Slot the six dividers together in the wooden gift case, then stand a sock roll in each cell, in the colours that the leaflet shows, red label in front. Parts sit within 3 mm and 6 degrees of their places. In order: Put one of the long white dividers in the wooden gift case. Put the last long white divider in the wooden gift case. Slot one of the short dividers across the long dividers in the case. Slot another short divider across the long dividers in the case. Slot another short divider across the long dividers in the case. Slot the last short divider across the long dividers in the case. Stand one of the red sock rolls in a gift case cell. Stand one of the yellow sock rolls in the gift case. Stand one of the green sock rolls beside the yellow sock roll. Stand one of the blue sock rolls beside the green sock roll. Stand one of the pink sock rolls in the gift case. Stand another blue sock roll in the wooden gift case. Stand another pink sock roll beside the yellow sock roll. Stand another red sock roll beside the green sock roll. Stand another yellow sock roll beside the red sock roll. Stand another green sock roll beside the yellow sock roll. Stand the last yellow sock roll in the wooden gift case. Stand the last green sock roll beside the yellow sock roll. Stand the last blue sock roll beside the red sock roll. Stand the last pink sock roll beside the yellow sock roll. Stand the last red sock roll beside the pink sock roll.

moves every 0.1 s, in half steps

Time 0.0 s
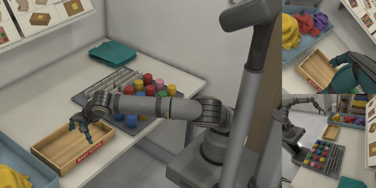C537 R452716478500600500425500566081t513490603i518589604m503590605e551670456

R500500503
B505500500
B518498500
B535497500
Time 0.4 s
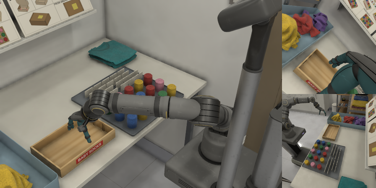C537 R449716481500600501425499566081t513490603i518589604m503590605e550670457

R496500508 B546496500
B548496500
B539497500
B522498500
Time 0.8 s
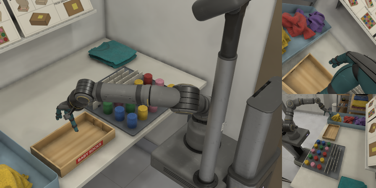C537 R437717493500600500425500566081t513490603i518589604m503590605e538670470

hold
hold
hold
hold
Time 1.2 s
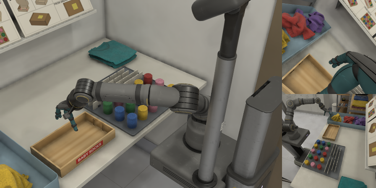C537 R437716494500600500425500566081t513490603i518589604m503590605e536670471

hold
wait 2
R501496504
R501484510497500503500
R504462520495500507500
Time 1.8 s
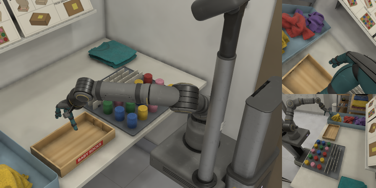C537 R437716494500600500425500566081t513490603i518589604m503590605e537670472

R507436536492502509500
R512410552489502515500e523464528
R519392573483504517500e528456537
R530378595478504521500e537448547
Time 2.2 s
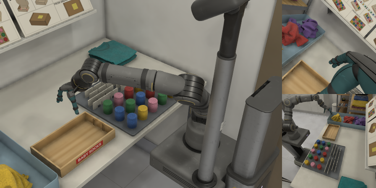C537 R438700503491599492426498567081t513490603i518589604m503590605e540664476

R542372619475506523500e543442563
R555378644471508524500e548440580
R569394669465510524500e551442595
R584420693458512522500e553448610
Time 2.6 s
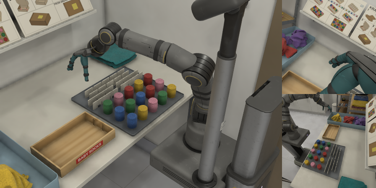C537 R447680526476594476429500570081t513490603i518589604m503590605e548654488

R595458713454514520500e552456624
R604504724450516518500e550468638
R604544724449516517500
R591562718456514519500
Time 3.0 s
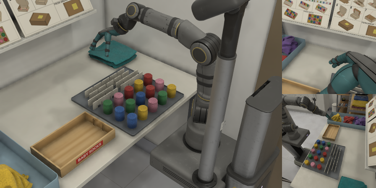C537 R464680562463580453434513574081t513490603i518589604m503590605e557648510

R568558712471512522500e521514649
R540548707490512522500e499530639
R515556696506510516500e472542625
R501578685515510506500e453552612
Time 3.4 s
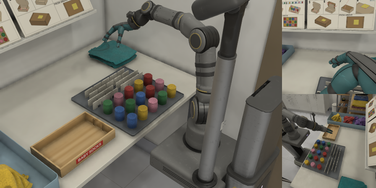C537 R471689597452572450437512577081t513490603i518589604m503590605e558652535

R495602669523508494500e438560597
R490622647530504483500e423566580
R482630622535498473500e416572562
R474626597538494468500e412572545
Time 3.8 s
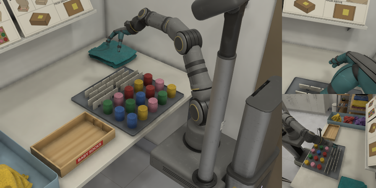C537 R469710622459583462439506579081t513490603i518589604m503590605e547663551

R469614575541488465500e412570529
R464598554543484464500e415566514
R458582537543480464500e422562503
R457564523541478465500e431556495
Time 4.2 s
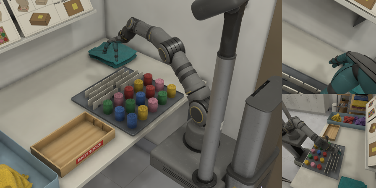C537 R465728632481596481432502573081t513490603i518589604m503590605e532675555

R456548513537478469500e441550489
R460536505531478474500e454542486
R466526500525482479500e463534487
R475516498518488487500
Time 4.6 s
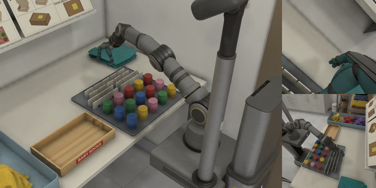C537 R459735633498600497424501565081t513490603i518589604m503590605e524683554

R485508497512494493500
hold
R500500500502498499500
hold
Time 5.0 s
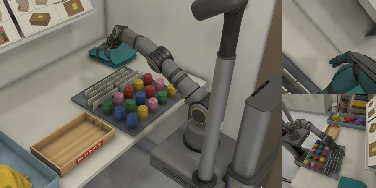C537 R457735633500600500422500563081t513490603i518589604m503590605e522684553

hold
R500498500
R500506500t500505501i500495501m500495500
R500524500t500510501i500490501m500489500
R500548500t500511501i500488501m500488500
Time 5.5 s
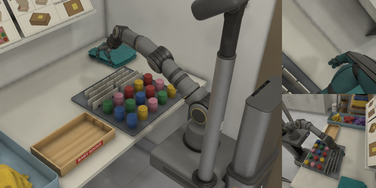C537 R457736633500600500422500563077t513494604i518583605m503585605e522684553

R500572500t500512500i500488500m500488500
R501580502t500512500i500489500m500488500
R501572502t500512500i500489500m500488500
R501550502t500513500i500489500m500488500
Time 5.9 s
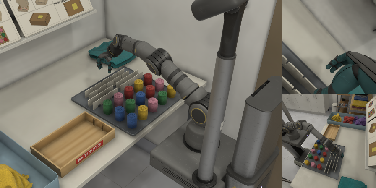C537 R457749633500600500422500563048t513509605i518569606m503569605e521687554

R502528499t500511500i500488500m500488500
Rt500510500i500489500m500489500
Rt500505500i500494500m500495500
Rt500504500i500496500m500496500
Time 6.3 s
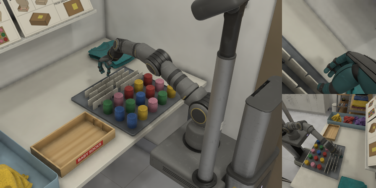C537 R457752633500600500422500563023t513521605i518556606m504557605e520688554

Rt500501499i500497499m500499499
Rt501510498i500492498m500496499
Rt500501500i500499500m500499500
R501498502t501508498i500496499m500497499
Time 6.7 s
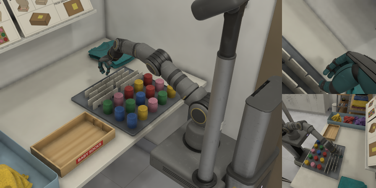C537 R457752633500600500422500563014t513526604i518551604m504554605e520688554

Rt499498501i500504501m500501501
R501498502
hold
R500498500
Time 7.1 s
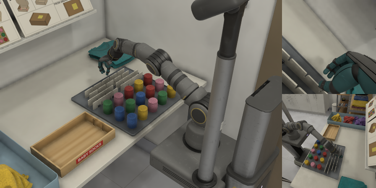C537 R457752633500600500422500563017t512524605i518554605m504555606e521688554

Rt500499500
R500500500t500501500i500499500m500499500
R501516502500502500500i500498500m500498500
R500534503
R501550504t500501500
R500556503
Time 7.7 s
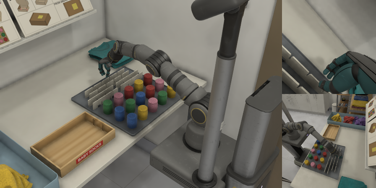C537 R457756633500600500423500564014t513526605i518553605m504553606e520690555

R500548503
R501538502
R501522502
hold
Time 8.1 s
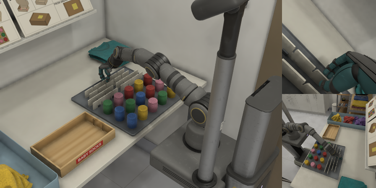C537 R457763634500600500423500564014t513526605i518552605m504553606e520694556

hold
hold
R500498500t500505500i500495500m500495500
Rt501509499i500491499m500491498
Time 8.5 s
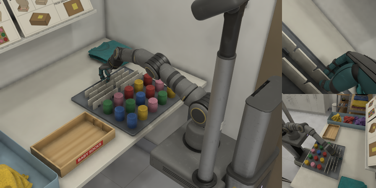C537 R457764634500600500423500564010t513528605i518550606m504550606e520694556

hold
hold
Rt500504500i500497499
Rt500506499i500496498m500496498
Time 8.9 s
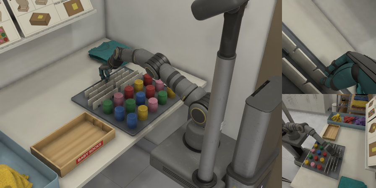C537 R457764634500600500423500564000t513532605i518545605m503545604e520694556

Rt500508498i499495497m500495498
Rt500510497i499494497m501494497
Rt500512496i499494497m501494497
Rt500513495i499493498m501494497
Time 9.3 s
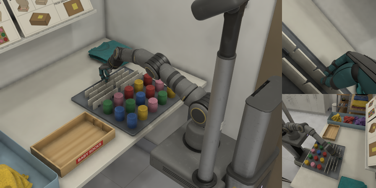C537 R457764634500600500423500564000t513533605i517544604m504544604e520694556

hold
hold
R500478500
R500454500
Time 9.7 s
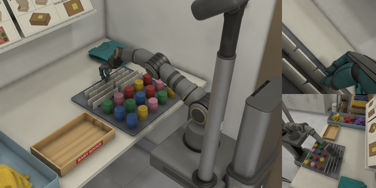C537 R457764634500600500423500564000t513533605i516544605m505544604e520694556

R500418500
R499394493
R493388467
R483402433
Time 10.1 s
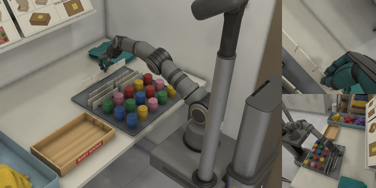C537 R457748632500600500423500564000t513533605i516544605m505544604e521686553

R474438397e490420417
R467470376e489428405
R464492366
R463500362
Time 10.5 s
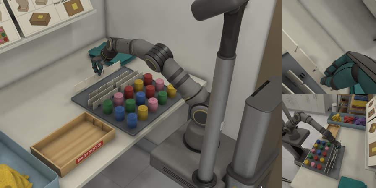C537 R451741611500600500423499564000t513533605i516544605m505544604e519673539

R463500362
R463500362
R463500362
R464502363
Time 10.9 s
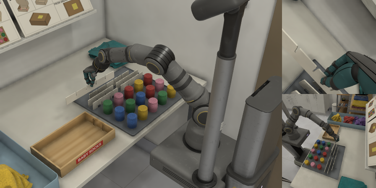C537 R444741587500600500423499564000t513533605i516544605m505544604e519667524

R464502363
R464502363
R461500363e499502412
R461500363e499510412
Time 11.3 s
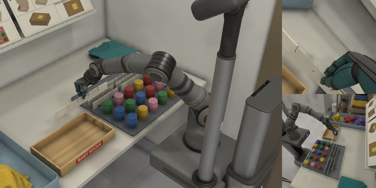C537 R438741564500600500423500564000t513533605i516544605m505544604e520665509

R461502363e499516412
R464504363e500520416
R464514366e499528420
R467528374e496534427
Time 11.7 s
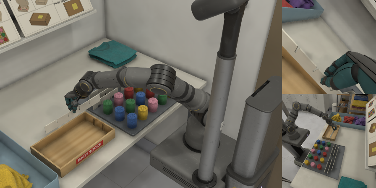C537 R432742543500600500423500564000t513533605i516544605m505544604e520668495

R472540398e494538443
R481544427e492534460
R489530459e494522477
R496516483e497510490
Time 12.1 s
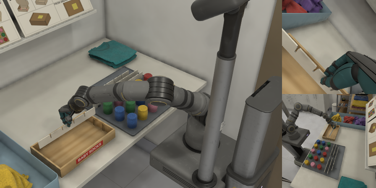C537 R428749529500600500423500564000t513533605i516544605m505544604e518674487

R499504496498498501500e500502497
hold
hold
hold
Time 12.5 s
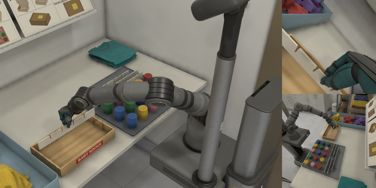C537 R428749528500600500422500563000t513533605i516544605m505544604e518674486

hold
hold
hold
R501498504
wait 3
R501506502497498500500
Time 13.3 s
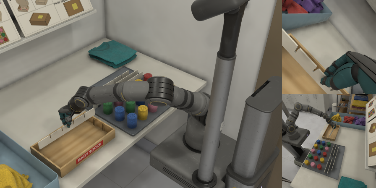C537 R428749528500600500422500563000t513533605i516544605m505544604e518674487

R504510502496494501500
R504514502493490501500
R504512502494490502500
R501510502
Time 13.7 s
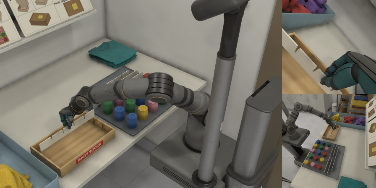C537 R428752528499600496419502559000t513533605i516544605m505544604e518673490

hold
hold
R501498502
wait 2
R500502503498498501500
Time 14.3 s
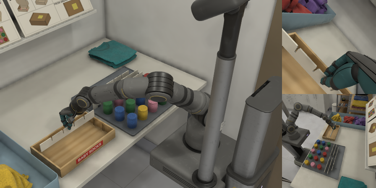C537 R428752528499600496419501559000t513533605i516544605m505544604e518672490

R498506501
R500510503
R500510503
R501510502
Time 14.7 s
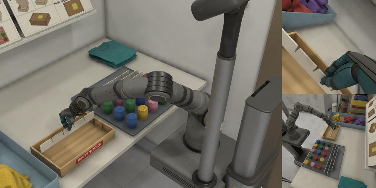C537 R428754528499600496419501558000t513533605i516544605m505544604e518672491

R501512502
R501514502
R501514502
hold
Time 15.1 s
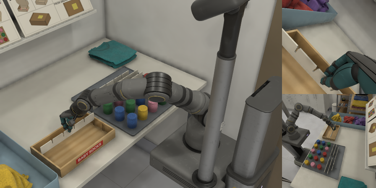C537 R428756528499600496419501558000t513533605i516544605m505544604e517673491

R500504500
hold
hold
hold
R500502503499500498500
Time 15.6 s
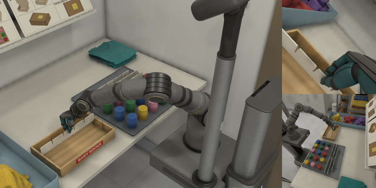C537 R428756528499600496419501558000t513533605i516544605m505544604e517674491

R500504503
R500510503
R501516502
R501520502
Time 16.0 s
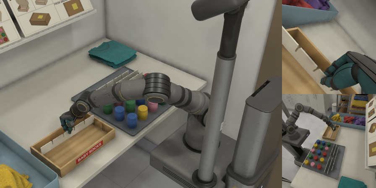C537 R428758528499600495419502558000t512533605i516544605m505544604e516674491

R501520502
R500520500
R500522500
R501522502
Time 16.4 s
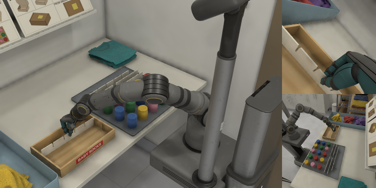C537 R428762528499600495419502558000t512533605i516544605m505544604e515676492

R501520502
R501514502
R501506502
hold
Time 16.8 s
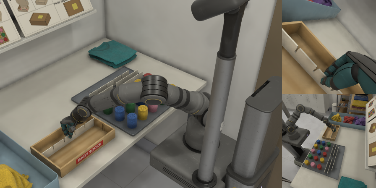C537 R428764528499600495419502558000t512533605i516544605m505544604e514677492

hold
Rt499501500i501500500m499500500
Rt500499500i500499500m500499500
Ri500501500m500501500
Rt500499500i499501500m500501500
Rt500498500i500502500m500502500
Rt500497500i500503500m501503500
Rt500493500i500508500m500509501
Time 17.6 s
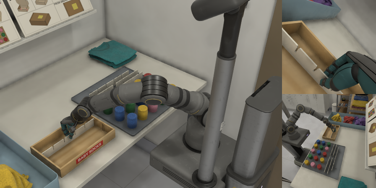C537 R428764528499600495419502558004t512530605i516547605m505546604e514677492

Ri501507500m500508501
hold
Rm499502500
Ri501501500
hold
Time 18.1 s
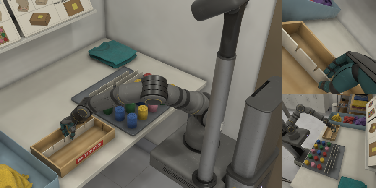C537 R428764528499600495419502558017t512524605i517554605m504554605e514677492

R500484503
R500460503
R500424503
R501394502
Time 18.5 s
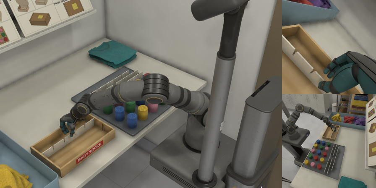C537 R428759528499600495419502558018t512524605i518554605m504554605e516674492

R505376509
R512372527502502499500
R521392556
R531422586
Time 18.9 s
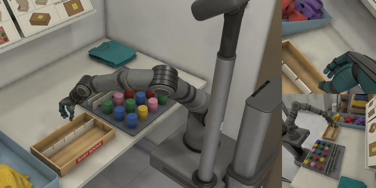C537 R429741530499600495419502559018t512524605i518554605m504554605e522667493

R540458613502502499500
R544482627
R547496630503502500500e503484557
R547500630
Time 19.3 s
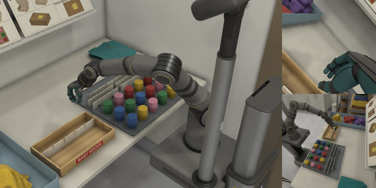C537 R436733551500600496420502559018t512524605i518554605m504554605e524662503

R548500632503502500500
R548500632502504499500
R546500633
R547502630
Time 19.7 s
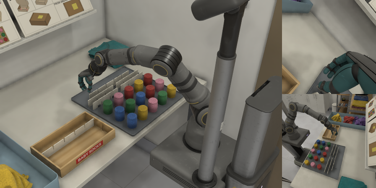C537 R444734573500600497421501561018t512524605i518554605m504554605e524661514

R547502630501502502500
R547500630501502502500
R547502630
R547506630503502500500e491530570
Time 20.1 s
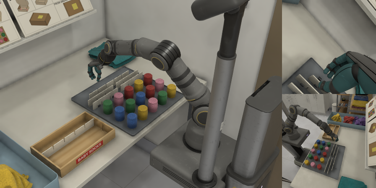C537 R451734592500600498421501561018t512524605i518554605m504554605e524663526

R547516628
R544534625503504500500
R541556614
R537578600
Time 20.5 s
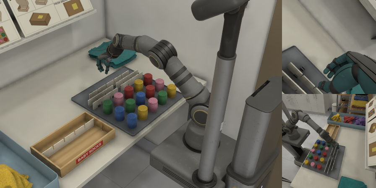C537 R459739616500600499422501563018t512524605i518554605m504554605e522670539

R530584579
R522578560
R514556538
R507530520
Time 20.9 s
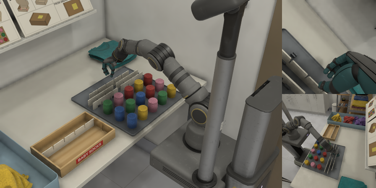C537 R463752628500600499422501563018t512524605i518554605m504554605e522679549

R504510507
hold
hold
hold
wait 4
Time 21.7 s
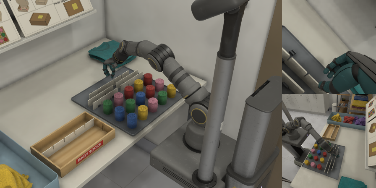C537 R464753629500600499422500563018t512524605i518554605m504554605e522680550

R499516498502500499500t500503499
R499532498t501508498i500497499m500498499
R499548498502502499500t500503499i499500500m499500500
R500550500t501507498i500496499m500498499
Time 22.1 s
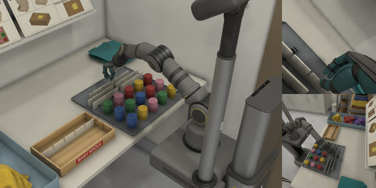C537 R463759628500600500423500563012t513529604i518553605m503553605e522682551

R500544500t501511496i500493498m500497499
R500532500t502515494i500490496m500495498
R500518500t501511496i499493498m500496499
Rt499489504i500505503m500502502
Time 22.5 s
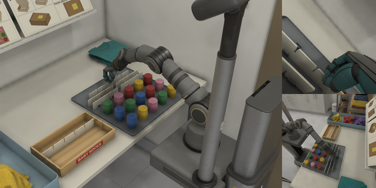C537 R463763628500600500423500564000t514537601i518548603m503549603e521684552

Rt499486504i500506503
Rt499485504i500506502m500503502
Rt499494501i500502500
Rt500502500i500499500m500498500
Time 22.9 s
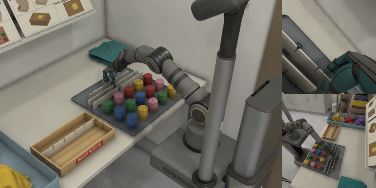C537 R463764628500600500423500564017t512523605i517554606m503553606e521684552

Rt501511499i500490499m500491498
hold
Ri500492498
Rt500504500
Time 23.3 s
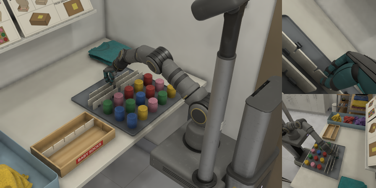C537 R463764628500600500423500564001t513532605i518545605m503545604e521684552

Rt500506499i500497499m501497499
Rt500508498i500497499m501496499
Rt500510496i500495498m501495498
Rt500512496i500494498
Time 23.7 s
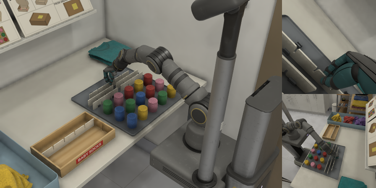C537 R463764628500600500423500564000t513533605i518544605m504545605e521684552

Rt500513494i499493497m500494496
Rt500514494
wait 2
R501478502
R501454502
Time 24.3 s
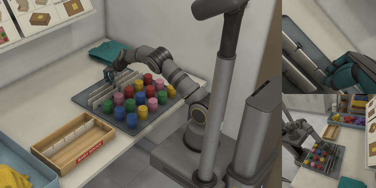C537 R463764628500600500423500564000t513534604i517544604m504544604e521684552

R500416500
R497394490
R492390460e503442448
R483410423e502432428
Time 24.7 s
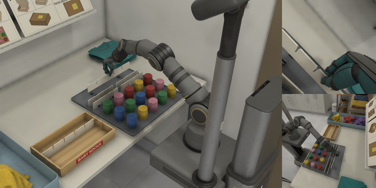C537 R463748627500600500423500564000t513534604i517545605m504544604e522677548

R477444389e502430412
R472474370
R470494361
R470500358
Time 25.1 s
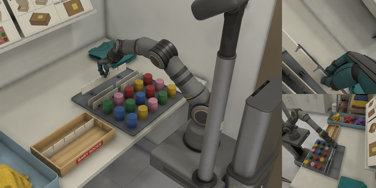C537 R459741610500600500423500564000t513534604i517545605m504544604e523666533

R470502358
R470502358
R470502358
R470502358
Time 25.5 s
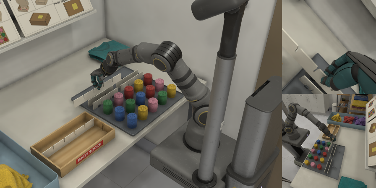C537 R453742583500600500423500564000t513534604i517545605m504544604e525661518

R468502359
R468500359e506504404
R468500359
R470500358
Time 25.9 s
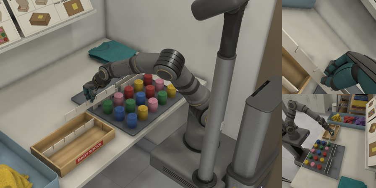C537 R448742559500600500423500564000t513534604i517545605m504544604e526660503

R470502358
R468504359
R468514362
R472526370
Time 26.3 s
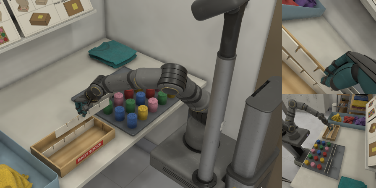C537 R443743535500600500423500564000t513534604i517545605m504544604e528664487

R478540393t498502499i500498499m499499500
R484542422
R491532458t499504499i500496499m498499500
R496516483t500507499i500495499m499498500
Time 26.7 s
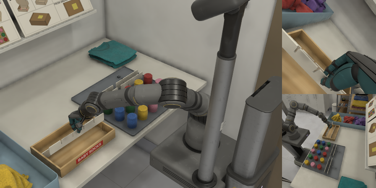C537 R440749520500600500423500564000t512532604i518545604m503545604e528670478

Rt500509498i500494498m500497499
Rt501511497m501496498
hold
hold
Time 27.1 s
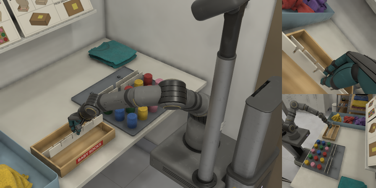C537 R439750519500600500423500564000t512533605i518544605m502545605e528671478

Rt500503498i499499499m502499499
Rt500504497m502498498
R501500504t500506496i498498498
Rt500508496i499496498m501496497
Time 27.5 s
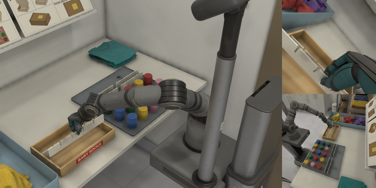C537 R439750519500600500423500564000t512532604i517545605m504545604e528671478

Rt501510497i500495498m500496498
R500498503t501511497i501494498m499495498
hold
hold
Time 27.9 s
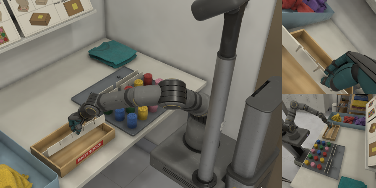C537 R439750519500600500423500564000t513533604i518545604m504544604e528671478

R501504502500496503500
R503510500501492504500
R503514500501488507500
R503514500502488509500
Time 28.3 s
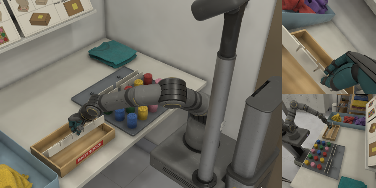C537 R439751519498600501421498561000t513533604i518545604m503544604e528670479

R501510502
hold
hold
hold
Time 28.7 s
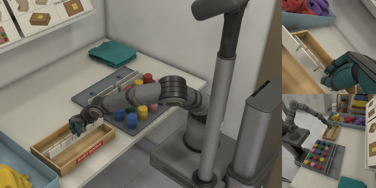C537 R439753519495600501419496558000t513533604i518545604m503544604e528669480

R500500503500498497500
R500502503
R500506500500498497500
R500508500
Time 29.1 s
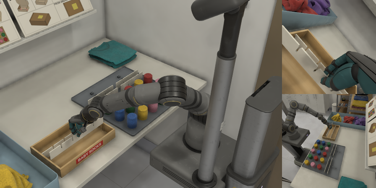C537 R439753519497600501418497557000t513533604i518545604m503544604e528669480

R501510502
R500512503
R501514502
R501514502
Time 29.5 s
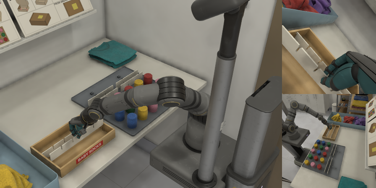C537 R439756519497600501418497557000t513533604i518545604m503544604e527670480

hold
R500504503
hold
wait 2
R501502502
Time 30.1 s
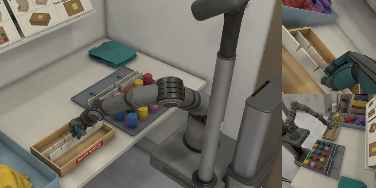C537 R439757519497600501418497557000t513533604i518545604m503544604e526670480

R501504502
R501510502
R500516503
R500520503
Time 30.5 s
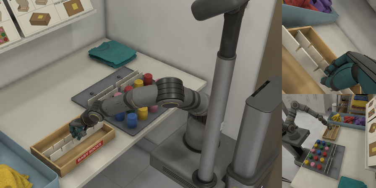C537 R439758519497600501418497557000t513533604i518545604m503544604e526671480

R500520503
R501520502
R501520502
R501520502
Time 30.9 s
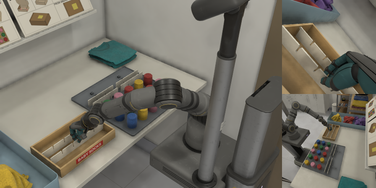C537 R439762519497600501418497557000t513533604i518545604m503544604e524672481

R500520500
hold
hold
hold
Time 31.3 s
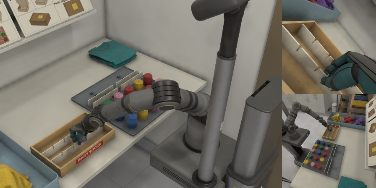C537 R439764519497600501418497557000t513533604i518545604m503544604e523673481

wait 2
Rt500501500i500499500m500500501
Rt501500500i500499500m500499500
Rt500499500i500501500m500501500
R500502503t500499499i500502499m500502499
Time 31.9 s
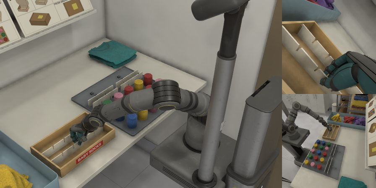C537 R439764519497600501418497557001t513531604i518546605m503545604e523673481

Rt500498500i500503500m500503500
Rt500498500i500503500m500503500
Rt500494501i500506501m500507501
Rt500494500i500506501m500507501
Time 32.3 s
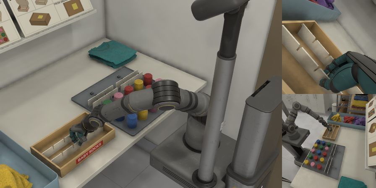C537 R439765519497600501418497557007t513529604i518549605m503549604e523673481

R501498502
hold
hold
Rm500501500
R501484502
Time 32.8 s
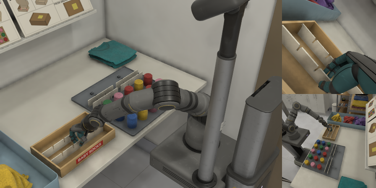C537 R439765519497600501418497557017t513525604i518554605m503554605e523673481

R500458503
R500422503
R500388503i500501500e543466495
R503372513499502498500
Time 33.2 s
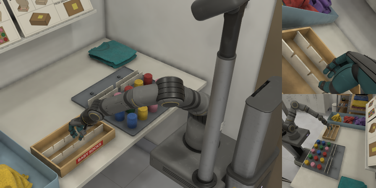C537 R439754519497600501418497557017t513525604i518554605m503555605e527669481

R506370532
R513392565500504497500
R518426600
R522462625500504497500
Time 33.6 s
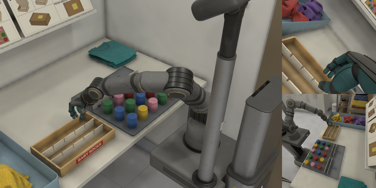C537 R441735527498600501419497558018t513525604i518555605m503555605e533662485

R523486637
R524496641499502498500
R526500643499502498500
R526500643500504500500
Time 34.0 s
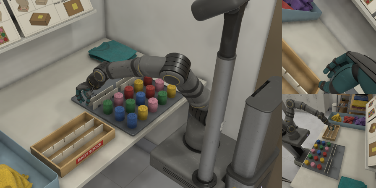C537 R445734550499600501420499560018t513525604i518555605m503555605e530659498

R526502643500504500500
R526502643500504500500
R527504642e474514574
R526514640500504500500e469522575
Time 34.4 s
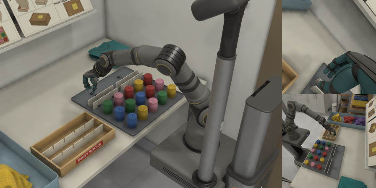C537 R449734574500600500421499561018t513525604i518555605m503555605e527659512

R524532634
R522554625500504500500
R521578613
R518586590500502500500
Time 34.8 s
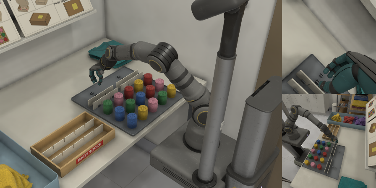C537 R453742595500600500422500563018t513524604i518555605m503555605e521665525

R514582567
R509558542
R505532522
hold
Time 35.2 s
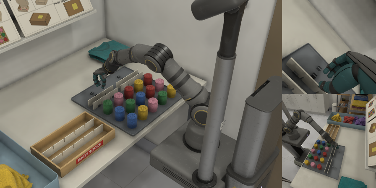C537 R455753605500600500422500563018t513524604i518555605m503555605e519671534

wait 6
R500500500
hold
hold
R500516500t500501500i499498500
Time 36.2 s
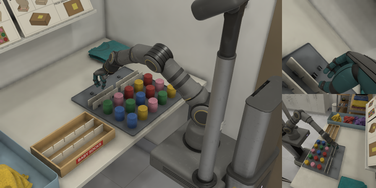C537 R454753605500600500422500563018t513525604i518555605m503555605e519671534

R500532500t501510497i499492498m500497499
R498546501t500502500i500498500m500499500
R498548501498502501500t501511497i500493498m500496499
R500542503t499496502i500503501m500499501
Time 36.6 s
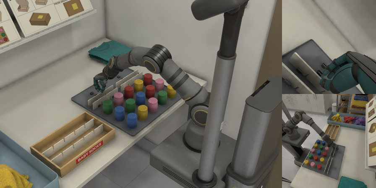C537 R454761605500600500423500563006t513532603i518549604m503552604e518674536

R501532502t500502500i500498500m500498500
R500518500500500500500t499494502i500504501m500501501
hold
R500502500
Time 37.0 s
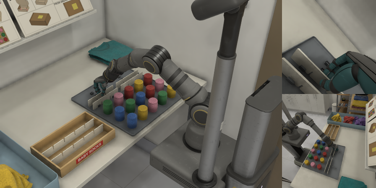C537 R454764605500600500423500564012t513527604i518552605m503552605e517675538

hold
hold
Rt501508499i500492499m500491498
hold
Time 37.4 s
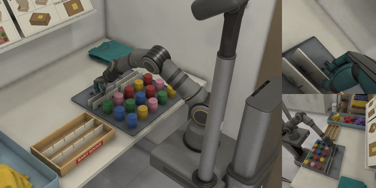C537 R454764605500600500423500564006t513530604i518549605m503548605e517675538

Ri500493499
hold
Rt500505499i500497499m501497499
Rt500507499i500495499m501496499
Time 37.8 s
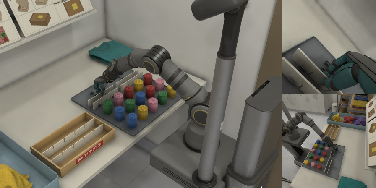C537 R454764605500600500423500564000t513532604i518545605m503545604e517675538

Rt500510499i499494499m501495499
Rt500511498i499493498m500494498
Rt500513496i499493497
Rt500513495m499494496
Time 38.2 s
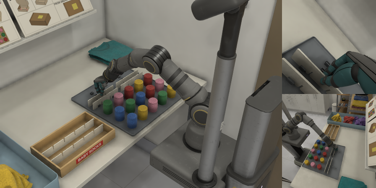C537 R454764605500600500423500564000t513533606i517544605m504544605e517675538

hold
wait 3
R501500502
hold
R503500503
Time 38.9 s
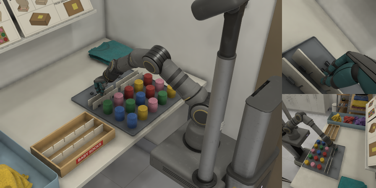C537 R454764605500600500423500564000t512533605i517544605m502544604e517675538

hold
hold
hold
R500482500
R500458500
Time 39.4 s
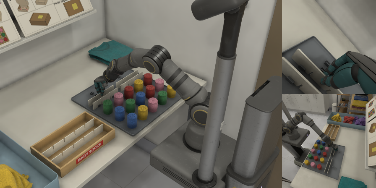C537 R454764605500600500423500564000t512533605i517544605m502544604e517675538

R499420498500498500500
R498396491500494500500e512464461
R489394465500484500500e521458459
R477414436500470500500e525458461
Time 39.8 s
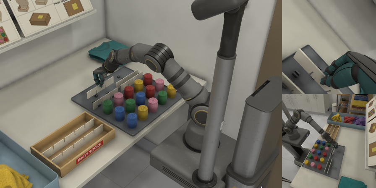C537 R454749603500600500421500561000t512533605i517544605m502544604e519670533

R471448412500460500500
R466476403499454498500
R467494402499452498500
R466500403499450498500
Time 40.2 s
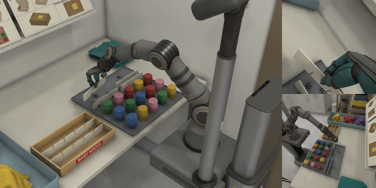C537 R448742588500600500408500540000t512533605i517544605m502544604e524664529

R467502402498450501500
R467502402498452501500
R466500400498452501500
R466500400500452500500
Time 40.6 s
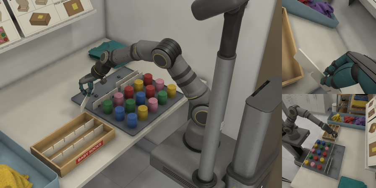C537 R443743573500600500401500516000t512533605i517544605m502544604e525662528

R465500402500450500500
R466500403500450500500
R466502403497452500500
R467502402497452500500
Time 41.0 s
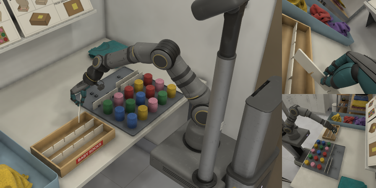C537 R437743554500600500401500483000t512533605i517544605m502544604e524663527

R467502402497452500500e478516487
R467500402500450500500
R465500402500450500500
R466500403500452500500
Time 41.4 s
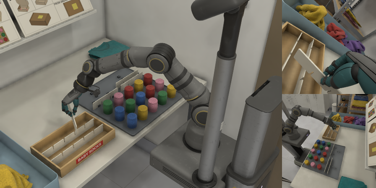C537 R431743537501600500410501456000t512533605i517544605m502544604e520666525

R466500400498452501500
R467504402498452501500
R466514398498452501500
R465526399498458501500
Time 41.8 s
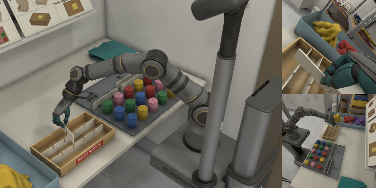C537 R425744520500600500426500433000t512533605i517544605m502544604e514672523

R470538411498470501500
R476542431500482500500
R488530461
hold
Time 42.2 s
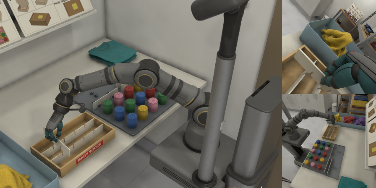C537 R420750508501600500436500423000t512533605i517544605m502544604e508680520

R500502497498500501500
hold
hold
R500500500502496496500
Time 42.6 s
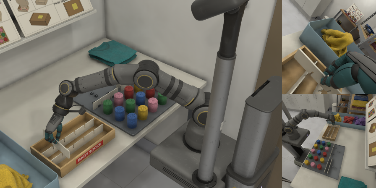C537 R420751507500600500436500423000t512533605i517544605m502544604e508680520

R502502499504492492500
R500504497504490489500
R502504499503490487500
R503504500502494490500
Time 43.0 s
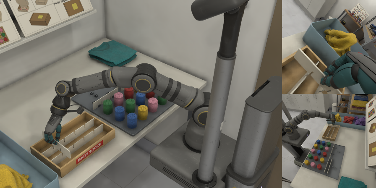C537 R420752506506600502440505420000t512533605i517544605m502544604e506684519

R501504502
R501504502
R501504502
R501506502
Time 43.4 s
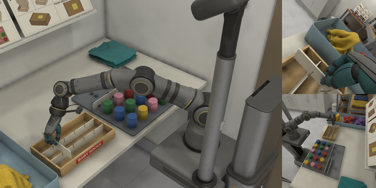C537 R420753506508600503442507419000t512533605i517544605m502544604e505686519

R501508502
R501510502
R501510502
R501512502
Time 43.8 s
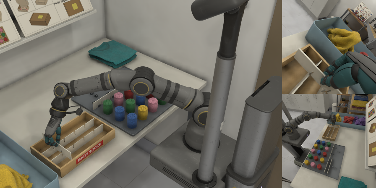C537 R420754506508600503442507419000t512533605i517544605m502544604e505687519

R501512502
R501510502
hold
hold
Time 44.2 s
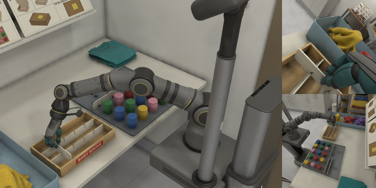C537 R420756506508600503442507419000t512533605i517544605m502544604e504687519

hold
R501502502
R501506502500498500500
R501512502
R501520502
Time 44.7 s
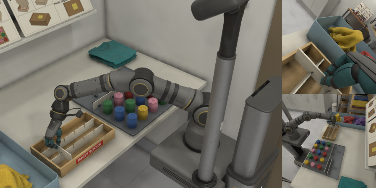C537 R420758506508600503442507419000t512533605i517544605m502544604e504688519

R501524502
R501526502
R501526502
R501524502
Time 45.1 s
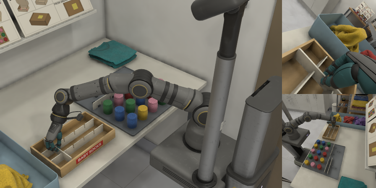C537 R420761506508600503442507419000t512533605i517544605m502544604e503690519

R501518502
hold
hold
Rt499501499i500499500m501500500
Ri500499500
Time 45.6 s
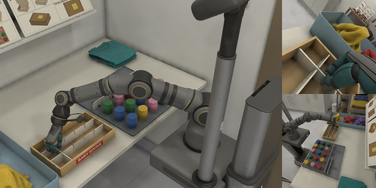C537 R420764506508600503442507419000t512533605i517544605m503544604e503691519

Rt501500500i500501500m500501500
Rt500499500
Rt500499500i500502500m499502500
Rt500498500i500503500m499503500
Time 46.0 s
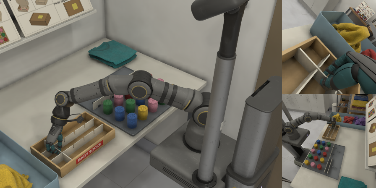C537 R420764506508600503442507419002t512531605i517546605m503545604e503691519

Rt500494499i500506500m499506500
Rt500493499i500508500m500508501
Rm501507501
hold
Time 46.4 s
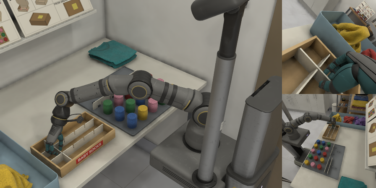C537 R420765506508600503442507419016t512525604i517553605m502553605e503691519

R501494502
R501472502
R501442502500502500500
R503406503500506500500
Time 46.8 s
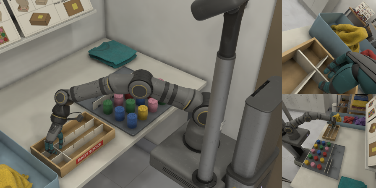C537 R420761506508600503442507419018t512524604i517555605m503554605e504689519

R505386509500512500500e524444488
R517388536500522500500
R532408567500530500500
R547444596501538502500
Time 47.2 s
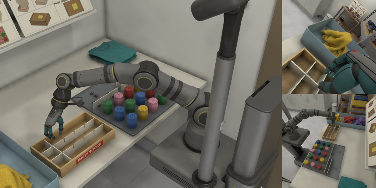C537 R422745509508600502436507424018t512524604i517555605m503554605e509678519

R557474614501540502500
R560494622501542502500
R561498626501542502500
R561500626501544502500
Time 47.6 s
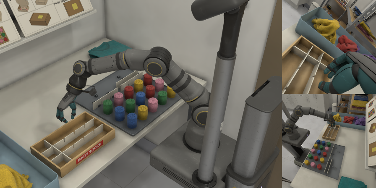C537 R432740530507600501418506443018t512524604i517555605m503554605e519667523

R561500626501544502500
R560500625501544502500e535474517
R560500625501542502500e530480517
R561500626501542502500
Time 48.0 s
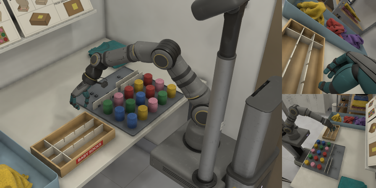C537 R442740551506600499406505466018t512524604i517555605m503554605e525662527

R561500626501544502500
R561500626501544502500
R560500625501544502500
R560500625501542502500
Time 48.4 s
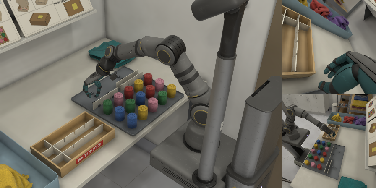C537 R452740572504600499400504491018t512524604i517555605m503554605e529660531

R560502625501542502500
R560502625503544500500
R560502625504544502500
R560500625503544503500e498516528
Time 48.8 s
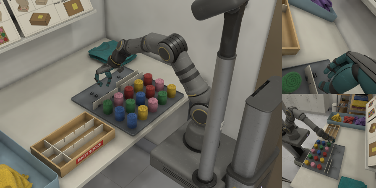C537 R462741593503600499401503517018t512524604i517555605m503554605e531661536

R560502625503544503500
R560500625501544502500
R560502625501542502500
R559510623501542502500
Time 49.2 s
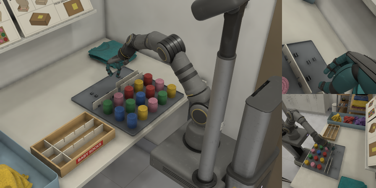C537 R472741614502600499409502541018t512524604i517555605m503554605e530665542

R559522623503542503500
R555540616503536503500
R553554607501530502500
R542558585501518502500
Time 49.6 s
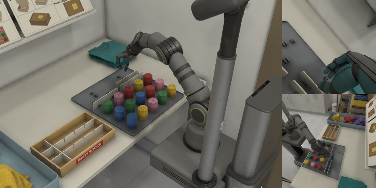C537 R480745632500600499419501558018t512524604i517555605m503554605e529674552

R530552561501510502500
R517534536503504500500
hold
hold
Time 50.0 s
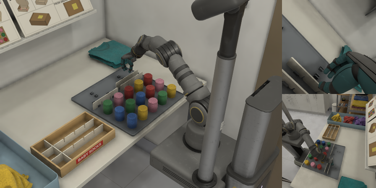C537 R485753642500600500423500563018t512524604i517555605m503554605e530680558

hold
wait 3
R499498498
hold
hold
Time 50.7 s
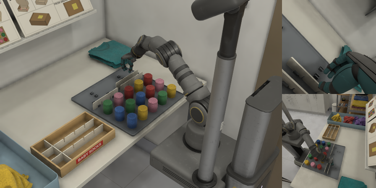C537 R485753642500600500423500563018t512524604i517555605m503554605e530680557

hold
R498516501t500502500i500498500m501498500
R498534501t501504499m501499500
R497548503t501514497i500492498m500496499
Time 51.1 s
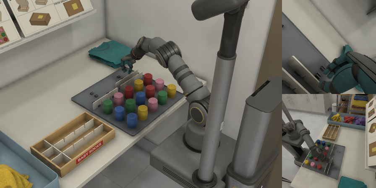C537 R485756642500600500423500563014t513526604i517553605m504553605e530681558

R500550503t500502500i500499500m499500500
R500542503t501509497i500493498m500497499
R501532502t500494502i500503501m500501501
R500518500
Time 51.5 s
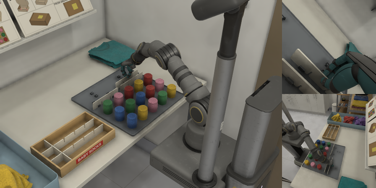C537 R485763642500600500423500563007t513531603i517549604m503552605e530684560

hold
hold
hold
Rt500502500i500498500m500497500
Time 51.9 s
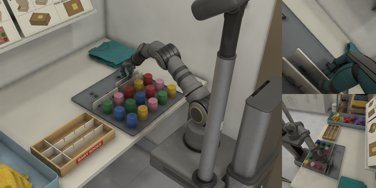C537 R485764642500600500423500563014t513526605i517552605m503553605e530685560

Rt500508499i500492499m500491498
Ri500492499
Rm500494499
Rt500504500
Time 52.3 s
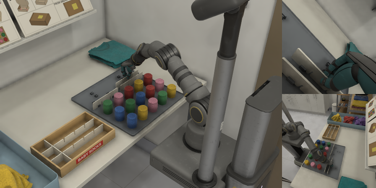C537 R485764642500600500423500563001t513532604i517545605m503545604e530685560

Rt500506499i500497499m501497499
Rt500508499i500495499m501496499
Rt501510498i500494499m501495498
Rt501511497i500493498m501494497
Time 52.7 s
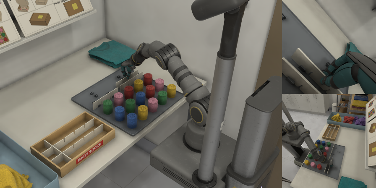C537 R485764642500600500423500563000t513533605i518544605m504544605e530685560

Rt501513495i500492497m500494496
Rt500512495
hold
hold
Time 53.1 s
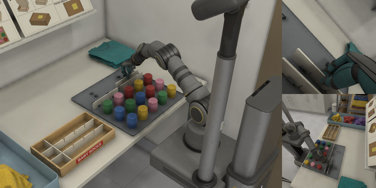C537 R485764642500600500423500563000t513533605i519544605m504544604e530685560

R500482500
R500458500e495484488
R499422498e496470480
R495398491500498500500e500458472
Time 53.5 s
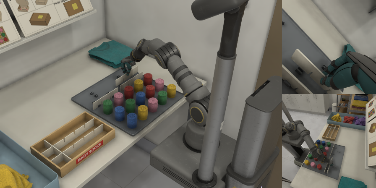C537 R485756642500600500423500563000t513533605i519543605m504544604e529683559

R485396466500490500500e503446461
R472412432500480500500e504436449
R459446404500468500500e505438446
R450474388498460501500e507446450
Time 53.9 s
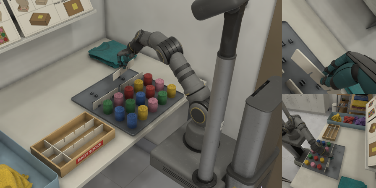C537 R480743631500600501416500554000t513533605i519543605m504544604e530672551

R448494382497454500500
R447500380497452500500
R445500379499452498500
R447500380500452500500
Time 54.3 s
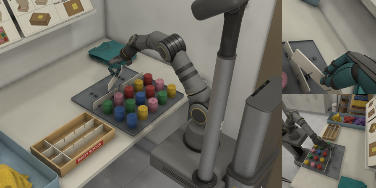C537 R471742611500600500404500529000t513533605i519543605m504544604e531666544

R445500379500452500500
R447502380500452500500
R447502380498452501500
R447502380498452501500
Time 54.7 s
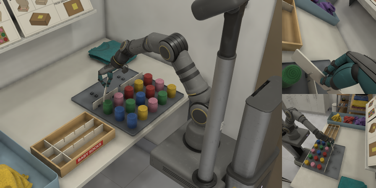C537 R461743590500600500400500501000t513533605i519543605m504544604e532662539

R447500380497452500500
R447500380499454498500e484498472
R448500382499454498500e481502471
R448500382500454500500
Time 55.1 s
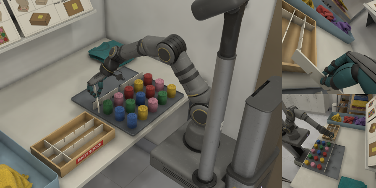C537 R452743570500600500403500474000t513533605i519543605m504544604e530661534

R448500382500452500500
R447500380498452501500
R447500380498452501500
R447500380498454501500
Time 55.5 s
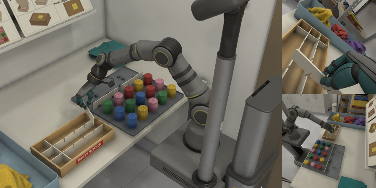C537 R443743550500600500414500448000t513533605i519543605m504544604e526663531

R448502382500454500500
R447504380500454500500
R448516382500458500500
R450528388498466501500
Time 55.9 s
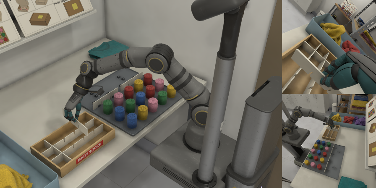C537 R434745529500600500431500428000t513533605i519543605m504544604e520668527

R459538407498478501500e460536474
R472540432498488501500
R485528463
R493514485
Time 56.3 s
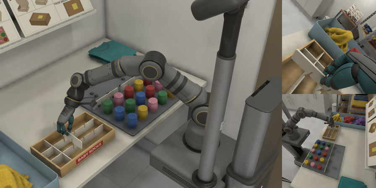C537 R429751518500600500436500423000t513533605i519543605m504544604e514673524

hold
hold
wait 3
R503500503
hold
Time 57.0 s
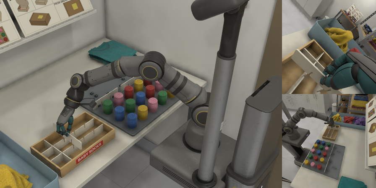C537 R429751518500600499436499423000t513533605i519543605m504544604e513673524

R503498503
hold
hold
hold
R502504499502498493500
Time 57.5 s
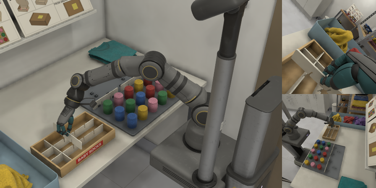C537 R429751518500600499436499423000t513533605i519543605m504544604e513673524

R503506497503498487500
R500508497503498487500
R500506500502500493500
R500504500
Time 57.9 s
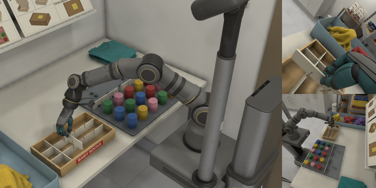C537 R429752518506600501437504422000t513533605i519543605m504544604e512676523

R501504502
R501506502
R501508502
R501510502
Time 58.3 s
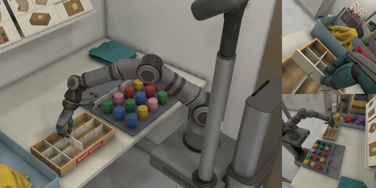C537 R429753518506600501437505422000t513533605i519543605m504544604e511676523

R501510502
R501512502
R501514502
hold
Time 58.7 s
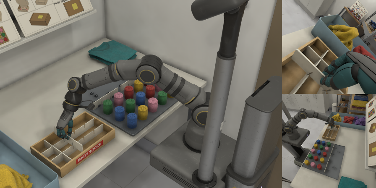C537 R429756518506600501437505422000t513533605i519543605m504544604e511677523

hold
hold
hold
R501502502
R501504502
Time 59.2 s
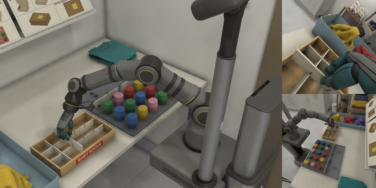C537 R429757518506600501437505422000t513533605i519543605m504544604e511677523

R501512502
R501520502
R501526502
R501528502
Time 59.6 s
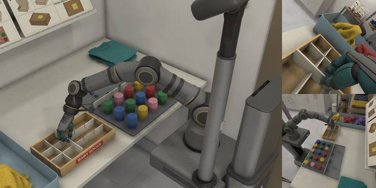C537 R429760518506600501437505422000t513533605i519543605m504544604e510678524

R501526502
R501526502
R501518502
hold
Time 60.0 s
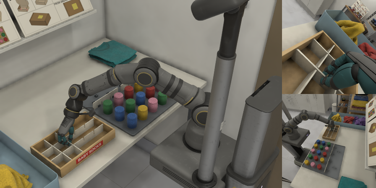C537 R429764517506600501437504422000t513533605i519543605m504544604e509680524

hold
Rt499502499i499500499m500500501
Rt500501500i499500500m500500501
Rt501500500i500501500m500501500
Rt500499500i501501500m500501499
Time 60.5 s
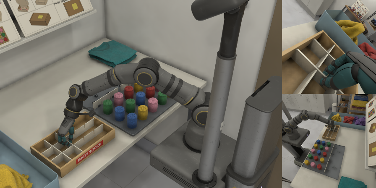C537 R429764518506600501437504422001t513531605i519545605m504545604e509680524

R501500502t500499500i501502500m500502499
Rt500498500i501502500m500503500
Rt500495499i500506500m500506500
Rt500493499i499508500m500507501
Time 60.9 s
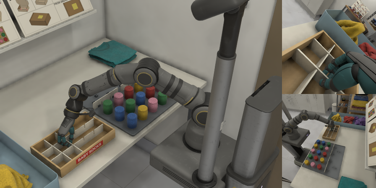C537 R429764518506600501437505422008t513528605i519549605m504549604e509681524

Rm500506501
Rt500497500
R501494502i499502500m500502501
R501470502
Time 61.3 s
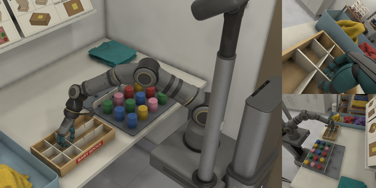C537 R429764518506600501437505422018t513524604i518554605m504554605e509680524

R501438502500502500500
R501404504500514500500
R505388509501526502500
R512396529501538502500
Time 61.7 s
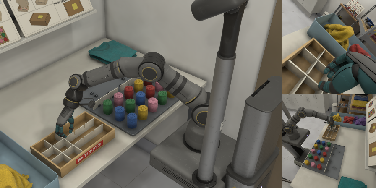C537 R429752518506600501432505426018t513524604i518555605m504554605e513674523

R521420550501544502500
R528452573501548502500
R533478587501550502500e540462498
R536492593501550502500
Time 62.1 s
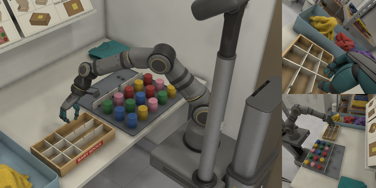C537 R434741530505600500413504450018t513524604i518555605m504554605e521665522

R537498594501548502500
R537500597501548502500
R537502597501548502500
R537502597501550502500
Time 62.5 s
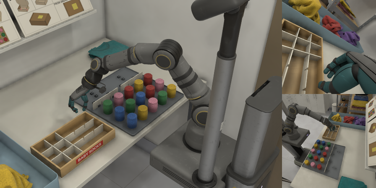C537 R439741544504600500404503473018t513524604i518555605m504554605e526661523

R537500594501550502500
R537500594501550502500
R537500594501548502500
R537500594501548502500
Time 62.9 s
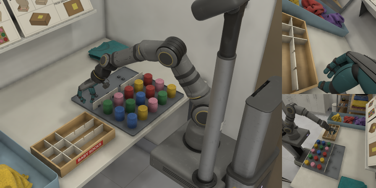C537 R446741562502600499400502506018t513524604i518555605m504554605e529659524

R536500595501548502500
R536502595501550502500
R537506594501548502500
R536514593501548502500
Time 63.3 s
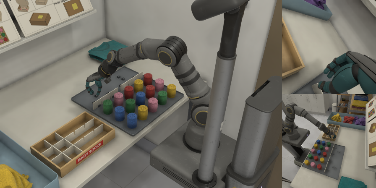C537 R451742575501600499405501530018t513524604i518555605m504554605e530659526

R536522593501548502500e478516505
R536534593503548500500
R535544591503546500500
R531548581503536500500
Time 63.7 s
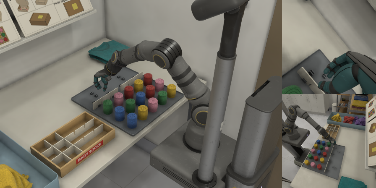C537 R457747591501600499417501555018t513524604i518555605m504554605e525662527

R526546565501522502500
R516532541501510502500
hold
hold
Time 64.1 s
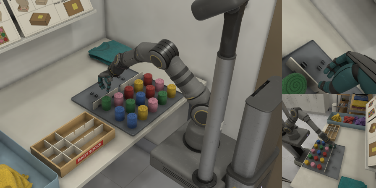C537 R461753600500600500423500563018t513524604i518555605m504554605e523666532

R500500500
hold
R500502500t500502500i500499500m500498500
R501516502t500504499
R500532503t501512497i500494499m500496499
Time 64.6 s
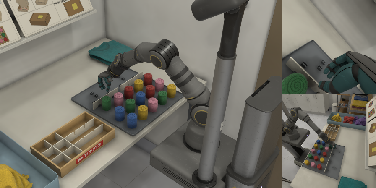C537 R461753600500600500423500563017t513525604i518554605m504553605e523666532

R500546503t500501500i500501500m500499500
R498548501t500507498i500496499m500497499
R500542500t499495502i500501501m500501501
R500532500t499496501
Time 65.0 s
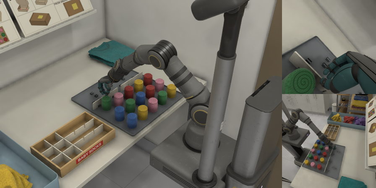C537 R460761600500600500423500563007t513531603i518551604m504551605e522669536

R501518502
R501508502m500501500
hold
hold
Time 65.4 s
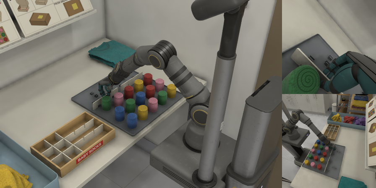C537 R460764600500600500423500563013t512526604i518552605m504552606e522669537

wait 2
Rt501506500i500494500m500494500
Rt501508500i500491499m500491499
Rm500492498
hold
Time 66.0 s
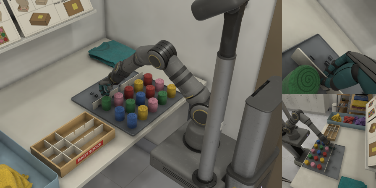C537 R460764600500600500423500563001t513532605i518545605m504545605e522669537

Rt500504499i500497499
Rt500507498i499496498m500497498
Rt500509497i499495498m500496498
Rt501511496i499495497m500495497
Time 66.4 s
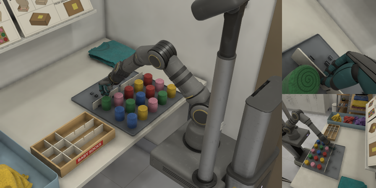C537 R460764600500600500423500563000t513533605i517544605m504545604e522669537

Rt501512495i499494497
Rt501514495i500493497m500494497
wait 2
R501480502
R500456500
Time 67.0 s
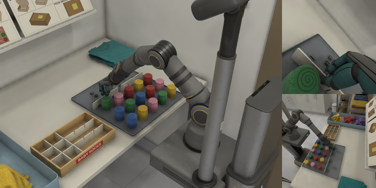C537 R460764600500600500423500563000t513534604i518544604m503544604e522669537

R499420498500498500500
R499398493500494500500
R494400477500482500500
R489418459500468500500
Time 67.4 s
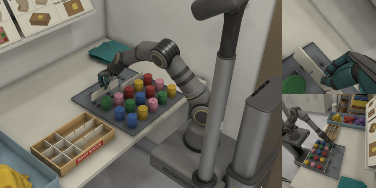C537 R460749598500600500420499561000t513534604i518545604m503544604e525664531

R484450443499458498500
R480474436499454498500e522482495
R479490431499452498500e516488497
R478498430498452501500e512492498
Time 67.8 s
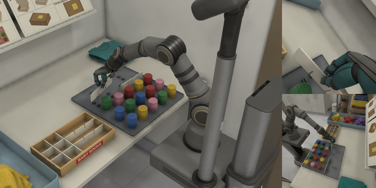C537 R457743590500600500409500542000t513534604i518545604m503544604e529660529

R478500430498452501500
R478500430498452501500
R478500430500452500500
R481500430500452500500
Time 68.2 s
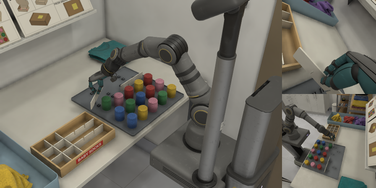C537 R453742576500600500401500511000t513534604i518545604m503544604e531659529

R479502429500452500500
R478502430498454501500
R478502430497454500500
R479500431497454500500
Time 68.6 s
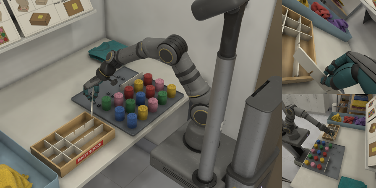C537 R449743564500600500401500484000t513534604i518545604m503544604e530660530

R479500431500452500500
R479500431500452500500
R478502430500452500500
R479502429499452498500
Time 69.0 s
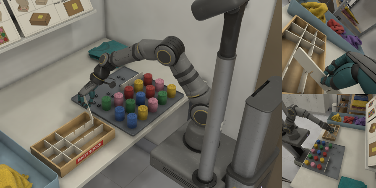C537 R446743552500600500410500457000t513534604i518545604m503544604e528661530

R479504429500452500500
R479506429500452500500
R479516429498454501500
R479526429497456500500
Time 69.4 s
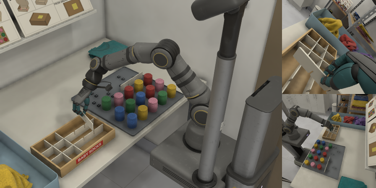C537 R442744541500600501423500436000t513534604i518545604m503544604e524664529

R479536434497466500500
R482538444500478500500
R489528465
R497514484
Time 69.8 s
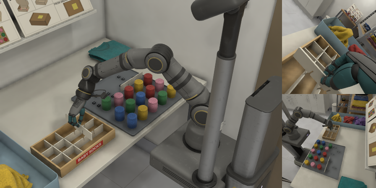C537 R439750530500600500436500423000t513534604i518545604m503544604e519669529

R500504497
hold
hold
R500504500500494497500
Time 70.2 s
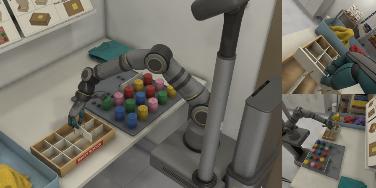C537 R438751529500600500437500423000t513534604i518545604m503544604e519669529

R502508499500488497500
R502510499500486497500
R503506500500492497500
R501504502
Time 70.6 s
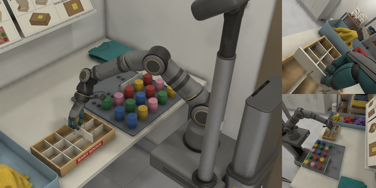C537 R439753529502600501442502419000t513534604i518545604m503544604e517671529

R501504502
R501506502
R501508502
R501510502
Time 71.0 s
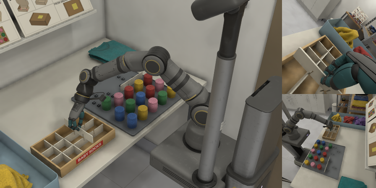C537 R439754529502600501442502419000t513534604i518545604m503544604e517671529

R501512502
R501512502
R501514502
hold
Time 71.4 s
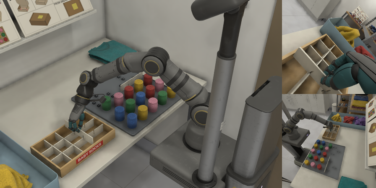C537 R439756529502600500441502419000t513534604i518545604m503544604e516672530

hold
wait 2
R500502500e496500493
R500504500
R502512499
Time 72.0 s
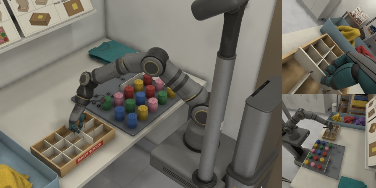C537 R439757529502600500442502419000t513534604i518545604m503544604e515673529

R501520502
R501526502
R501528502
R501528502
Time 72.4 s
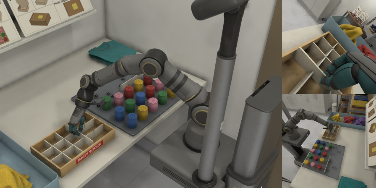C537 R439761529502600500442502419000t513534604i518545604m503544604e514674530

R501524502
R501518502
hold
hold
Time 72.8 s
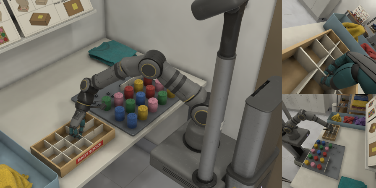C537 R439764529502600500441502419000t513534604i518545604m503544604e513676530

hold
Rt499501500i500499500m501500500
Rt501500500i500499500m500499500
Rt500499500i500501500m500501500
Rt500499500i500502500m499502500
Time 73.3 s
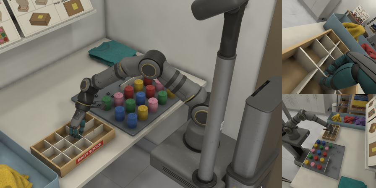C537 R439764529502600501441502419000t513532605i518545605m503544604e513676530

Rt500499500i500503500m500503500
Rt500498500i500503500m500503500
Rt500493499i500507500m500507500
Rm500507501
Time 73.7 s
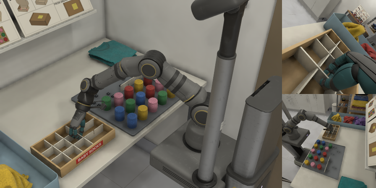C537 R439765529502600501441502419005t513530605i518548605m503547604e513676530

Rt500495500
Rm501503501
R501482502
R501456502i500501500
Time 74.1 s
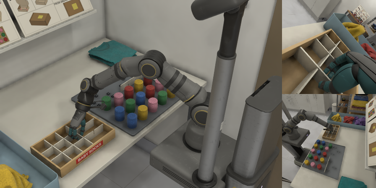C537 R439764529502600500441502419017t513524605i518554605m503554605e513676530

R503420503500504500500
R504390507500512500500
R513386525500526500500
R528406555500536500500
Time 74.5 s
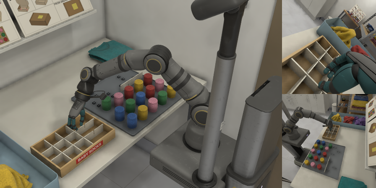C537 R439749530502600501437502423018t513524605i518554605m504554605e519668528

R542440585500544500500
R550470604500548500500
R553490610500548500500
R555500613500548500500e533480509
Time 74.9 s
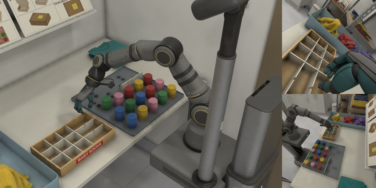C537 R447741545502600500418502442018t513524605i518555605m504554605e528661529

R555502613501548502500
R557502614501548502500
R555500613501548502500
R555500616500548500500
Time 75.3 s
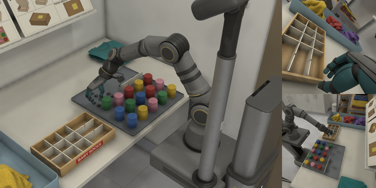C537 R456742564501600500406501467018t513524605i518555605m504554605e533659531

R554500614500548500500
R557500614500550500500
R555502613500550500500
R555502613500548500500
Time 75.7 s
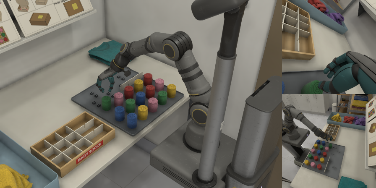C537 R464742581501600499400501492018t513524605i518555605m504554605e535658535

R555502613500548500500
R555500613503548500500
R555500613503548500500
R555500613503548500500e491518523
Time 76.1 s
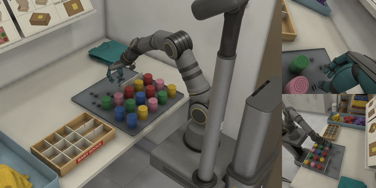C537 R474742602500600499403501523018t513524605i518555605m504554605e536660539

R555506613500550500500
R554512611500548500500
R553526610501546502500
R554542611501544502500
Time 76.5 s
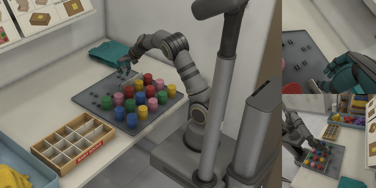C537 R484744621500600499413501549018t513524605i518555605m504554605e534665545

R549552599501536502500
R540552582500524500500
R528540555
R514524530
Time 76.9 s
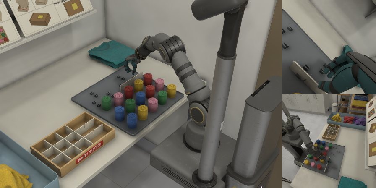C537 R491752636500600499422501563018t513524605i518555605m504554605e532673553

hold
R501502502503500500500
hold
hold
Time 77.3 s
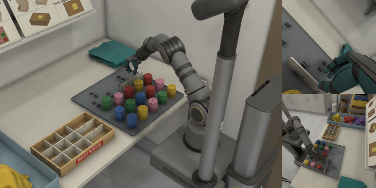C537 R492753637500600500423500563018t513524605i518555605m504554605e533674554

hold
R498514501t500502499i500501500
R497532503t500508498i499498499m500498499
R497546503t500502500i500500501m500498500
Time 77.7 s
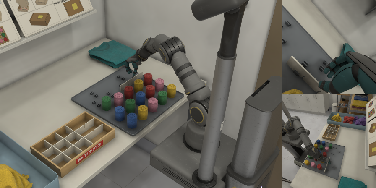C537 R491754637500600500422500563017t513525604i518555605m504554605e533675555

R498550501t500504499i500499500m500499500
R500542500t501512496i500493498m500496499
R500534500t500498500i500498500m500500501
Rt500502500i500498500m500499500
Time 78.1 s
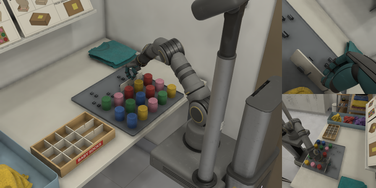C537 R491763637500600500423500563004t513534602i518550604m504551605e532678557

Rt499491503i500503502m500502501
Rt500495502m500501500
hold
hold
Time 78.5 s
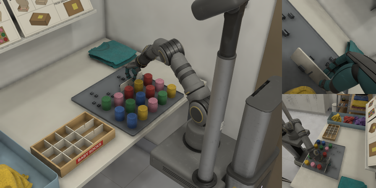C537 R491764637500600500423500563014t513526605i518553606m504553605e532678558

Rt500499500
hold
R500500500
R500502497
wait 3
Rt500507500i500495500m500494500
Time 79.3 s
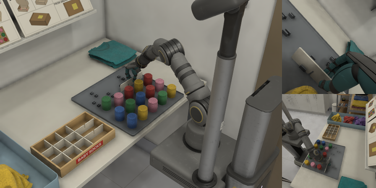C537 R491764637500600500423500563014t513526605i518553606m504553605e532678558

Rt501509499i500490498m500491498
hold
Rm500496499
Rt500504499m500497499
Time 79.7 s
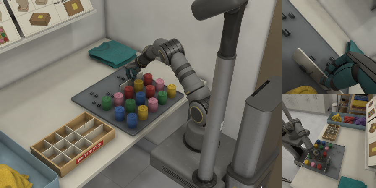C537 R491764637500600500423500563001t513532605i518545605m504545604e532678558

Rt500506498i499496499m500496499
Rt500508498i499495499m500495499
Rt500510497i499494498m500495498
Rt500512497i500493498m500495498
Rt501514495i500493497m501495496
hold
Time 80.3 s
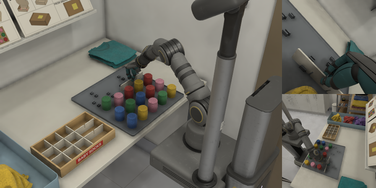C537 R491764637500600500422500563000t513533605i518544605m503544605e532678558

hold
R501478502
R500454500
R499416498500498500500e497468471
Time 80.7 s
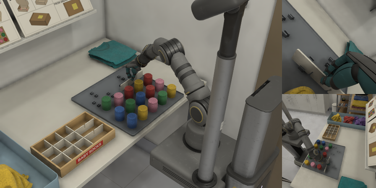C537 R491761637500600500423500563000t513533605i518544605m504544604e533677557

R494394490500494500500
R482396463500484500500
R470418433500470500500
R462452411500460500500
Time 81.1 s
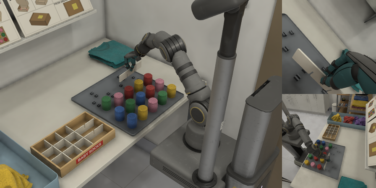C537 R489745632500600500418499557000t513534605i518544605m504544604e533669550

R457478405500454500500
R456494401499452498500
R455500402497450500500
R456500401497450500500
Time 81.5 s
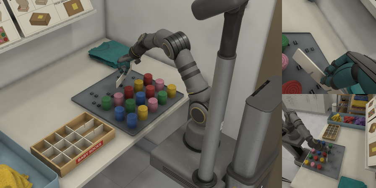C537 R481742616500600501406500533000t513534605i518544605m504544604e535663544

R458502403498450501500
R458500403500450500500
R456500404500450500500
R456500404499452498500e491494476
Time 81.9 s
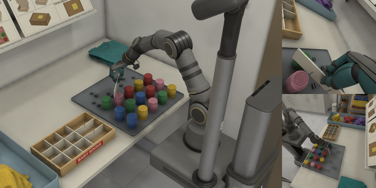C537 R475743601500600501400500508000t513534605i518544605m504544604e536661541

R456502404499452498500
R456502401500452500500
R456502401498450501500
R458500403498450501500
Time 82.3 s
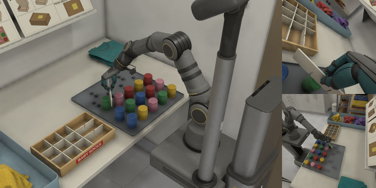C537 R467743583500600501403500476000t513534605i518544605m504544604e535660537

R456500404497452500500
R456500404500452500500
R456500404500452500500
R459502404500450500500
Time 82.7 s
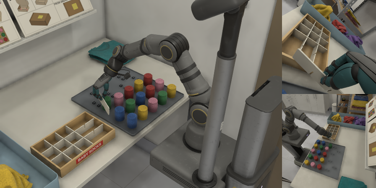C537 R459743566500600500414500450000t513534605i518544605m504544604e532661535

R458504403500452500500
R455514399500454500500
R455526399500458500500
R460538411498468501500
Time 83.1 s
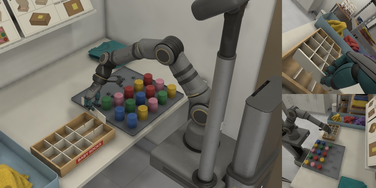C537 R451745549500600501431500428000t513534605i518544605m504544604e527663533

R470542433e467522486
R484532462e478514490
R493516482500498500500
hold
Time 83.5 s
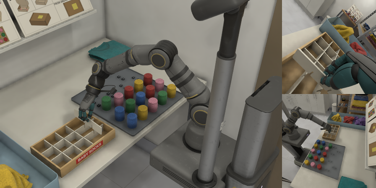C537 R447751540500600500436500423000t513534605i518544605m504544604e523666532

hold
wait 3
R503498503
hold
hold
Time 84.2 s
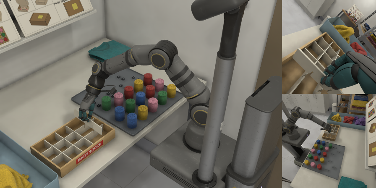C537 R448751540500600500437500423000t513534605i518544605m504544604e523666532

hold
hold
R502504499499496493500
R503508497500494487500
R502510499
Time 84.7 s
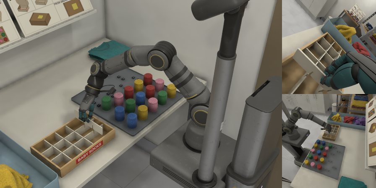C537 R448752540504600500438503421000t513534605i518544605m504544604e522667532

R502508499
R501506502
R501504502
R501506502
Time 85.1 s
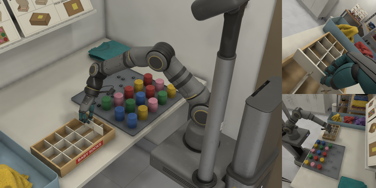C537 R448753540506600500439503421000t513534605i518544605m504544604e520668532

R501508502
R500510500
R500512500
R500514500
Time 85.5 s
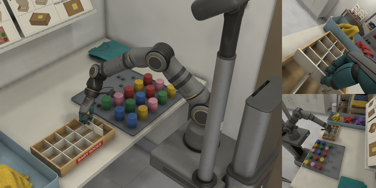C537 R448755540505600500439503421000t513534605i518544605m504544604e520669532

R501514502
R501510502
hold
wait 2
R501502502
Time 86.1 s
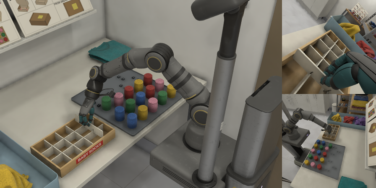C537 R448757540505600500439503421000t513534605i518544605m504544604e519670533

R501506502
R501514502
R501520502
R501524502
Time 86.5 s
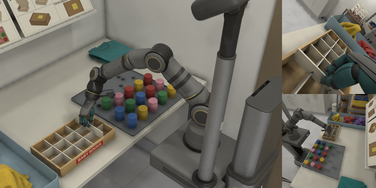C537 R448759540505600500439503421000t513534605i518544605m504544604e519670533

R501526502
R501526502
R501526502
R501518502
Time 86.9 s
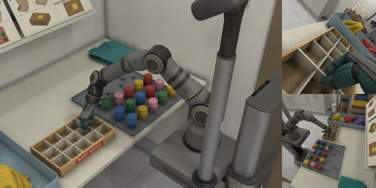C537 R448763540506600500439503421000t513534605i518544605m504544604e518672534

hold
hold
R501502502t499501499i500499499m499500500
R500504500t500501500i500499500m499500500
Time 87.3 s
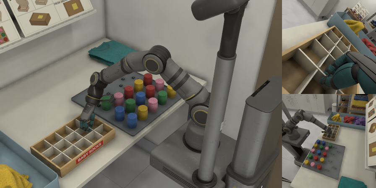C537 R448764540505600500439503421000t513533605i518544605m504544604e517673534

R500502500t501500500i500501500m500501500
Rt500499500i500501500
Ri500502500m501502500
R501498502t500498500i500503500m500503500
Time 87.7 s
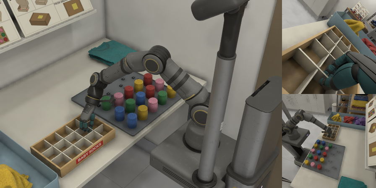C537 R448765540505600500439503421002t513531605i518546605m504546604e517673534

Rt500494499i500506500m500506500
R501494502t500489499i500511500m500512501
R501472502t500485499i500515500m500514501
R501444502t500482500i500518500m500516501
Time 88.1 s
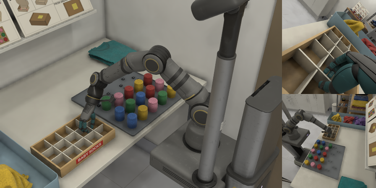C537 R448764540505600500439503421018t513524604i518554605m504554604e517673534

R501406502500506500500t500482500i500519500m500517501
R504386507500514500500t500481500i500519500m499520501
R517384530501522502500t500484500i500516500m499520500
R535400557500528503500t500488500m500513499
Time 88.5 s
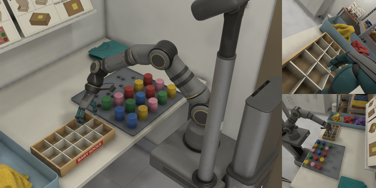C537 R449747541505600500434503425068t513500604i518580605m503580606e524665531

R553436586500532503500i500505500m500506499
R563468606500534503500m500501500
R569492617500534500500e531486516
R572502620501534502500
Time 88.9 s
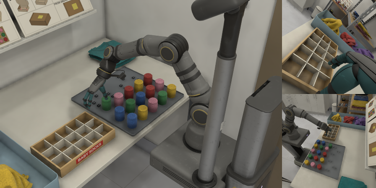C537 R457739554503600500422502437080t513493604i518585605m503586605e532659532

R572502620501532502500
R572502620501532502500
R572502620501532502500
R570506618501534502500
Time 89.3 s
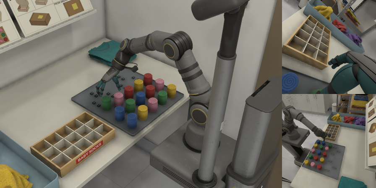C537 R470739577502600499411502455080t513493604i518585605m503586605e536659537

R571514616501534502500
R569526614501534502500
R566544609500532503500
R561558600501528502500
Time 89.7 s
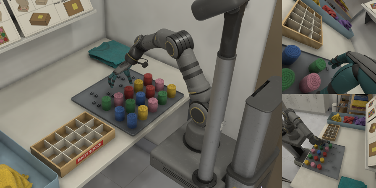C537 R480742594501600499404501471080t513493604i518585605m503586605e538662544

R548562582501520502500
R536554559501512502500
R520536533
Re494510508
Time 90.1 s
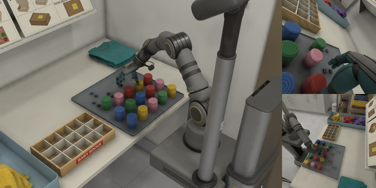C537 R489752608500600499402500483080t513493604i518585605m503585605e538668552

hold
hold
hold
R498510501t500503500i500497500m500497500
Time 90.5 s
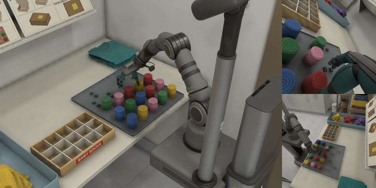C537 R489753608500600500402500483080t513493604i518585605m503585605e537668552

R496522501t500509500i500492500m500492500
R496532501t500512500i500488500m500488500
R498532501t500511500i500489500m500488500
R500522500t500511500i500489500m500488500
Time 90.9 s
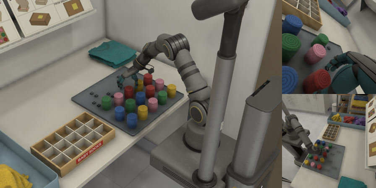C537 R488757608500600500401500483057t513504605i518573606m503574605e536670553

Rt500504500i500498500m500499500
Rt500515498i499492499m500496499
Rt500502500i500497500m500496500
Rt500506499i500494499
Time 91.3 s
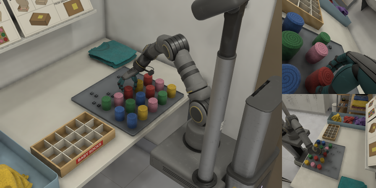C537 R488759608500600500402500483041t513514604i518568605m504568605e536671554

R498494501t501516497i500487498m500494499
R498474501t502525494i499483497m500493498
R498448501t501519496i499488498m500495498
R495412494t501515497m500494499
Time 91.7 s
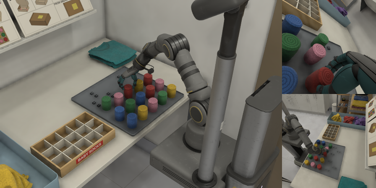C537 R488756608500600500401500483036t513516604i517565605m503565605e536669553

R486392483t501509499i500492499m500496500
R463400456t501505500i500494500m500497500
R440426428t501503500i500496500m500499500
R418460405t500501500i500498500
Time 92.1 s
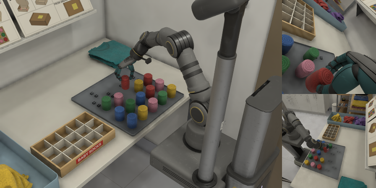C537 R483740603500600500401500483035t513516604i517563605m503564605e538662545

R410482395t500501500i500499500m500501500
R407494392t499500500
R406498391500500500500i501500500
R406498391t500499500e479492453
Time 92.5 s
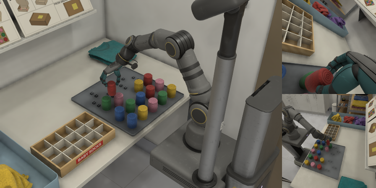C537 R468737585500600500401500483037t512515604i518564605m503564605e537658536

R406498391
R406498391t501501500i499499500m500499500
R406500391
R406500391
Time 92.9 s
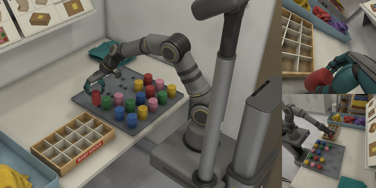C537 R452737566500600500401500483038t513514605i518564605m503564605e532658529

R406500391t500501500
R406498391
R406498391
R406498391
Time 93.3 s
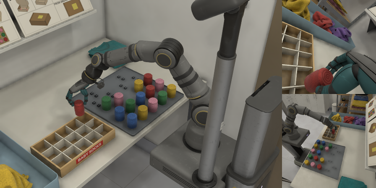C537 R437737550500600500401500483038t513514605i517564606m503564605e526661523

R406498391
R407500392e446544448
R407500392
R407506392
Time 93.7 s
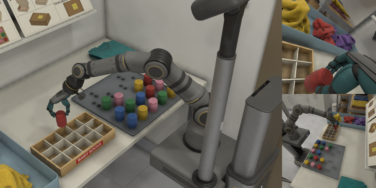C537 R419737529501600500401501483038t513514605i517564606m503564605e517668516

R410512395
R424518412
R443518433
R468514462
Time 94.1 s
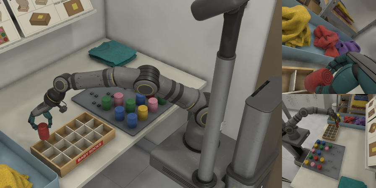C537 R407739514501600500401501483038t513514605i517564606m503564605e508680509

R486506483
hold
hold
R500498503
hold
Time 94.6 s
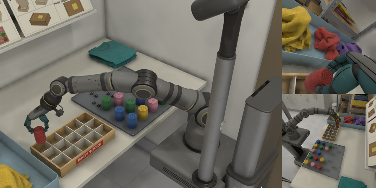C537 R404741511500600500401500483038t513513605i517564606m503564605e506683509

hold
R503520500503502503500
R507542499506500508500
R509566498509500508500
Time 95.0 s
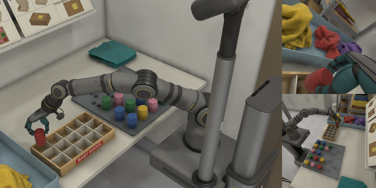C537 R404745511498600502401498483038t513513605i517564606m503564605e506683508

R509574498508500509500
R504570499
R503558500
R501538502
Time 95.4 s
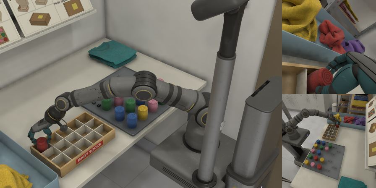C537 R404756510495600505402495483038t513513605i517564606m503564605e506684507

R501526502
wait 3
R501500502t500501500
Ri500499500
Rt500499500i500501500m500501500
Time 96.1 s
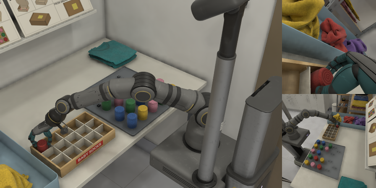C537 R405759510495600505402495483038t513513605i517564606m503564605e505685508

Rt500498500i500502500m500502500
Rt500498500i500502500m500503500
R501498502t500497500i500503500m500503500
Rt500494500i500506500m500505500
R501492502t500489500i500511500m500510500
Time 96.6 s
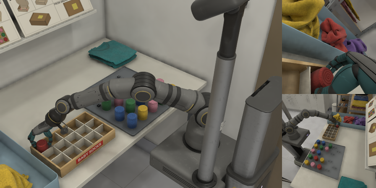C537 R405759510495600505402495483049t513508605i517570606m503569605e505685508

R501470502t500486500i500514500m500515500
R501440502t500486500i500511500m500515500
R505404503i500508499
R516384510
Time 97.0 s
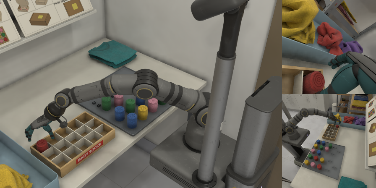C537 R405749511494600505402495483078t513493604i517584605m503585605e507682507

R543390527500500497500
R573412546i500501500e562416508
R600446563497500497500e575410518
R614474571
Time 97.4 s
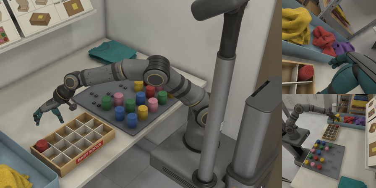C537 R417735518495600504401496483080t513493604i517586605m503586605e516668508

R621494573497500497500
R624502573
R624502573499500496500
R625502575
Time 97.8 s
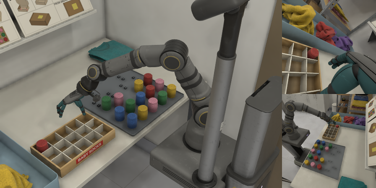C537 R437734530496600504401496483080t513493604i517586605m503586605e531657515

R623502575497500497500
R624502573497500497500
R623502575
R623504575499500496500
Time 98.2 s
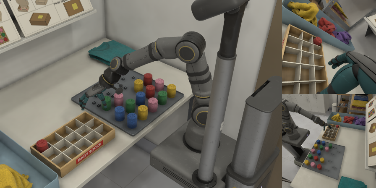C537 R455734540496600502401497484080t513493604i517586605m503586605e545651518

R623504575
R624504576498500494500
R624504576
R623508575
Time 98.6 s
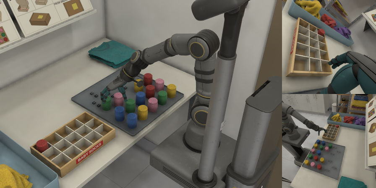C537 R478735554498600502401499484080t513493604i517586605m503586605e555648519

R620522572497500497500
R616538570
R606562565497500497500
R593578558
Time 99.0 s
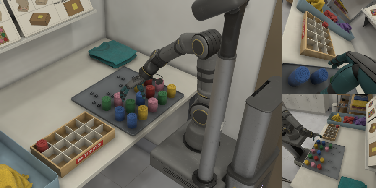C537 R497742565499600500401499483080t513493604i517586605m503586605e558648520

R571580545
R551570533
R528544518
hold
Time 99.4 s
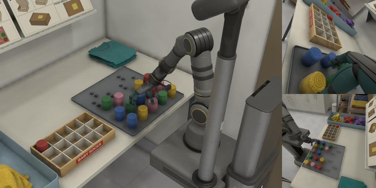C537 R506753570499600500401499483080t513493604i517586605m503586605e552650527

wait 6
R500500500
hold
hold
R497512500499500498500t500507500i500494500m500494500
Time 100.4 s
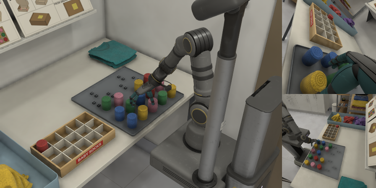C537 R506753570500600500401500484080t513493604i517586605m503586605e552650527

R497524500t500513500i500488500m500488500e473508512
R497534500t500513500i500488500m500488500e467512517
R498532501t500512500i500489500m500488500
R500522500t500504500i500498500m500499500
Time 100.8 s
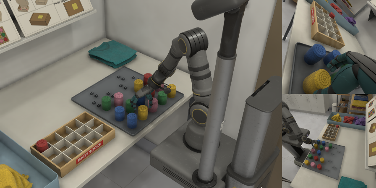C537 R505758570500600500401500483053t513507604i517572605m503573605e547652529

R500510500500498500500t500514499i500491500m500495500
R500504500t500504500i500496500m500496500
Ri500496500
Rt500504500i500497500m500499500
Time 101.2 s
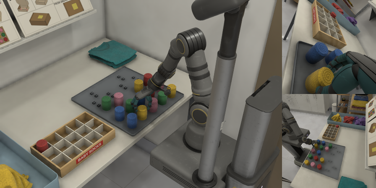C537 R505759570500600500402500483043t513513604i517567606m503568605e546652530

R498494501t501515497i500490498m500497499
R498474501t502525494i500485497m500494498
R498446501t502520496i500486498m500495499
R492412496t501515497i500488498
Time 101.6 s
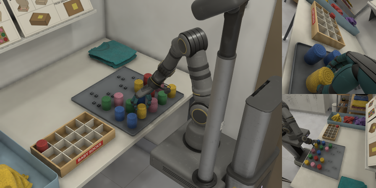C537 R505756570500600500402500483036t513517604i518566605m503566604e549651528

R478390490t501509499i499491499m500497500
R447400474t501505499i499494499m500499500
R417428457t501503500i499496500m500500501
R390462443t501501500i500497500m500501500
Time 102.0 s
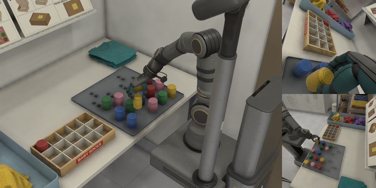C537 R498739566501600500402501483035t513518604i517565605m503565605e558648520

R376484437t501500500i500498500m500501500
R372494435i500499500
R371498433t499500500m500501500
R372500435t499500500
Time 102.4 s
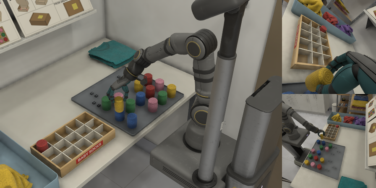C537 R477737556501600500402501483037t513516604i517565605m503566605e552649520

R372500435i500499500m500501500
R372502435
R373500432
R373502432t501500500i501500500
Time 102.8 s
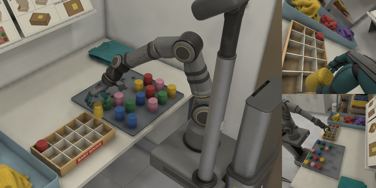C537 R456737544501600500402501482038t512515604i517565605m503567605e541652520

R372500435
R372502435e416546474
R372504435i499499500
R374510433
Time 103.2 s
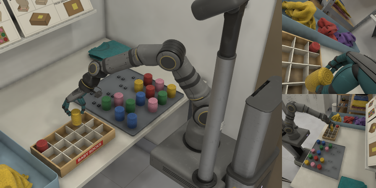C537 R437737534501600499402501483039t513515604i518566606m503567605e527659516

R378514438
R397520448
R420520460
R454516479t499500500
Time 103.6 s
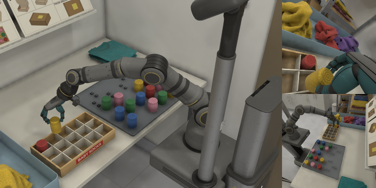C537 R416740523501600500402501483039t513515604i517566606m503567605e514671512

R478508492500502503500
hold
hold
Rt500501500
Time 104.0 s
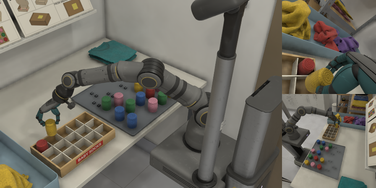C537 R413741522500600500401500483040t512514605i517566606m503567605e512674512

hold
hold
R504498502
hold
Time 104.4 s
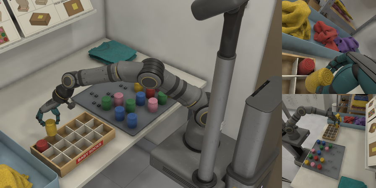C537 R413741522500600500401500483040t512514605i517566606m503567605e512674512

hold
hold
hold
R504520502504500502500
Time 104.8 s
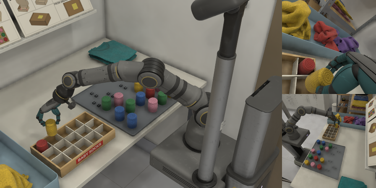C537 R413741522500600500401500483040t512514605i517566606m503567605e512673512

R507542499508500504500
R509566498508500504500
R506574498507500505500
R504570499
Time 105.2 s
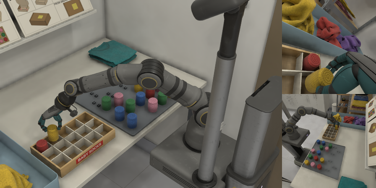C537 R414750521498600504401499483040t512514605i517566606m503567605e511674512

R503556500
R501540502
R501524502
R501514502
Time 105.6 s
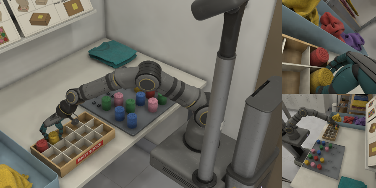C537 R414758521497600504401498483040t512514605i517566606m503567605e509677513

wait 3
R501500502i500499500
Rt500499500i500499500
Ri500501500m500501500
Rt500498500i500502500m500502500
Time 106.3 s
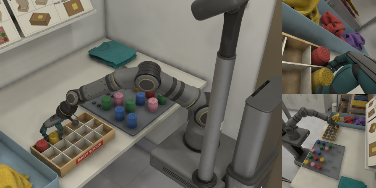C537 R414759521497600504401498483041t512513605i517566606m503568605e509677513

Rt500497500i500503500m500503500
Rt500496500i500503500m500504500
Rt500491500i500508500m500509500
R501492502t500486500i500513500m500513500
R501470502t500484500i500515500m500515501
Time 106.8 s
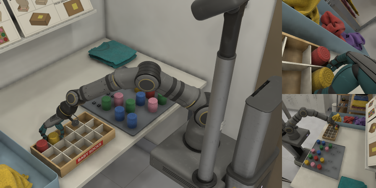C537 R414759521497600504401498483059t512504605i517575606m503577605e509677513

R503442503m500509500
R505408509500502500500e523468481
R511388517500504500500
R530396542499508498500
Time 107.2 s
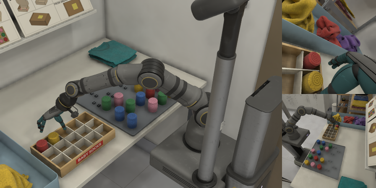C537 R415747522497600505401498484080t512493604i517586605m503586605e513673511

R552420568499510498500
R571454594499512498500
R579480606497512500500
R582494611496512498500
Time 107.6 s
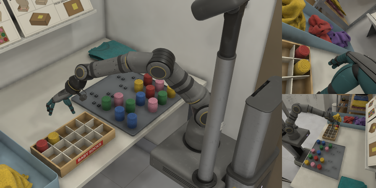C537 R424736535498600504400498490080t512493604i517586605m503586605e521664514

R582502614497512497500
R584502612497510497500
R584502612499510498500
R584502612499512498500e530486532
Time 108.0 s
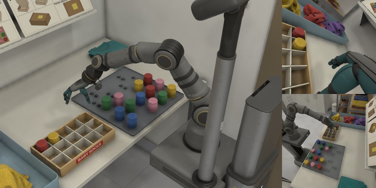C537 R438737554499600502400499497080t512493604i517586605m503586605e528659522

R582506611497512500500e523490530
R580518608496512498500e515498534
R579534606496512498500e511504541
R572556599497510497500e502514546
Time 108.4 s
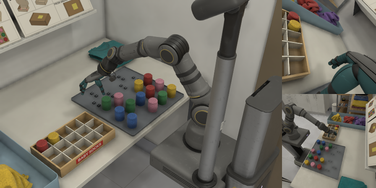C537 R452739572499600501400499504080t512493604i517586605m503586605e531658528

R565570587499510498500e494522549
R552572569e490524545
R537562550
R522540529500502500500
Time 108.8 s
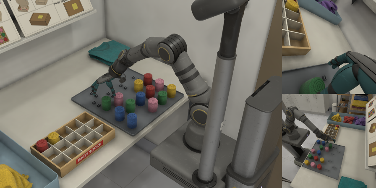C537 R462751585500600500400500508080t512493604i517586605m503586605e530662535

hold
hold
hold
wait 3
R499498498
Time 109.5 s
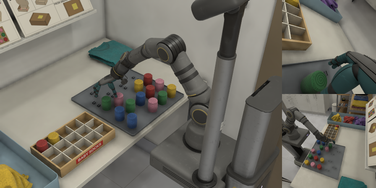C537 R463753587500600500400500509080t512493604i517586605m503586605e530663537

hold
hold
hold
hold
R500512503t501507500i500496500m500494500
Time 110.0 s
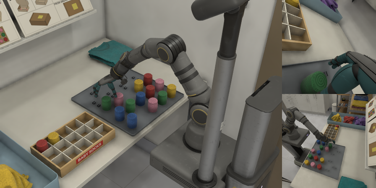C537 R462753586500600500400500509080t512493604i517586605m503586605e530663537

R500524503t501512500i500490500m500488500
R500534503t500512500i500489500m500488500
R500532503t500511500i500490500m500488500
R500522500t500506500i500490500m500490500
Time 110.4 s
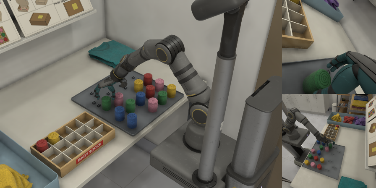C537 R462757587500600500400500509058t513505605i517575606m503574605e529664538

R501510502t500506500i500495500m500495500
Rt500505500i500497500m500496500
Rt500503500m500499500
Rt501512498i500492499m500495499
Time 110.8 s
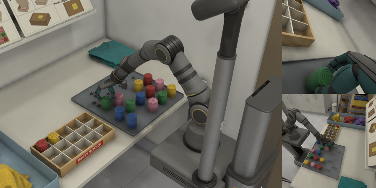C537 R462759587500600500400500509043t513512605i517568606m503567605e528665539

R500496500t500501500i500499500m500499500
R500476500t500511499i500493499m500496500
R500450500t501518497i500488498m500494499
R496414495t501515498i500490499m500495499
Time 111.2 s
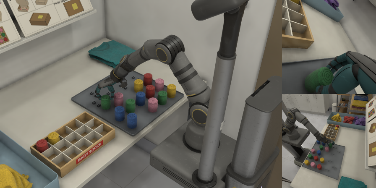C537 R462756586500600500400500509038t513515605i517566605m503565605e529664538

R487392485500498500500t501511498i500491499m500495499
R466398456500494500500t500507499i500494499m501496499
R446424426500490500500t500504499i500496499m500497499
R428458401499486498500t500503500i500498500m500498500
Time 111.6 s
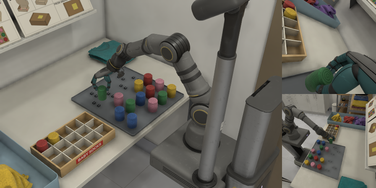C537 R458740581500600500400500506036t513515604i518564605m503563605e533659531

R419480391500484500500t500502500i500499500m500499500
R416494388500482500500t500501500
R415500386500482500500i500499500
R415500386498482501500t500501500i501500500m501500500e462518464
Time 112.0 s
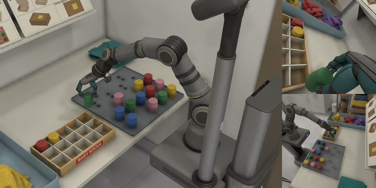C537 R444737562500600500400500496037t513515605i518565605m503563605e529659525

R415502386498484501500t500501500i500501500m500501500
R415506386498484501500t501500500
R419514391500484500500
R431518409500488500500i500499500m500499500
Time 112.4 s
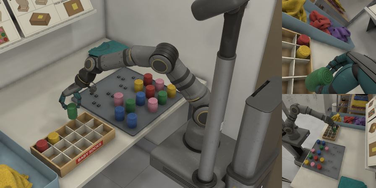C537 R431738545500600500401500488038t513514605i518566605m504564605e522664519

R448518429500492500500t499501500
R470512458
R486506480t499501500
Rt500501500
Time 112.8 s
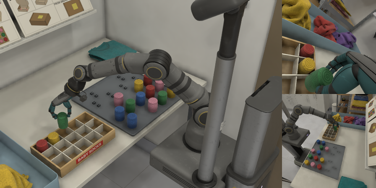C537 R422741533501600500401501483038t513514605i518565605m504564605e517668517

R501498502500500503500
hold
hold
hold
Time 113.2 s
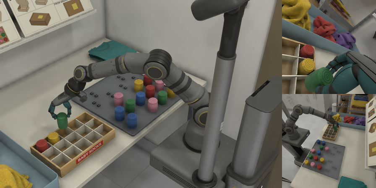C537 R422741533500600500401500483038t513514605i518565605m504564605e518667517

hold
hold
hold
R501500504
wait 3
R504518502501500502500
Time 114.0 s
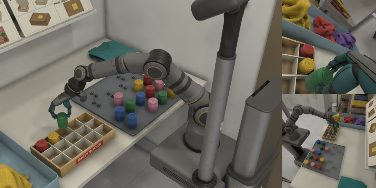C537 R422741533500600500401500483038t513514605i518565605m504564605e517667517

R506542500504500502500
R508566501504500502500
R506574500504500502500
R504568502
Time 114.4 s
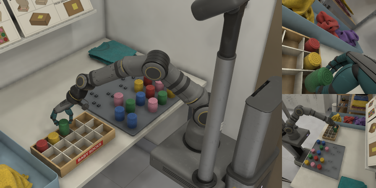C537 R423752533499600502401499483039t513514605i518565605m504564605e516669518

R501556502501500502500
R502538499
R501526502
R501512502
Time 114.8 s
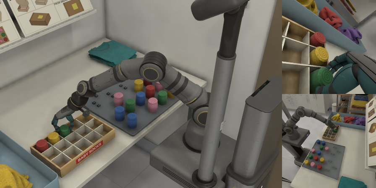C537 R423758533498600503401499483039t513514605i518565605m504564605e514672520

hold
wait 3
R501500502t500501500
R501502502t500501500
Rt500499500i500501500m500501500
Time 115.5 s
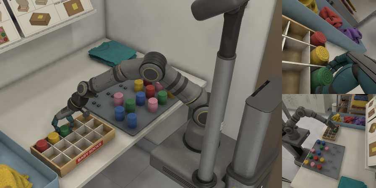C537 R423759533498600503401499483039t513513605i518565605m504564605e514672520

R501500502t500498500i500502500m500502500
R501498502t500497500i500503500m500503500
Rt500497500i500503500m500503500
Rt500494500i500505500m500506500
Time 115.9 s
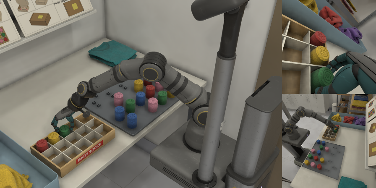C537 R423759533498600503401499483044t513511605i518568605m504567605e514672520

R501494502t500490500i500510500m500511500
R501474502t500486500i500514500m500515500
R501448502t500486500i500513500m500514500
R505414503
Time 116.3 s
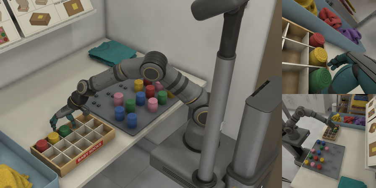C537 R423756533498600503401499483073t512497605i518583606m503582605e515671520

R515394511e536458478
R540400526
R570422543499500498500
R593456558
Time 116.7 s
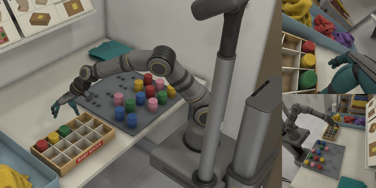C537 R428740536498600503401498483080t512493604i518586605m503586605e522663518

R606480568497500497500
R610496569
R613502572
R613506570
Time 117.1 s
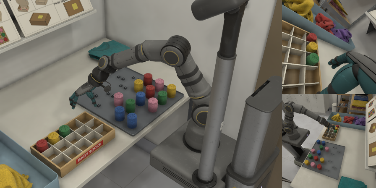C537 R446737547499600502401499483080t512493604i518586605m503586605e534655521

R613510570497500497500
R610520569
R606534568
R600552563
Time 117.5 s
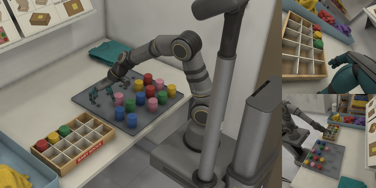C537 R463739558499600501401499483080t512493604i518586605m503586605e542652524

R587566555499500498500
R570566543e486512524
R550556531
R528534518
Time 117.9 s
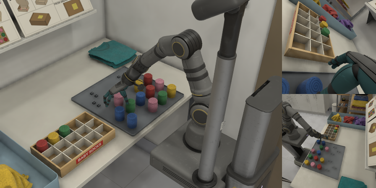C537 R478751567500600500401500483080t512493604i518586605m503586605e542653528

R513516510
hold
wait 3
R500500500
R499500498
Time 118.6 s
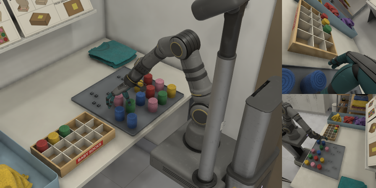C537 R479753568500600500401500483080t512493604i518586605m503586605e541654529

hold
hold
hold
hold
R498512501t500507500i500496500m500495500
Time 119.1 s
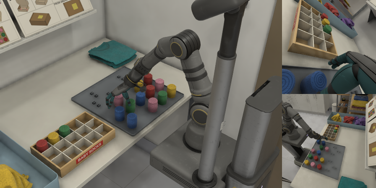C537 R479753567500600500401500483080t512493604i518586605m503586605e541654529

R498524501499498498500t500512500i500490500m500489500
R498534501t500512500i500490500m500488500
R500532503t500511500i500490500m500488500
R501522502t500506500i500490500m500489500
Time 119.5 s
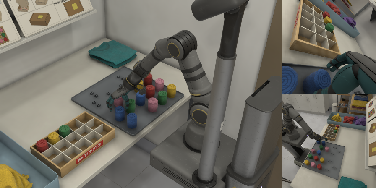C537 R479757567501600500402501482058t513505605i518575606m504575605e538656531

Rt500506500i500491500m500495500
Rt500505500i500497500m500496500
Rt500503500i500499500
Rt501512499i500493499m500495499
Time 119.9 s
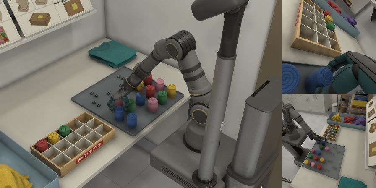C537 R479759568501600500402501483043t513511605i518567606m504566605e538656532

R500496500t502522496i499485497m500492498
R500476500t502523495i499484497m500492498
R498450501t501518496i500486497
R493416498t500512498i500490499m500495500
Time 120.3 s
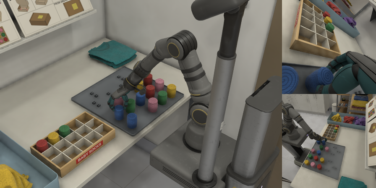C537 R479756567501600500402501482035t513516604i517564605m503563605e539655531

R482394494t500507499i500493499m500497500
R452400477t500504500i500496500m500498500
R422422463t500502500i500498500m500499500
R395456450t500501500i500499500
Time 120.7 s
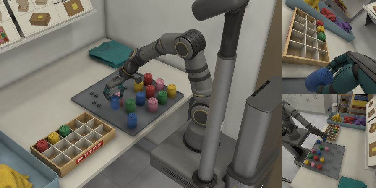C537 R473740564501600500402501483035t512515604i518563605m503562605e544652525

R382480443t500501500
R376496439t501500500i500500499m500500499
R375502438
R376508439m500501500
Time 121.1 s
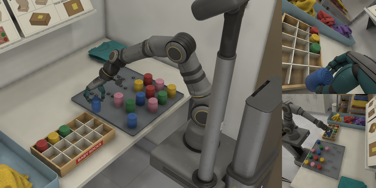C537 R452737554501600500402501482037t513514605i518564605m503563605e535655524

R380514441t499500500i500500501
R398520450500500503500
R421520462
R454514479t500501500i500498500m500498500
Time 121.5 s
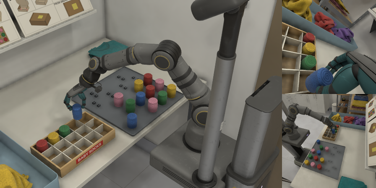C537 R436740546501600500402501482038t512514605i518565606m503564605e524662523

hold
Rt501501500
hold
hold
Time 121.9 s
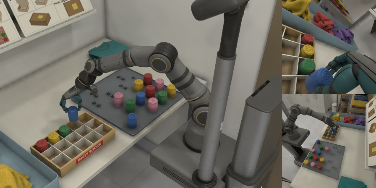C537 R431741544500600500402500483037t513513605i518564606m503562605e522664522

Rt500501500
hold
R503498503
hold
hold
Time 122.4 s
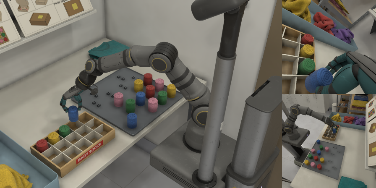C537 R432741544500600500402500482038t513513605i518564606m503562605e522663522

hold
R503520503e490506498
R503544503497500500500
R503568503
R501576502
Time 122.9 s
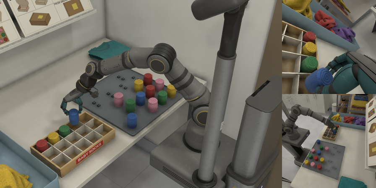C537 R432745544500600499402500482038t513513605i518564606m503562605e520665523

R501568502497500500500
R501556502
R501538502
R501526502
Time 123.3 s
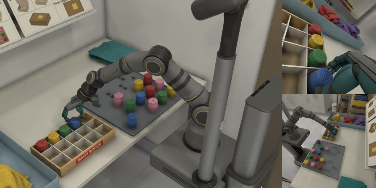C537 R432757545501600498402500482038t513513605i518564606m503562605e517669526

hold
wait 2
R501500502i500499500
R501502502t500501500i500499500m500499500
Rt500499500i500501500m500501500
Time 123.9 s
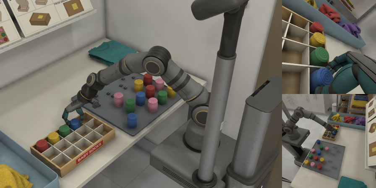C537 R432759544501600498402500482038t513513605i518564606m503562605e517670527

R501500502t500498500i500502500m500502500
Rt500497500i500502500m500503500
Rt500497500i500503500m500503500
Rt500494500i500506500m500507500
R501494502t500490500i500511500m500511500
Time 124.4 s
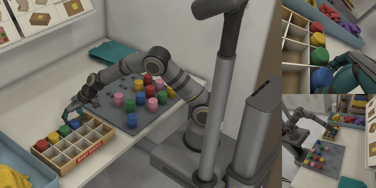C537 R432759544501600498402500482046t513509605i518568606m503567605e517670527

R501474502t500486500i500514500m500515500
R503448503t500486500i500514500m500515500
R505414506t500492499
R513396515
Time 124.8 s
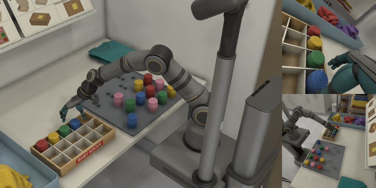C537 R432754545501600498402500483076t512494605i518584606m503583606e519667525

R535406539
R557430565502500499500
R576464585e543472517
R583484592e538480520
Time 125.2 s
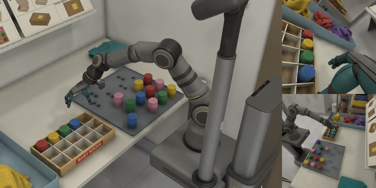C537 R440739553501600498402500482080t512493604i518586605m503585605e527661526

R588498596500500500500e533486524
R588502596
R589504597501502502500
R588508596
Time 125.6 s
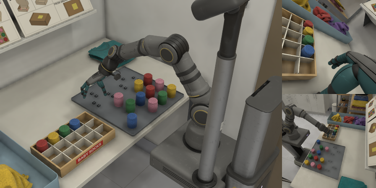C537 R454739569500600499402500483080t512493604i518586605m503585605e532659530

R585518596
R583530593502500499500
R578548586
R571560579
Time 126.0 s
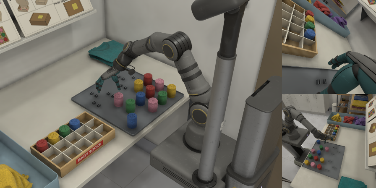C537 R467742583500600499401500483080t512493604i518586605m503585605e535660537

R557560562
R541552546
R523532525
R510516512
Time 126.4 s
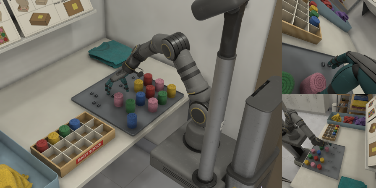C537 R477753594500600499401500483080t512493604i518586605m503585605e534664544

hold
hold
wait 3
R499500498
hold
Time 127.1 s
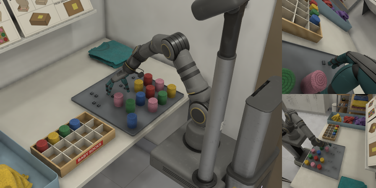C537 R477753594500600500401500483080t512493604i518586605m503585605e534664544

hold
hold
hold
R500512500t500507500i500495500m500495500
R498524501t500513500i500489500m500489500
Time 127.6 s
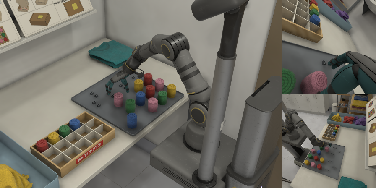C537 R477754594500600500401500483073t513497605i518582606m503583605e534664544

R498532501t500512500i500489500m500488500
R498530501t500512500i500490500m500488500
R500520500t500506500i500490500m500490500
Rt500506500i500496500m500495500
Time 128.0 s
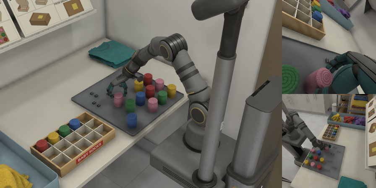C537 R476759594500600500401500483046t513510604i518569606m503568606e533666546

Rt500504500i500496500m500496500
Rt500505500
Rt501514498i500491499m500495499
R501496502t502523495i499485497m500492498
R501476502t502520496i499486498
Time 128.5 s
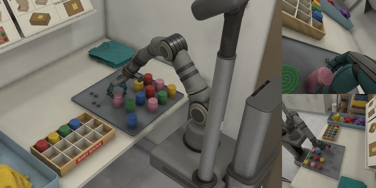C537 R476759594500600500401500483038t513515604i518566605m503565605e533666546

R500450500t501515497i499489498
R496416495t500509499i500493499m500496500e513470466
R488396486t500506499i500495499m500498500
R465400461t500503500i500498500
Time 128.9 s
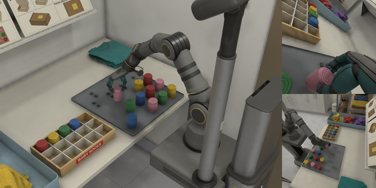C537 R476748593500600500401500483034t513517604i517564605m503563605e535662542

R440422438t500501500i500499500m500499500
R419454416
R410480405t499500500i501500500m501500500
R408496400
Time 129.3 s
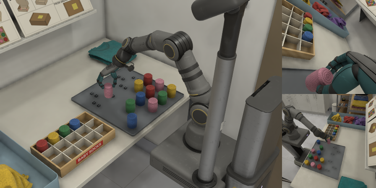C537 R464737581500600500401500483036t512515604i518564605m503564605e535658534

R407502398t500499500
R407508398
R411512403i499501500m499500500
R423516418
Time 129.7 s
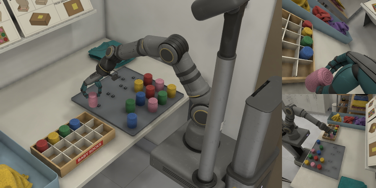C537 R448738564501600500401501483038t512514604i518565605m504564605e530659529

R442518437
R466512466t500501500i500499500m500499500
R486508483
R497500497
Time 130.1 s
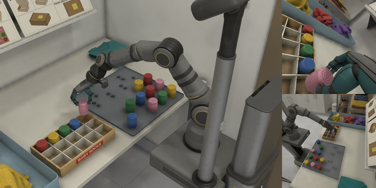C537 R441741556501600500401501483038t512514604i518565605m503564605e527661527

hold
hold
hold
R501500502501500502500
R501510502e496502495
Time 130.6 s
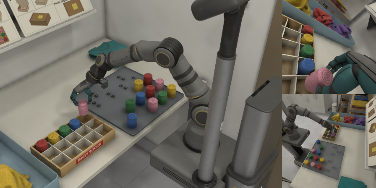C537 R441741555500600500401500483038t512514604i518565605m503564606e527661527

R503530500e492506499
R506554500501500502500t501501500e485512507
R506572500503500503500
R504574502
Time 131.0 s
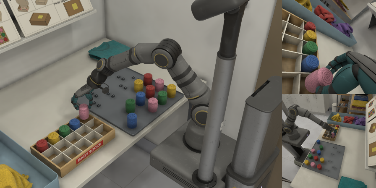C537 R441747555499600501401500483038t513513605i518565605m503564606e525663527

R503564500
R501548502
R501532502
R501518502
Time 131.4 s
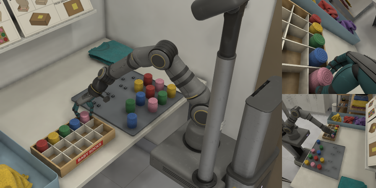C537 R441757555498600502401499483038t513513605i518565605m503564606e523666530

Rt499502500
hold
R501500502
hold
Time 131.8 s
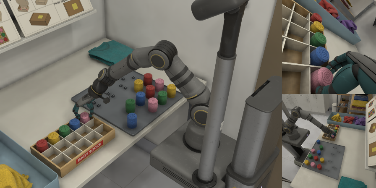C537 R441759555498600502401499483038t512513605i518565605m503564606e522666531

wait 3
R501500502
hold
hold
R501502502t500501500
Rt500499500i500499500m500499500
Ri500501500m500501500
R501500502t500498500i500502500m500502500
Rt500497500i500503500m500503500
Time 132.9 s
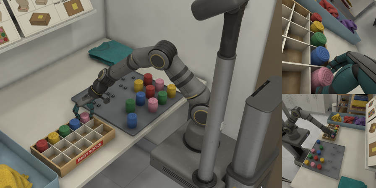C537 R441759555498600501401499483040t512512605i518566605m503565606e522666531

Rt500497500i500503500m500503500
Rt500492500i500508500m500509500
R501494502t500487500i500513500m500514500
R501470502t501484500i500514501m500517500
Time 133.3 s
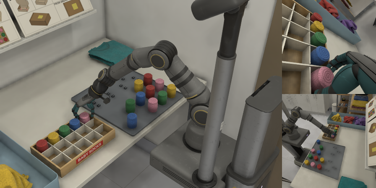C537 R441759555498600501401499483052t512507605i518572605m503571606e522666531

R503440500
R514408501i500505499
R531392500
R569410502499500498500
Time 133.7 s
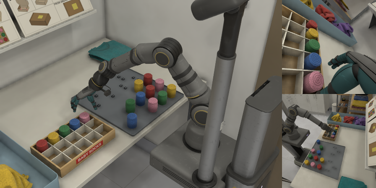C537 R442749555498600502401498483079t513493604i518584606m503585606e527661527

R603442502i500501500
R629476501
R639496501
R642512501
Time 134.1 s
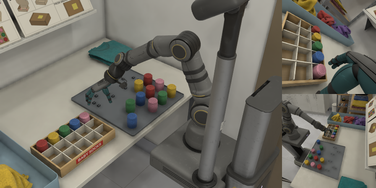C537 R459739556498600501401498483080t513493604i518586605m503586606e543652524

R639526501497500497500
R633546500
R622560499
R599564500
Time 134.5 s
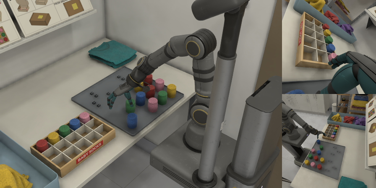C537 R485745555499600501401499483080t513493604i518585605m503586606e554649521

R572556502
R541538502
hold
hold
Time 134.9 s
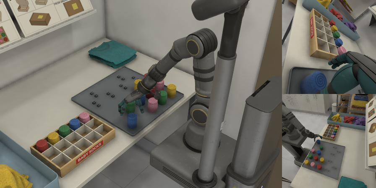C537 R494753555499600500401499483080t513493604i518585605m503586606e554649522

R501500502
hold
R501502502t500503500i500497500m500498500
R498512501t500509500i500491500m500493500
R497524503499498498500t500512500i500488500m500489500
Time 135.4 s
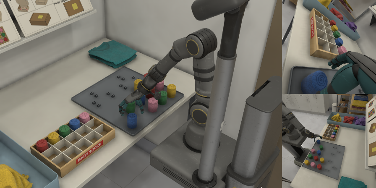C537 R494753555499600500401499483073t513497605i518581606m503583606e553649523

R495532504t500511500i500489500m500489500
R497532503t499511500i500489500m500489500
R498522501t499505500i500495500m500490500
Rt500504500i500495500m500495500
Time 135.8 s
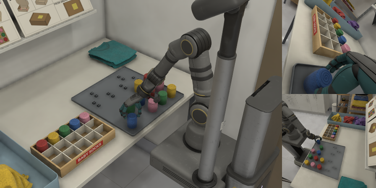C537 R494759556500600500402500482046t512510605i518568605m503569606e549650526

R501502502t500500499i500499500m500500499
Rt501509499i500494499m500498499
Rt501520497i500487498m500493499
R500496500t502530493i499480496m500490498
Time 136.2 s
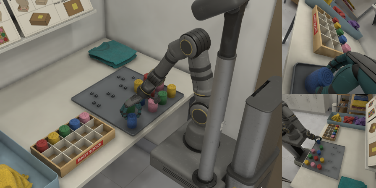C537 R494759556500600500402500482041t513512604i518566605m503567605e549650526

R498478501t502523495i499483497m500493499
R498454501t502517497i499486498
R494420500t501511498i500490498m501496499
R488398492t501507499i500493499m500498500
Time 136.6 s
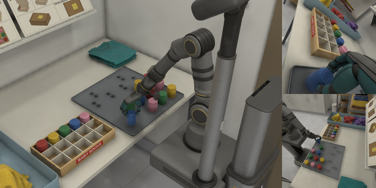C537 R493753556500600500402500482034t513516604i517563605m503563605e553649523

R463400474t501504499i500496499m501500500
R434420456t501502500i500497500
R409452438t500501500i500498500m500501500
R395476431t501500500i500499500
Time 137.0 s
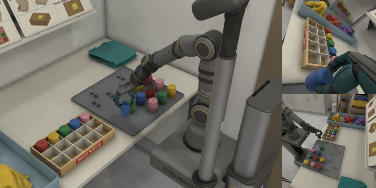C537 R485738549500600500402500482035t513515604i518563605m504563605e560647517

R391492427t500499500m499501500
R390498425m500501500
R389500423i500499500
R389500423i500501500
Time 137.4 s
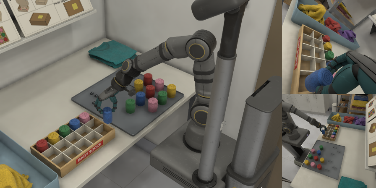C537 R469737538501600500402501482037t513514604i518563605m503564605e552649518

R389500423
R389500423e426524486
R389500423i500498500
R389500423
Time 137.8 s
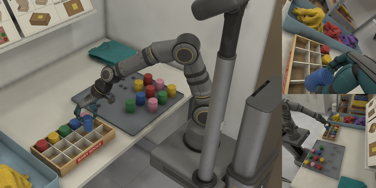C537 R447737524501600500402501482038t513514604i518564605m504564605e539652517

R390500425
R390504425i500499500
R392510427
R394516430
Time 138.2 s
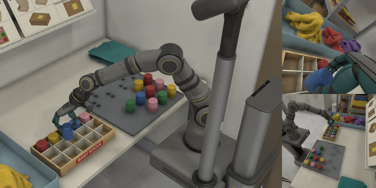C537 R431737512501600500402501482038t513513604i518564606m504564605e526660511

R412520441
R433520454
R461514475
hold
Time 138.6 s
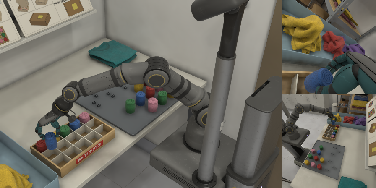C537 R416741502501600500402501482038t513513604i518564606m504564605e516670507

hold
hold
hold
hold
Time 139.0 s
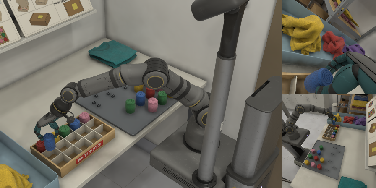C537 R415741502500600500402500482039t513513604i518564606m504564605e515670507

hold
R500498503
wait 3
R504520502503500503500
R506542500505500506500
R506566498506500508500
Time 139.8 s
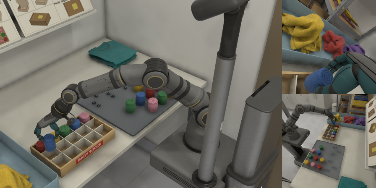C537 R415744502499600501402499482039t513513604i518564606m504564605e515670506

R504574499505500506500
R503568500
R501556502
R501538502
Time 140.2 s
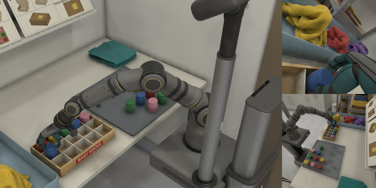C537 R416755502496600504402497482039t513513604i518564606m504564605e512673507

R501526502
R501512502
hold
hold
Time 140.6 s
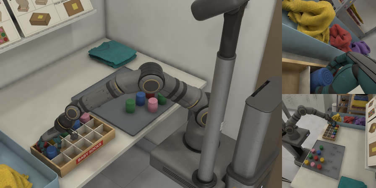C537 R416759501496600503402497482039t513513604i518564606m504564605e511675507

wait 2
R501500502t500501500i500499500
Rt501500500i500499500
Rt500499500i500501500m500501500
Rt500498500i500502500m500502500
Rt500497500i500503500m500503500
Rt500496500i500503500m500504500
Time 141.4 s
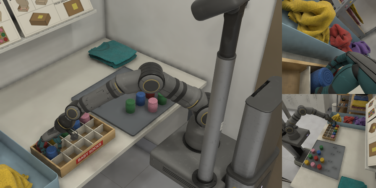C537 R416759501496600503402497482042t513511605i518566606m504566605e511675507

Rt500492500i500509500m500509500
R501494502t500488500i500514500m500513500
R501470502t500485500i500514500m500516500
R501442502i500509500
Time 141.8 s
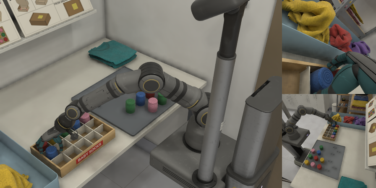C537 R416759501496600503402497482063t513502605i518577606m504577605e512674507

R503406503i500506499
R508384506e537458485
R525378523
R549390540
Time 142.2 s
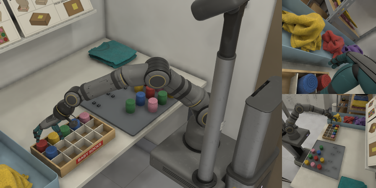C537 R417741502496600503402497482080t513493604i518585605m504585605e518667505

R574424563499500498500
R593456576
R603482586
R606494589500500497500
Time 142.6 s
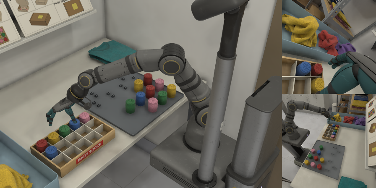C537 R430731514496600503402496482080t513493604i518586605m504585605e530657511

R609500589499500496500
R608502592
R610504591
R608504592
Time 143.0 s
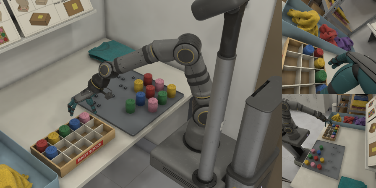C537 R448731528497600502402497482080t513493604i518586605m504585605e543651516

R609504589
R608502592497500497500
R609502589
R608502592
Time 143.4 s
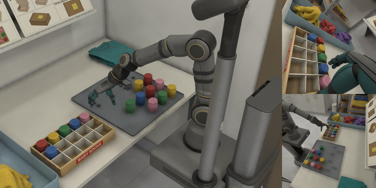C537 R466731543497600501402498482080t513493604i518586605m504585605e554648517

R609504589
R608504592
R608504592499500496500
R608504592
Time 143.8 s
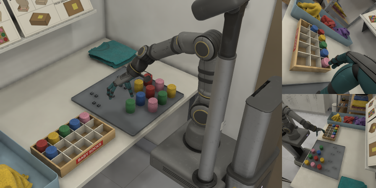C537 R482731556497600501402498482080t513493604i518586605m504585605e560647517

R607508590
R606514589
R602532584499502498500
R595552579
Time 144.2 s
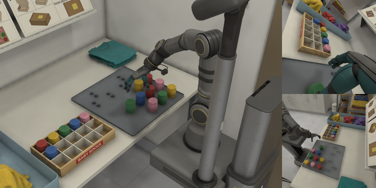C537 R500733571498600501402499482080t513493604i518586605m504585605e560648520

R583578568
R570592559500500497500e437526568
R553590544
R537574532500500497500
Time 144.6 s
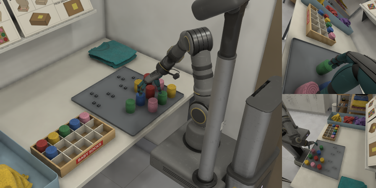C537 R515747583499600500401499483080t513493604i518586605m504585605e551651531

R521546519
hold
hold
hold
hold
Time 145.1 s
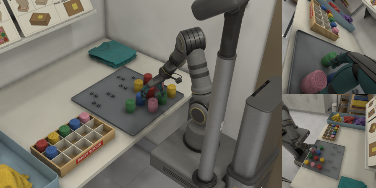C537 R518753585500600500401500483080t513493604i518586605m504585605e548654535

hold
hold
R499500498
hold
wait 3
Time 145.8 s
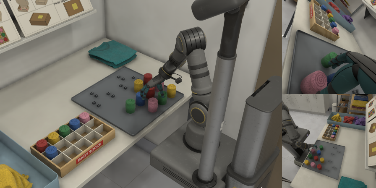C537 R518753585500600500401500483080t513493604i518586605m504585605e548653535

R498512501t500506500i500493500m500494500
R497522500t500511500i500487500m500488500
R497532500t500512500i500487500m500487500
R498530501t500510500i500488500m500488500
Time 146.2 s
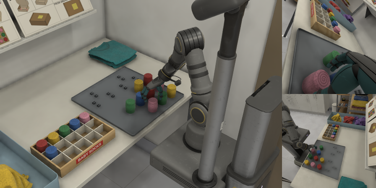C537 R517757584500600500401500483056t513504605i518573605m504574605e546654537

R501522502t500510500i500494500m500495500
Rt500505500i500495500m500495500
R500504500t500504500i500497500m500496500
Rm500499500
Rt501513498i500491499m500496499
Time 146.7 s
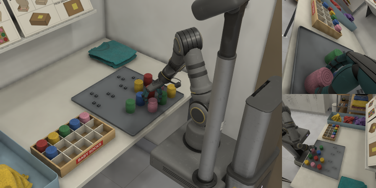C537 R517759585500600500401500483043t513511605i518566605m504567605e545656538

R498496501t502525494i499484497m500493498
R498474501t502529492i499481496m500491498
R497446500t501520495i499485497m500495499
R492410494t501514498i500487498m500495500
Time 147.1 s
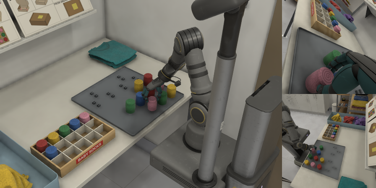C537 R517756585500600500401500483035t513517604i517564605m504564604e547654536

R481390487t501508499i500491499m500497500
R452400465t501504500i500494499m500499500
R424428444t501502500i500496500
R399462423t501501500i500497500m500501500
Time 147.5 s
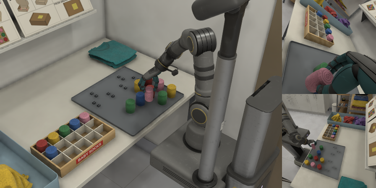C537 R511739580500600500401500483034t513516604i518563605m504563605e555649525

R390484415t500501500i500498500
R387494412t500500499i500499500
R387498412t500499500m500501501
R386498410
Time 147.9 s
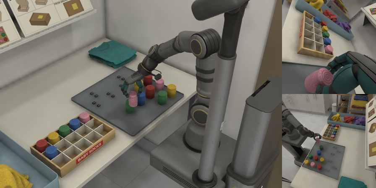C537 R494737567500600500401500483036t513514604i518563605m504564605e557648520

R384500412i500500499
R384500412t500502500i500499500m500499500
R386500413t500502500
R386498413
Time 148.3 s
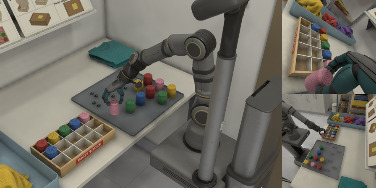C537 R475737552501600500401501483037t513514604i518563605m504564605e552649519

R386498413t500501500
R384498412
R384500412
R386500413e427528475
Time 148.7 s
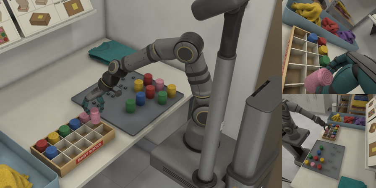C537 R453737535501600500401501483037t513513604i518563606m504564605e542651518

R386502413
R386506413
R389512418
R407518429
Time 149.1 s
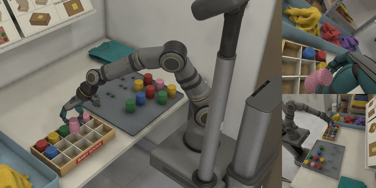C537 R434738520501600500401501483038t513513604i518563606m504564605e528658512

R427520447
R457514471
hold
hold
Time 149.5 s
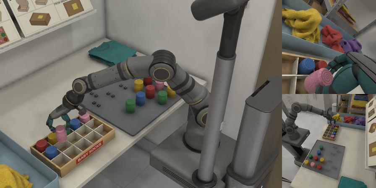C537 R424741513500600500401500483038t513513604i518563606m504564605e521664509

hold
R501500502
R501502502
R503520500501500504500
R504542499502500506500
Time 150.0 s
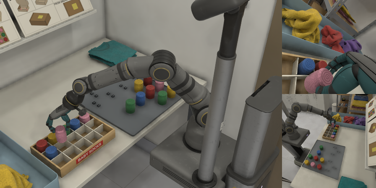C537 R424742513500600500401500483038t513513604i518563606m504564605e521664509

R504564499504500507500
R503576500
R503570500503500503500
R503556503
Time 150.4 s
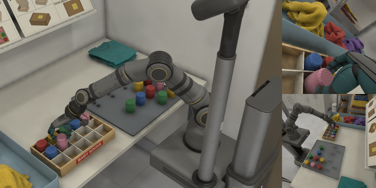C537 R424752512497600502402497483038t513513604i518563606m504564605e518666511

R501538502
R501526502
hold
hold
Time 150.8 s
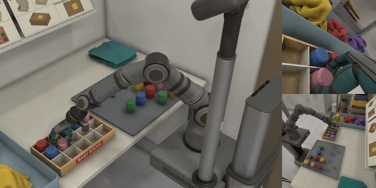C537 R424759512496600502401497483038t513513604i518563606m504564605e516668513

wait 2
R501500502
R503500503
R504502502
hold
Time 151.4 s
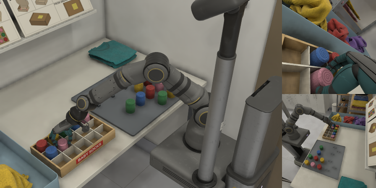C537 R425759512496600502402496483038t513513604i518564606m504564605e516668513

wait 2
Ri500499500
Rt500501500
Rt500499500i500501500m500501500
Rt500498500i500501500m500502500
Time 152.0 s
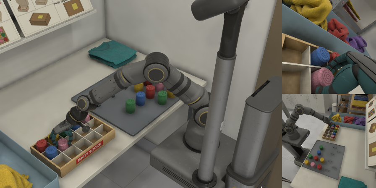C537 R425759512496600502402497483039t512513604i518565606m504564605e516668513

Rt500497500i500502500m500503500
Rt500497500i500503500m500503500
Rt500494500i500507500m500506500
R500492503t500490500i500511500m500510500
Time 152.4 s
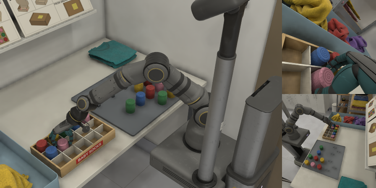C537 R425759512496600502401497483049t512508605i518570606m503569605e516668513

R500468503t500486500i500515500m500515500
R503438503t500486500m500514500
R505402506i500509499
R516382516t501497500e549456477
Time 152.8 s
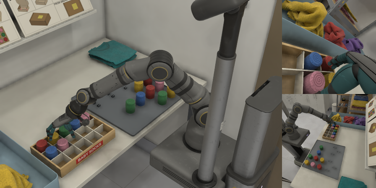C537 R425749513496600502402496483079t512493604i518584605m503584606e519665511

R536388540e559452495
R561414566499500498500e567450514
R583450592e568454534
R593478605e565462540
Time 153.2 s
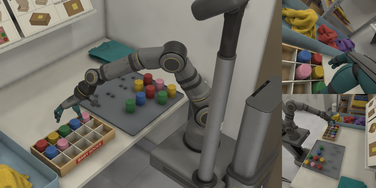C537 R435735524496600502401496483079t513494605i518586605m503585605e530657513

R598496608
R600502610
R600502610499500496500
R598502608
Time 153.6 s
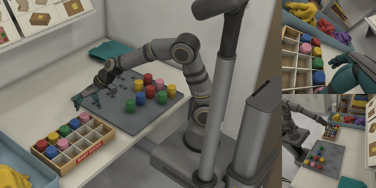C537 R452735542497600502401497483079t513494605i518586605m503585605e540652519

R598502608
R598502608
R598502608499500498500
R598502608
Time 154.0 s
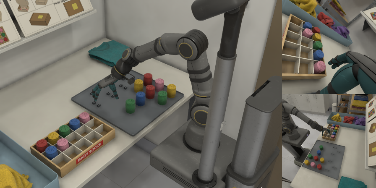C537 R468735560497600501401498483079t513494605i518586605m503585605e546650522

R597500609
R598500608499500498500
R598502608
R597502607497500497500
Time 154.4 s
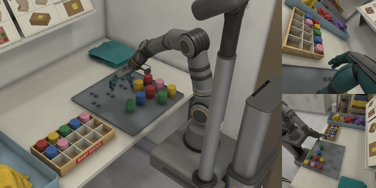C537 R485735578498600501401498483079t513494605i518586605m503585605e548651527

R597504609
R597506609e481520549
R596518605500500497500
R592534600
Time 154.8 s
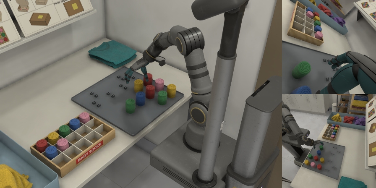C537 R501737595499600500401499483079t513494605i518586605m503585605e546654535

R586560593
R575578583
R558582563
R541570546
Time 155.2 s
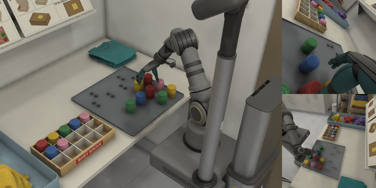C537 R512748608499600500401499483079t513494605i518586605m503585605e543662548

R523544525
R510520512
hold
hold
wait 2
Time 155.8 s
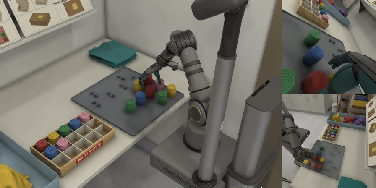C537 R515753611499600500401499483079t513494605i518586605m503585605e543665552

hold
R499498498
hold
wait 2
R497512500499500498500t500502500i500496500m500498500
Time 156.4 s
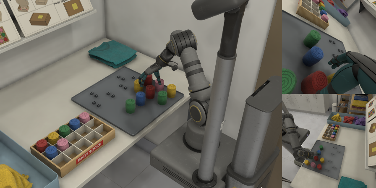C537 R515753611499600500401499483079t513494605i518586605m503585605e543665552

R496524501t500508500i500491500m500492500
R496532501t500511500i500488500m500489500
R497530503t499510500i500488500m500489500
R500520503t499510500i500489500m500488500
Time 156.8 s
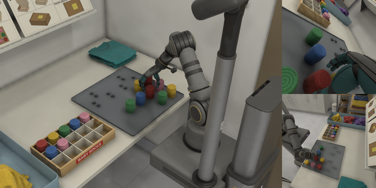C537 R515757611500600499401500483058t513504605i518573605m503575606e542667554

Rt500509500i500495500m500495500
R500502500t500503500i500496500m500495500
Rt500502500m500497500
Rt500502500i500497500m500498500
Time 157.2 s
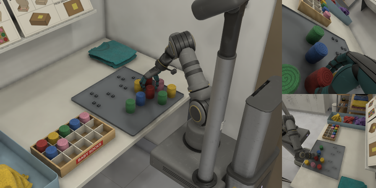C537 R515759611500600500401500483045t513510605i518567605m504568606e542668554

R500496500t501513498i499491499m500495499
R500478500t502526494i499483496m500492497
R500454500t502527493i499482496m500491498
R495418497t501518497i500487498m500495499
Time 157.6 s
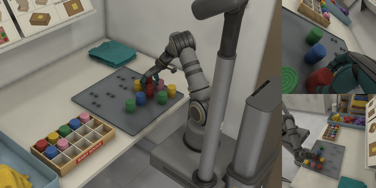C537 R515756611500600500401500483036t513515604i517564605m503564604e543666553

R488398489t501513498i500489499m500495500e508462454
R466400466t501508499i500492499m500497500
R444420440t500504499i500495499m500498500
R423452418t500502500i500497500m500499500
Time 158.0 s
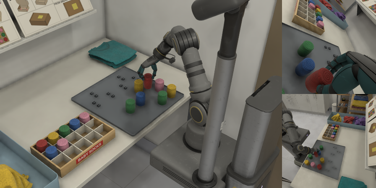C537 R510740606500600500401500483034t513516604i518562605m503562605e544659544

R415476407t500501500i500498500m500501500
R411494403t500501500i500499500
R408498402t501500500
R408500402
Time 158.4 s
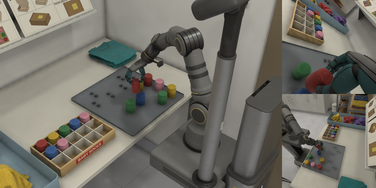C537 R495737590500600500401500483036t512515604i518563605m503563605e545654534

R407498401t500499500i500499500
R408498400
R409498401i500500499
R409500401
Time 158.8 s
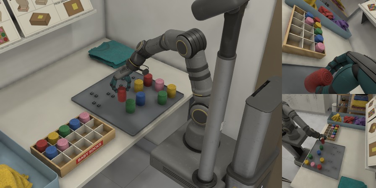C537 R482737576500600500401500483037t513513605i518563605m503563605e546652527

R408500402m500501500
R408500402
R408498402i500500501
R408498402
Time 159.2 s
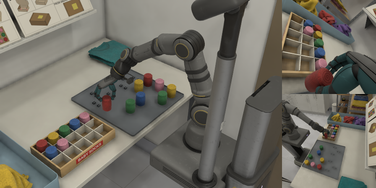C537 R464737557501600500401501483038t512513604i518564605m503564605e543652523

R408498402e463510474
R408500402
R409502401
R411508403
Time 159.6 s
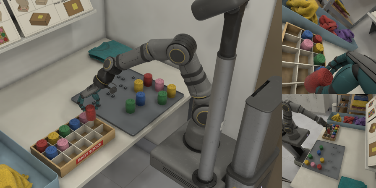C537 R448737540501600500401501483039t512513604i518564606m503564605e536654519

R415514407
R426518421
R444518440
R468512464
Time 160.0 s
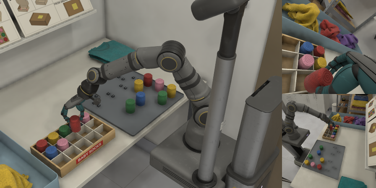C537 R435740526501600500401501483039t512513604i518564606m503564605e528658515

hold
hold
hold
hold
hold
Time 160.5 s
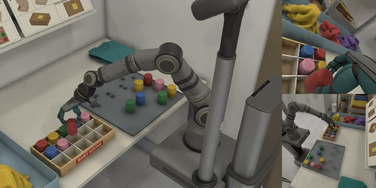C537 R433741524500600500401500483039t512513605i518564606m503564605e527659514

hold
R501498504
R502498506
hold
hold
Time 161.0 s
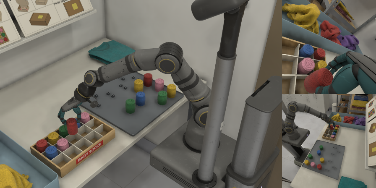C537 R433741524500600500401500483039t512513605i518564606m503564605e527659514

hold
R503520500503500503500
R506544498505500506500
R506568498506500508500
R504574499506500508500
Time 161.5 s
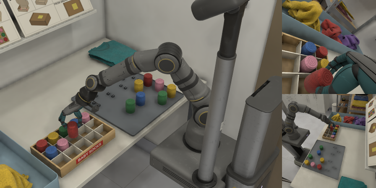C537 R434747524498600502401498483039t512513605i518564606m503564605e526660515

R503568500
R503556500
R501538502
R501526502t501500500
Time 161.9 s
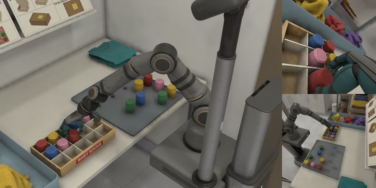C537 R434756524496600504402496483039t512513605i518564606m503564605e523663520

hold
hold
R501500502t500501500
hold
hold
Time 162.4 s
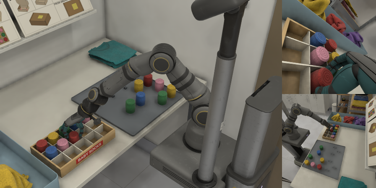C537 R434759524496600504402496483040t513512605i518564606m503564605e522664521

hold
R501502502t500501500i500499500
R501500502t500499500i500501500
Rt500498500i500502500m500502500
Rt500497500i500502500m500503500
Rt500497500i500503500m500503500
Rt500494500i500507500m500506500
R500494503t500490500i500511500m500511500
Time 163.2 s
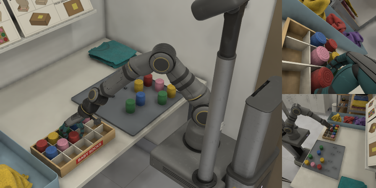C537 R434759524496600504402496483050t513507605i518571606m503570605e522664521

R500470503t500486500i500515500m500515500e509490477
R500440503t500488500i500513500m500514500
R505406506
R513388518
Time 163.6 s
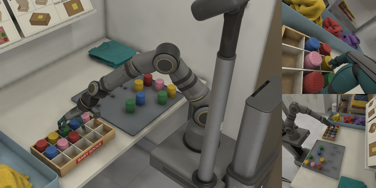C537 R434749524495600504402496483079t513494604i518585606m503585605e525661517

R533400548499500498500
R553426578
R569462604
R575484615499500498500
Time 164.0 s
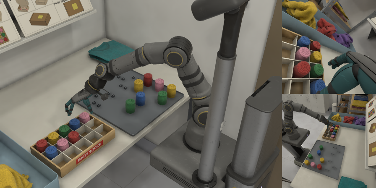C537 R443737537496600503402496483079t513493604i518584606m503585605e534655518

R578496618
R578500618497500497500
R578502618
R578502618
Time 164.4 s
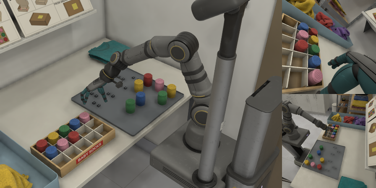C537 R456737556497600502402497483079t513493604i518584606m503585605e539653524

R579502619499500498500e506504529
R580502618
R578500618499500498500
R578502618
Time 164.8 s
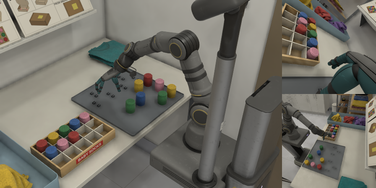C537 R468737574497600502402497483079t513493604i518584606m503585605e540654529

R578502618497500497500
R579502616
R579502616
R578504618
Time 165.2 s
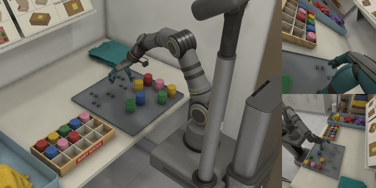C537 R482738596498600500402498483079t513493604i518584606m503585605e539658538

R576516616500500497500
R574530613
R569552604
R563568594499502498500e495566575
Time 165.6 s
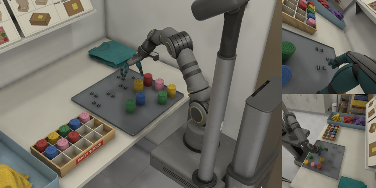C537 R495743614500600500402500482079t513493604i518584606m503585605e539666550

R550572573
R536562553
R520540530
R509518514
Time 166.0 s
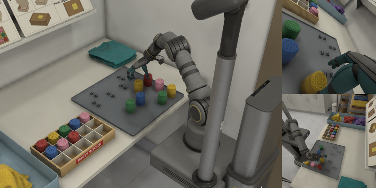C537 R501753623500600499401500483079t513493604i518584606m503585605e539675560

hold
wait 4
R499500498
hold
hold
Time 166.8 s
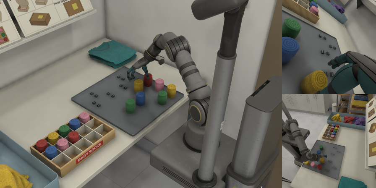C537 R501753623500600500401500483079t513493604i518584606m503585605e539676560

hold
hold
R497510500t500505500i500498499m500494500
R497522500t500511500i500492499m500489500
R497532500t500511500m500488500
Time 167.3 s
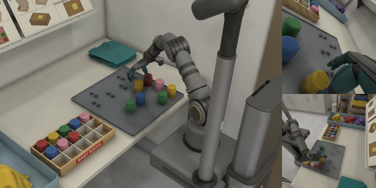C537 R500755623500600500401500483064t513501605i518578607m503578605e538676560

R498532501t500510500i500495499m500488500
Rt500510500i500493499m500490500
R500510500t500504500i500490500m500495500
Rt500503500i500495500m500496500
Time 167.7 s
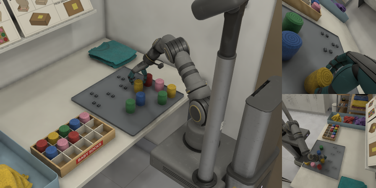C537 R500759623500600500401500483046t513510605i518569605m503567605e538678561

Rt500503500i500496500m500498500
Rt500507499i500496499m500497499
R500496500t500500499i500498500m500499500
R500474500t500504500i500497500m500498500
R500446500t501514498i500491499m500495499
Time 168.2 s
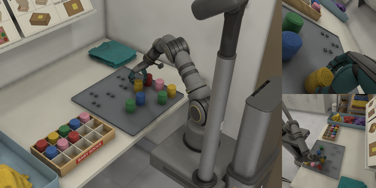C537 R500758623500600500401500483042t513511604i518566605m503565605e538678561

R495410494t501522496i500486498m500493498
R486388480t501516497i500490498m500495498
R466398450t501512498i499491499m500495499
R448426419t501507499i499494499m500496500
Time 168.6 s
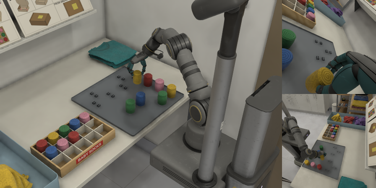C537 R498742620500600500401500483036t513515604i518564605m503564604e539670555

R431462393t500504500i500496500m500497501e490442420
R424484384t500503500i500498500m500498500
R423496380t500502500m500499500
R421498378t500501500i500499500
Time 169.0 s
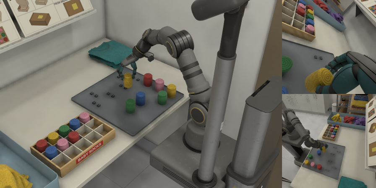C537 R486737601500600500401500483036t513514604i518563605m503563605e538661542

R421498378i500499500
R421498378t500501500i500501500
R421498381t500501500
R421498381t500500499m501500500
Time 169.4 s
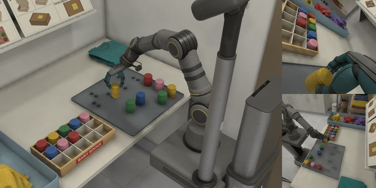C537 R474737583500600500401500483037t513514605i518564605m503563605e539656532

R421498381
R423500380
R423500380t500500501
R423502380t500500501m499500500
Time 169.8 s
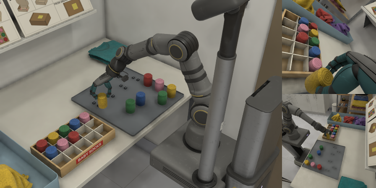C537 R459737560500600500401500483039t513513604i518565605m504563605e539654525

R421506381
R424514384e468508464
R436518402t500501500i500499500m500499500
R451518423
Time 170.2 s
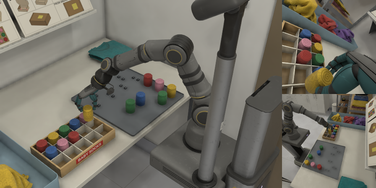C537 R446739541501600500401500483039t513512605i518565605m503563606e534655520

R471512456
hold
hold
hold
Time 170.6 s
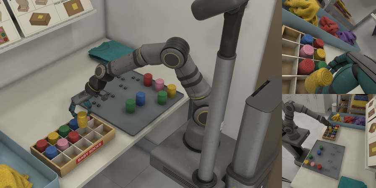C537 R442741535500600500401500483039t513512605i518564605m503563606e532656518

hold
hold
hold
R503500503
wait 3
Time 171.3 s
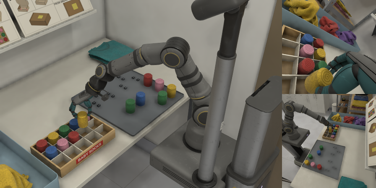C537 R443741535500600500401500483039t513512605i518564605m503563606e532656518

R503520503501500502500
R504542502500500503500
R504568502498500504500
R503576500
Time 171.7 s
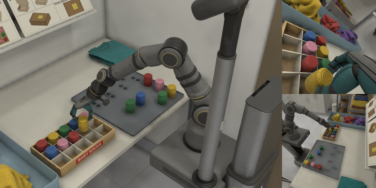C537 R443747535499600500401499483039t513512605i518564605m503563606e530657520

R503570500
R501556502
R501538502
R501526502
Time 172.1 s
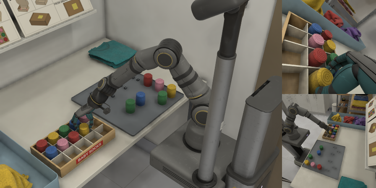C537 R443758535498600499401498483039t513512605i518564605m503563606e526661524

hold
hold
hold
R501502502
Rt500501500
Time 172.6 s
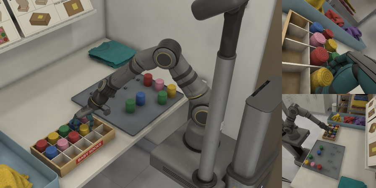C537 R443759535498600499401498483039t513512605i518564605m503563606e526661525

Rt500499500i500501500m500501500
Rt500498500i500502500m500502500
Rt500497500i500503500m500503500
R500498500t500497500i500503500m500503500
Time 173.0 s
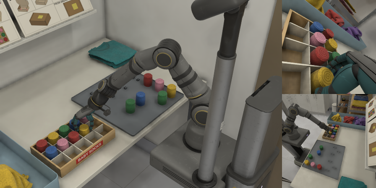C537 R443759535498600499401498483043t513510605i518567605m503566606e526661525

Rt500494500i500506500m500507500
R498494501t500490500i500510500m500512500
R500474503t500486500i500514500m500516500
R503448503t500487499i500513500m500514499
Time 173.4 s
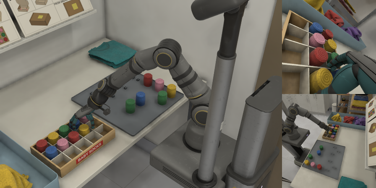C537 R443757535498600499401498483069t512498605i518580606m503580606e526661525

R506414508t500493499
R516398516
R536408537
R561434561
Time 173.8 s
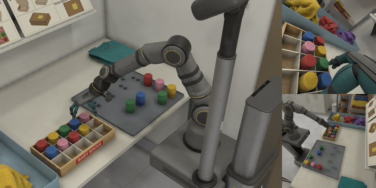C537 R446742538498600499401498483079t512494604i518585605m503586605e533655521

R581466581
R590486589500500497500
R593498592
R593502592
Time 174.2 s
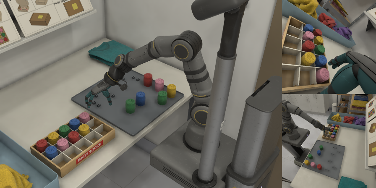C537 R461739553498600500401498483079t512493604i518585606m503586605e542652523

R593504592
R593506592e517498514
R591516590
R587530589500500497500
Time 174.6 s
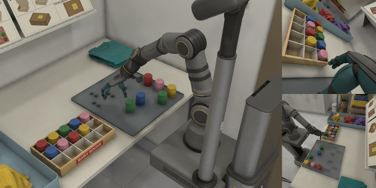C537 R477741568499600499401498483079t512493604i518585606m503586605e545651526

R583546584
R575558578
R561560561
R544552544502500499500
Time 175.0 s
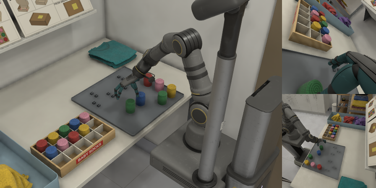C537 R489750580499600499401499483079t512493604i518585606m503586605e543654533

R525532523
R512516511
hold
hold
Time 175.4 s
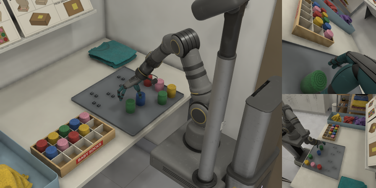C537 R491753582500600500401500483079t512493604i518585606m503586605e542656536

hold
hold
hold
hold
R499500498
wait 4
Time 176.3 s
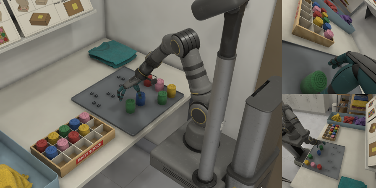C537 R491753582500600500401500483079t512493604i518585606m503586605e542656536

R498510501t500507501i500496500m500493501
R498522501t500512501i500490500m500488501
R498532501t500512500i500489499m500488500
R498532501t500510500i500490500m500489500
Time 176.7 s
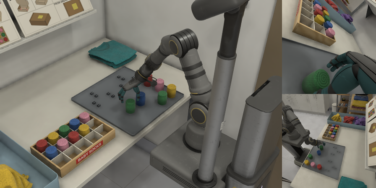C537 R491756582500600500401500483059t512503605i518576606m503575606e541657537

R500522500t500509500i500490500
Rt500504500i500495500m500495500
Rt500503500i500496500m500496500
Rt500503500i500498500
Ri500496500
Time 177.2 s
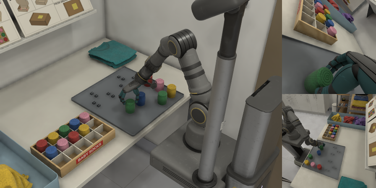C537 R491759582500600500401500483043t512511605i518567606m503567606e540658538

R500496500t501515497i500488498m500495498
R500478500t502526494i500482496m500491498
R500452500t502523494i499484496m500493498
R495416497t502517496i499486497
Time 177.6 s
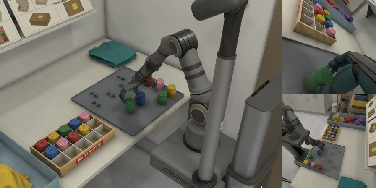C537 R491757582500600500401500483036t512515604i518564605m503563605e541657537

R485394489t502511499i499490499m501496500
R460398465t501506499i500493499m500498500
R436422442t501503500i500496500m500499501
R413456421t500501500i500497500m500501500
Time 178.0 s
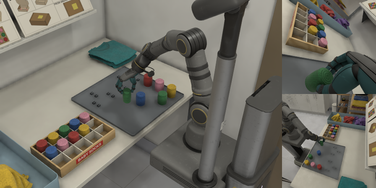C537 R486740577500600501401500483033t513516604i518562605m503562605e547652529

R403480412t500501500i500498500
R398494406t500499500i500499500
R398500406498500501500m500501500
R398508406
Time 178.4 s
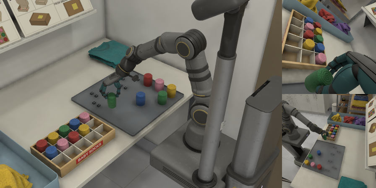C537 R469737562500600500401500483036t512514604i518562605m503563605e545651524

R403514412i500500499
R416518424t501500500e456514485
R436518442e462514485
R463512466i500499500
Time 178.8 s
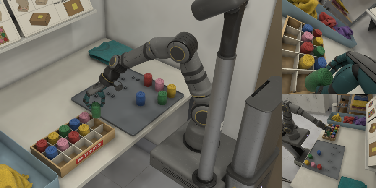C537 R455740550500600500401500483037t513513604i518563605m503563605e538654522

R484506484t499500500
Ri500499501
hold
hold
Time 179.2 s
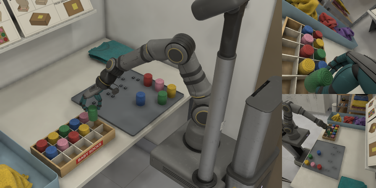C537 R452741546500600500401500483038t512513604i518563606m503563605e536654522

hold
Rt501500500
hold
R501498504
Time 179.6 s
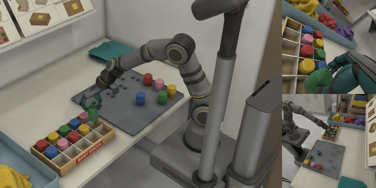C537 R452741546500600500401500483038t513512605i518563606m503563605e536654522

hold
Rt500501500
hold
hold
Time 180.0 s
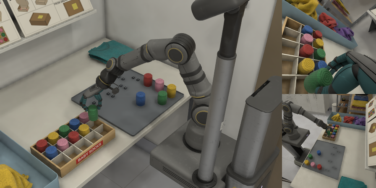C537 R452741547500600500401500483039t513512605i518563606m503563605e536654522

R503522500501500502500
R503544500503500503500
R503568500504500505500
R501576502
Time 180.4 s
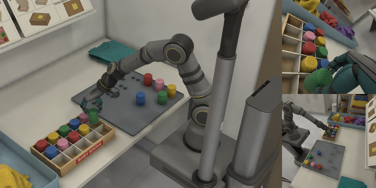C537 R452747546498600501401499483039t513512605i518563606m503563605e535655523

R501570502503500503500
R501556502
R500538500
R502526499
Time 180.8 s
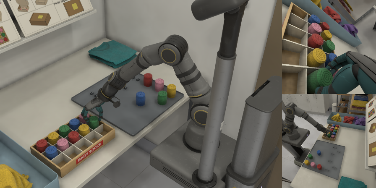C537 R452757547497600502402498483039t513512605i518563606m503563605e531658527

hold
hold
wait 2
R501502502t500501500i500499500
Rt501500500i500499500
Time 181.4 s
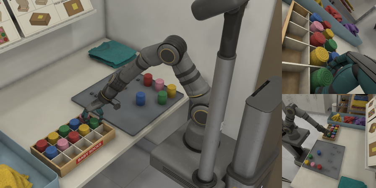C537 R452759546497600502401497483039t513512605i518564606m503563605e530659528

Rt500499500i500501500m500501500
Rt500498500i500502500m500502500
R500498503t500497500i500503500m500503500
Rt500496500i500503500m500504500
Rt500492500i500510500m500509500
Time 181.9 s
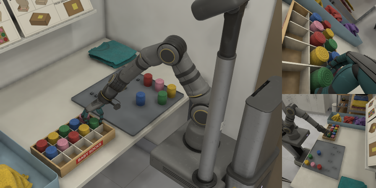C537 R452759547497600502401498483045t513509605i518567606m503566605e530659528

R500494500t500488500i500514500m500514501
R500472500t500485499i500514500m500517500
R504444502t500490500i500510500m500512500
R512410508i500506499
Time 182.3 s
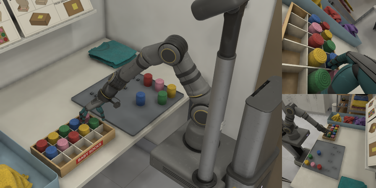C537 R452757546497600502401498483073t513496604i518582606m503582605e532658526

R528394521
R554412543499500498500
R584446566
R604478580
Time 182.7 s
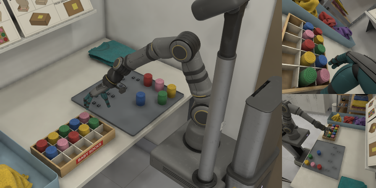C537 R460741552497600502401498483079t513493604i518586605m503585605e542652523

R610494585499500498500
R612500587
R612502587
R612502587499500498500
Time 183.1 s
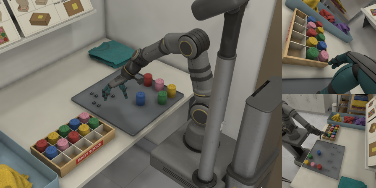C537 R478740566497600502401498483079t513493604i518586605m503585605e549650525

R613502585
R612502587497500497500
R612502587
R612502587
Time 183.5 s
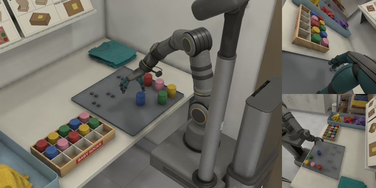C537 R495740579498600501401498483079t513493604i518586605m503585605e551651529

R613502585e492514538
R613502585500500497500
R610504585
R609512583
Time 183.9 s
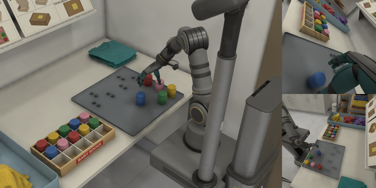C537 R516741595499600500401499483079t513493604i518586605m503585605e550653536

R609522583499500498500
R604540580
R596554574
R577560558
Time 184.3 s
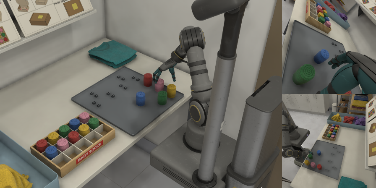C537 R534746608499600500402499483079t513493604i518586605m503585605e550660549

R557552543
R532534526
R515516511
hold
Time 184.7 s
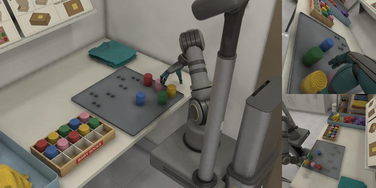C537 R541753614499600499402499483079t513493604i518586605m503585605e551666557

R500500500
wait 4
R497500500
hold
hold
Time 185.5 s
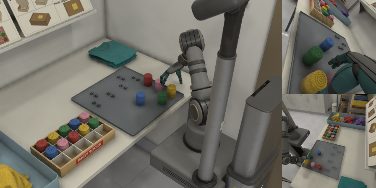C537 R541753614500600500401500483079t513493604i518586605m503585605e551666557

R497510500t500506500i500493500m500494500
R497522500t500511500i500488500m500489500
R497532500t500511500i500488500m500488500
R499532498t500510500i500488500m500488500
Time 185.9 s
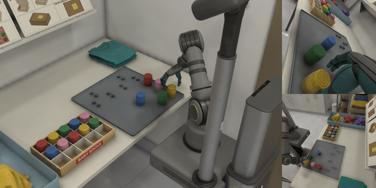C537 R541756614500600500401500483060t513503605i518575605m503576605e551667558

R499520498t500510500i500495500m500490500
Rt500505500i500495500m500495500
R500502500t500503500i500497500m500497500
Ri500498500
Rt501512498i500492499m500495499
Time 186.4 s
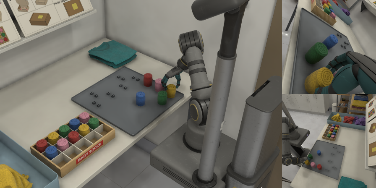C537 R541759614500600500401500483043t513511605i518567605m503566605e551668559

R500496500t500500499i500499500m500499500
R500478500t500511498i500492499m500496499
R497452500t501519497i499486498m500494499
R495418497t501517498i499489498m500495499
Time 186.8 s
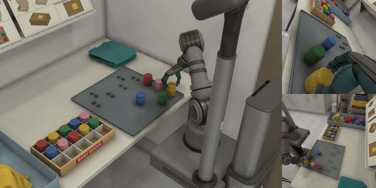C537 R541754614500600500401500483037t513514604i518564605m503564605e551667557

R487396487t501512498m500495499
R468400464499500498500t501507499i500493499m500497499e498448432
R441420439t500504500i500496500m500498500
R421452418t500502500i500497500m500499500
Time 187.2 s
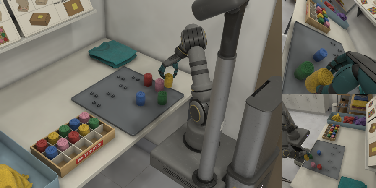C537 R535739607500600500401500483035t513515604i517563605m503563605e551659547

R412478407500500500500t500501500i500498500
R408494402t500501500i500499500m501500500
R407498401t500501500
R404498401t499500500i501500500m500501500
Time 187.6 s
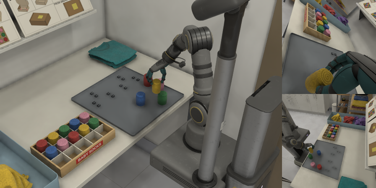C537 R519737591500600500401500483037t513514605i518563605m504563605e553651533

R407498401
R407500401
R407500401t501500500i499500500
R405500402
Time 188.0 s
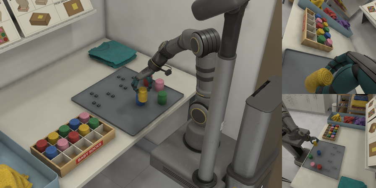C537 R503737574501600500401501483038t512513605i518564605m503564605e557648523

R405498402
R407498401
R407498401
R407500401
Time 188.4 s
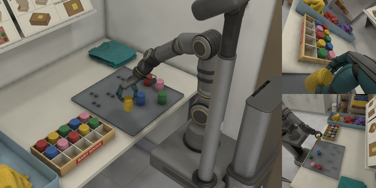C537 R487737557501600500401501483038t513513605i517564605m503564605e559648519

R407498401
R407498401
R408498402
R406498404
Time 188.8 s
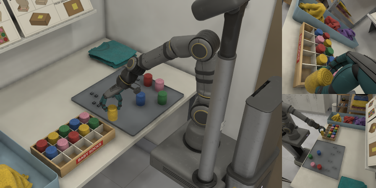C537 R472737540501600500401501483039t513513605i517564605m503564605e556648517

R405498402
R407498401
R407498401t499500500
R407498401
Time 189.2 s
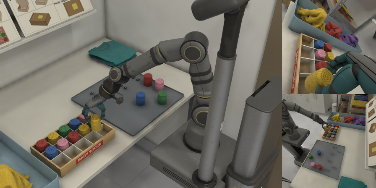C537 R458737525501600500401501483039t513513605i517564605m503564605e548650517

R405498402
R405500402e429526465
R406502404t500501500
R408508402
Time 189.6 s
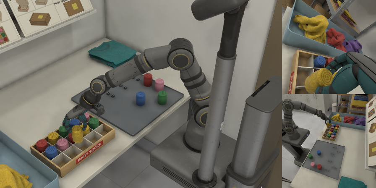C537 R439737506501600500401501483039t512512605i517564605m503564605e536654512

R412514407
R425518422
R443518441
R466512469
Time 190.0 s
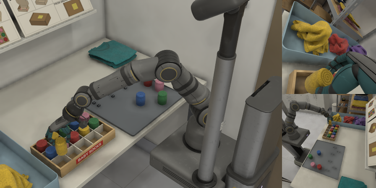C537 R428740494501600500401501483039t512512605i517564605m503564605e525661504

hold
hold
hold
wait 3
R501498504
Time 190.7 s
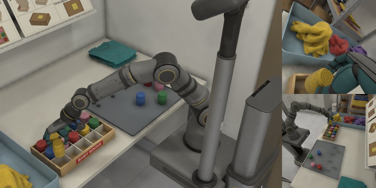C537 R426741492500600500401500483040t512512605i517564605m503564605e523663503

hold
hold
hold
R506520500500500503500
R507544499501500504500
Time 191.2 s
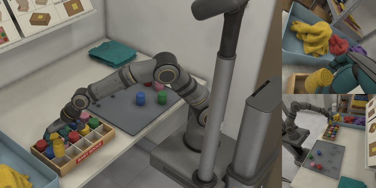C537 R426741493500600500401500483040t512512605i517564605m503564605e523662504

R507568499500500506500t501501500
R504576499
R501570502500500503500
R501556502t500501500
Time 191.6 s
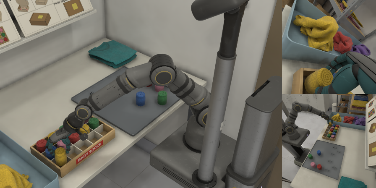C537 R427753492498600500401498483040t513512605i517564605m503564605e520665504

R501538502
R501526502
hold
R501506502
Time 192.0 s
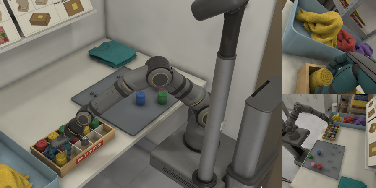C537 R427758492497600500402497483040t513512605i517564605m503564605e517668505

hold
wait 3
R500500500
hold
hold
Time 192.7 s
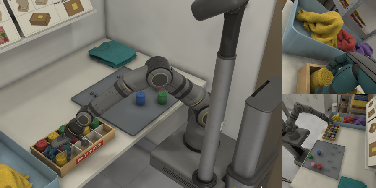C537 R427759492497600500402497483040t513512605i517564605m503564605e517668505

R501500502
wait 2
R501500502
Rt500499500i500499500
Ri500501500m500501500
Rt500498500i500502500m500502500
Rt500497500i500503500m500503500
Rt500497500i500504500m500504500
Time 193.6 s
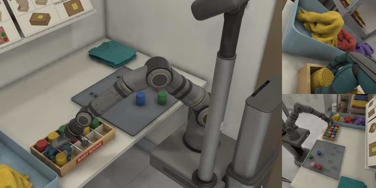C537 R427759492497600500402497483043t512510605i517566605m503566605e517668505

Rt500492500i500509500m500509500
R501492502t500487500i500514500m500514500
R501470502t500485499i500515500m500516500
R501440502
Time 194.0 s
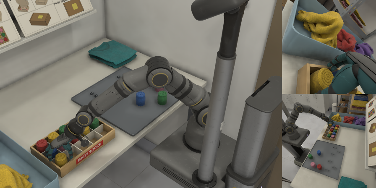C537 R427758492497600500402497483070t512498605i517581606m503580605e518667505

R504404505t500495500i500505500m500506500
R508380509
R526378528
R547392550
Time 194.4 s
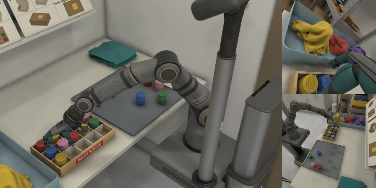C537 R428741493497600500402497483079t512493604i517584606m503585605e526660505

R571426576
R586458593
R595484601
R597496604500500497500
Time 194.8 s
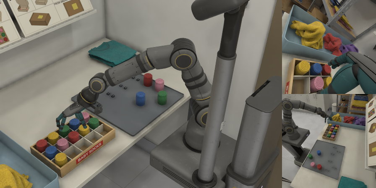C537 R441731507497600500402497483079t512493604i517584606m503585605e539652511

R600500604
R600502607
R600502607
R600502607
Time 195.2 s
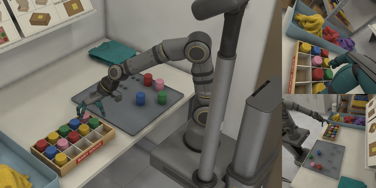C537 R457731524497600500402497483079t512493604i517584606m503585605e552648515

R599502605500500497500
R600504607
R599504605
R600504607
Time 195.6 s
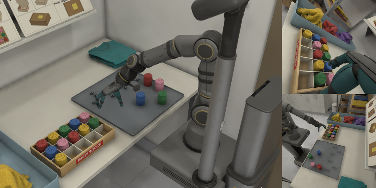C537 R474731541498600500402498483079t512493604i517584606m503585605e561647515

R600502607
R600502607
R599504605500500497500
R599504605
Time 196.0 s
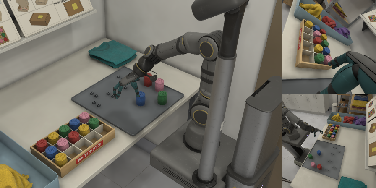C537 R489731556498600500402498483079t512493604i517584606m503585605e564647516

R599502605
R599502605
R597506604
R597512604500500497500
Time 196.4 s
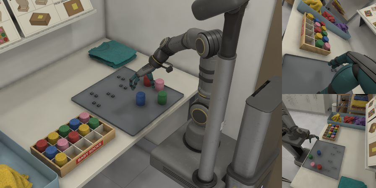C537 R507732576498600500402498483079t512493604i517584606m503585605e561648521

R593530599e442520562
R588550593
R575576580
R563594569
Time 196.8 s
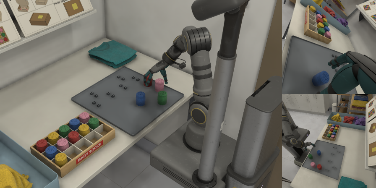C537 R522739592499600500402499483079t512493604i517584606m503585605e551652533

R549592553
R535576536
R520546520
R509522508
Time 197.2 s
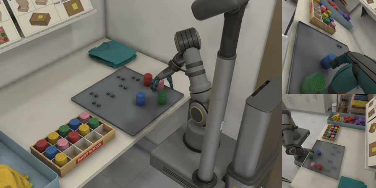C537 R530752599499600500402499483079t512493604i517584606m503585605e545659545

hold
hold
hold
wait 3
R498500501499500498500
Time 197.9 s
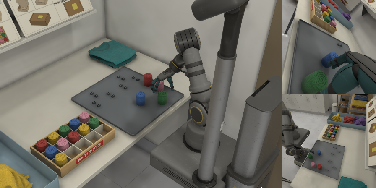C537 R530753599500600500402500483079t512493604i517584606m503585605e545659545

hold
hold
hold
R497510500t500504500i500501499m500497500
R494522500t500509500i500495499m500492500
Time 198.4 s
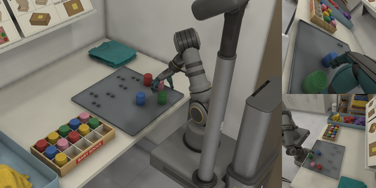C537 R530753599500600500401500483079t512493604i517584606m503585605e545660545

R494532500t500513500i500492499m500488500
R498530501t500512500i500493499m500488500
R500522500t500512500i500491499m500488500
Rt500506500i500490500m500495500
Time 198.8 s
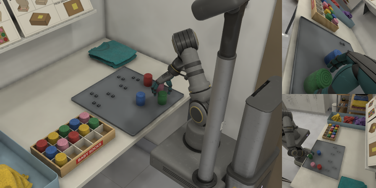C537 R529758599500600500402500483055t512507605i517576605m503573605e543662548

Rt500505500i500495500m500495500
Rt500499500m500499500
Rt501508499i500496500m500497499
R501496502t502520496i500487498m500493498
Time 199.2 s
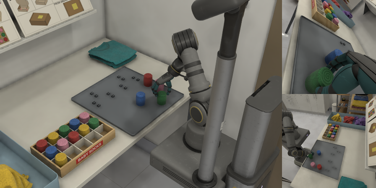C537 R529759599500600500401500483041t513513604i517567605m503566605e543662548

R501476502t503531491i500480496m500489497
R498448501t501524494i500483497m500491498
R493414495t501518496i500487498m500492499
R486394486t500511498i500491499m500495500
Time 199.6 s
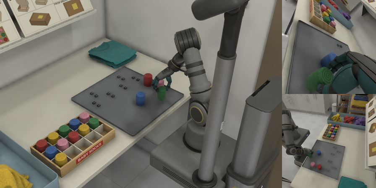C537 R529752599500600500402500483034t513517604i518565605m503564605e545659544

R464400463t500507499i500495499m500497500
R439424439t500504500i500497500m500499500
R418458417t500502500i500499500
R407480408t500501500
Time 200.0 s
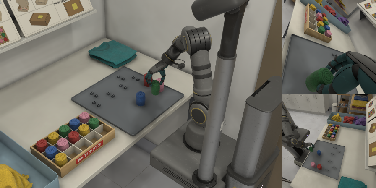C537 R520738590500600500401500483034t513517604i518564605m503563605e552651531

R405494402t500499500i499500500m501500500
R404498401
R404500401i500501500
R402498402t500502500i500499500m500499500
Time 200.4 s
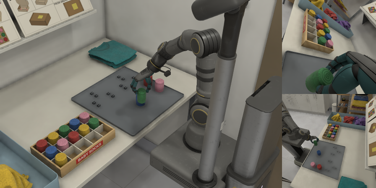C537 R502737572501600500401501483037t513515604i517565605m504564605e558648522

R403498403t500501500
R403498403
R405500402
R405498402500500503500
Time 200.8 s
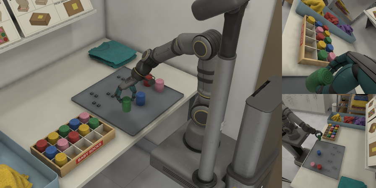C537 R486737555501600500401501483037t512515604i517565605m504563605e559648518

R405498402
R403498403
R403498403
R403500403
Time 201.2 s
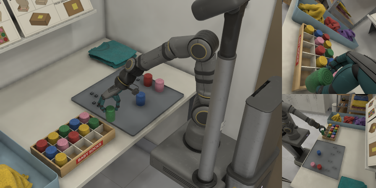C537 R470737539500600500401500483037t512515604i517565605m504563605e555648517

R403498403
R402500402
R402500402e438516476
R405502402
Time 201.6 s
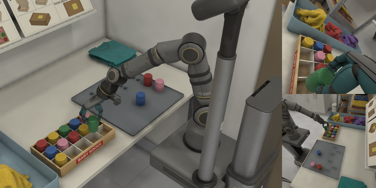C537 R453737522500600500401500483037t512514604i517565605m504563605e546650515

R406506404
R410512408
R422518422
R440518441
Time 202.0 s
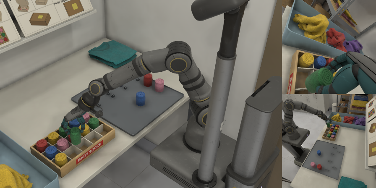C537 R440739508500600500401500483037t512514604i517565605m504563605e534655509

R465512467
R484506487
hold
hold
hold
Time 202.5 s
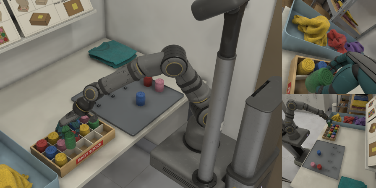C537 R435741503500600500401500483037t512514604i517565605m504563605e530657507

hold
hold
R502498506
hold
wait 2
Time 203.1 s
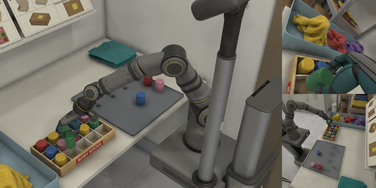C537 R435741504500600500401500483037t512514604i517565605m504563605e530657507

R501498502
hold
R501502502
R504520502500502500500
R506542500
R507564499
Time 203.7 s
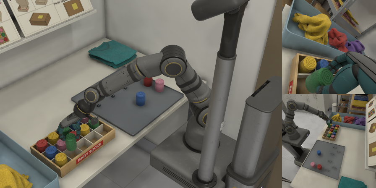C537 R436744504500600500401500484037t512514604i517565605m504563605e529658507

R506576500
R503570500
R501558502
R501538502
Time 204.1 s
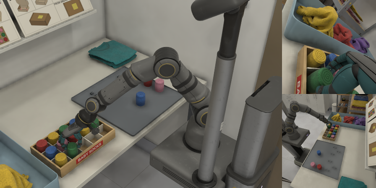C537 R436756504500600500401500484037t512514604i517565605m504563605e524661510

R501526502
hold
hold
hold
hold
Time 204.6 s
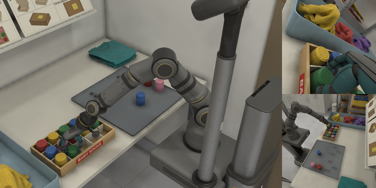C537 R436759503500600500401500484037t512514604i517565605m504563605e523662511

R501500502t500501500i501500500
Rt499500500i500499500m500499500
Rt500499500i500501500m500501500
Rt500498500i499502500m500502500
R501498502t500497500i500503500m500503500
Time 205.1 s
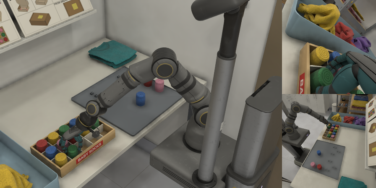C537 R436759503500600500401500484039t512513605i518565605m504564605e522662511

Rt500497500i500503500m500503500
Rt500492500i500508500m500509500
R501494502t501487500i500513500m500514500
R500472503t501483500i500516500m500517500
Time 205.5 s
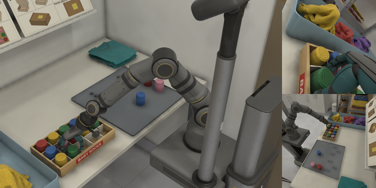C537 R436759503500600500401500484061t512503605i517577606m504576606e523662511

R500442503
R502406506
R510384512
R528386537
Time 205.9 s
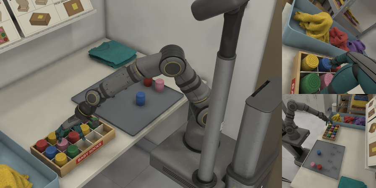C537 R437744504499600500401499484080t513493604i517586605m504585605e529658508

R547404565
R564440592
R574470607
R579492613
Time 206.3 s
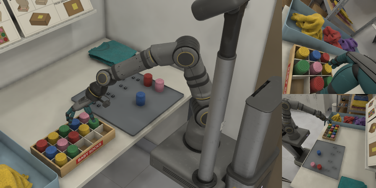C537 R447733519499600500401499484080t513493604i517586605m504585605e540652512

R582500617
R584502615
R584502615
R584502615
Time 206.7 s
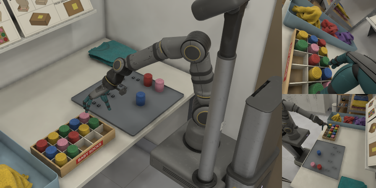C537 R460734536499600500401499484080t513493604i517586605m504585605e549649517

R582502617
R582502617
R581502615
R581502615
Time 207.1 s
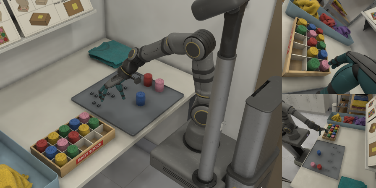C537 R475734557499600500401499484080t513493604i517586605m504585605e552649520

R581502615
R581504615e479508528
R582508614
R580522611
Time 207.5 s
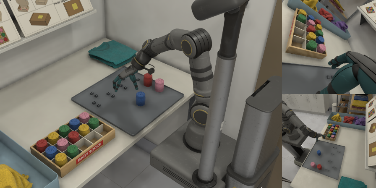C537 R489735576499600500401499483080t513493604i517586605m504585605e550650524

R576542606
R568566597
R559584583
R545582564
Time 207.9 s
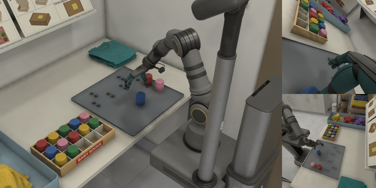C537 R500746592499600500401499483080t513493604i517586605m504585605e543655535

R533570546
R519542526
hold
hold
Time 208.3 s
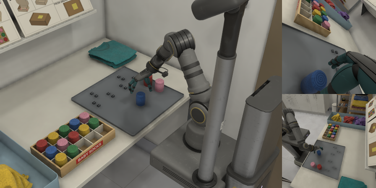C537 R503753597500600500401499484080t513493604i517586605m504585605e539660542

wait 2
R498500501
R498506501t500506500i500495500m500495500
R496518501499498498500t500512500i500490500m500489500
R496528501t500512500i500489500m500488500
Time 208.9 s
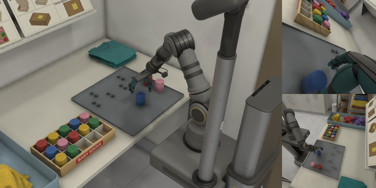C537 R503754597500600500401500483069t513499605i517580606m504580605e539660543

R496532501t500511500i500490500m500488500
R498526501t500510500i500490500m500490500
R500516500t500508500i500496500m500498500
Rt500501500i501500500m500499500
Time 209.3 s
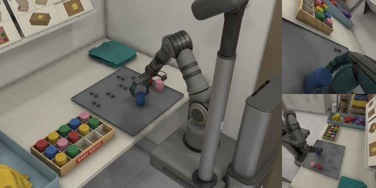C537 R503759597500600500401500483044t513511605i517568606m504568605e537662545

Rt500502500i500497500m500498500
Rt500511499i500491499m500494499
Rt501524495i499483497m500491498
R501486502t502529492i500481496m500490498
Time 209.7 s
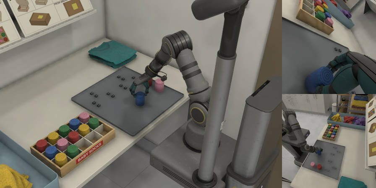C537 R503759597500600500401500483040t513514605i518566606m504566605e537663545

R501464502t502521495i500486497m500494498
R499432498t501514497i500488498m500494499
R494402492t501509499i499492499m500496500e523464452
R480394473t501505499i499494499m500498500
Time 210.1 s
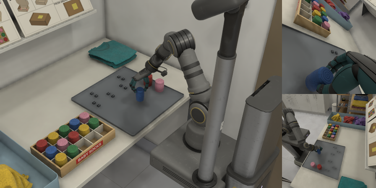C537 R502750597500600500401500483034t513517604i518564605m504563605e540659541

R460410442t501503500i500497500
R439440415t501501500i500498500m500499500
R427468397i500499500m499500500
R420488389t500501500m500501500
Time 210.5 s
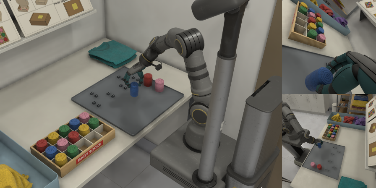C537 R494738585500600500401500483035t513516604i518564605m504563605e545652530

R419496385t499500500
R421500386t500499500i500499500
R421498386i501500500
R419500388
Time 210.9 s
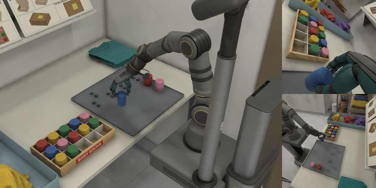C537 R480737565501600500401500483037t513514605i518564605m504564605e549650522

R418498386t500501500i500499500m500499500
R418498386
R421498386
R421500386
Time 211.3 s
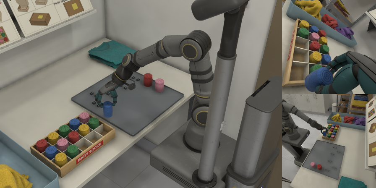C537 R467737546501600500401501483037t513514605i518564605m504563605e548649519

R421500386
R421504386
R420510389
R429516400e452518467
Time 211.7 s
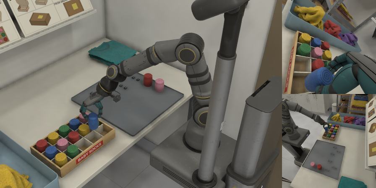C537 R453738527501600500401501483037t513514605i518564605m504563605e543651515

R442518418
R461514444
R478508471
hold
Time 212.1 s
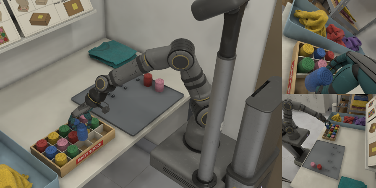C537 R445741515501600500401501483037t513514605i518564605m504563605e536654511

Rt500501500
hold
hold
R504520502501500502500
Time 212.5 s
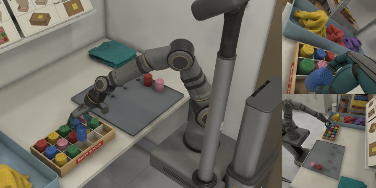C537 R445741515500600500401500483038t513514605i518564605m504563605e536654511

R507544502504500502500
R507568502
R504576502504500502500
R503568500
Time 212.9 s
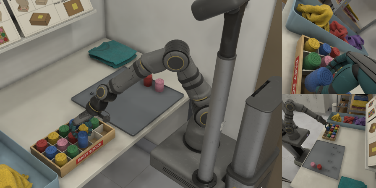C537 R445752515499600502401500483038t513513605i518564605m504563605e532656512

R503556500
R501538502
R501526502
hold
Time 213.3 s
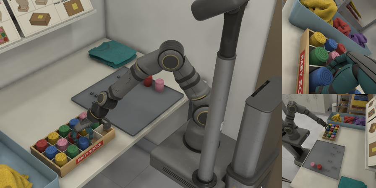C537 R445759515499600502401500483038t513513605i518564605m504563605e529658517

R501504502
hold
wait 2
R501500502t500501500i500499500
R501502502t500501500i500499500
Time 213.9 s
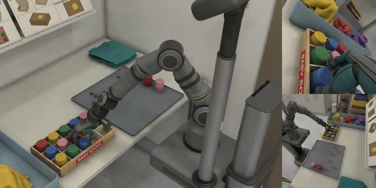C537 R445759515499600502401499483038t513513605i518564605m504563605e528658517

Rt500499500i500501500m500501500
R501500502t500498500i500502500m500502500
Rt500497500i500503500m500503500
Rt500496500i500503500m500503500
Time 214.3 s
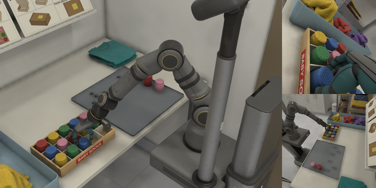C537 R446759515499600502401499483041t513512605i518566605m504565605e528658518

Rt500492500i500508500m500509500
R498492501t500488500i500512500m500514500
R500470503t500484500i500516500m500517500
R501440504m500513500
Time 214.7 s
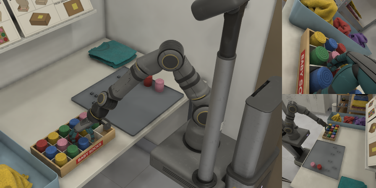C537 R445758515499600502401499483067t513499605i518580606m504579605e529658517

R509406511m500507500
R519388526
R541406555
R562438586
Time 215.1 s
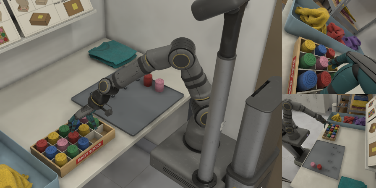C537 R448742518499600502402499483080t513493604i518585605m503586605e539653512

R577472608
R584490615
R585500617499500498500
R586502618
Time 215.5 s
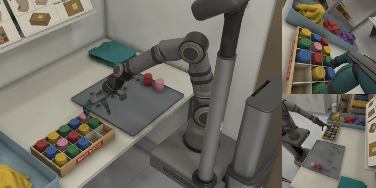C537 R461738537499600502401499483080t513493604i518585605m503586605e548649517

R586502618
R585502617
R586502616
R585502617
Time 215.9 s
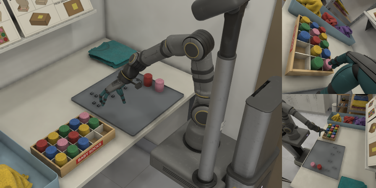C537 R476739556499600502401499483080t513493604i518585605m503586605e551649520

R585502617499500498500
R585502617e479510531
R585502617e471514537
R585500617
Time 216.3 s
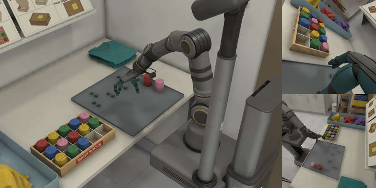C537 R490739576499600501402499483080t513493604i518585605m503586605e549650525

R585502617
R585502617
R585502617499500498500
R585504617
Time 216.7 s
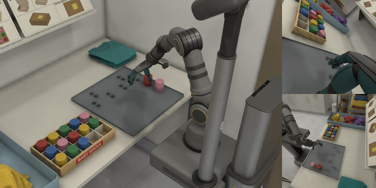C537 R504739595499600501402499483080t513493604i518585605m503586605e544655535

R585512614
R584524612
R579544606e495570593
R571562597
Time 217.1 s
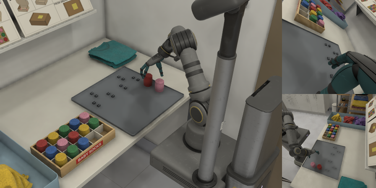C537 R519742614500600500402500482080t513493604i518585605m503586605e542664551

R557568577
R542560556
R524538532
R510518515
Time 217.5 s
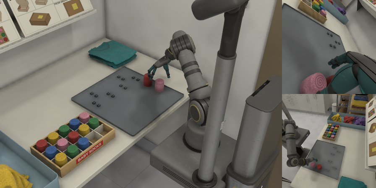C537 R527753625500600500402500482080t513493604i518585605m503586605e544675562

hold
hold
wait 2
R499500498
hold
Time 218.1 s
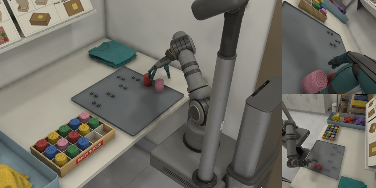C537 R527753626500600500402500483080t513493604i518585605m503586605e544675562

R497500497
hold
hold
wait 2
R498510501t500506500i500497500m500495500
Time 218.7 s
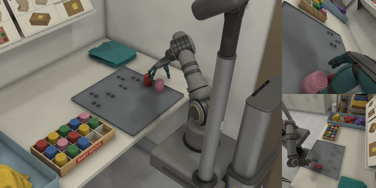C537 R527753625500600500402500483080t513493604i518585605m503586605e544675562

R497522503t500512500i500491500m500489500
R497532503t500512500i500490500m500488500
R498530501499502498500t500511500i500491500m500488500
R500520500t500505500i500490500m500489500
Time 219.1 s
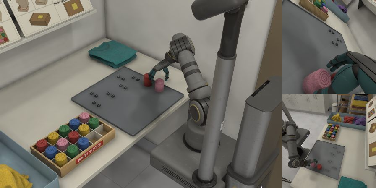C537 R526758626500600500401500483055t513506605i518575606m504573605e543677563

Rt500506500i500491500m500495500
Rt500505500i500498500m500496500
Ri500497500
R500500500t500503499i500497499m500497499
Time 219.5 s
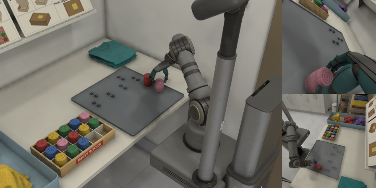C537 R527759626500600500401500484043t513512605i518568606m504566605e543678563

R500496500t501513498i499489498m500494499
R500478500t501523495i499484497m500492498
R499450498t501520496i500487498
R495416494t501516497i500489498m500494499
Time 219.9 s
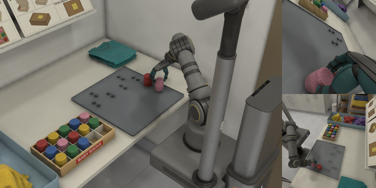C537 R526756626500600500401500484036t513515604i518564605m503564605e543676563

R487394485t501510499i500492499m500496500
R468400459t500506500i500495500m500497500e494442443
R448422429t500503500i500497500m500498500e487436425
R430454404t500502500i500499500m500499500e485434413
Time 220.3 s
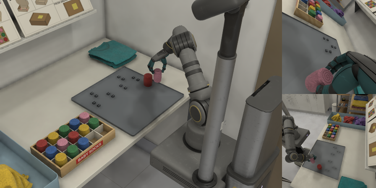C537 R522740620500600500401500484035t513515604i518563605m503562605e543667554

R423478392t500501500
R419494388498498501500t501500500i500500499m500500499
R419500388t500499500
R418500386
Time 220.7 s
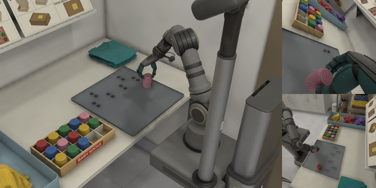C537 R511737604500600500401500483036t513514605i518563605m503563605e543657539

R418498389i500500501m500500501
R418498389i500499501m500499501
R419498388
R419498388
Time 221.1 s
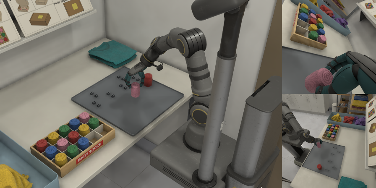C537 R497737585500600500401500483037t513513605i518564606m503563605e547651528

R419498388
R418498389
R418498389
R418498389
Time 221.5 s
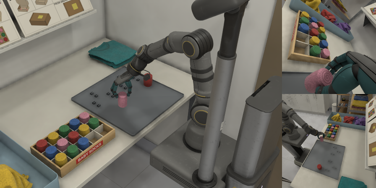C537 R481737564500600500401500483037t513513605i518563606m503562606e551649522

R419500388
R419500388
R419502388
R419508391
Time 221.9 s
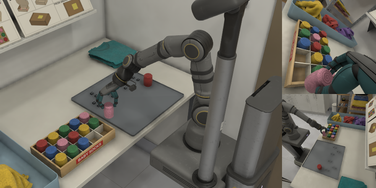C537 R467737544500600500401500483038t513512605i518563606m503562606e549649518

R421512394
R434518409
R449516430e465510480
R471512459
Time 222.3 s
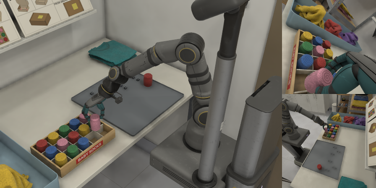C537 R455740528500600500401500483038t513512605i518563606m503562606e543651516

hold
hold
hold
hold
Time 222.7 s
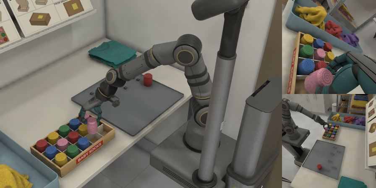C537 R454741526500600500401500483038t513512605i518563606m503562606e542651514

hold
hold
R501500504
hold
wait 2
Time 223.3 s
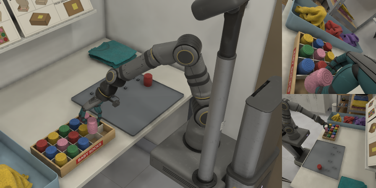C537 R454741526500600500401500483038t513512605i518563606m503562606e542651514

R503520500501502502500
R504542499503500503500
R504568499504500505500
R503576500
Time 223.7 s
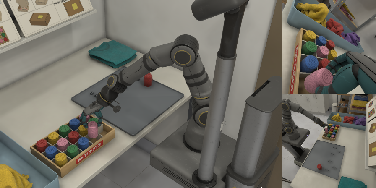C537 R454746526499600501401499483038t513512605i518563606m503562606e539652515

R504572502
R503556503
R501538502
R500524500
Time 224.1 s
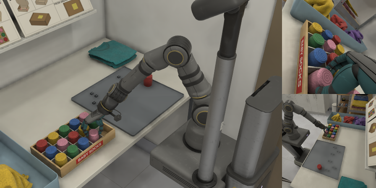C537 R454758526498600502401498483038t513512605i518563606m503562606e534655519

R500514500
hold
hold
hold
R501502502t500501500
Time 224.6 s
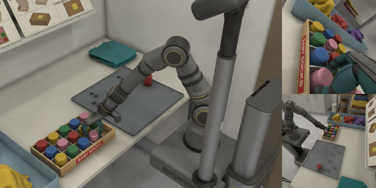C537 R454759526498600502401498483038t513512605i518563606m503562606e533656519

Ri500499500
Rt500499500i500501500m500501500
R501500502t500498500i500502500m500502500
R501498502t500497500i500502500m500502500
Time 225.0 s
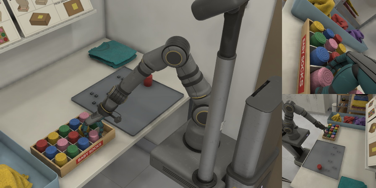C537 R454759526498600502401498483040t513511605i518565606m503564606e533656519

Rt500497500i500503500m500503500
Rt500494500i500507500m500507500
R500494503t500490500i500511500m500512500
R500472503t500486500i500515500m500516500
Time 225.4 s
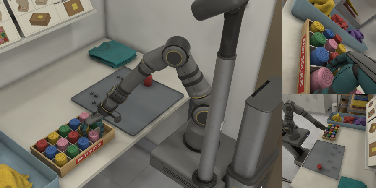C537 R454759526498600502401498483058t512503605i518574606m503573606e533656519

R501444504t500486499i500514499m500515499
R508412516t500492499i500509499
R520400536t500497500
R538422570
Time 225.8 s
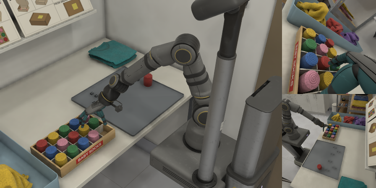C537 R455747528497600502402498483080t512493604i518585605m503585605e540652517

R552456600
R562486620
R563498625499500498500
R566500625
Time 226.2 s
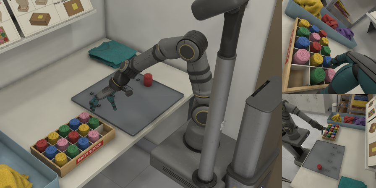C537 R466742548498600501401498483080t512493604i518586605m503586605e546650520

R566502625
R566502625
R564502626
R564502626e475518539
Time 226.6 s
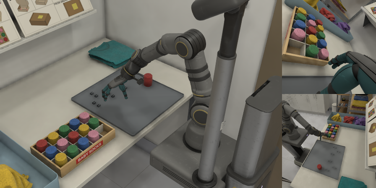C537 R477742569498600501401498483080t512493604i518586605m503586605e545651525

R564502626500500497500
R566502625
R566500625
R566500625499502498500
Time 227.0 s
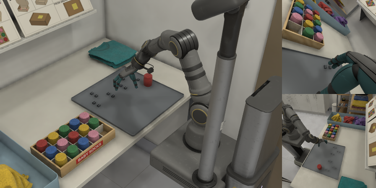C537 R488742590499600501402499483080t512493604i518586605m503586605e540656534

R566502625
R564502624
R564504624
R564508624
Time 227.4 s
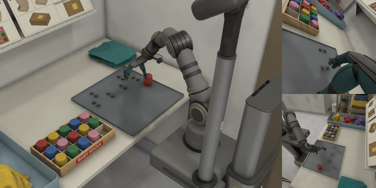C537 R499742611499600500401499483080t512493604i518586605m503586605e538663546

R563518622
R562534618500500500500
R557548609
R549552590
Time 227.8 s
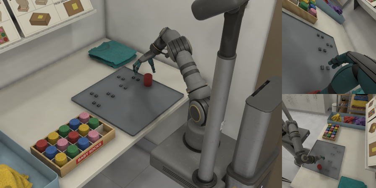C537 R509748630500600499401500483080t512493604i518586605m503586605e541677562

R535548567
R519530539
hold
hold
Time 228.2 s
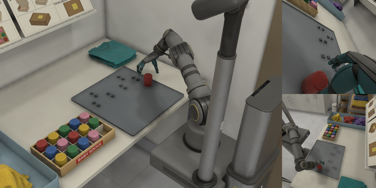C537 R513753637500600500401499483080t512493604i518586605m503586605e544687569

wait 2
R500500500
hold
R499500498
hold
R499500498
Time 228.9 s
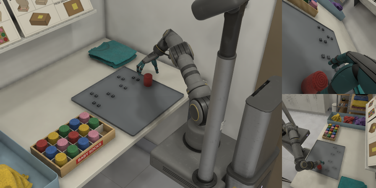C537 R512753637499600500401499483080t512493604i518586605m503586605e544687569

hold
hold
R498512501t500506500i500493500m500493500
R497522503t500512500i500488500m500488500e491518505
R497532503t500512500i500488500m500487500
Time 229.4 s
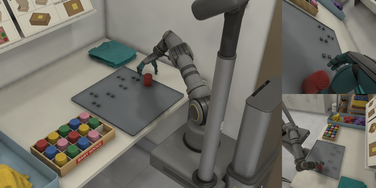C537 R512756637500600500401499484063t513501605i518577605m503577605e544688569

R497530503500498497500t500511500i500488500m500487501
R500520500t500505500i500494500m500495500
Rt500506500i500495500m500495500
R500502500500500500500i500497500m500497500
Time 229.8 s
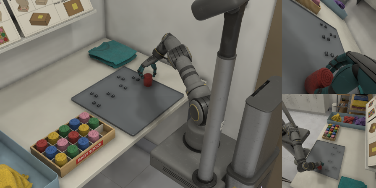C537 R512759637501600500402501483046t513509605i518568605m503568605e542691570

Rt500504500i500497500
Rt500504500i500497500
R500496500t501515498i499490499m500495499
R500476500t502525494i499483497m500492498
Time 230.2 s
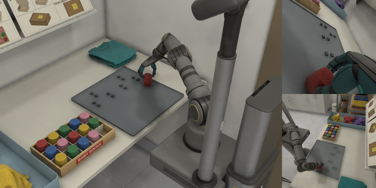C537 R512759637500600500401500483039t512513605i518565605m503565605e543691570

R500450500t502523495
R498414494t501517497i500487498
R492392481t501511498i500491498m500496499
R476398452t501507499i500494499m500498500
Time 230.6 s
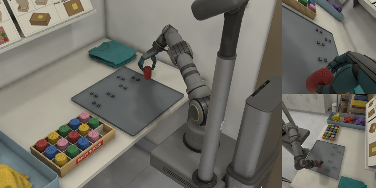C537 R511745636500600500401500483034t512516604i518563605m503563604e543685568

R462422420t501504499i500496499m500499500
R447456393t501502500i500497500
R443480379t500501500i500498500m500500501
R440494375t500501500i500499500e483422405
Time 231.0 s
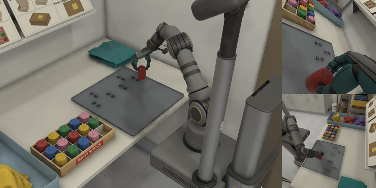C537 R503737619500600500401500483036t513515604i518563605m503563605e539669554

R440498375t500501500m500501500e491434408
R440498375t501500500
R439500374t500499500i500499500
R440500375
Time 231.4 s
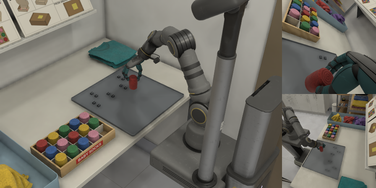C537 R492737597500600500401500483037t513513604i518563605m503564605e539658539

R440500375i499500500
R440498375
R440498375
R437498375i501500500
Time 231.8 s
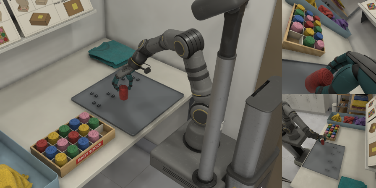C537 R482737576500600500401500483038t513513604i517564605m503564605e544652528

R439498377
R439500377
R440502375
R441508377
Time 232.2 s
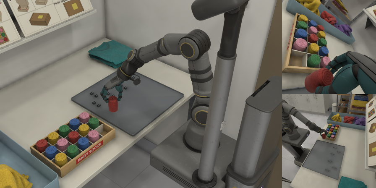C537 R472738555501600500401501483039t513513604i518564605m503564605e548650521

R442512381
R451516401
R463518424
R478514455
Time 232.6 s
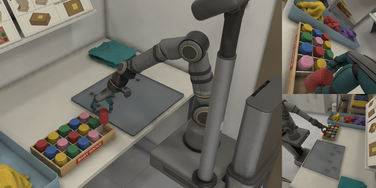C537 R464741539501600500401501483039t513513604i518564605m503564605e547650518

hold
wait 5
R500498503
hold
R500498503
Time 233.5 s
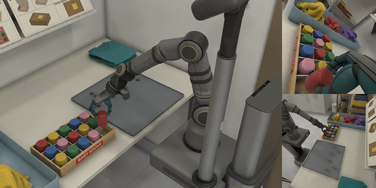C537 R463741537500600500401500483039t513513604i518564605m503564605e547650518

hold
hold
R501520502501500502500
R501544502504500502500
R503570500
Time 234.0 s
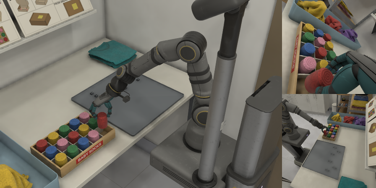C537 R463745537500600501401500483039t513512604i518564605m503564605e545650518

R503580500504500502500
R503574500e455520512
R501560502
R501542502
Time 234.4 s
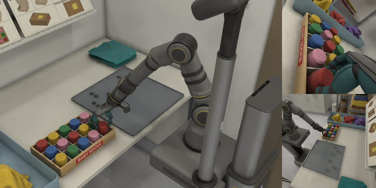C537 R463757537499600502402500483039t513512604i518564605m503564605e538653520

R501526502
R501514502
hold
hold
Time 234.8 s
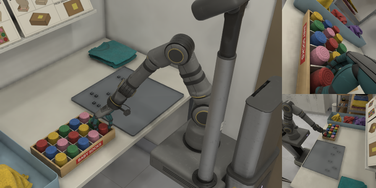C537 R463760537499600502401500483039t512512604i518564605m503564605e536654521

hold
Rt500501500
R498502501t500501500
Rt500499500i500501500m500501500
R500500503t500498500i500502500m500502500
R501498502t500498500i500503500m500503500
Rt500497500i500503500m500503500
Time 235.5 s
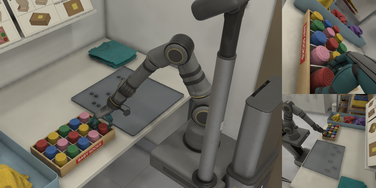C537 R463760537499600502401500483043t512511604i518566605m503566605e536654521

Rt500495500i500506500m500506500
R498494501t500490500i500511500m500511500
R500472503t500486500i500514500m500515500
R501444504t500487500i500513500m500514500
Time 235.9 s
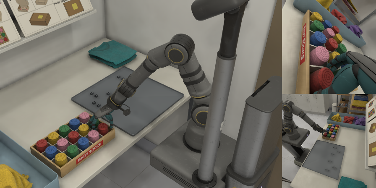C537 R463759537499600502402500483063t512501605i518577606m503577605e536654521

R508408509
R515386518
R530378535i499501500
R540386548
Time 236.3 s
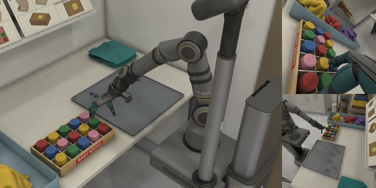C537 R465742539499600502402499483080t512493604i518586605m503585605e548649518

R541406549
R535428541
R522458526
R512480514
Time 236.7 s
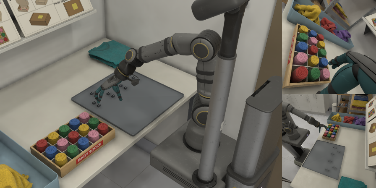C537 R471728546499600502401499483080t512493604i517586605m503585605e557648517

R502494506
hold
hold
hold
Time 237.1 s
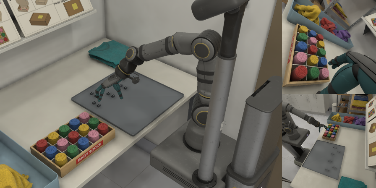C537 R471728547499600502401499483080t512493604i517586605m503585605e558648517

hold
hold
hold
hold
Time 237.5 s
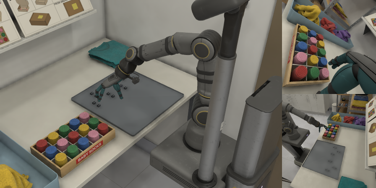C537 R471728547499600502401500483080t512493604i517586605m503585605e558648517

hold
hold
hold
hold
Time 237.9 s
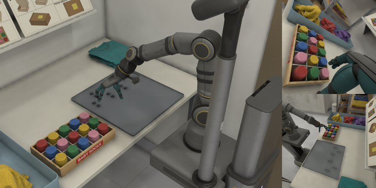C537 R471728547499600502401500483080t512493604i517586605m503585605e558648517

done
